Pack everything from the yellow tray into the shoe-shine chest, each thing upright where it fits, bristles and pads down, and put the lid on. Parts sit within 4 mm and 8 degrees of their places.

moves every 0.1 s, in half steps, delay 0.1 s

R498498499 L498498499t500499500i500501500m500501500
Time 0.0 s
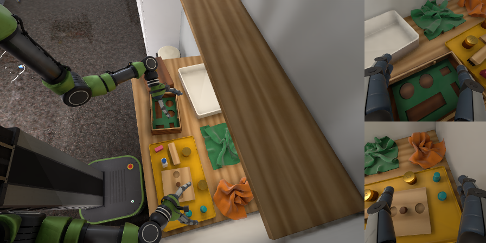C565 R523699250572568512510507401126t500425646i512574647m488574647e402639233 L505698371570567475461507408126t500575645i512426647m488426647e408640348

L503494485500498500500t500491500i500509500m500509500
L507488464501496503500t500488500i500512500m500512500
L515488429502492508500t500489500i500511500m500511500
L524494397502490511500t500489500i500511500m500511500
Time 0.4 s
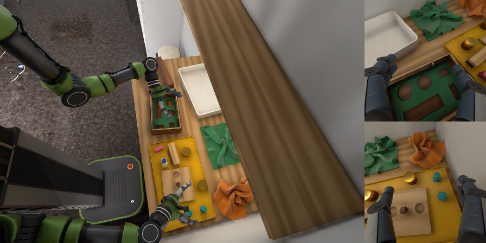C565 R523699250572568512510507401126t500425646i512574647m488574647e402639233 L506698368570567476462507408111t500565646i512436647m488436647e407640347

L531500372501488513500t500489500i500511500m500511500
R498500499 L533506361501486513500t500489500i500511500m500511500
L535508358501484513500t500489500i500511500m500511500
L533510357500484514500t500489500i500511500m500511500
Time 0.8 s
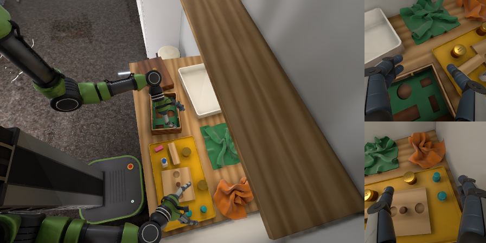C565 R523699250572568512510507401126t500425646i512574647m488574647e402639233 L511698347566573482468506405086t500552646i512449647m488449647e402640342

L534512360498484513500t500489500i500511500m500511500
L532514363497486512500t500498500i500502500m500502500
L532520370497486512500t500489498i500509499m500509499
L529526378498488511500t500498500i500501500m500501500
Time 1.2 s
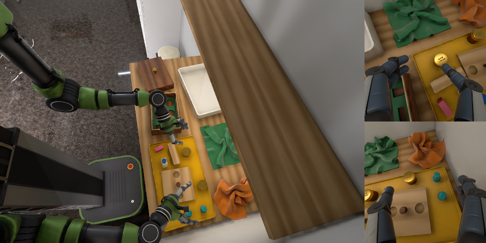C565 R523699250572568512510507401126t500425646i512574647m488574647e402639233 L517701325561578488477504403067t500543646i512459647m488459647e402640341

L523536398498490511500t500488498i500509499m500509499
L517546425498492506500t500501500i500501500m500501500
L511540454
L504526479499498502500t500504501
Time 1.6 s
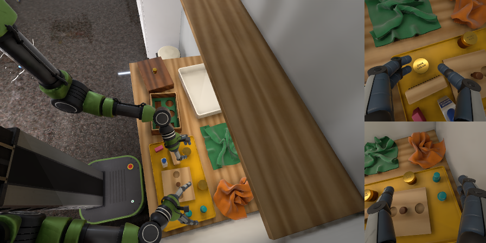C565 R524699250572568512510508401126t500425646i512574647m488574647e402639233 L521707309557582492483502402053t500535645i512465646m488465646e408640340

L498510492
hold
hold
hold
hold
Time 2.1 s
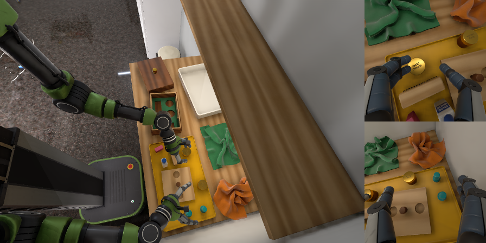C565 R523699250572568512510508401126t500425646i512574647m488574647e402639233 L521709307557582492483502401057t500538646i512463646m488463646e410640339

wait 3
Lt500489500i500487500m500487500
Lt500485501i500482500m500482500
Lt500485500
Lt500487500i500488500m500488500
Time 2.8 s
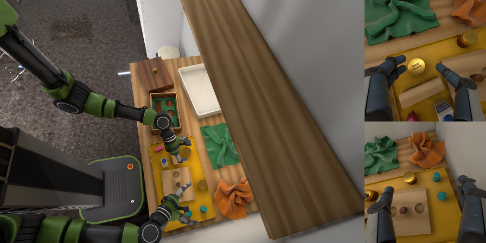C565 R523699250572568512510508401126t500425646i512574647m488574647e402639233 L521709307557582492483502401059t500527646i512451647m488451647e410640339

Lt500492499i500492500m500492500
Li500495500m500495500
hold
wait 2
L499510502
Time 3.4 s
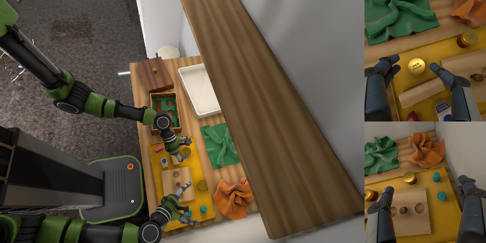C565 R523699250572568512510508401126t500425646i512574647m488574647e402639233 L521709307557582492483502401059t500517645i512441647m488441647e410640339

L499524502
L499534502
L499540502
L499540502
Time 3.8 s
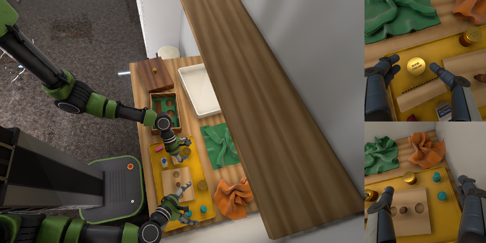C565 R523699250572568512510508401126t500425646i512574647m488574647e402639233 L522713307557582492483502401059t500517645i512441647m488441647e411639339

L497540501
L497534501
L498526499
L498516499
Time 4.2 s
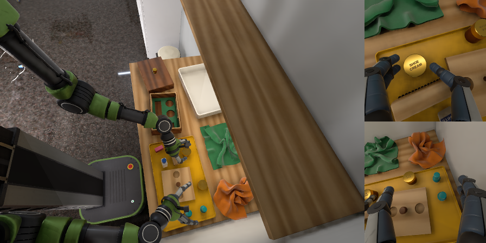C565 R523699250572568512510508401126t500425646i512574647m488574647e402639233 L522720307557582492483502401059t500517645i512441647m488441647e414639339

hold
L497502501
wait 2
Lt500495500i500508501m500508501
hold
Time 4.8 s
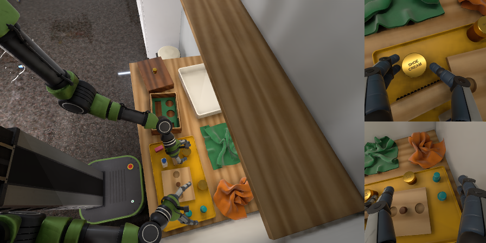C565 R523699250572568512510508401126t500425646i512574647m488574647e402639233 L522721307557582492483502401059t500517645i512441647m488441647e415639339

Lt500494500i500507501m500507501
Lt500494499i500505500m500505500
Lt500493499
Lt500493498i500503499m500503499
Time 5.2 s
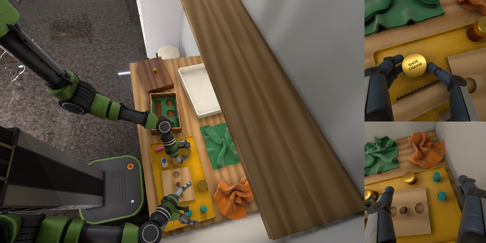C565 R523699250572568512510508401126t500425646i512574647m488574647e402639233 L522721307557582492483502401045t500511645i512449648m488449648e415639339

Lt500493498i500503499m500504499
Lt500492498i500504500m500505500
Lt500491497i500506500m500508500
Lt500491496i500509500
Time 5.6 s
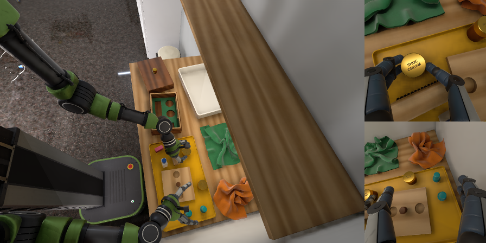C565 R523699250572568512510508401126t500425646i512574647m488574647e402639233 L522722307557582492483502401041t500508645i512449647m488448647e415639339

Lt500491495i500509500
hold
hold
hold
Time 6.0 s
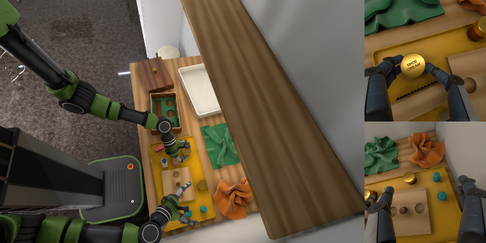C565 R523699250572568512510508401126t500425646i512574647m488574647e402639233 L522722307557582492483502401041t500507645i512449647m488448647e415639339

L498480503498498499500
L496462509498496499500
L492440523500490500500
L488428540500486500500
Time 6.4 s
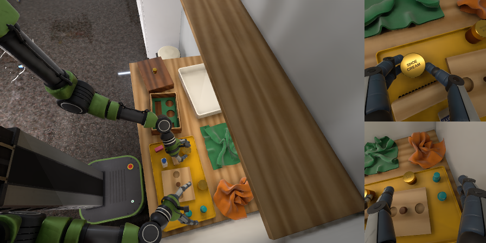C565 R524699250572568512510508401126t500425646i512574647m488574647e402639233 L521718308557582492484501401041t500507644i512449647m488448647e414639339

L485432545500484500500
L488446540501486498500
L493468526501490498500
L496484514
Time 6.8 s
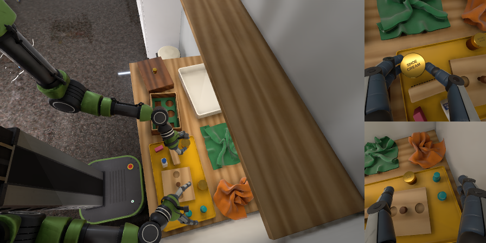C565 R523699250572568513510508401126t500425646i512574647m488574647e402639233 L520708315557582497493501400041t500507644i512449647m488448647e406640340

hold
hold
L498498499
hold
hold
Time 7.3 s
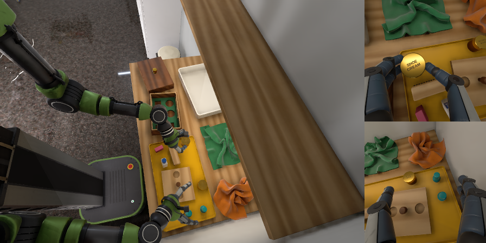C565 R524699250572568512510508401126t500425646i512574647m488574647e402639233 L520707316558582498494501400041t500507644i512449647m488448647e405640340

L494488517500492500500
L488480540500484500500
L481474573502474501500
L473476597502464501500
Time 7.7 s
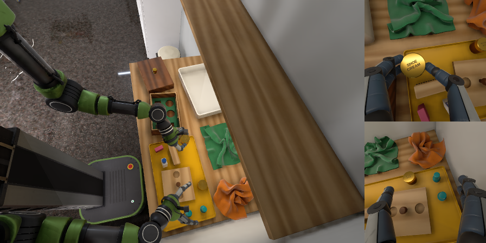C565 R524699250572568512510508401126t500425646i512574647m488574647e402639233 L519705319558582501499501400041t500507644i512449647m488448647e403640341

L469478614502458501500
L466482621500454500500
L467484624502452501500
L468484627502452501500
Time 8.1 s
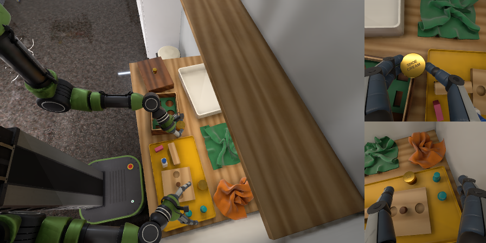C565 R523699250572568513510508401126t500425646i512574647m488574647e402639233 L514702338555582514523501403040t500507644i512449647m488448647e395640340

L468486627502452501500
L469486625502452501500
L468488622502454501500
L470492619502454501500
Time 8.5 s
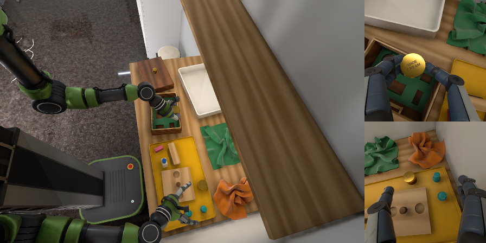C565 R524699250572568513510508401126t500425646i512574647m488574647e402639233 L509699360549583528548502412040t500507644i512449647m488448647e391640339

L471500615502456501500
L475510605502460501500
L479524584502468501500
L483534558502478501500
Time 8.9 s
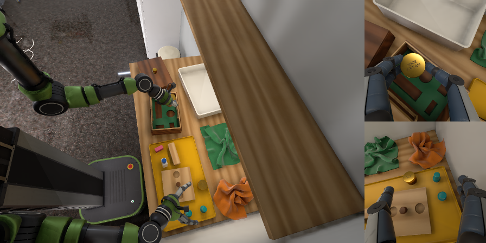C565 R523699250572568512510508401126t500425646i512574647m488574647e402639233 L505700379540583539567502426040t500507644i512449647m488448647e391640337

L489528531
L493516515
hold
L497500501501498498500
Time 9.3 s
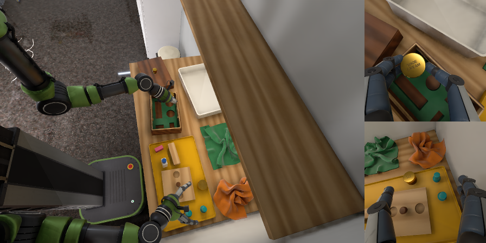C565 R524699250572568512510507401126t500425646i512574647m488574647e402639233 L503704385537583542572503431040t500507644i512449647m488448647e393640338

L498498499
hold
hold
L499518497
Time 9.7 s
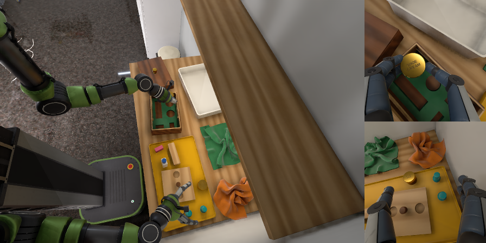C565 R523699250572568512510508401126t500425646i512574647m488574647e402639233 L503704385537583543573502432040t500507644i512449647m488448647e393640338

L499536497
L499556497
L498564499498502499500
L498558499
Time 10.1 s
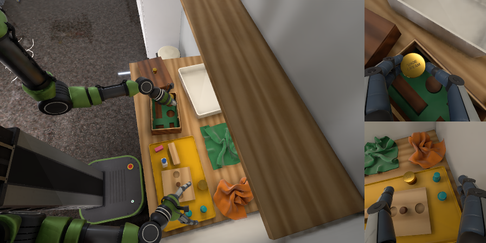C565 R523699250572568512510508401126t500425646i512574647m488574647e402639233 L503712385537583542573502432040t500507644i512449647m488448647e395640339

L496548499
L497534498500500500500
L497524498
L498514499
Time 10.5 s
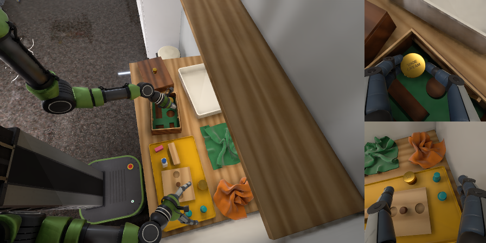C565 R523699250572568512510507401126t500425646i512574647m488574647e402639233 L503719385538583542573502431040t500507644i512449647m488448647e397640339

hold
hold
hold
hold
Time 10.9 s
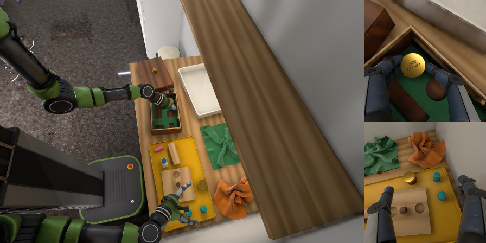C565 R523699250572568512510508401126t500425646i512574647m488574647e402639233 L503721384537583542573502431040t500507644i512449647m488448647e397640340

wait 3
L497500498
hold
hold
Lt500508502i500494500m500495500
Lt500509502i500492499m500494499
Lt500510503i500491499m500493499
Lt500504501i500496499m500494499
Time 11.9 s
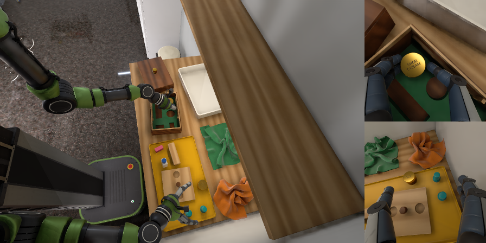C565 R523699250572568512510508401126t500425646i512574647m488574647e402639233 L503721384537583542573502431052t500513646i512444646m488444646e397640340

Lt500498499i500501500m500499500
Lt500495499m500502501
Lm500503501
hold
hold
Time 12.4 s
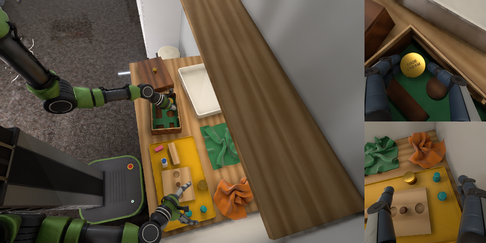C565 R523699250572568512510508401126t500425646i512574647m488574647e402639233 L503721384537583542573502431050t500511646i512443646m488443647e397640340

hold
L498482499
L498464496m500501500
L495446482494504501500
L491438463491508503500
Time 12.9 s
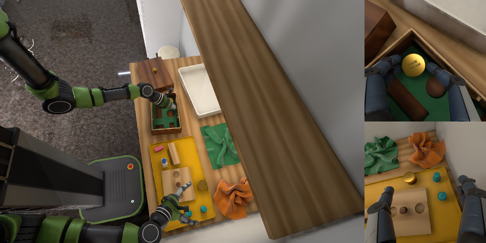C565 R524699250572568512510507401126t500425646i512574647m488574647e402639233 L503717384537583542573502431050t500511646i512443646m488444647e396640339

L488444456488508504500
L490456457491508503500
L491474473
L495488485
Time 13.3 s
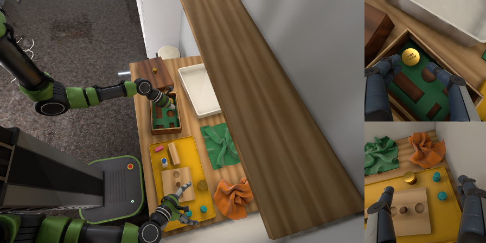C565 R523699250572568512510508401126t500425646i512574647m488574647e402639233 L501708377537586535569499428050t500511646i512443646m488444647e391640337

hold
hold
hold
L494494477494506501500t500512500i500505501m500504500
L487490451488510504500t500513500i500513501m500512500
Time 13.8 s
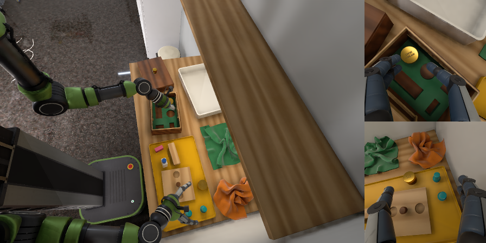C565 R524699250572568512510508401126t500425646i512574647m488574647e402639233 L501708376537586534569499428050t500511646i512443646m488444647e391640337

L476486415478516507500i500513500m500512500
L469484389472522510500i500511500m500512500
L465480374469524511500i500511500m500512500
L462478368466526511500i500512500m500512500
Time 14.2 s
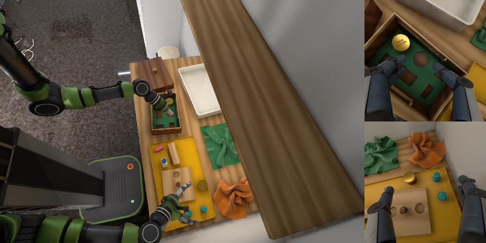C565 R523699250572568512510507401126t500425646i512574647m488574647e402639233 L498706362536591520562493422049t500524646i512457647m488458647e386639336

L459482368465526513500i500512500m500512500
L457486372465526513500i500512500m500512500
L456498376467524514500t500498499i500501500m500501500
L457514386470520514500t500490496i500506498m500505498
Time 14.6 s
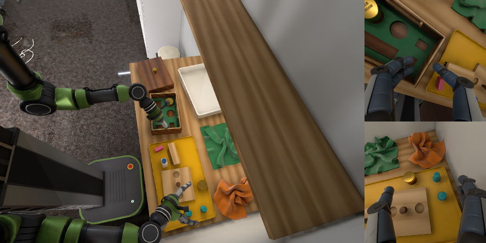C565 R523699250572568512510508401126t500425646i512574647m488574647e402639233 L491704340531595498551482416035t500524646i512471647m488472647e382638337

L464540405475518512500t500500499i500502500m500502500
L470562425482514510500t500496499i500507499m500507499
L479572451487508506500t500492497i500510498m500510498
L489568474t500504501i500502500m500502500
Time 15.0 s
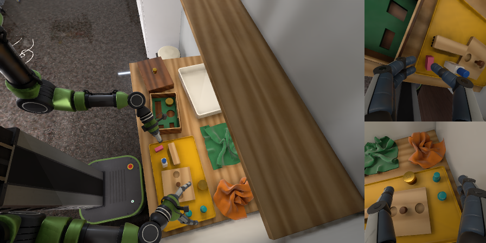C565 R523699250572568512510508401126t500425646i512574647m488574647e402639233 L485709325524596484545475414028t500520644i512474646m488475646e382638338

L493546488496502502500t500507502i500499501m500499501
L495524497
hold
hold
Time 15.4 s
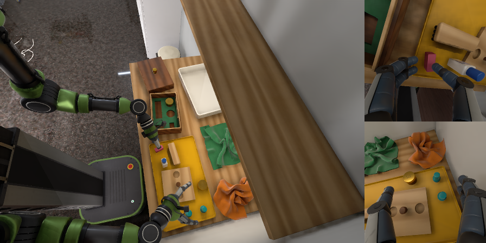C565 R524699250572568512510508401126t500425646i512574647m488574647e402639233 L484718321521596480544473414029t500523645i512477646m488477646e384639339

hold
Lt500512500i500508500m500509500
Lt500520501i500511499m500511499
Lt500520500i500512498m500512498
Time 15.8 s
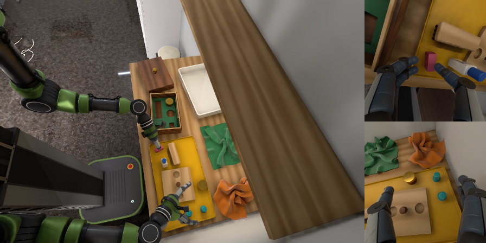C565 R523699250572568512510508401126t500425646i512574647m488574647e402639233 L484718321521596480544473414032t500530645i512480647m488481647e384639339

Lt500513500i500512497m500512497
Li500511497m500511497
Li500508498
Lm500504499
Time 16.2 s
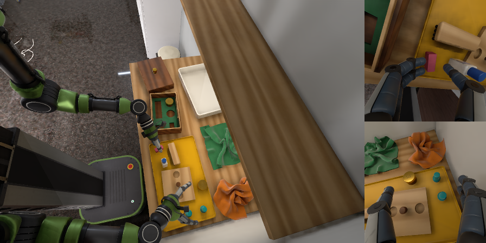C565 R523699250572568512510508401126t500425646i512574647m488574647e402639233 L484718321521596480544473414034t500546646i512494644m488495644e384639339

hold
hold
L500516500499500497500
L500530500
L500538500
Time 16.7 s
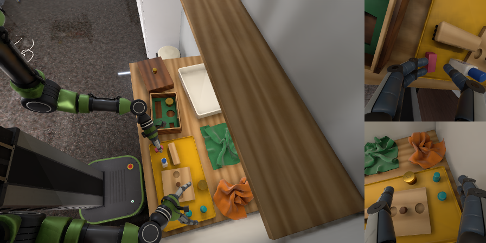C565 R523699250572568512510508401126t500425646i512574647m488574647e402639233 L484719321522596480543472414032t500546646i512497643m488497643e384639339

L500534500
L497522501
hold
hold
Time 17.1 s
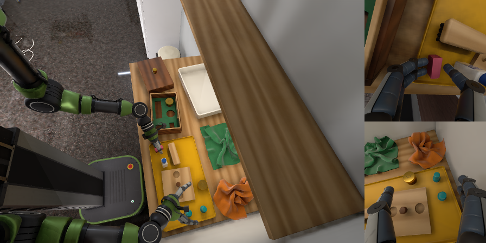C565 R524699250572568512510508401126t500425646i512574647m488574647e402639233 L484725321522595480543472414032t500546646i512497643m488497643e387639339

L498500499
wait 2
Lt500490500i500506497m500506497
hold
Lt500491500i500506497m500506497
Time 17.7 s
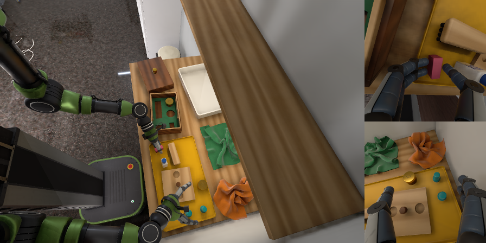C565 R523699250572568512510508401126t500425646i512574647m488574647e402639233 L484725321522595480543472414025t500542646i512500642m488500642e387639339

Lt500494499i500504497m500504497
Lt500493500
Lt500491499i500504497m500504497
Lt500491499i500505497m500505497
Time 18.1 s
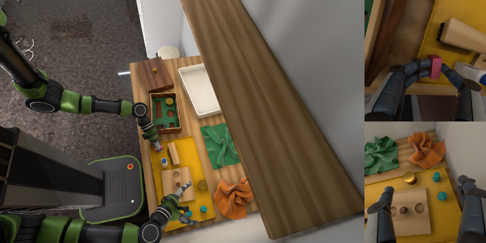C565 R523699250572568512510508401126t500425646i512574647m488574647e402639233 L484725321522595480543472414016t500536646i512503639m488503639e387639339

Lt500490498
hold
hold
L498482503500502500500
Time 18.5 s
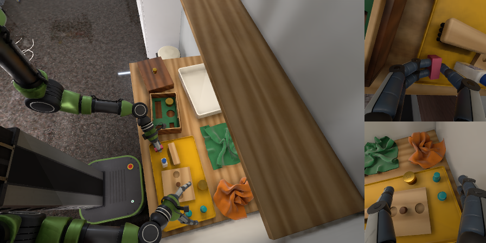C565 R523699250572568512510508401126t500425646i512574647m488574647e402639233 L484725321522595480543472414015t500535646i512503639m488503639e387639339

L499464509500504500500
L500440526500508500500
L500430540500512500500
L499434545500514500500
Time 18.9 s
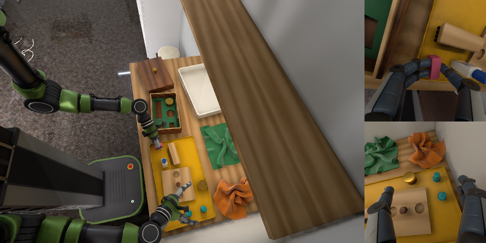C565 R523699250572568512510508401126t500425646i512574647m488574647e402639233 L484717325522595479540472413015t500535646i512503639m488503639e385639338

L500446540500514500500
L500466526
hold
hold
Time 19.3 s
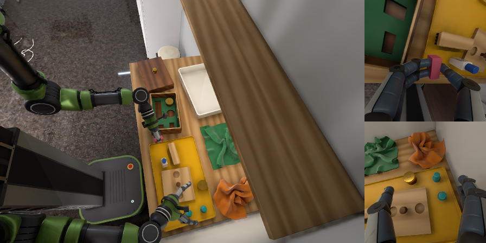C565 R523699250572568512510508401126t500425646i512574647m488574647e402639233 L485710330521595478535472411015t500535646i512503639m488503639e386639337

hold
hold
L499492516502506501500
L501482539502514501500
L504470567500524500500
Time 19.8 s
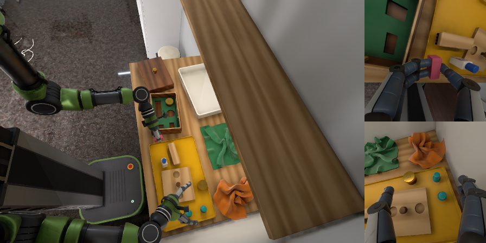C565 R523699250572568512510508401126t500425646i512574647m488574647e402639233 L484710331520595478533472410015t500535646i512503639m488503639e387639337

L504464589500530500500
L505470603502534501500
L505480603502534501500
L503504580502528501500
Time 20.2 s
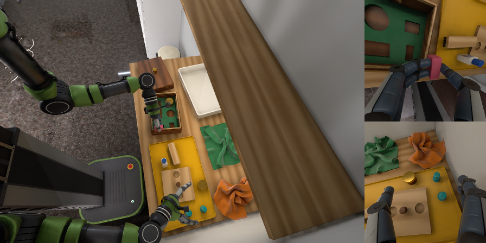C565 R523699250572568512510508401126t500425646i512574647m488574647e402639233 L485705345516595475517472405015t500535646i512503639m488503639e395640339

L500522552501520503500
L498524525
hold
hold
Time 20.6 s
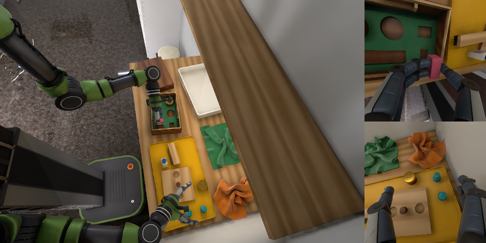C565 R524699250572568512510507401126t500425646i512574647m488574647e402639233 L486707354513596473507472404015t500535646i512503639m488503639e404640343

hold
L498500499
hold
L498508499
L498524499501500498500
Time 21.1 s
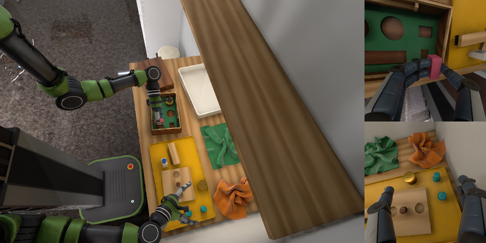C565 R523699250572568512510508401126t500425646i512574647m488574647e402639233 L486708354512596474507473404015t500535646i512503639m488503639e405640344

L498542499
L498556499
L497560501
L497556501
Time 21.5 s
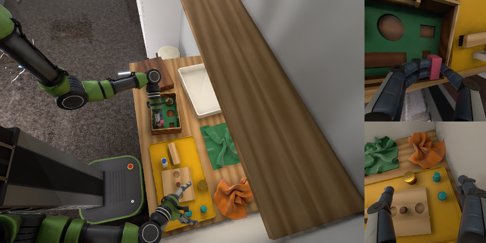C565 R523699250572568512510508401126t500425646i512574647m488574647e402639233 L486715354513596474507473404015t500535646i512503639m488503639e407640345

L499544502
L498532499
L498520499
hold
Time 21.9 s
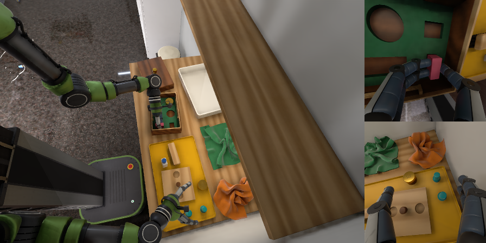C565 R524699250572568512510507401126t500425646i512574647m488574647e402639233 L486723354513596474507473404015t500535646i512503639m488503639e409640346

hold
hold
hold
Lt500506500i500496503m500496503
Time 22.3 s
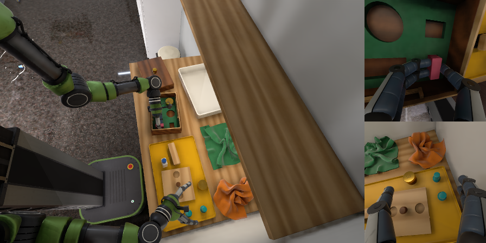C565 R523699250572568512510507401126t500425646i512574647m488574647e402639233 L486723354513596474507473404015t500535646i512503639m488503639e409640346

Lt500508500i500495503m500495503
Lt500508500i500494503m500494503
Lt500503500i500497502m500495503
Lt500498500i500500501
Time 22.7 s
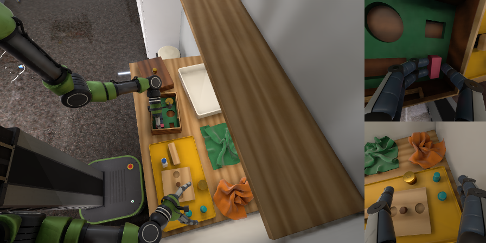C565 R523699250572568512510508401126t500425646i512574647m488574647e402639233 L486723354513596474507473404026t500542646i512497643m488500642e409640346

Lt500496500i500502500m500497502
Li500502499
Lm500498502
hold
Lm500498502
hold
Lm500497502
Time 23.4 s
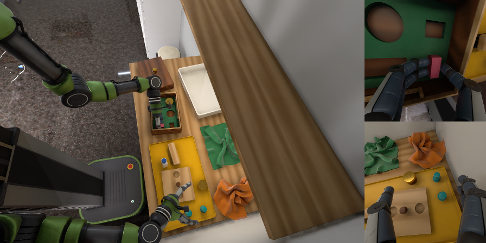C565 R523699250572568512510508401126t500425646i512574647m488574647e402639233 L486723354513596474507473404021t500539646i512499642m488500642e409640346

Lm500496502
hold
L498492499m500495502
L499474497m500494502
L500448493501498498500
L503422485502496497500m500500499
L504416479503496495500m500503499
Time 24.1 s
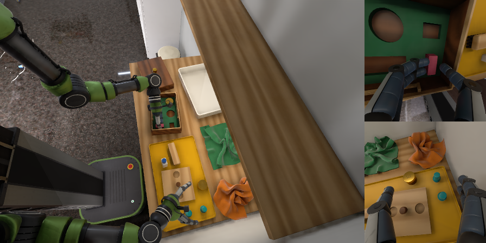C565 R524699250572568512510507401126t500425646i512574647m488574647e402639233 L486716354514596475508474404024t500539646i512499642m488495644e406640344

L507422478m500504499
L505444484502498497500m500503499
L504468491
hold
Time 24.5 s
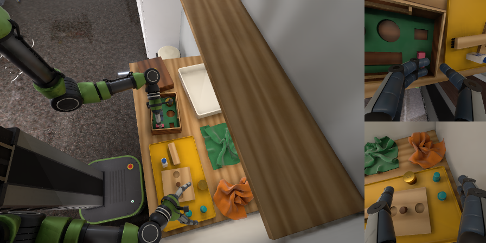C565 R523699250572568512510508401126t500425646i512574647m488574647e402639233 L487706351516596477508475403022t500539646i512499642m488499642e402640342

hold
hold
hold
L506496480504498498500t500494500i500469505m500469505
L516494458509494494500t500503500i500460505m500461505
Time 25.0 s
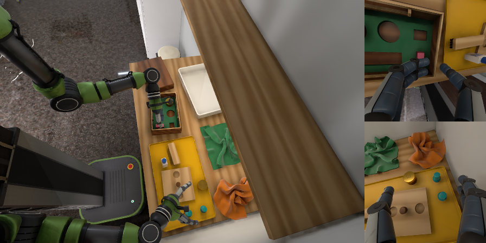C565 R523699250572568512510507401126t500425646i512574647m488574647e402639233 L488705351516596477509475404022t500539646i512499642m488499642e402640342

L529492426515488488500t500512500i500464504m500465504
L537490402521484483500t500522500i500465500m500465500
L544488385523482479500t500523500i500469499m500468499
L547490380523480479500t500527499i500473499m500472499
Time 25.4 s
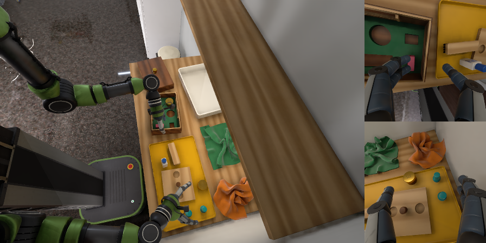C565 R523699250572568512510507401126t500425646i512574647m488574647e402639233 L492705341522596485513482402073t500548646i512458648m488458648e397640340

L547496380523480479500m500484500
L548506386522480481500t500511499i500489499m500489499
L541522396521482483500t500503500
L536538411517484485500
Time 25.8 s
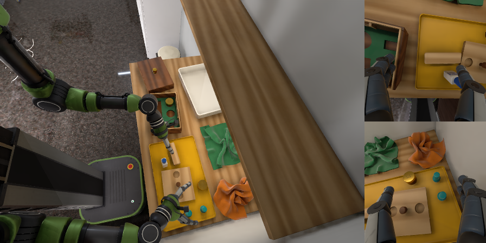C565 R523699250572568512510507401126t500425646i512574647m488574647e402639233 L501705320533594504524496403126t500575645i512428647m488428647e394640341

L524550437512490489500i500499500
L513554461507494493500
L505540482
hold
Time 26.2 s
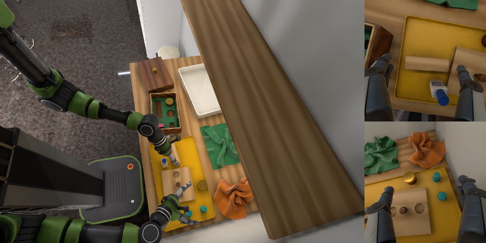C565 R524699250572568512510508401126t500425646i512574647m488574647e402639233 L506711310538592513530501405126t500575645i512426647m488427647e398640341

hold
hold
hold
L500510500498500499500
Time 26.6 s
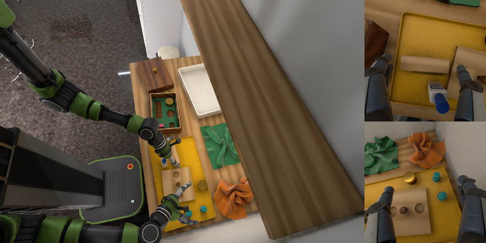C565 R523699250572568512510508401126t500425646i512574647m488574647e402639233 L506714309538591513530501405126t500575645i512426647m488427647e399640341

L500520500
L500530500
L497532501
L497528501
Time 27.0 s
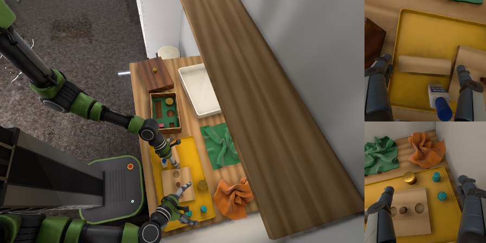C565 R523699250572568512510508401126t500425646i512574647m488574647e402639233 L506718309539591513530500405126t500575645i512426647m488427647e400640341

L497522501
hold
L498506499
hold
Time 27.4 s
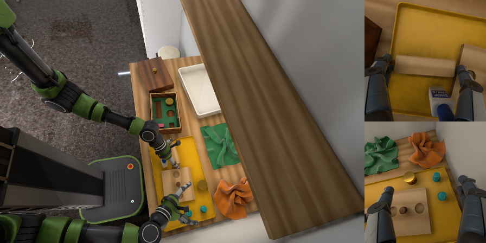C565 R523699250572568512510508401126t500425646i512574647m488574647e402639233 L506721309539591513530500405126t500575645i512426647m488427647e401640340

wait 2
Lt500496500i500504500m500504500
Lt500495500i500505500m500505500
Lt500495500i500505500m500505500
Lt500496500i500504500m500504500
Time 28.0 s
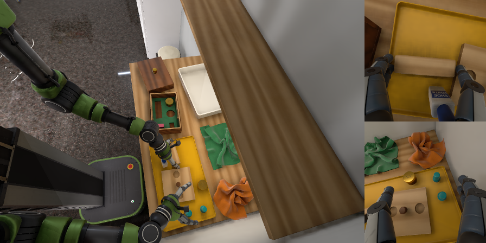C565 R523699250572568512510508401126t500425646i512574647m488574647e402639233 L506722309539591513530500405124t500572646i512430647m488430647e401640340

Lt500495500i500505500m500504500
Lt500501500i500502500m500499500
Lt500496502i500502501m500503501
Lt500491503i500506502m500506502
Lt500486503i500509502m500509502
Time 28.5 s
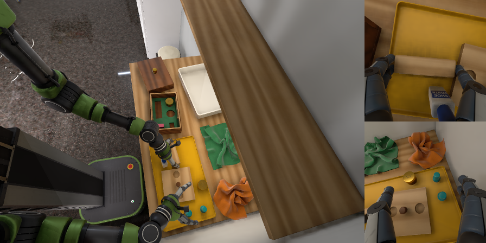C565 R523699250572568512510508401126t500425646i512574647m488574647e402639233 L506722309539591513530500405119t500570646i512433646m488433647e401640340

Lt500488502i500509502m500509502
Li500510502m500510502
Lt500490502
L497496501
L498482503
L497466505
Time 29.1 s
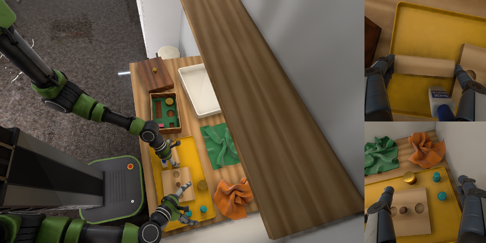C565 R523699250572568512510508401126t500425646i512574647m488574647e402639233 L506721309539591513530501405116t500567646i512434647m488433647e401640340

L495442516
L493428526500502500500
L493430533
L492442531501502503500
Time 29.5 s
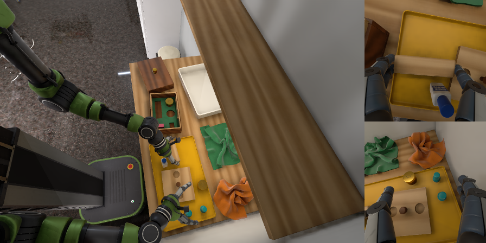C565 R524699250572568513510508401126t500425646i512574647m488574647e402639233 L505714311539591512530500405116t500567646i512434647m488433647e398640341

L494464520
hold
hold
hold
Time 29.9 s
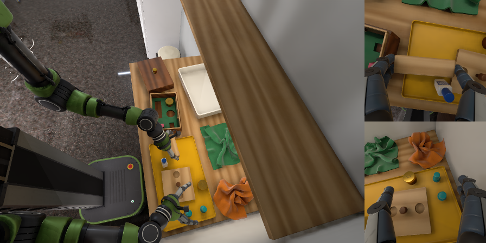C565 R523699250572568512510508401126t500425646i512574647m488574647e402639233 L505707315538592512529501404116t500567646i512434647m488433647e395640342

hold
L495482516
L489466536502502501500
L481458573502504501500
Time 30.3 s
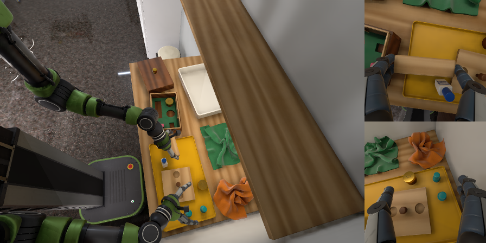C565 R524699250572568512510508401126t500425646i512574647m488574647e402639233 L504704317538592512529501404116t500567646i512434647m488433647e394640342

L472462606503506502500
L462474628503508502500
L457482636503510502500
L453488639502510501500
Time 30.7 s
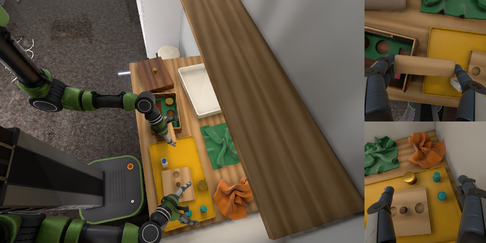C565 R523699250572568513510508401126t500425646i512574647m488574647e402639233 L499699336537592512524503403116t500567646i512434647m488433647e388639340

L451492638502510501500
L448496635500510500500
L446498632501512498500
L444504626499512497500
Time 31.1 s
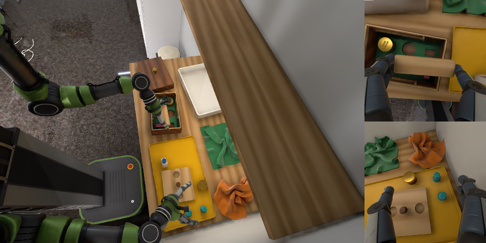C565 R523699250572568513510508401126t500425646i512574647m488574647e402639233 L492698356538592509519502402116t500567646i512434647m488433647e388639336

L446512615499510497500
L454526592498508499500
L466536564500506500500
L480532535500504500500
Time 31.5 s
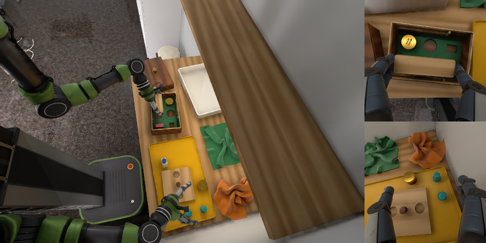C565 R523699250572568512510508401126t500425646i512574647m488574647e402639233 L484702376540591505512500401116t500567646i512434647m488433647e393640335

L489518517
hold
L497500501
hold
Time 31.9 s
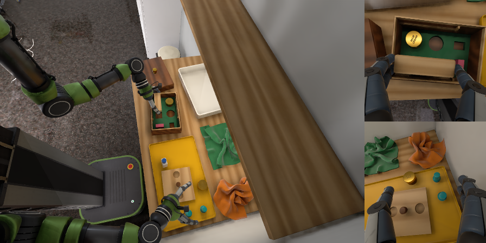C565 R523699250572568512510507401126t500425646i512574647m488574647e402639233 L482704378540591505512501401116t500567646i512434647m488433647e394640336

hold
L498518499
L498538499502500501500
L498558499
L499564502
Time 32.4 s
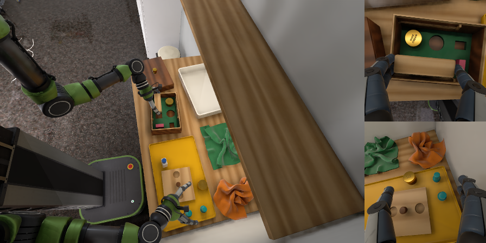C565 R523699250572568512510507401126t500425646i512574647m488574647e402639233 L483707378540591505512501401116t500567646i512434647m488433647e394640336

L497558501
L497546501
L497534498
L498524499
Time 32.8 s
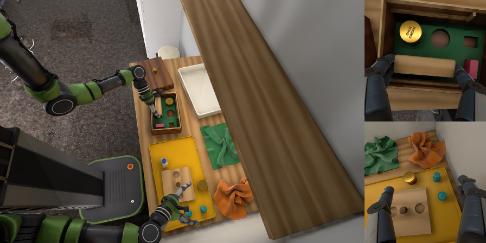C565 R523699250572568512510507401126t500425646i512574647m488574647e402639233 L483717378540592506512501401116t500567646i512434647m488433647e396640338

L498514499
hold
hold
hold
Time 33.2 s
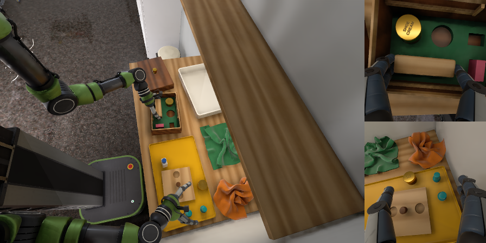C565 R523699250572568512510507401126t500425646i512574647m488574647e402639233 L483721378540592506512501401116t500567646i512434647m488433647e397640339

Lt500493502i500508502m500507502
Lt500498501i500503501m500502501
Lt500501500i500499500m500499500
Lt500502500i500498500m500498500
L498496499i500498500
L499484497
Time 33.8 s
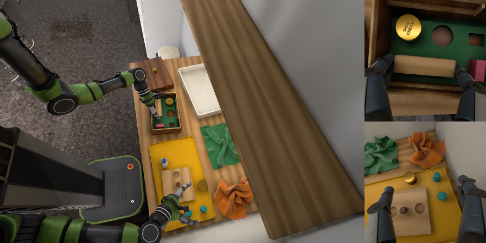C565 R523699250572568512510507401126t500425646i512574647m488574647e402639233 L483721378540592506512501401120t500569646i512432647m488432647e397640339

L499466494
L503442485500498500500
L504426476501498503500
L506428473501498503500
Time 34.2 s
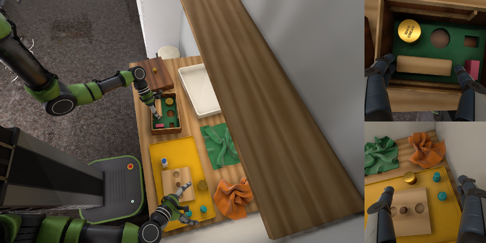C565 R524699250572568512510507401126t500425646i512574647m488574647e402639233 L483716377540592506512502401122t500570646i512431647m488431647e396640337

L506440476501498503500t500501500
L504464483
L501482491
hold
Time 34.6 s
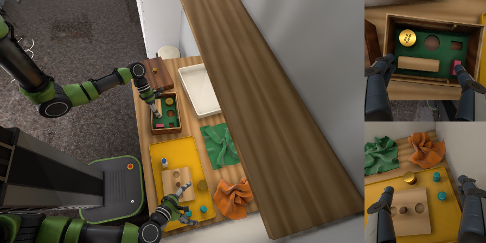C565 R523699250572568512510508401126t500425646i512574647m488574647e402639233 L484705373538592507513502401122t500571646i512431647m488431647e392640335

hold
hold
L504496476501498503500t500492500i500508500m500508500
L511492450501494506500t500489500i500512500m500511500
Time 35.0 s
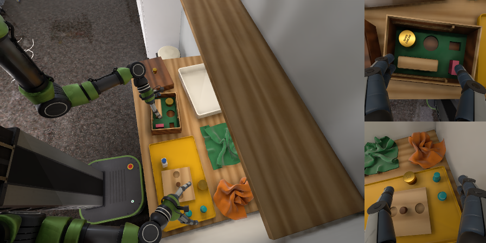C565 R523699250572568512510507401126t500425646i512574647m488574647e402639233 L484705373538592507513502401122t500570646i512431647m488431647e392640335

L520488415502492508500t500489500i500511500m500511500
L526484390501490510500t500490500i500511500m500510500
L526482372500488512500t500489500i500511500m500511500
L526480364500488512500t500489500i500511500m500511500
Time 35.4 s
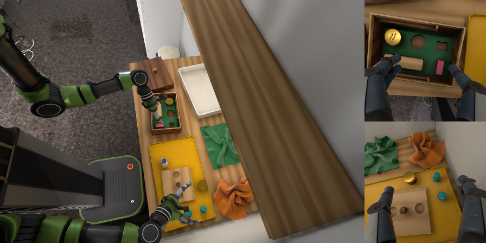C565 R523699250572568512510507401126t500425646i512574647m488574647e402639233 L488703359532594510518504402093t500556646i512446647m488445647e389639335

L524480360498488511500t500490500i500511500m500511500
L519480360499488509500t500489500i500512500m500511500
L518480359497488508500t500489500i500512500m500511500
L515480359496490507500t500489500i500512500m500512500
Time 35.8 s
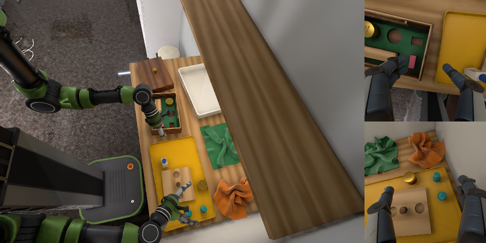C565 R523699250572568512510507401126t500425646i512574647m488574647e402639233 L492700333524596513526506404063t500541646i512461647m488460647e388639340

L511482362494490506500t500488500i500512500m500512500
L509486365494490506500t500488500i500512500m500513500
L505492372494490506500t500497499i500502499m500503499
L504502381493492503500t500489497i500509498m500509498
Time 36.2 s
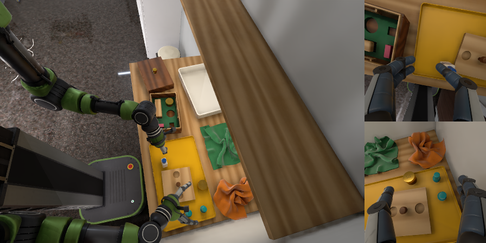C565 R523699250572568512510507401126t500425646i512574647m488574647e402639233 L494698311520597512531505405038t500529646i512474647m488473647e393640342

L500518405494494501500t500497499i500502499m500502499
L500530431t500489497i500509498m500509498
L499526461497498501500t500500501i500501501m500501501
Lt500495499i500504500m500504500
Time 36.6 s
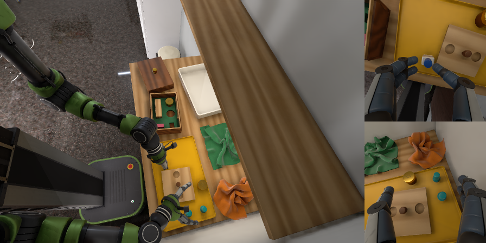C565 R524699250572568512510508401126t500425646i512574647m488574647e402639233 L494701298519598511534504406025t500521644i512479645m488479645e397640342

Lt500503501i500497501m500498501
Lt500502502i500498501
Lt500503502
Lt500501501
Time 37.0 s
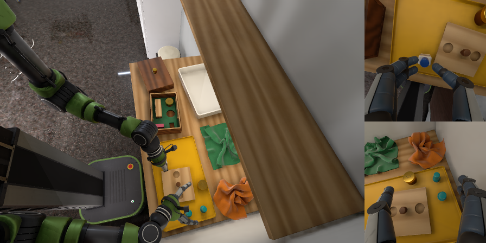C565 R523699250572568512510508401126t500425646i512574647m488574647e402639233 L494702296519598510534503406028t500523646i512477647m488478646e398640341

L497506501
L497520501
L497532501
L497534501
L497526501
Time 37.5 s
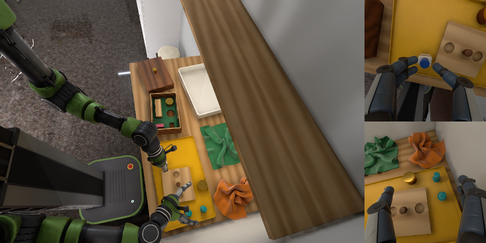C565 R523699250572568512510508401126t500425646i512574647m488574647e402639233 L494705296518598510534503406029t500523646i512477647m488478646e399640341

hold
hold
hold
hold
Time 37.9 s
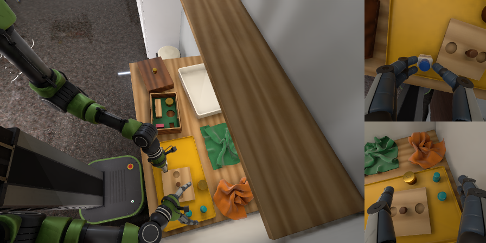C565 R523699250572568512510508401126t500425646i512574647m488574647e402639233 L494708297519598510534503406029t500523646i512477647m488478646e399640341

Lt500494500i500505500m500504500
hold
Lt500494500i500505500m500504500
Lt500494500i500505500m500504501
Lt500494500i500505500m500504501
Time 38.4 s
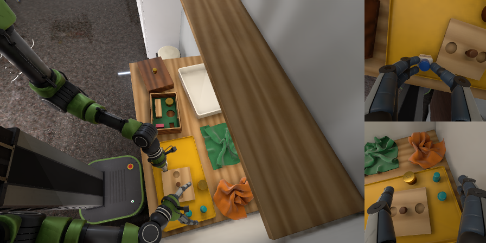C565 R523699250572568512510508401126t500425646i512574647m488574647e402639233 L494708297519598510534503406019t500518646i512482647m488481646e399640341

Lt500499500i500502500m500505500
Li500501499m500506499
Lt500495498i500504499m500503499
Lt500491496i500506498m500503498
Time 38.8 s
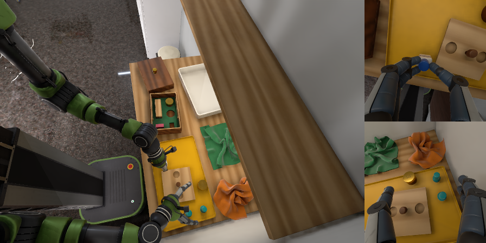C565 R523699250572568512510508401126t500425646i512574647m488574647e402639233 L494708297519598510534503406015t500517646i512483647m488485647e399640341

Lt500490496m500503498
L500492507t500492497i500506498m500505498
L502480518500502500500
L505464537500504500500t500493498i500507498
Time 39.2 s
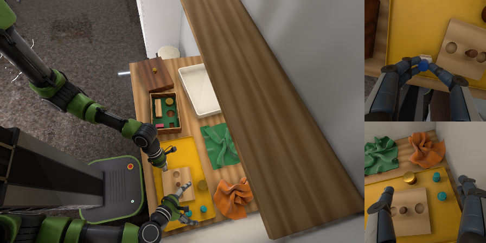C565 R524699250572568512510508401126t500425646i512574647m488574647e402639233 L494708297519598510534503406013t500514645i512483647m488484647e399640341

L508452558500508500500
L509450568500508500500
L508456565500508500500
L506468547t500492497m500506498
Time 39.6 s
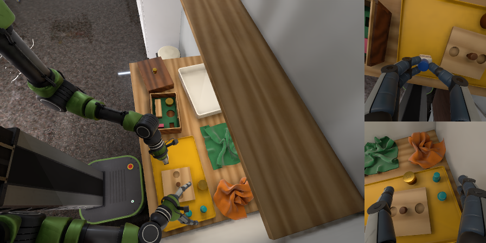C565 R523699250572568513510508401126t500425646i512574647m488574647e402639233 L495702305519598509531503405013t500514646i512484647m488484647e397640342

L503482525t500491497i500508497
Lt500490497i500509497m500507498
hold
hold
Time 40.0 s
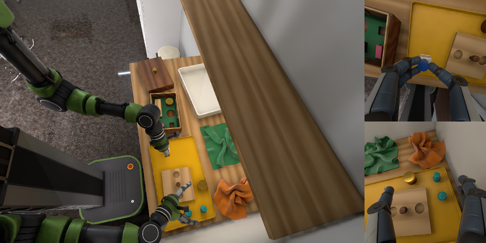C565 R524699250572568512510508401126t500425646i512574647m488574647e402639233 L496698310519598508529503404012t500514646i512484647m488484647e396640341

Lt500491496
L498496503
L501488520500502500500
L505476539500504500500
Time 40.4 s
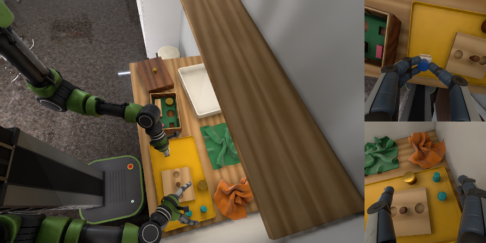C565 R523699250572568512510508401126t500425646i512574647m488574647e402639233 L496698311519598509529503404012t500514645i512484647m488484647e396640341

L510460569500508500500
L515446591502512501500
L517438606502512501500
L517438614502514501500
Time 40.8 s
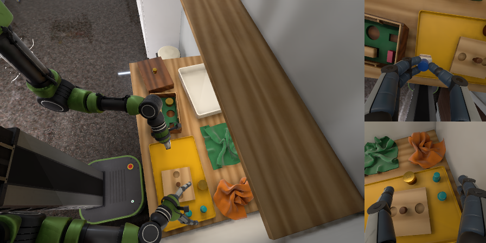C565 R523699250572568513510508401126t500425646i512574647m488574647e402639233 L498691322519598508524503403012t500514645i512484647m488484647e398640341

L516452615502514501500
L516472615502514501500
L514508600502510501500
L511544579502508501500
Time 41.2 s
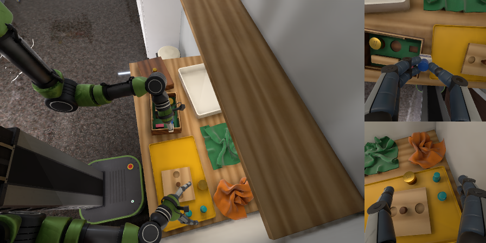C565 R523699250572568513510508401126t500425646i512574647m488574647e402639233 L501684339520598507517503402012t500514645i512484647m488484647e402640341

L505572551
L504582531502504501500
L500578514
L498566506
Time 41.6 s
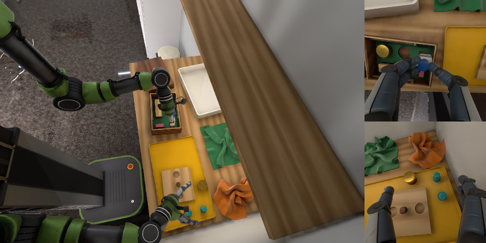C565 R523699250572568512510508401126t500425646i512574647m488574647e402639233 L503694350519598506513504401012t500514645i512484647m488484647e406640342

L498544503
hold
hold
hold
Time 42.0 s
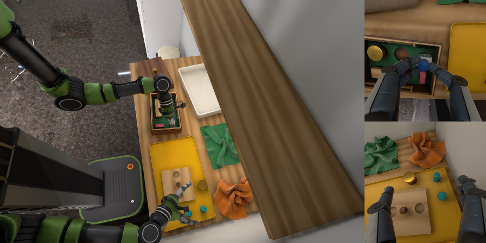C565 R523699250572568512510508401126t500425646i512574647m488574647e402639233 L503703351519598506513504401012t500514645i512484647m488484647e407640343

hold
L498500499502500501500
L499502497503500502500
L499506497
L499510497
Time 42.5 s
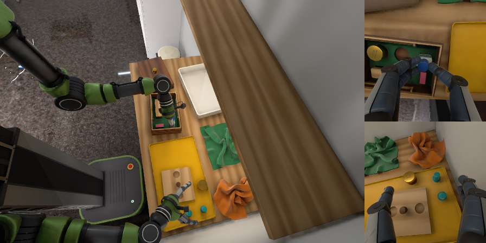C565 R523699250572568512510508401126t500425646i512574647m488574647e402639233 L503703350518598508513506401012t500514645i512484647m488484647e408640343

L498514499502500501500
L498514499
L497514501
L497514501
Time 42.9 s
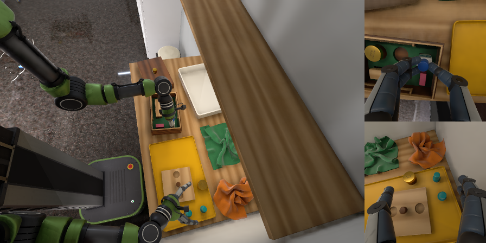C565 R523699250572568512510508401126t500425646i512574647m488574647e402639233 L503706350517598508513506401012t500514645i512484647m488484647e408640343

hold
hold
L498500499
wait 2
Lt500496499i500505499m500504499
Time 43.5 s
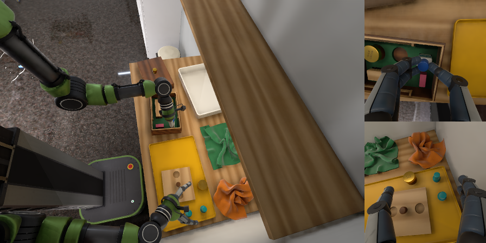C565 R523699250572568512510508401126t500425646i512574647m488574647e402639233 L503707350517598508513506401012t500514645i512484647m488484647e408640343

Lt500500501i500501500m500501500
Lt500501500i500499500m500498500
Lt500502500i500497500m500497500
Lt500503499i500496500m500496500
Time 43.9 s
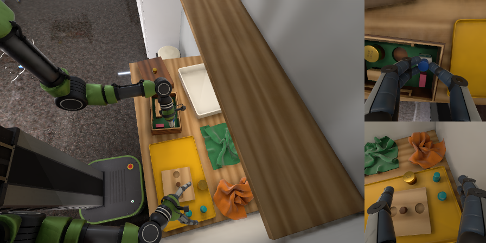C565 R523699250572568512510508401126t500425646i512574647m488574647e402639233 L503707350517598508513506401016t500516646i512482647m488483647e408640343

Lt500507499i500494499m500494499
Li500497499
Lt500504500i500499500m500498500
Li500501500
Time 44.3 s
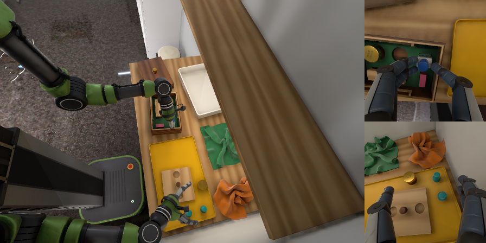C565 R523699250572568512510508401126t500425646i512574647m488574647e402639233 L503707350517598508513506401027t500522645i512478647m488478646e408640343

Lm500501500
L499486497m500501500
L501464496
L508436481
L518416457
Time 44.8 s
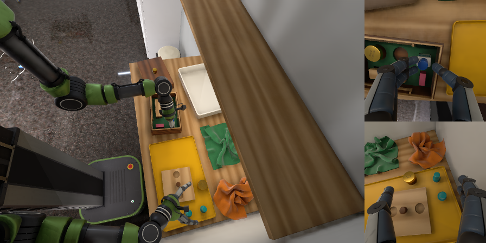C565 R523699250572568512510508401126t500425646i512574647m488574647e402639233 L504704350517598509513506401027t500522645i512478647m488478647e408640343

L534416426498502499500
L545432401498504499500
L554458385497506498500
L556482377497506498500
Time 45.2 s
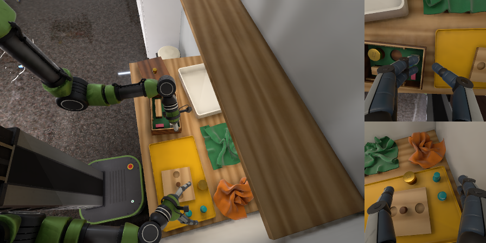C565 R523699250572568512510507401126t500425646i512574647m488574647e402639233 L511691335518598508511506401027t500522645i512478647m488478647e412639342

L555500378497506498500
L552514383497506498500
L544526402
L531540427498504499500
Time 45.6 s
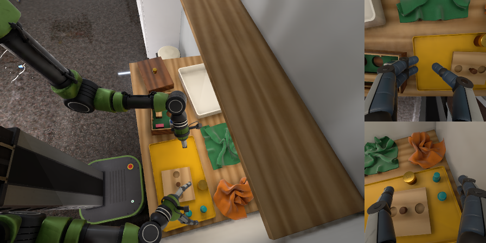C565 R524699250572568512510507401126t500425646i512574647m488574647e402639233 L520692316519598506508505400027t500522645i512478647m488478647e422638339

L519538455
L507526478
hold
L498502499
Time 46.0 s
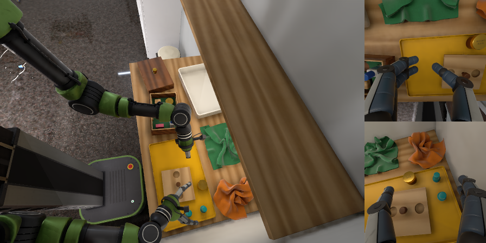C565 R524699250572568512510508401126t500425646i512574647m488574647e402639233 L522697310519598506507505400027t500522645i512478647m488478647e425637337

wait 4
L499498502
hold
L499498502
hold
hold
hold
R497498501e500506500 Le500506500
Re497514501 L497496501e500514500
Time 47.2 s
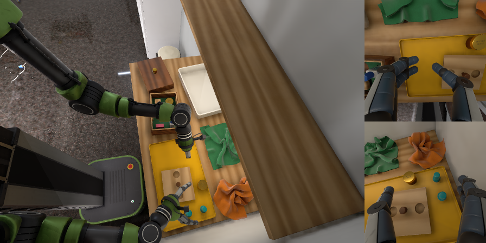C565 R523699250572568512510508401126t500425646i512574647m488574647e402639233 L523698310519598505507504400027t500522645i512478647m488478647e425637337

R497496501e494524501 Le500524500
Re493532500 Le500532500
Re493538500 Le500540500
Re493544500 L500498500e503546499
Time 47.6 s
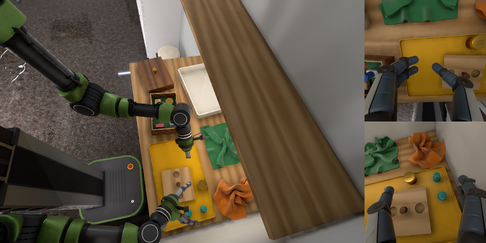C565 R523699250572568513510508401126t500425646i512574647m488574647e401642234 L522697310519598505507504400027t500522645i512478647m488478647e425640337

Re493548500 Le503550499
Re494552501 Le504552501
Re494552501 Le506552499
Re497552501 Le506550499
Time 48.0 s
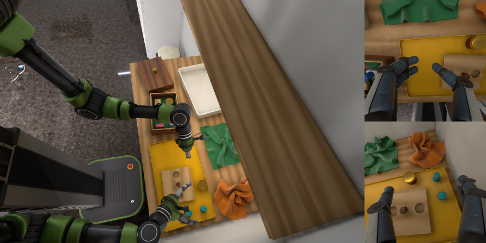C565 R523699250572568512510507401126t500425646i512574647m488574647e400649234 L523697310520598505507504400027t500522645i512478647m488478647e425648337

Re497550501 Le507548500
R498500499e500546500 Le507544500
Re500540500 L497500501e507538500
Re500532500 Le506530499
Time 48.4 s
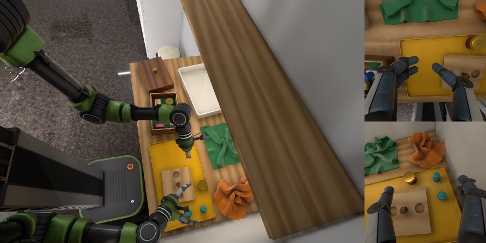C565 R523698250572568512510507401126t500425646i512574647m488574647e399658234 L523697310520598505507504400027t500522645i512478647m488478647e426656337

R497500501
Re500514500 Le503514499
hold
hold
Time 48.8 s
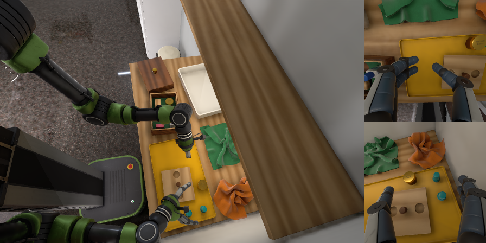C565 R523699250572568512510508401126t500425646i512574647m488574647e399662234 L523697310519598505507504400027t500522645i512478647m488478647e427660337

hold
hold
R506484506501500496500 Lt500509500i500492500m500492500
R514464511500500488500 Lt500516500i500485500m500485500
R526434522500500481500 Lm500486500
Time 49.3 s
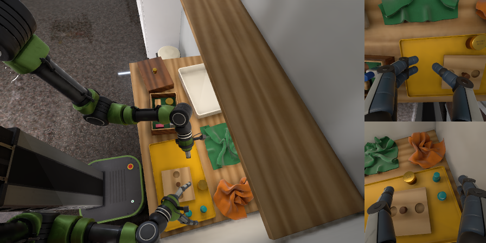C565 R524698250572568512510508401126t500425646i512574647m488574647e399663234 L523697310519598505507504400030t500524645i512477647m488477647e427661337

R533410531502498475500 L499500497
R538384541504498469500 L506496483
R539362547505498463500 L516494465498502499500
R533348552507496459500 L530502436498504499500
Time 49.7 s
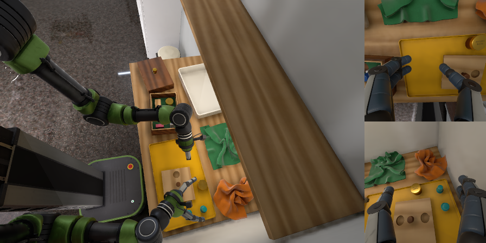C565 R530682256582556514512507401126t500425646i512574647m488574647e401663232 L523697309519598505507504400057t500538645i512464647m488464647e428660336

R524342554510496459500 L541512412498504499500
R515340555511494457500 L547522395498506499500
R506338554513494458500 L550528390497506498500
R497338553513494458500 L549532391
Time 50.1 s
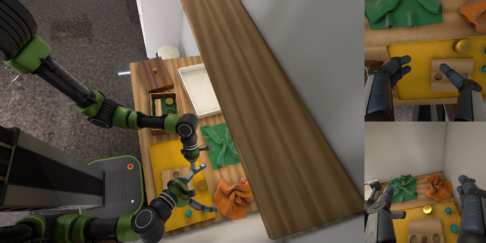C565 R534659263591538517515508401126t500425646i512574647m488574647e403663231 L529699297519598504505504400057t500538645i512464647m488463647e435658332

R487336553514494459500 L547536395498504496500
R478336552517492459500 L542542403498504496500
R472336551517490459500 L536548416498506496500
R470340550517486459500 L526552438
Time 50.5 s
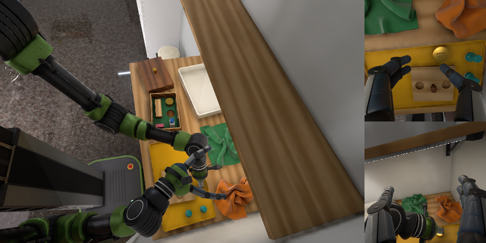C565 R534631272596514522520512403126t500425646i512574647m488574647e407664230 L537705279520598503502503400057t500538645i512464647m488463647e444652324

R475344550517484459500 L517552459
R489360557518482464500 L509536479
R506382561519482471500
R515412558516484482500 L500504500
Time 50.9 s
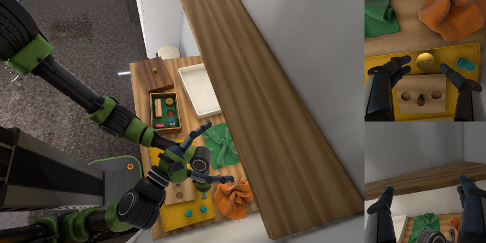C565 R530605281595490530531516406126t500425646i512574647m488574647e415665231 L541714270521598502500502400057t500538645i512464647m488463647e450647319

R514438548514488490500
R508464529510492495500
L497498501
hold
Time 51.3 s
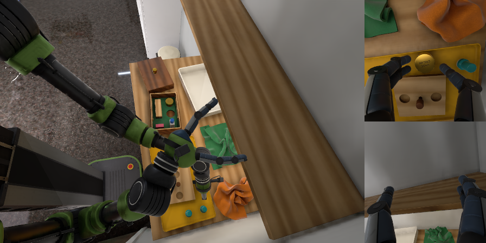C565 R533593289591480536540521411126t500425646i512574647m488574647e426664234 L542714270521598502500502400057t500538645i512464647m488463647e450647319

R496498502
hold
hold
hold
hold
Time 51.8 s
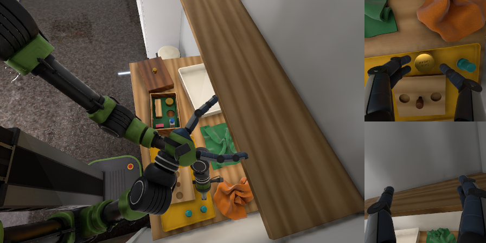C565 R533592289591479536540522411126t500425646i512574647m488574647e427664235 L542714270521598502500502400057t500538645i512464647m488463647e450647319

R496498502
R493498503
hold
hold
hold
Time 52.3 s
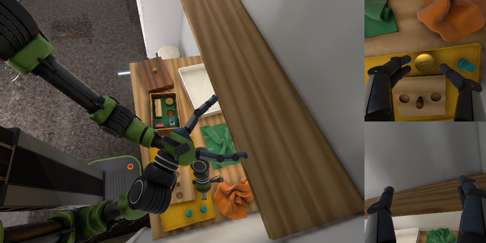C565 R533592290591479536540521411126t500425646i512574647m488574647e427664235 L542714270521598502500502400057t500538645i512464647m488463647e450647319

L497512501499500502500
L496526502
L496534502
L496530502
L497520501
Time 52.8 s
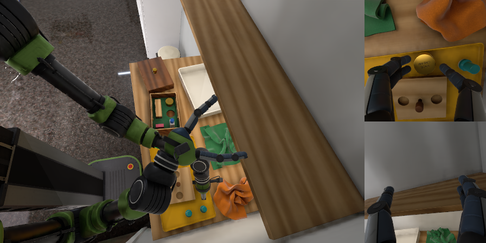C565 R533592290591479536540522411126t500425646i512574647m488574647e427664234 L541718270521598501500501400057t500538645i512464647m488463647e451646319

hold
hold
hold
Lt500496500i500504500m500504500
Lt500495500i500505500m500505500
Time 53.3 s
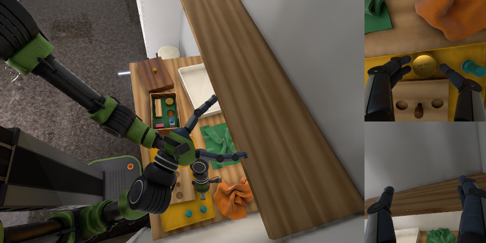C565 R532592290591479536540521411126t500425646i512574647m488574647e427664234 L541720270521598501500501400057t500538645i512464647m488463647e452646319

Lt500495500i500505500m500505500
Lt500495500i500505500m500505500
Lt500495500i500505500m500505500
Lt500495500i500506500m500505500
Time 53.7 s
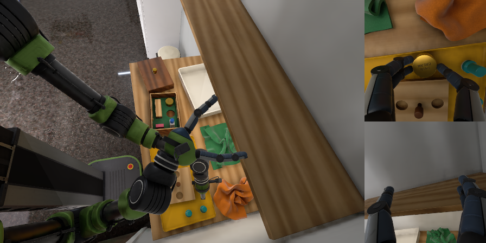C565 R533592290591479536540522411126t500425646i512574647m488574647e427664234 L541720270521598501500501400044t500531645i512470647m488470647e452646319

Lt500495500i500506500m500505500
Lt500497499i500502499m500502499
Lt500493498i500505498m500505498
Lt500489497i500508498m500508498
hold
Lt500489497i500509498m500509498
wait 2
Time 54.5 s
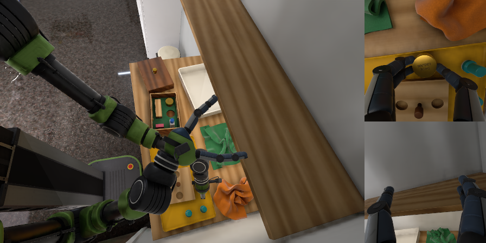C565 R533592290591479536540522411126t500425646i512574647m488574647e427664234 L541720270521598501500501400040t500529645i512472647m488471646e452646319

L498496503
L493488515500498500500
L486478529500494500500
L476468551500490500500
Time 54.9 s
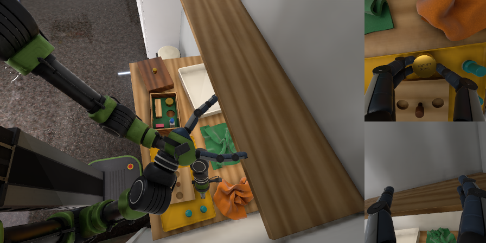C565 R533592289591479536540522411126t500425646i512574647m488574647e427664234 L541720271521598502501501400040t500529645i512472647m488471646e452646319

L471462567500486500500
L471466570500486500500
L476472559500488500500
L483482537
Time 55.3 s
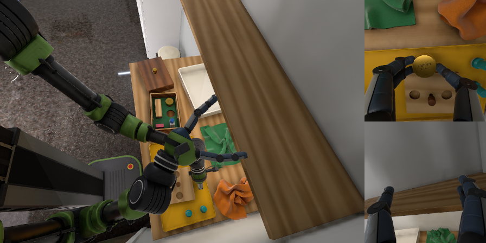C565 R532592290591479536541521411126t500425646i512574647m488574647e427664234 L537714281520598503508501400040t500529645i512472647m488471646e444652325

hold
hold
hold
R497498501
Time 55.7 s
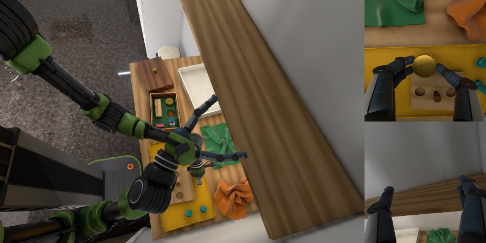C565 R533592290591479536540521411126t500425646i512574647m488574647e427664235 L536713284520598503510501401040t500529645i512472647m488471646e440654327

hold
L494494513500498500500
L485486533500494500500
L473476564500486500500
L461466594500480500500
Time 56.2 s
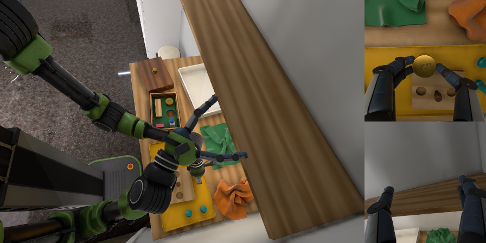C565 R533592290591479536540522411126t500425646i512574647m488574647e427664235 L535712286520598504511501401040t500529645i512472647m488471646e439655328

L451462616500476500500
L446458627502474501500
L447458630502474501500
L447456630502472501500
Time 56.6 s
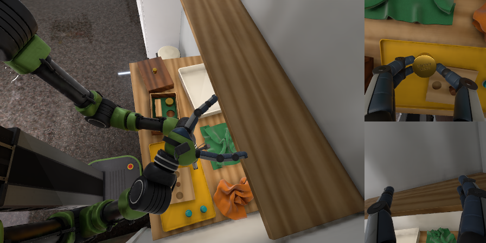C565 R533592290591479536541521411126t500425646i512574647m488574647e427664235 L528706303520598506523501403040t500529645i512472647m488471646e429660335

L447456630502472501500
L447456630502472501500
L447458630502474501500
L447458630502474501500
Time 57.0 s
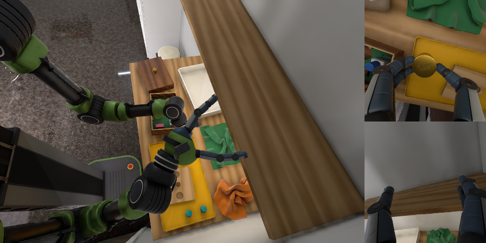C565 R533592290591479536541521411126t500425646i512574647m488574647e427664235 L520699325518598509538501408039t500529645i512472647m488471646e418663340

L447458630502474501500
L447460630502472501500
L449468627502472501500
L448484624502474501500
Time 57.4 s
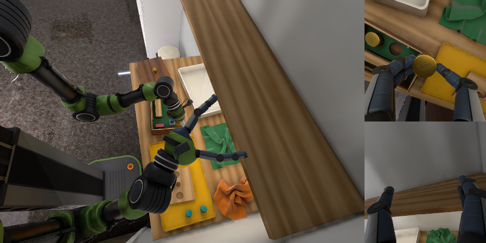C565 R532592290591479536541521411126t500425646i512574647m488574647e427664235 L510692349516598512553501415039t500529645i512472647m488472646e410664343

L454508611502476501500
L462538592502480501500
L471560567502486501500
L483568541502492501500
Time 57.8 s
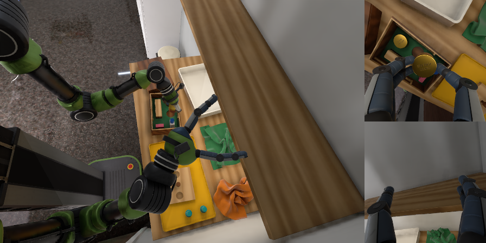C565 R533592290591479536541521411126t500425646i512574647m488574647e427664235 L504693366514598514563501423039t500529645i512472647m488472646e407664343

L490558520
L496536507
hold
hold
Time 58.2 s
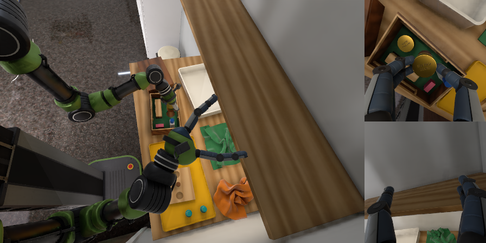C565 R533592290591479536540521411126t500425646i512574647m488574647e427664235 L502703371513598514566502425039t500529645i512472647m488472646e405665343

hold
hold
L497514498501500498500
L496534495502498497500
L496554495
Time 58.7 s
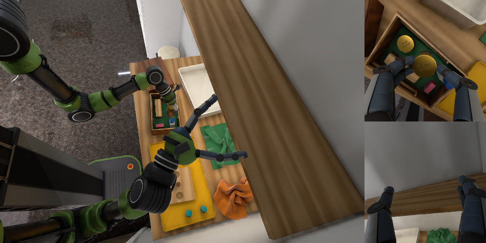C565 R533592290591479536540521411126t500425646i512574647m488574647e427664235 L502704371513598515566502425039t500529645i512472647m488472646e404665343

L495564497
L497560498
L498550499
L498536499
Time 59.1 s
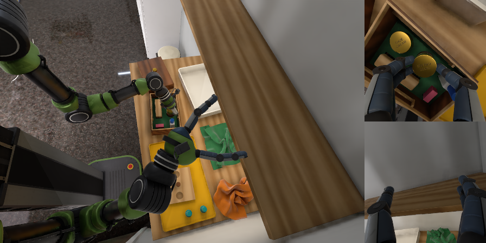C565 R532592290591479536540521411126t500425646i512574647m488574647e427664235 L501715371514598516567502425039t500529645i512472647m488472646e402665342

L498526499
hold
hold
hold
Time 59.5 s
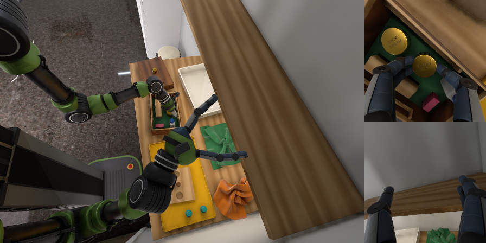C565 R533592290591479536540521411126t500425646i512574647m488574647e427664235 L501719371514598516567502425039t500529645i512472647m488472646e402665342

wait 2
L498500499t500493499i500507499m500507499
Lt500498500i500503500m500502500
Lt500501500i500499500m500499500
Lt500502500i500498500m500498500
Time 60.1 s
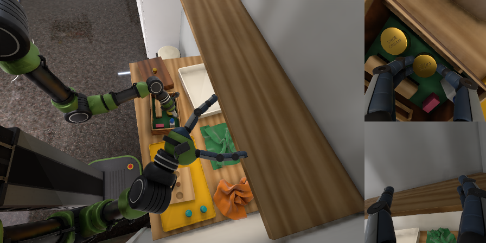C565 R532592290591479536540521411126t500425646i512574647m488574647e427664235 L501719371515598516567502425042t500530645i512470647m488470647e402665342

Lt500503500i500497500m500497500
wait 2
Li500499500
L498494499t500501500m500499500
L498474499
L499446494500502500500
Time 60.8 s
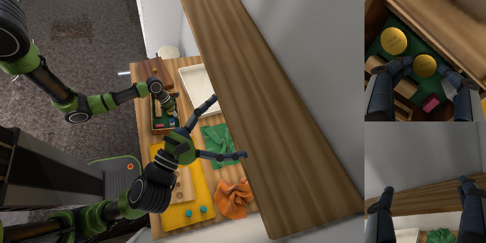C565 R533592290591479536540521411126t500425646i512574647m488574647e427664235 L501719371514598516567502425047t500533645i512468647m488468647e402665342

L500414481502504497500
L501392462503508495500
L503394433507514490500
L506410403510520488500
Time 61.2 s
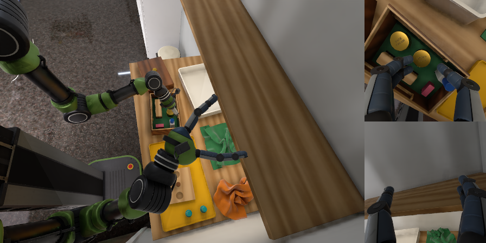C565 R533592290591479536540521411126t500425646i512574647m488574647e427664235 L502705367517597517564502423048t500533645i512468647m488468647e401665341

L507442378513526484500
L509470365512528482500
L509496361510530480500
L509514358510530480500
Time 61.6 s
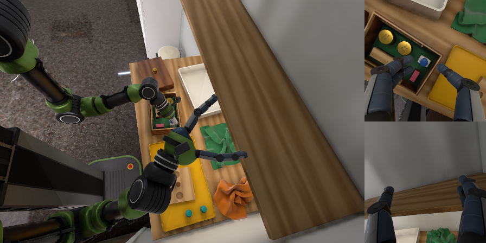C565 R532592290591479536540521411126t500425646i512574647m488574647e427664235 L503696347528594520553502415048t500533645i512468647m488468647e396665340

L509522358510532478500
L508526360510532478500
L508528360508532477500
L508528360505530477500
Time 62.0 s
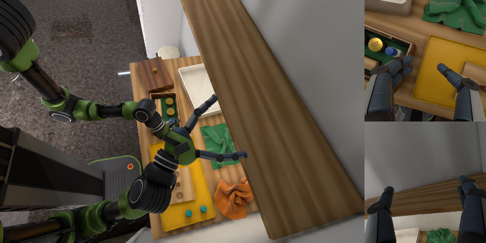C565 R533592290591479536540521411126t500425646i512574647m488574647e427664235 L506699324542588520538503407048t500533645i512468647m488468647e391664342

L511528359504530476500
L511528359504530476500
L509528361504532476500
L510528363504530476500
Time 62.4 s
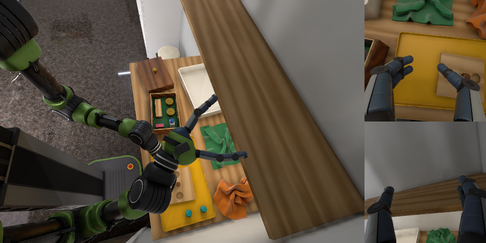C565 R533592290591479536540521411126t500425646i512574647m488574647e427664235 L508704300557581515522502402048t500533645i512468647m488468647e393664343

L510528371501530477500
L509532380500528478500
L506534399499524483500
L504534421500518486500
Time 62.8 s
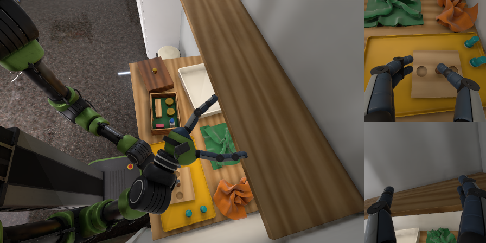C565 R533592290591479536540521411126t500425646i512574647m488574647e427664235 L510708279568573506506502400048t500533645i512468647m488468647e398665342

L503524452
L501514477
hold
hold
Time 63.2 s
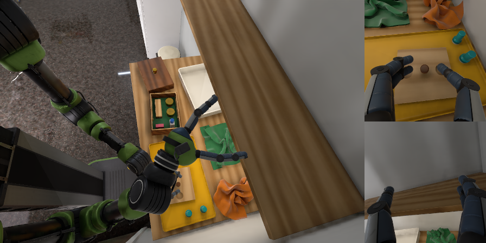C565 R533592290591479536540521411126t500425646i512574647m488574647e427664235 L510712271572569502500502400048t500533645i512468647m488468647e402665339

hold
L499512502t500496500i500505499m500504500
L499524502m500505500
L499534502t500496500i500505500m500505500
L499536502t500496500i500504500m500505500
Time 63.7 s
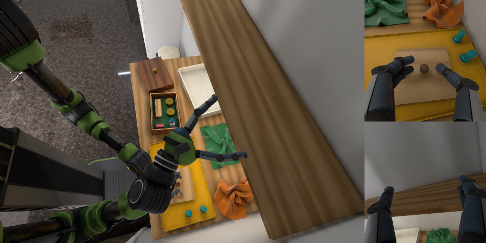C565 R533592290591479536540521411126t500425646i512574647m488574647e427664235 L510714271572570501500502400042t500531645i512471646m488470647e402665339

L499534502t500496500i500504500m500505500
L497526501t500498500i500501500m500502500
L497516501t500491498i500507499m500507499
Lt500498500i500502500m500502500
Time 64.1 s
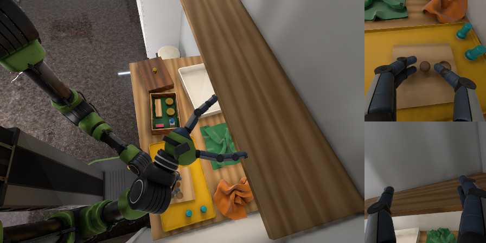C565 R533592290591479536540521411126t500425646i512574647m488574647e427664235 L511720271572569501500502400034t500526645i512475646m488475647e403665338

Lt500492498i500507498m500507498
Lt500503501i500498500m500498500
Lt500503501i500498501
Lm500496501
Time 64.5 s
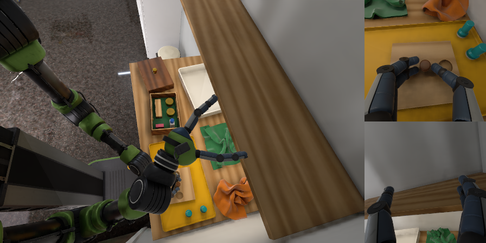C565 R533592290591479536540521411126t500425646i512574647m488574647e427664235 L511721271572570501500502400023t500521644i512480645m488480645e403665338

Lt500497501i500503501m500503501
Li500505500
Lt500495500i500505500m500505500
Lt500494500i500506500m500505500
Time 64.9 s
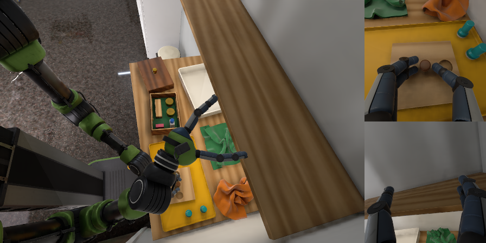C565 R533592290591479536540521411126t500425646i512574647m488574647e427664235 L511721271572570501500502400025t500522646i512480647m488479647e403665338

Lt500495500i500505500m500505500
Lt500497500i500505500m500505500
Lt500501500i500501500m500505500
Lt500494498i500504498m500503499
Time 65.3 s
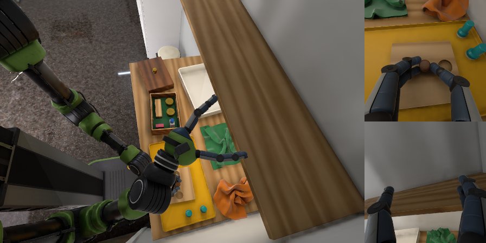C565 R533592290591479536540521411126t500425646i512574647m488574647e427664235 L510721271572570501500502400016t500518646i512484647m488485647e403665338

Lt500486494i500510496m500508496
Lt500478490i500515494m500514494
Lt500478490i500517493m500515493
Lt500480491
Lm500516494
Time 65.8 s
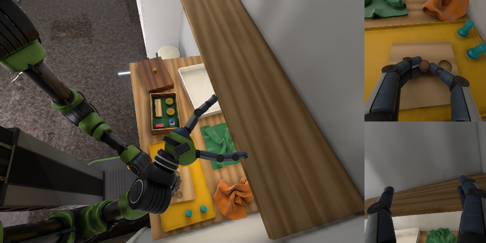C565 R533592290591479536540521411126t500425646i512574647m488574647e427664235 L510721271572570501500502400012t500514645i512485647m488486646e403665338

Lt500481491
Lm500515494
hold
L501488503
L503474507
L509454520
L517442537
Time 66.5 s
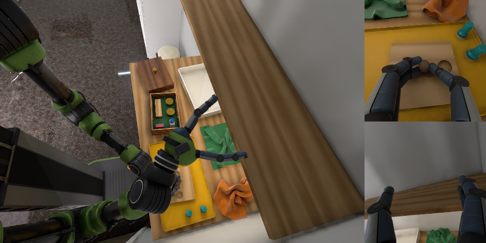C565 R533592290591479536540521411126t500425646i512574647m488574647e427664235 L511719271572570501500502400012t500514645i512485647m488486646e402665339

L523438549
L523446549
L517462537
L507478522
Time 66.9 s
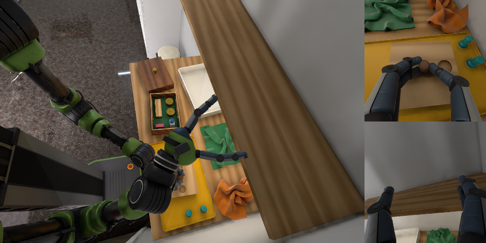C565 R533592290591479536540521411126t500425646i512574647m488574647e427664235 L515709279572570501500502400012t500514645i512485647m488486646e401665340

L503490509
hold
hold
hold
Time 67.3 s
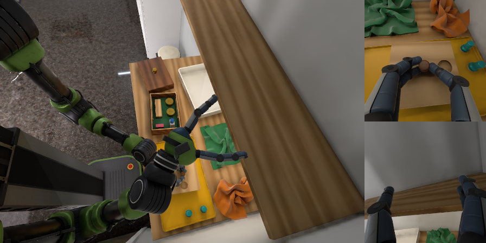C565 R533592290591479536540521411126t500425646i512574647m488574647e427664235 L516708280572570501500502400012t500514645i512485647m488486646e401665340

L494478513499502502500
L489460531497504505500
L481448569493508510500
L473448600491510513500
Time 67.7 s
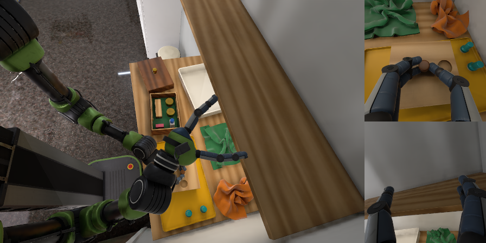C565 R533592290591479536540522411126t500425646i512574647m488574647e427664235 L515703285570572499498500400011t500514644i512485647m488486646e398665341

L468452622489512514500t500482492i500518492m500516493
L466458633490512512500
L463466638491510511500
L464472639493508510500
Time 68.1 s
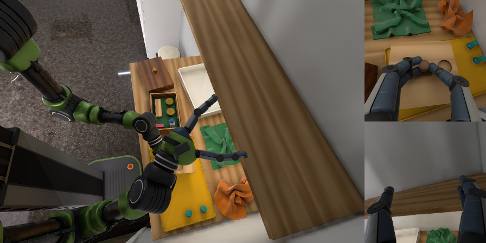C565 R532592290591479536541521411126t500425646i512574647m488574647e427664235 L510697303565576490492494401011t500514645i512485646m488486646e392664343

L463476638496506507500
L463476638
L462478640
L462478640
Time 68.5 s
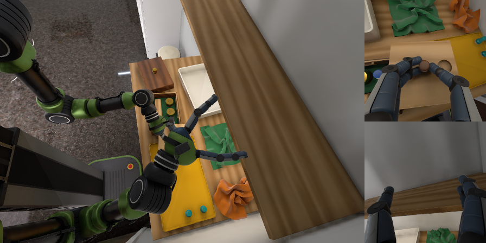C565 R533592290591479536541521411126t500425646i512574647m488574647e427664235 L503692329562577485488491401011t500514645i512485646m488486646e387664338

L462478640504498498500
L463478638506498494500
L463480638508496491500
L462486635509494489500
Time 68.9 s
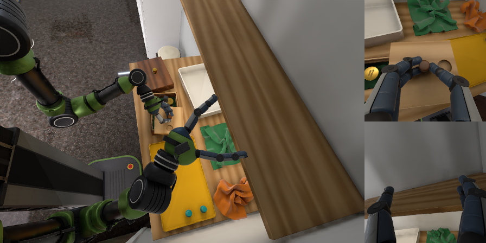C565 R533592290591479536541521411126t500425646i512574647m488574647e427664235 L498689349563576487488493401011t500514645i512485646m488486646e389664336

L464502629510492488500
L466520619510490488500
L472544599510492488500
L478564578508492491500
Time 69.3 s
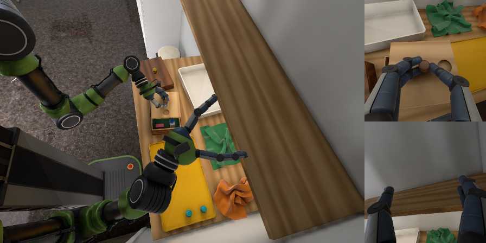C565 R533592290591479536540521411126t500425646i512574647m488574647e427664235 L493690370569572493492498400011t500514645i512485646m488486646e392664334

L484574550506494494500
L491570528
L495548511503498499500
L495524504
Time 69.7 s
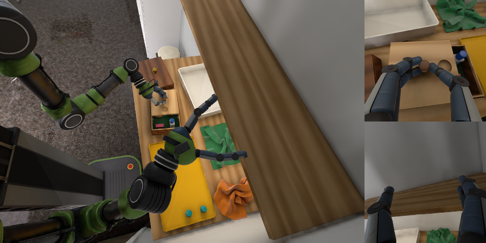C565 R533592290591479536540521411126t500425646i512574647m488574647e427664235 L491701379572569497494501400011t500514645i512485646m488486646e394664334

hold
hold
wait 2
L501500496
L500502493501498498500
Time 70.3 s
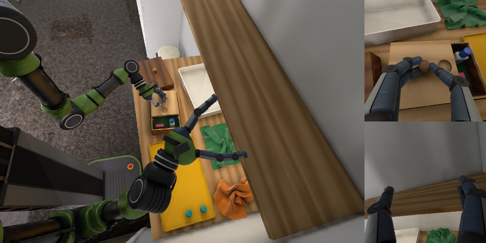C565 R532592290591479536540521411126t500425646i512574647m488574647e427664235 L491703379572569497495502400011t500514645i512485646m488486646e394664334

L499508494
L498512496
L498514499
L498516499
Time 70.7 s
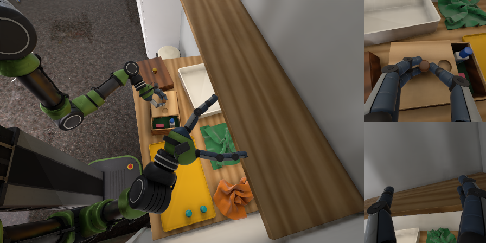C565 R532592290591479536540521411126t500425646i512574647m488574647e427664235 L491705379572569498496502400011t500514645i512485646m488486646e393664333

L498516499
L498516499
L498516499
L498516499
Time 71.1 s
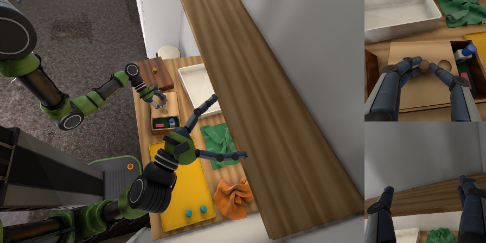C565 R533592290591479536540521411126t500425646i512574647m488574647e427664235 L491708378572569498495502400011t500514645i512485646m488486646e393664334

hold
hold
hold
hold
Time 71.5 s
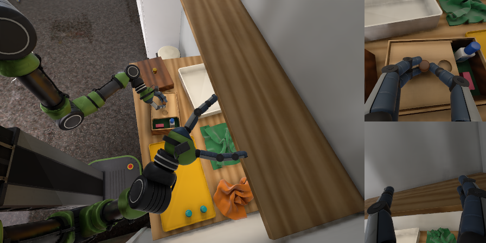C565 R533592290591479536540521411126t500425646i512574647m488574647e427664235 L491710378572569498496502400011t500514645i512485646m488486646e393664334

hold
hold
L497498498
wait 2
L498500499t500491496i500510496m500508497
Lt500501500i500501500m500501500
Lt500501500i500499500m500498500
Lt500502500i500497500m500497500
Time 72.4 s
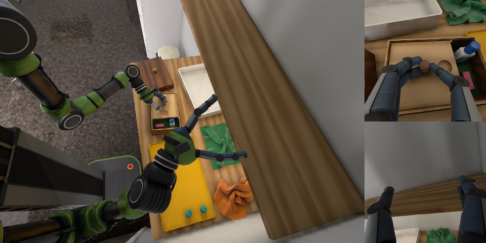C565 R532592290591479536540521411126t500425646i512574647m488574647e427664235 L491710378572569498496502400014t500516645i512484647m488486646e393664334

Lt500503500i500496500m500496500
Lt500506500i500494499m500493500
Lm500492501
Li500497500m500492501
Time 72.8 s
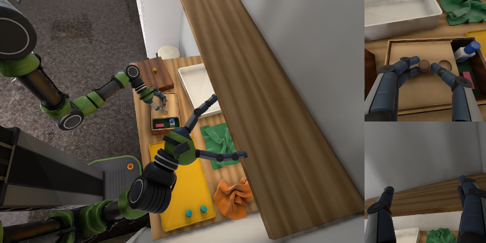C565 R533592290591479536540521411126t500425646i512574647m488574647e427664235 L491710378572569498496502400023t500521645i512479646m488481646e393664334

Lm500496501
Lt500501501m500497501
L497486498
L498464499
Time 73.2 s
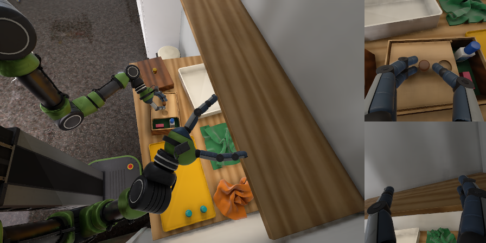C565 R533592290591479536540521411126t500425646i512574647m488574647e427664235 L491710378572569498496502400029t500523646i512477647m488476647e393664333

L504436491500502500500m500501500
L513412473500504500500
L527416444500510500500
L541442412500514500500m500501500
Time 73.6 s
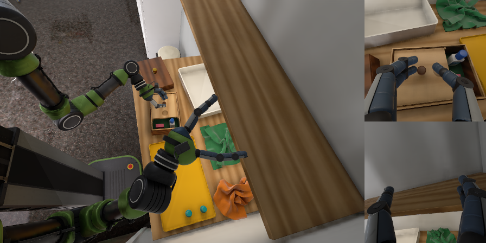C565 R532592290591479536540521411126t500425646i512574647m488574647e427664235 L493698375572569497494502400029t500523646i512477647m488476647e392664333

L550476390500518500500
L553498377500518500500
L552508372498518499500
L549512370499520497500
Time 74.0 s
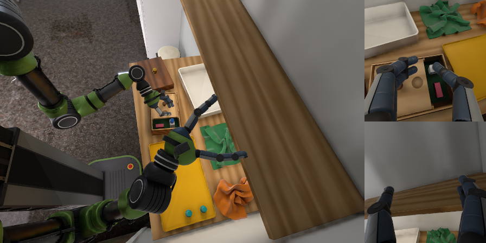C565 R533592290591479536540521411126t500425646i512574647m488574647e427664235 L501695358571570491485503401029t500523646i512477647m488477647e391664335

L546514370499520497500
L545514369499520497500
L541514367498520499500
L539512366498520499500
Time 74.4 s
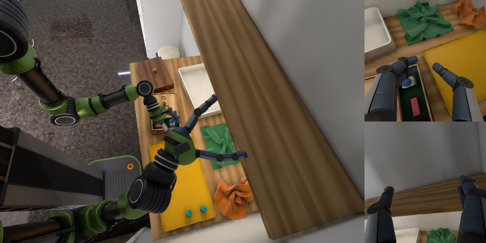C565 R532592290591479536540521411126t500425646i512574647m488574647e427664235 L508698336570569484475503403029t500523646i512477647m488477647e391664338

L535512365498518499500
L533510364498518499500
L529510364498518499500
L527510363500520500500
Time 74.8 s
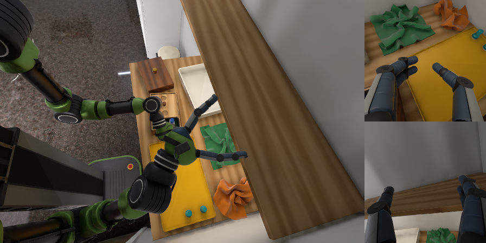C565 R533592290591479536540521411126t500425646i512574647m488574647e427664235 L515699314568569476465503406029t500523646i512477647m488477647e396665340

L524510363500520500500
L523510362498520499500
L521510361498518499500
L518508362498518499500
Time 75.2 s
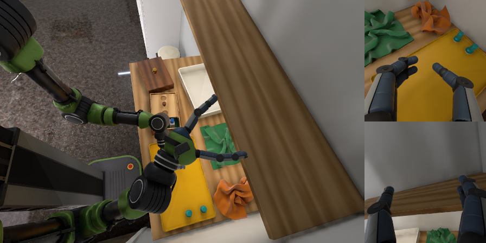C565 R533592290591479536540521411126t500425646i512574647m488574647e427664235 L519701291565569469455503411029t500523646i512477647m488477647e404665340

L516508362498518499500
L513508363498518499500
L510508363498518499500
L508510367498516499500
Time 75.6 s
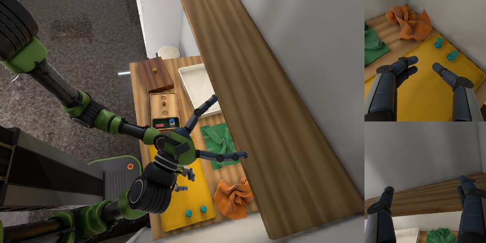C565 R533592290591479536540521411126t500425646i512574647m488574647e427664235 L522703268562569463446502416029t500523646i512477647m488477647e414663335

L505514375498516499500
L504520383498514499500
L501530403500512500500
L500540431500510500500
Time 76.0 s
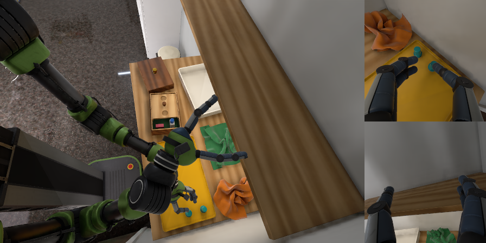C565 R533592290591479536540522411126t500425646i512574647m488574647e427664235 L523706244559568457439502421029t500523646i512477647m488477647e426660325

L497540460
hold
hold
L498500499
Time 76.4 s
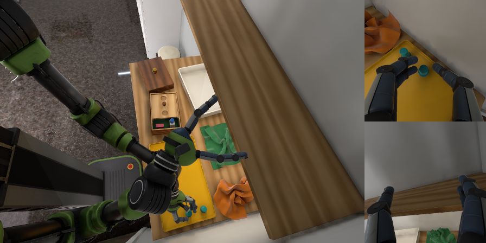C565 R533592290591479536540522411126t500425646i512574647m488574647e427664235 L523712239557568455437502423029t500523646i512477647m488477647e429658323

hold
hold
L501512503
L499526504498498499500
L499538504
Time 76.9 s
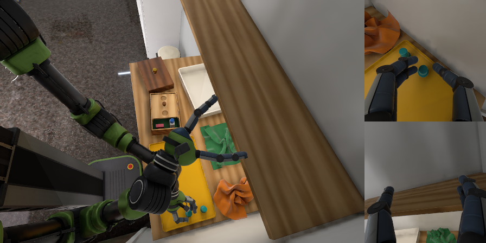C565 R533592290591479536540522411126t500425646i512574647m488574647e427664235 L523712239557568455437502423029t500523646i512477647m488477647e429658322

L498540503
L499536502
L499528502
L499516502
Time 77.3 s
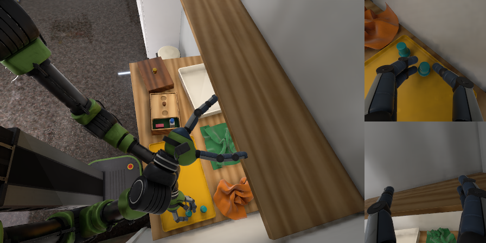C565 R533592290591479536540521411126t500425646i512574647m488574647e427664235 L523719240558568455437502422029t500523646i512477647m488477647e431657322

hold
hold
hold
hold
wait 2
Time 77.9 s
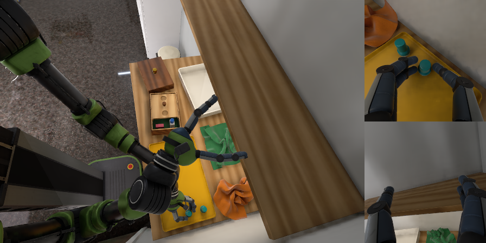C565 R533592290591479536540522411126t500425646i512574647m488574647e427664235 L523721240558568455437502422029t500523646i512477647m488477647e431657321

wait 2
Lt500494500i500505500m500505500
hold
Lt500494500i500505500m500505500
Lt500494500i500505500m500506500
Lt500497500i500505500m500501500
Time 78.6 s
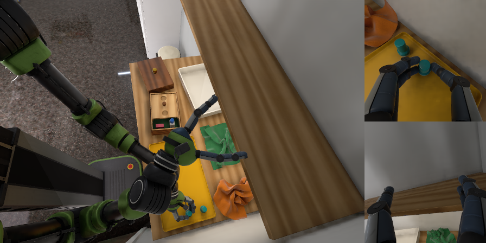C565 R533592290591479536540521411126t500425646i512574647m488574647e427664235 L523721240558568455437502422019t500518646i512482647m488481647e431657321

Lt500498499i500501499m500502499
Lt500495498i500503499m500504499
Lt500491497i500505498m500507498
Lt500490496i500507498m500508497
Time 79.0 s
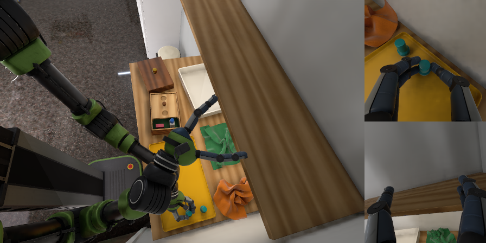C565 R533592290591479536540521411126t500425646i512574647m488574647e427664235 L523721240558568455437502422017t500517646i512483647m488482647e431657321

hold
Lm500508497
hold
L496494509500498500500m500509497
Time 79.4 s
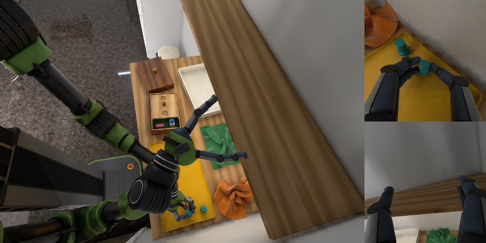C565 R533592290591479536540521411126t500425646i512574647m488574647e427664235 L523721240558568455437502422015t500515645i512483647m488482647e431657321

L492484523500492500500
L486474543500484500500
L480468563500476500500
L478468571500472500500
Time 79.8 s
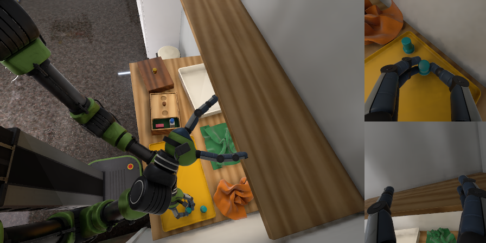C565 R533592289591479536540522411126t500425646i512574647m488574647e427664235 L522718244560568458442502419015t500515645i512483647m488482647e428659324

L480472568501474498500
L484480550499480497500
L491490528
hold
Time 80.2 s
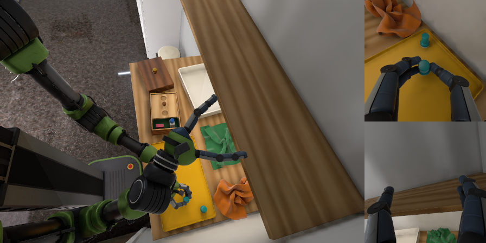C565 R532592290591479536540521411126t500425646i512574647m488574647e427664235 L519714255566568467454502411015t500515645i512483647m488482647e417663331

hold
hold
hold
L493478515500494500500
L491460532502488501500
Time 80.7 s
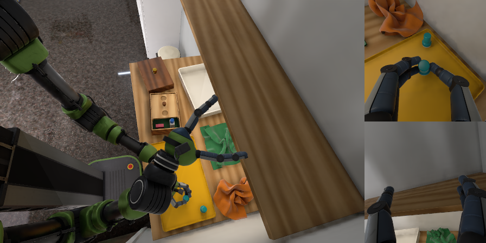C565 R533592290591479536540521411126t500425646i512574647m488574647e427664235 L519714255566568468454502411015t500515645i512483647m488482647e416663331

L481450566502474501500
L474450595502464501500
L467460617502454501500
L467466624502450501500
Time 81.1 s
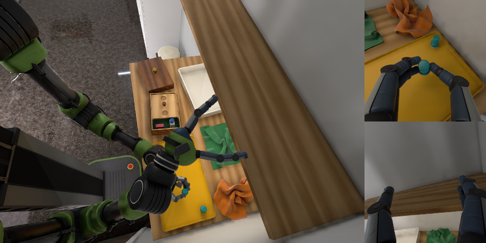C565 R533592290591479536540522411126t500425646i512574647m488574647e427664235 L517707264569568476465503406015t500515645i512483647m488482647e409664335

L468474627502448501500
L468478627502448501500
L468482627502450501500
L468482627502450501500
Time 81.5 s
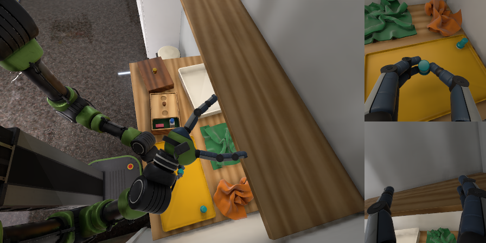C565 R532592290591479536541521411126t500425646i512574647m488574647e427664235 L512702285572569497493503400015t500515645i512483647m488482647e396665343

L468482627502448501500
L467482629502448501500
L467482629502448501500t500493497i500507497
L468482627502448501500
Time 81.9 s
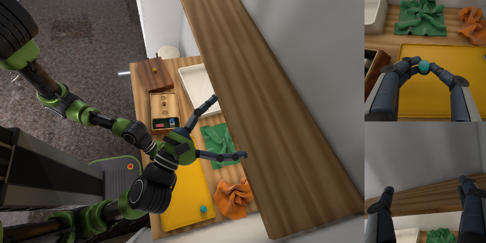C565 R533592290591479536541521411126t500425646i512574647m488574647e427664235 L507700307569570517521503402015t500515645i512483647m488482647e385663347

L469482628503448502500
L469484628502448504500
L469484628502448504500
L469484628501448503500
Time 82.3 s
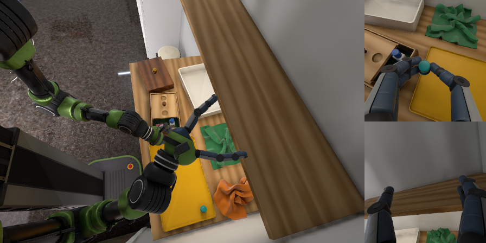C565 R533592290591479536540521411126t500425646i512574647m488574647e427664235 L501696332558571539552504414015t500516645i512484646m488483647e376661347

L470488626502450501500
L471498622502452501500
L472514613502456501500
L475532601501460503500
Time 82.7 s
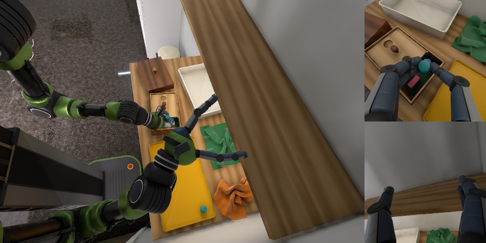C565 R533592290591479536540521411126t500425646i512574647m488574647e427664235 L496695353545572553573505432015t500516645i512484646m488483647e373661343

L481550573501470503500
L488556547502480501500
L495544523
L496524509
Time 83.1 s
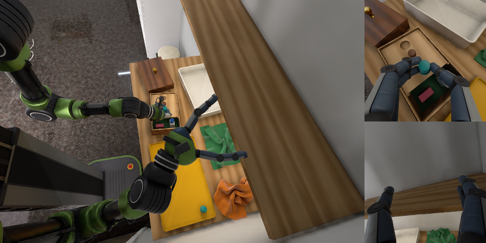C565 R533592290591479536540521411126t500425646i512574647m488574647e427664235 L493703365534573560583505445015t500516645i512484646m488483647e373661340

hold
hold
hold
hold
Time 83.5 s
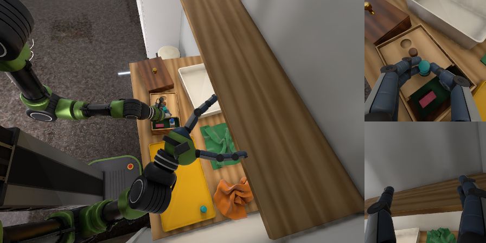C565 R533592290591479536540521411126t500425646i512574647m488574647e427664235 L493705366534572560584506446015t500516645i512484646m488483647e373661340

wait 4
L498500499497500501500
L498500499496500502500
L500502500493500503500
L500502500493500503500
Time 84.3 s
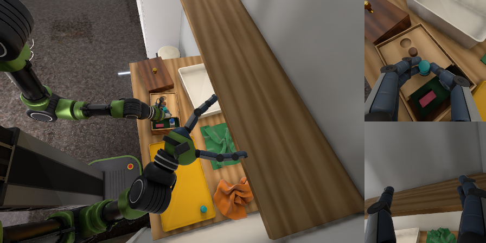C565 R532592290591479536540521411126t500425646i512574647m488574647e427664235 L493705365533573559584505446015t500516645i512484646m488483647e373661340

L498508499
L498514499
L498518499
L498520499
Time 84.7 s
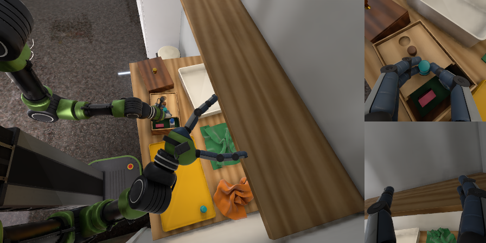C565 R533592290591479536540521411126t500425646i512574647m488574647e427664235 L493707365533575557584505446015t500516645i512484646m488483647e374661340

L498514499
hold
hold
hold
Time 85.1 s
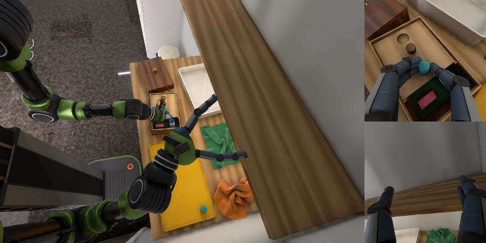C565 R533592290591479536540521411126t500425646i512574647m488574647e427664235 L494709365533575557584505446015t500516645i512484646m488483647e374661340

Lt500494499i500504499m500507498
Lt500498500i500501500m500502500
Lt500501500i500499500m500499500
Lt500502500i500498500m500498500
L497500501t500503500i500497500m500497500
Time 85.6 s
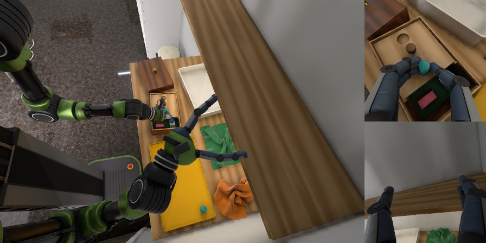C565 R533592290591479536540521411126t500425646i512574647m488574647e427664235 L493709365533575557584505446018t500517646i512483646m488482647e374661340

Lt500504500i500496500m500496500
Lt500505500i500496500m500496500
Lt500504500i500497500
Lt500503500i500498500m500499500
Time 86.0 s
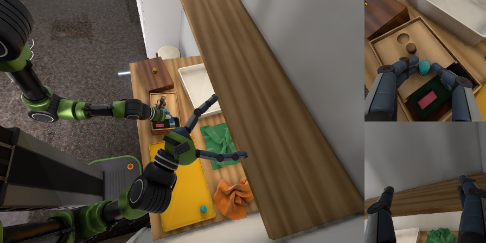C565 R533592290591479536540521411126t500425646i512574647m488574647e427664235 L493709365533575557584505446026t500522646i512479646m488478647e374661340

hold
L498494499i500499500
L498476499
L499450497
L505424482500506500500
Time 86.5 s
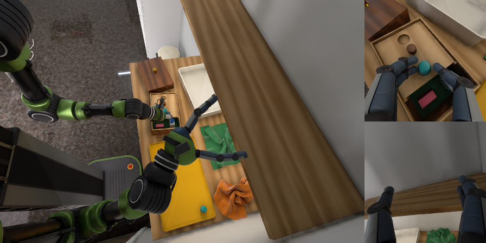C565 R533592290591479536540521411126t500425646i512574647m488574647e427664235 L493707365533575557584505446029t500524646i512477647m488477647e374661340

L514410459500514500500
L526426426500526500500
L537456400501536498500
L543484382501542498500
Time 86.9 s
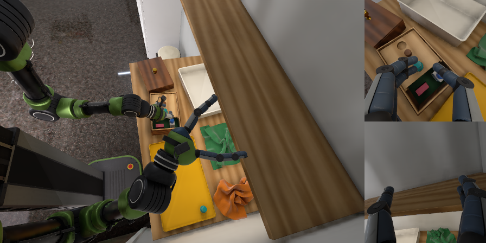C565 R532592290591479536540521411126t500425646i512574647m488574647e427664235 L496695358538575554578505438030t500524646i512477647m488477647e375661341

L546502375502546497500
L545510372501546496500
L546512370501546496500
L548512371499546497500
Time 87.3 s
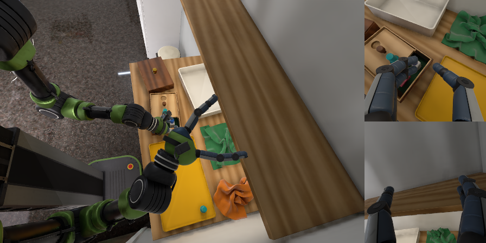C565 R533592290591479536540521411126t500425646i512574647m488574647e427664235 L504694337552574544561505421030t500524646i512477647m488477647e380663345

L548514371499548497500
L548514371498548496500
L548514371498548496500
L548512371498548496500
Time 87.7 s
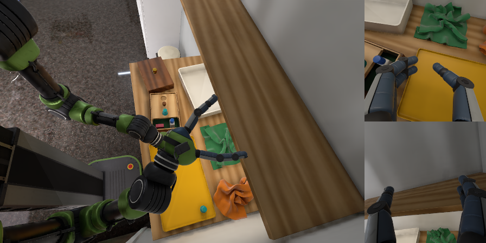C565 R533592290591479536540521411126t500425646i512574647m488574647e427664235 L513697315563572529538504407030t500524646i512477647m488477647e389664344

L548512374498548496500
L548512374498548496500
L548512374498546496500
L550512372497546498500
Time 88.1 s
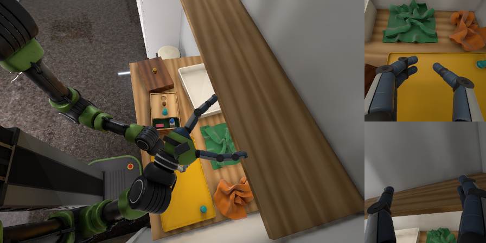C565 R533592290591479536540521411126t500425646i512574647m488574647e427664235 L521699294569571511512504401030t500524646i512477647m488477647e400665341

L550512372497546498500
L550512375497548498500
L550512375498548496500
L548514379498546496500
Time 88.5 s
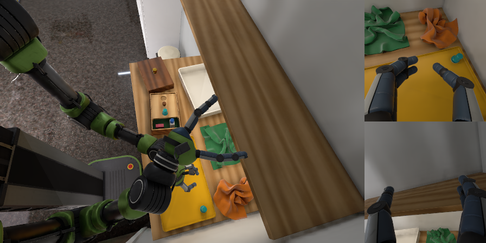C565 R533592290591479536540521411126t500425646i512574647m488574647e427664235 L531702269571570489482503402030t500524646i512477647m488477647e417663332

L547516383497544498500
L543522390498542499500
L540528402498538499500
L529538426498528499500
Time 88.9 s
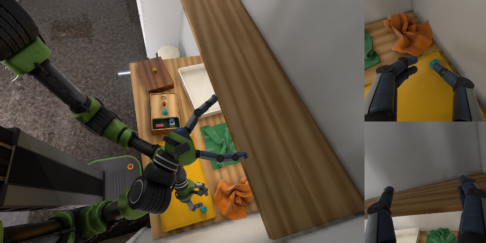C565 R533592290591479536540522411126t500425646i512574647m488574647e427664235 L538705250567569472459503409030t500524646i512477647m488477647e433657323

L518544454498518499500
L505534477
L501518491
hold
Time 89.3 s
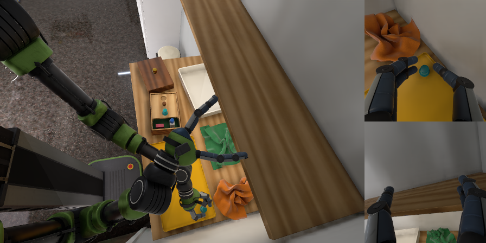C565 R533592289591479536540522411126t500425646i512574647m488574647e427664235 L541711244565569467452502412030t500524646i512477647m488477647e439653319

hold
hold
L498512503500502500500
L498526503
L498538503
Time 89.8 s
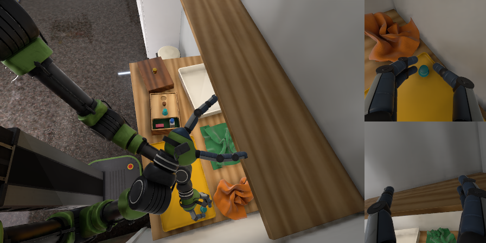C565 R533592290591479536540522411126t500425646i512574647m488574647e427664235 L541713243565568466451502413030t500524646i512477647m488477647e440653318

L499540502
L499536502
L499528502
hold
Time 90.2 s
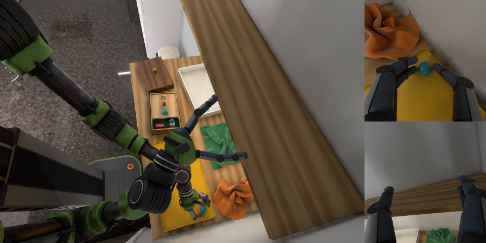C565 R533592290591479536540522411126t500425646i512574647m488574647e427664235 L541719244564569466451502413030t500524646i512477647m488477647e442651317

hold
L496500502
hold
hold
hold
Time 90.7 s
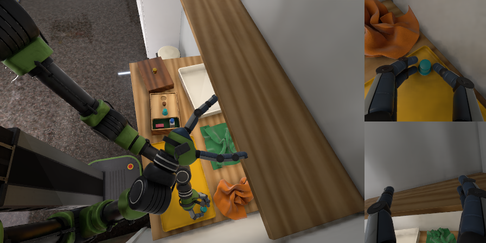C565 R533592290591479536540522411126t500425646i512574647m488574647e427664235 L541721244564569466451502413030t500524646i512477647m488477647e443651317

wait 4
Lt500495500i500505500m500506500
hold
Lt500495500i500505500m500506500
Lt500494500i500505500m500506500
Lt500495500i500505500m500506500
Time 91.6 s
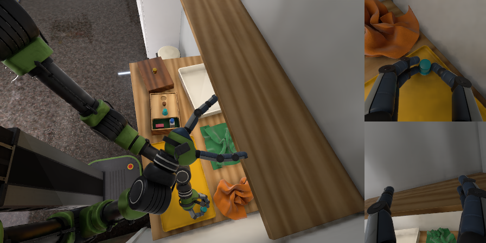C565 R533592290591479536540522411126t500425646i512574647m488574647e427664235 L541721244564569466451502413020t500519646i512481647m488482647e443651317

Lt500499500i500505500m500501500
Lt500496498i500502499m500504498
Lt500492497i500503498m500506497
L496492507498498499500t500489496i500505498m500508497
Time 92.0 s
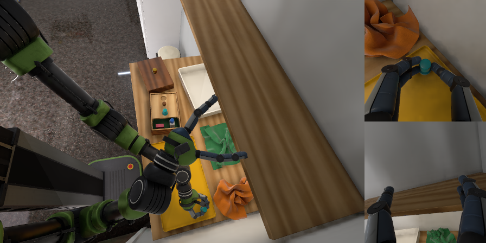C565 R533592290591479536540521411126t500425646i512574647m488574647e427664235 L541721244564569466451502413017t500519646i512484647m488484647e443651317

L493478515498496499500
L487464532500488500500t500491497i500507498
L478454552500480500500
L475456565500476500500m500509497
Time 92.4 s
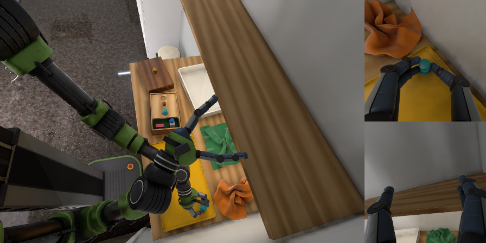C565 R533592289591479536540522411126t500425646i512574647m488574647e427664235 L540717247565568468454502411016t500517645i512483647m488484647e437655321

L474464562498478499500
L482474546498484499500
L488486526500490500500
hold
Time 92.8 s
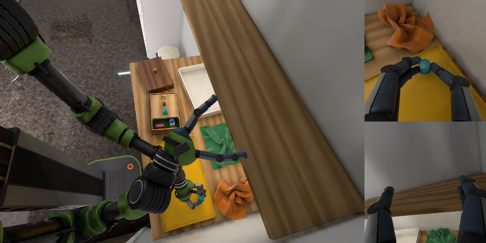C565 R532592290591479536541521411126t500425646i512574647m488574647e427664235 L536712256569568475464502407016t500517645i512484647m488484647e429659325

hold
hold
hold
L490494522500492500500
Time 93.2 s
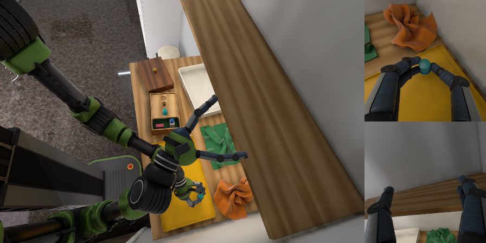C565 R533592290591479536540522411126t500425646i512574647m488574647e427664235 L536712257569569477466502406016t500517645i512484647m488484647e428659326

L481488547500482500500
L468482582500470500500
L458476609501460498500
L453474624501454498500
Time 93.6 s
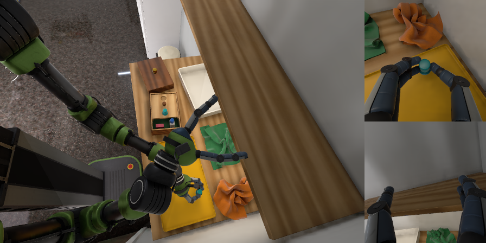C565 R533592290591479536540522411126t500425646i512574647m488574647e427664235 L534710263570569482474502403016t500517645i512484647m488484647e422661329

L453472631503450499500
L453472631502450501500
L453472631502450501500
L453474631502450501500
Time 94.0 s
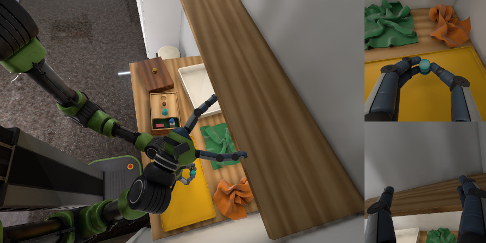C565 R532592290591479536541521411126t500425646i512574647m488574647e427664235 L526706285572569502500502400016t500517645i512484647m488484647e407664337

L453474631503450499500
L453474631503448499500
L453474631503448499500
L453474631502448501500
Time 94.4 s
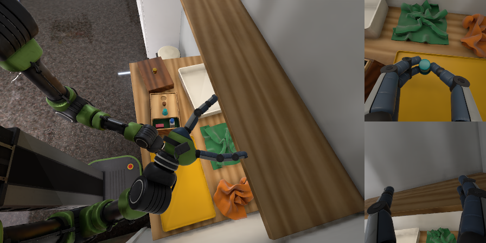C565 R533592290591479536541521411126t500425646i512574647m488574647e427664235 L519702307568569522528503404016t500517645i512484647m488484647e395665343

L454474633502450501500
L454472633502450501500
L454474633502450501500
L454474633503450502500
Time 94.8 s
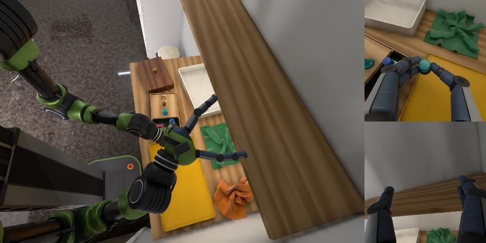C565 R533592290591479536540521411126t500425646i512574647m488574647e427664235 L510697332557570543557503418016t500517645i512484647m488484647e384663345

L454474633503448502500
L453474634503448502500
L455474635502448501500
L454476633502450501500
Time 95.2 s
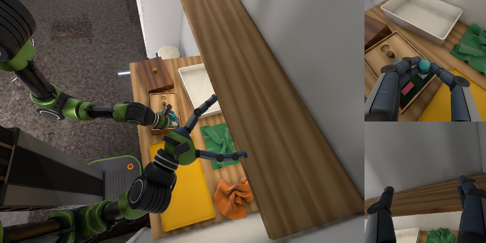C565 R532592290591479536540521411126t500425646i512574647m488574647e427664235 L503693355542570558578504438015t500517645i512484647m488484647e380663342

L455482631502450501500
L456496626502452504500
L461514618501456503500
L467540598501462503500
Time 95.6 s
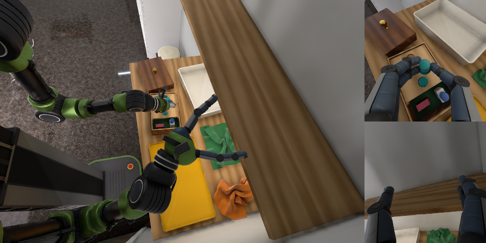C565 R532592290591479536540521411126t500425646i512574647m488574647e427664235 L496690374526570566591505458015t500517645i512484647m488484647e380663340

L474562576502470501500
L482572550
L489570528502490501500
L494548513
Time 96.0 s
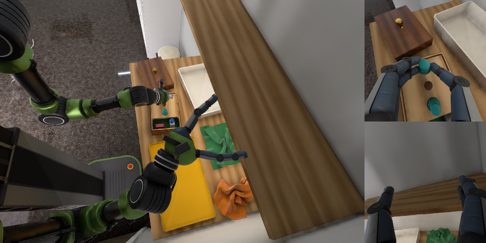C565 R533592290591479536540521411126t500425646i512574647m488574647e427664235 L491698388513571570597506476015t500517645i512484647m488484647e382663337

hold
L498508499
hold
L498500499
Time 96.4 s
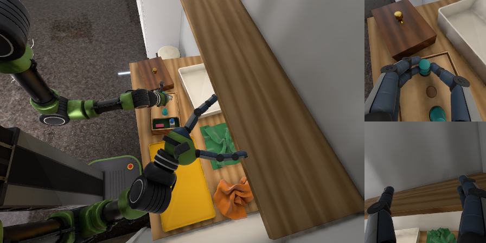C565 R533592290591479536540521411126t500425646i512574647m488574647e427664235 L491705390511571570597506478015t500517645i512484647m488484647e383663337

hold
hold
L498502499497500501500
L499506497
L499512497
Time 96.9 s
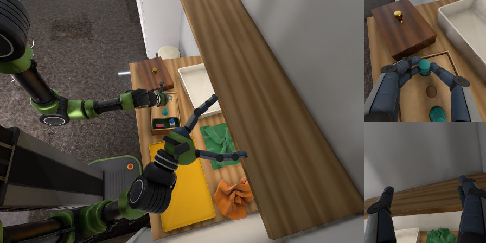C565 R533592290591479536540521411126t500425646i512574647m488574647e427664235 L491705390511571570597506478015t500517645i512484647m488484647e383663337

L498518499
L498520499
L498518499
hold
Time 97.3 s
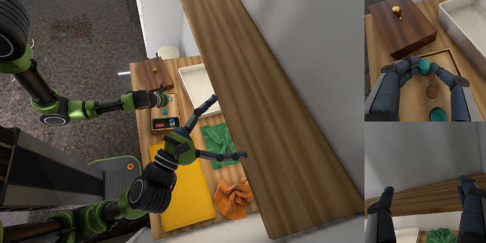C565 R533592290591479536540521411126t500425646i512574647m488574647e427664235 L491708390511571569597507478015t500517645i512484647m488484647e383663337

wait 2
Lt500492497i500508497
hold
Lt500494498i500506498m500506498
Lt500498499i500502499m500502499
Lt500501500i500499500m500499500
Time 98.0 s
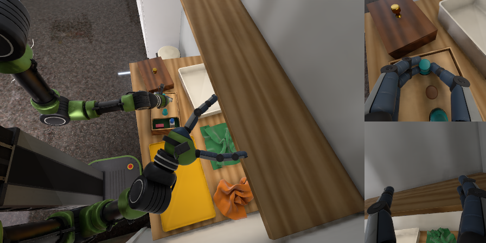C565 R533592290591479536540521411126t500425646i512574647m488574647e427664235 L491709390511571569597506478015t500517645i512484647m488484647e383663337

Lt500502500i500498500m500498500
Lt500503500i500496500m500496500
Lt500504500i500496500m500495500
Lt500505500i500495500m500494500
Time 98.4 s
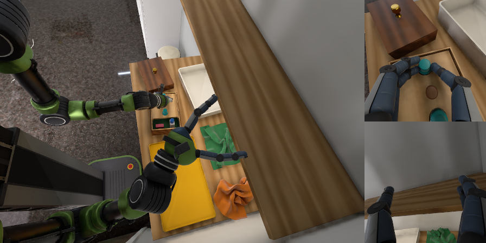C565 R533592290591479536540521411126t500425646i512574647m488574647e427664235 L491709390511571569597506478020t500519646i512481647m488482647e383663337

Li500497500m500496500
hold
hold
L498494499
L497474501
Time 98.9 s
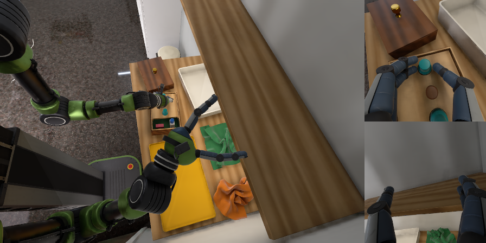C565 R533592290591479536540521411126t500425646i512574647m488574647e427664235 L491709390511571569597507478030t500524646i512477647m488476647e383663337

L498452506m500501500
L502436537
L506434575501502498500
L506450611
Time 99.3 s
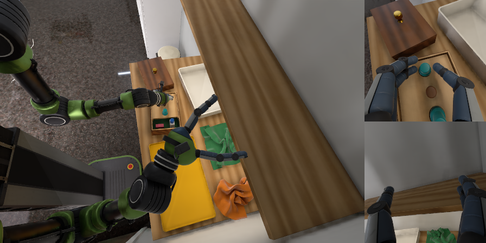C565 R532592290591479536540521411126t500425646i512574647m488574647e427664235 L491703391511571569597506478030t500524646i512477647m488477647e383663337

L503468631502504497500
L491484639502504497500
L478492641502506494500
L459496633502506494500
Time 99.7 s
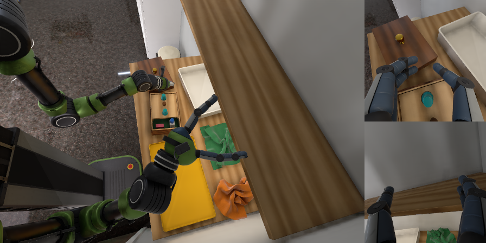C565 R533592290591479536540521411126t500425646i512574647m488574647e427664235 L492697411513571569597505476030t500524646i512477647m488477647e392664336

L442500622503506495500
L427506605502506497500
L422516587502504497500
L433530559
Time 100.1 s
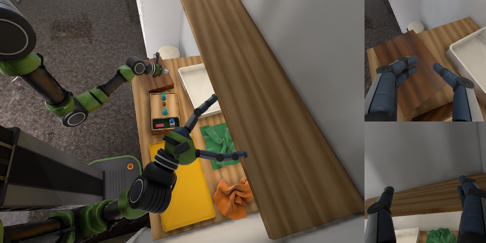C565 R532592290591479536541521411126t500425646i512574647m488574647e427664235 L482697434518570569596502472030t500524646i512477647m488477647e397665338

L451540535501502498500
L473534516
hold
hold
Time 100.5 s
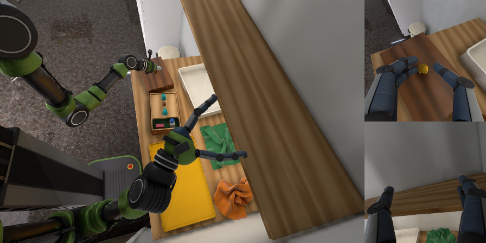C565 R532592290591479536540521411126t500425646i512574647m488574647e427664235 L475703441520570569596501471030t500524646i512477647m488477647e397665337

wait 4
L499498497
hold
hold
hold
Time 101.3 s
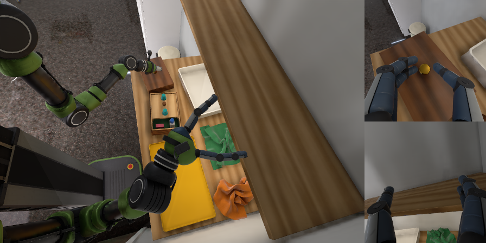C565 R533592290591479536540521411126t500425646i512574647m488574647e427664235 L475704441520570569596502471030t500524646i512477647m488477647e397665337

L498510499503500499500t500504500i500496500m500496500
L498522499
L499534497t500503500i500497500
L498536499
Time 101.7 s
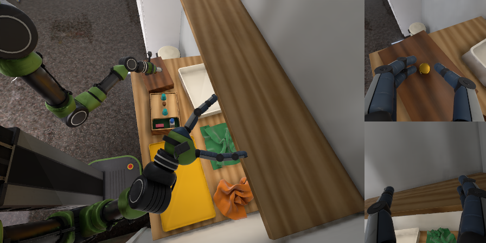C565 R532592290591479536540521411126t500425646i512574647m488574647e427664235 L475706441520569570596502471036t500527646i512474647m488474647e397665337

L498532499
L498526499
hold
hold
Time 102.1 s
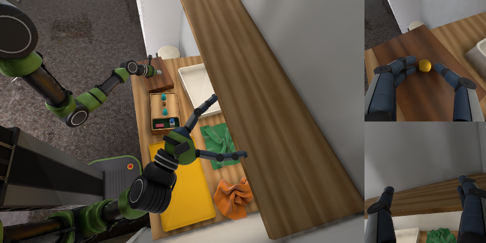C565 R533592290591479536540521411126t500425646i512574647m488574647e427664235 L475711441520569570596502471037t500528646i512473647m488473647e397665337

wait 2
Lt500495500i500505500m500506500
hold
Lt500495500i500505500m500506500
Lt500495500i500505500m500506500
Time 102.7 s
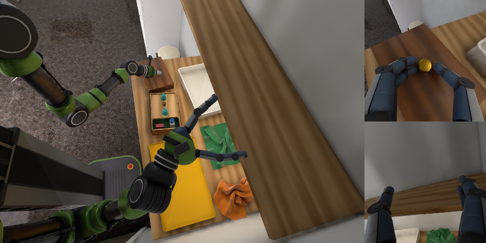C565 R533592290591479536540521411126t500425646i512574647m488574647e427664235 L475712441520569570596502471029t500524646i512477647m488478647e397665337

Lt500495500i500505500m500506500
Lt500495500i500505500m500506500
Lt500500499i500505500m500502499
Lt500496498i500503499m500505498
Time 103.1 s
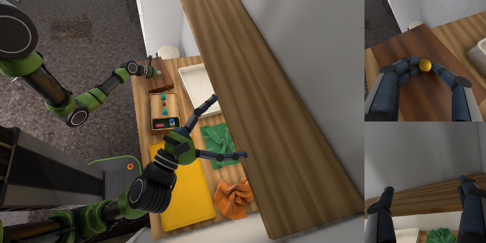C565 R533592290591479536540521411126t500425646i512574647m488574647e427664235 L475712441520569570596502471021t500521646i512482647m488482648e397665337

Lt500487495i500509497m500511496
Lt500479492i500514494m500516494
Lt500478490i500516493m500517493
Lt500479491
Li500517493
Lt500481492i500518493
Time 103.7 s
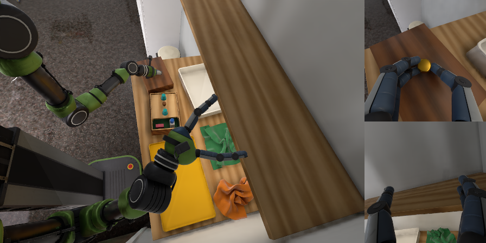C565 R533592290591479536540521411126t500425646i512574647m488574647e427664235 L475712441520569570596502471016t500517644i512482646m488485646e397665337

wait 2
L499488497
L499472497
L501446496
L505420492
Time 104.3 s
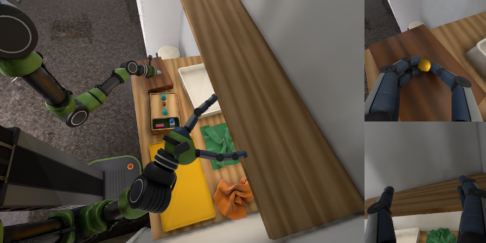C565 R533592290591479536540521411126t500425646i512574647m488574647e427664235 L475710441520569570596502471016t500517644i512482646m488486646e397665337

L508408488501500503500
L508416488
L505438492
hold
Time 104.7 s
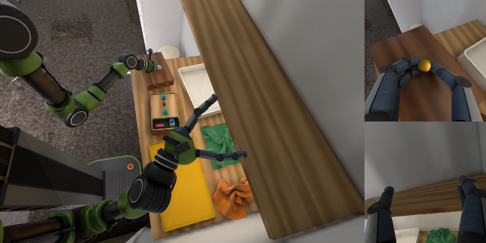C565 R532592290591479536540521411126t500425646i512574647m488574647e427664235 L476696439519569570596503471016t500517644i512482646m488486646e397665337

L499484497
hold
hold
hold
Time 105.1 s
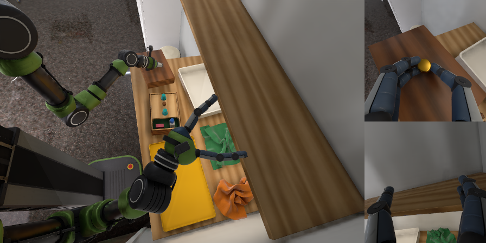C565 R533592290591479536540521411126t500425646i512574647m488574647e427664235 L477694439519569570596503471016t500517644i512482646m488486646e397665337

L508478488502498501500
L521460475502498504500
L541446448506498506500
L557446423506498509500
L564452398506500509500
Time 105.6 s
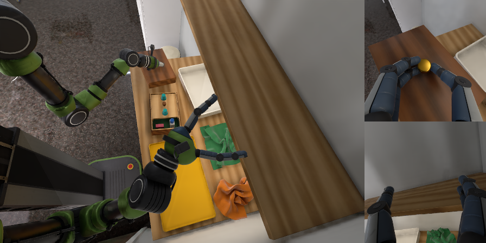C565 R532592290591479536540521411126t500425646i512574647m488574647e427664235 L480689436517569571596505472016t500517644i512482646m488486646e397665338

L564460384506504506500
L553468375503508502500
L543472368503510499500t500482493i500519492
L528476365501514496500
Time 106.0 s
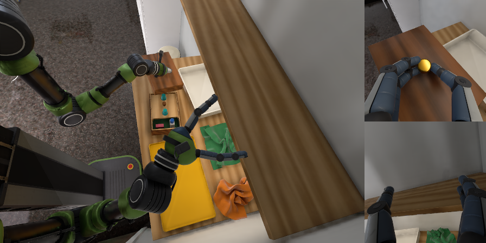C565 R533592290591479536540521411126t500425646i512574647m488574647e427664235 L490682418515567573595510471016t500517644i512482646m488486646e394665337

L517478363499516494500
L507486364498520492500
L501494367497522491500
L495510375496522488500
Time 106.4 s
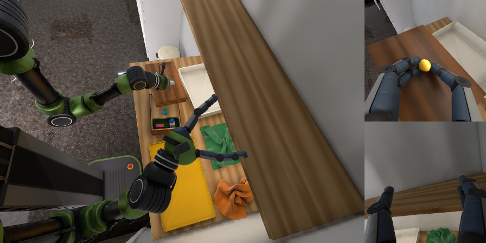C565 R533592290591479536540521411126t500425646i512574647m488574647e427664235 L495679395523566571593508463016t500518644i512483646m488486646e386664336

L490526386495522490500
L487546403495518490500
L485562424495516492500
L488568449497512493500
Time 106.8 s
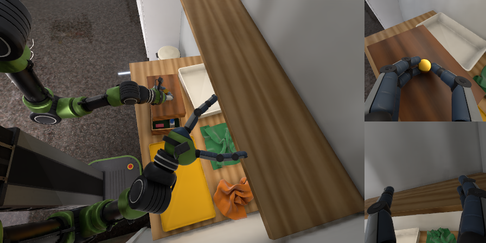C565 R532592290591479536540521411126t500425646i512574647m488574647e427664235 L494682376535566566588502452016t500518644i512483646m488486646e375661338

L494566470
L495544485
L497522493
hold
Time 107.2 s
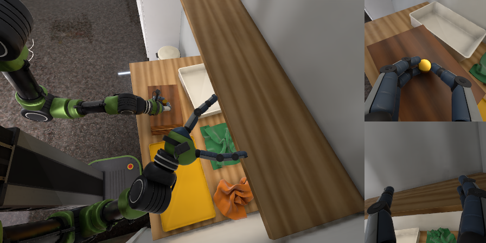C565 R533592290591479536540521411126t500425646i512574647m488574647e427664235 L493694369540566564585499448016t500518644i512483646m488486646e369660340

hold
hold
hold
L497500501498502499500
L496502502495504497500
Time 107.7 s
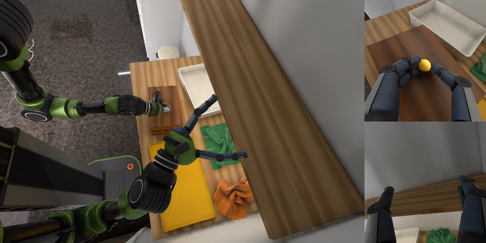C565 R532592290591479536540521411126t500425646i512574647m488574647e427664235 L493694369540566564585498447016t500518644i512483646m488486646e369660340

L495508504
L496512502m500514495
L497516501
L498516499
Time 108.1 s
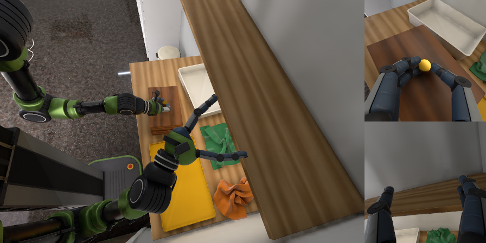C565 R533592290591479536540521411126t500425646i512574647m488574647e427664235 L493696369542567561584496446016t500518644i512483646m488486646e368659338

L498512499
hold
hold
hold
Lt500490497i500510497m500507498
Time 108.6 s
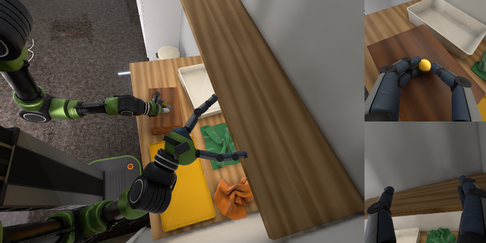C565 R533592290591479536540521411126t500425646i512574647m488574647e427664235 L493698369542566561584496446018t500519645i512482647m488486647e368659338

Lt500499500i500501500m500501500
Lt500501500i500499500m500498500
Lt500503500i500497500m500497500
Lt500504500i500497500m500496500
Lt500508500i500492500m500487500
Lt500516500i500485499m500479500
Lt500513500i500487500m500474500
Li500491500m500476500
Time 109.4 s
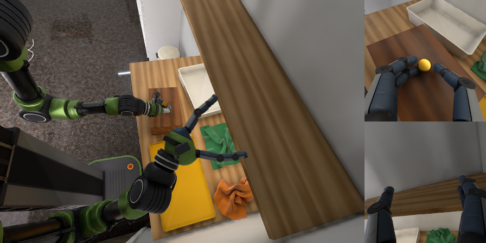C565 R533592290591479536540521411126t500425646i512574647m488574647e427664235 L493698369542566561584496446035t500528645i512473647m488478646e368659338

L497502501m500481499
Lm500487500
Lm500492500
L497490501m500496501
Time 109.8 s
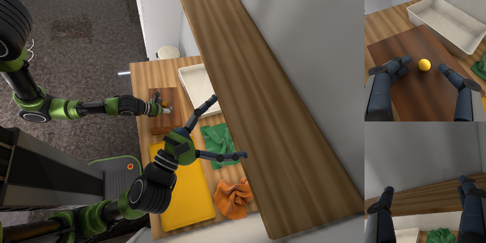C565 R533592290591479536540521411126t500425646i512574647m488574647e427664235 L493698369542566562584496446058t500536645i512465647m488456645e368659339

L493468500m500498501
L479442496m500502501
L454418487m500509501
L429412478m500509501
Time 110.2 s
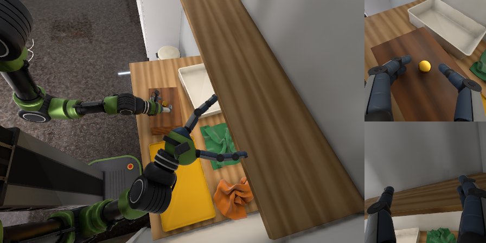C565 R533592290591479536540521411126t500425646i512574647m488574647e427664235 L492694369542567561584496446059t500536645i512465647m488454646e367659338

L407416471m500507500
L405430469m500504500
L416444474500500500500
L440462482
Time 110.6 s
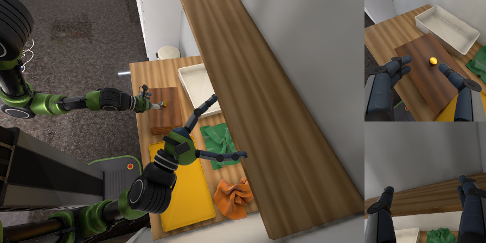C565 R532592290591479536541521411126t500425646i512574647m488574647e427664235 L479680365543567561584496446055t500536645i512465647m488463646e354653341

hold
L486492496
hold
hold
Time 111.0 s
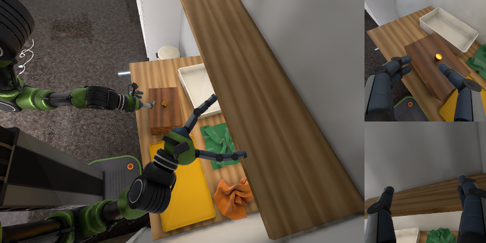C565 R532592290591479536540521411126t500425646i512574647m488574647e427664235 L471675363543567561584496446054t500536645i512465647m488464647e347649345

hold
hold
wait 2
L498502499
hold
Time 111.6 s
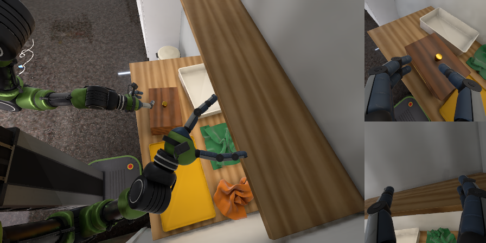C565 R532592290591479536540521411126t500425646i512574647m488574647e427664235 L471675363542567561584496446054t500536645i512465647m488464647e347649345

hold
hold
hold
hold
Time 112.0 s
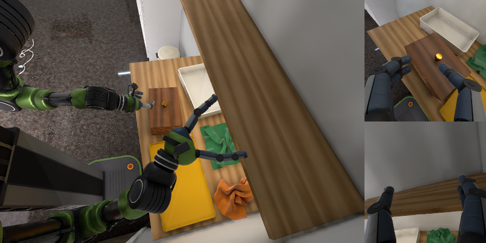C565 R532592290591479536540521411126t500425646i512574647m488574647e427664235 L471676363542567561584496446054t500536645i512465647m488464647e347649345

hold
hold
hold
hold
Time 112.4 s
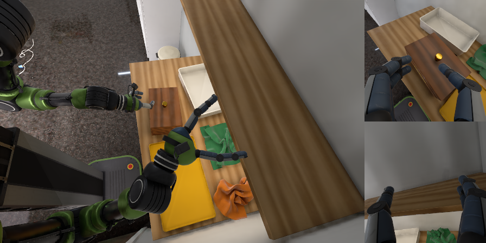C565 R532592290591479536540521411126t500425646i512574647m488574647e427664235 L471676363542567561584496446054t500536645i512465647m488464647e347649345

done
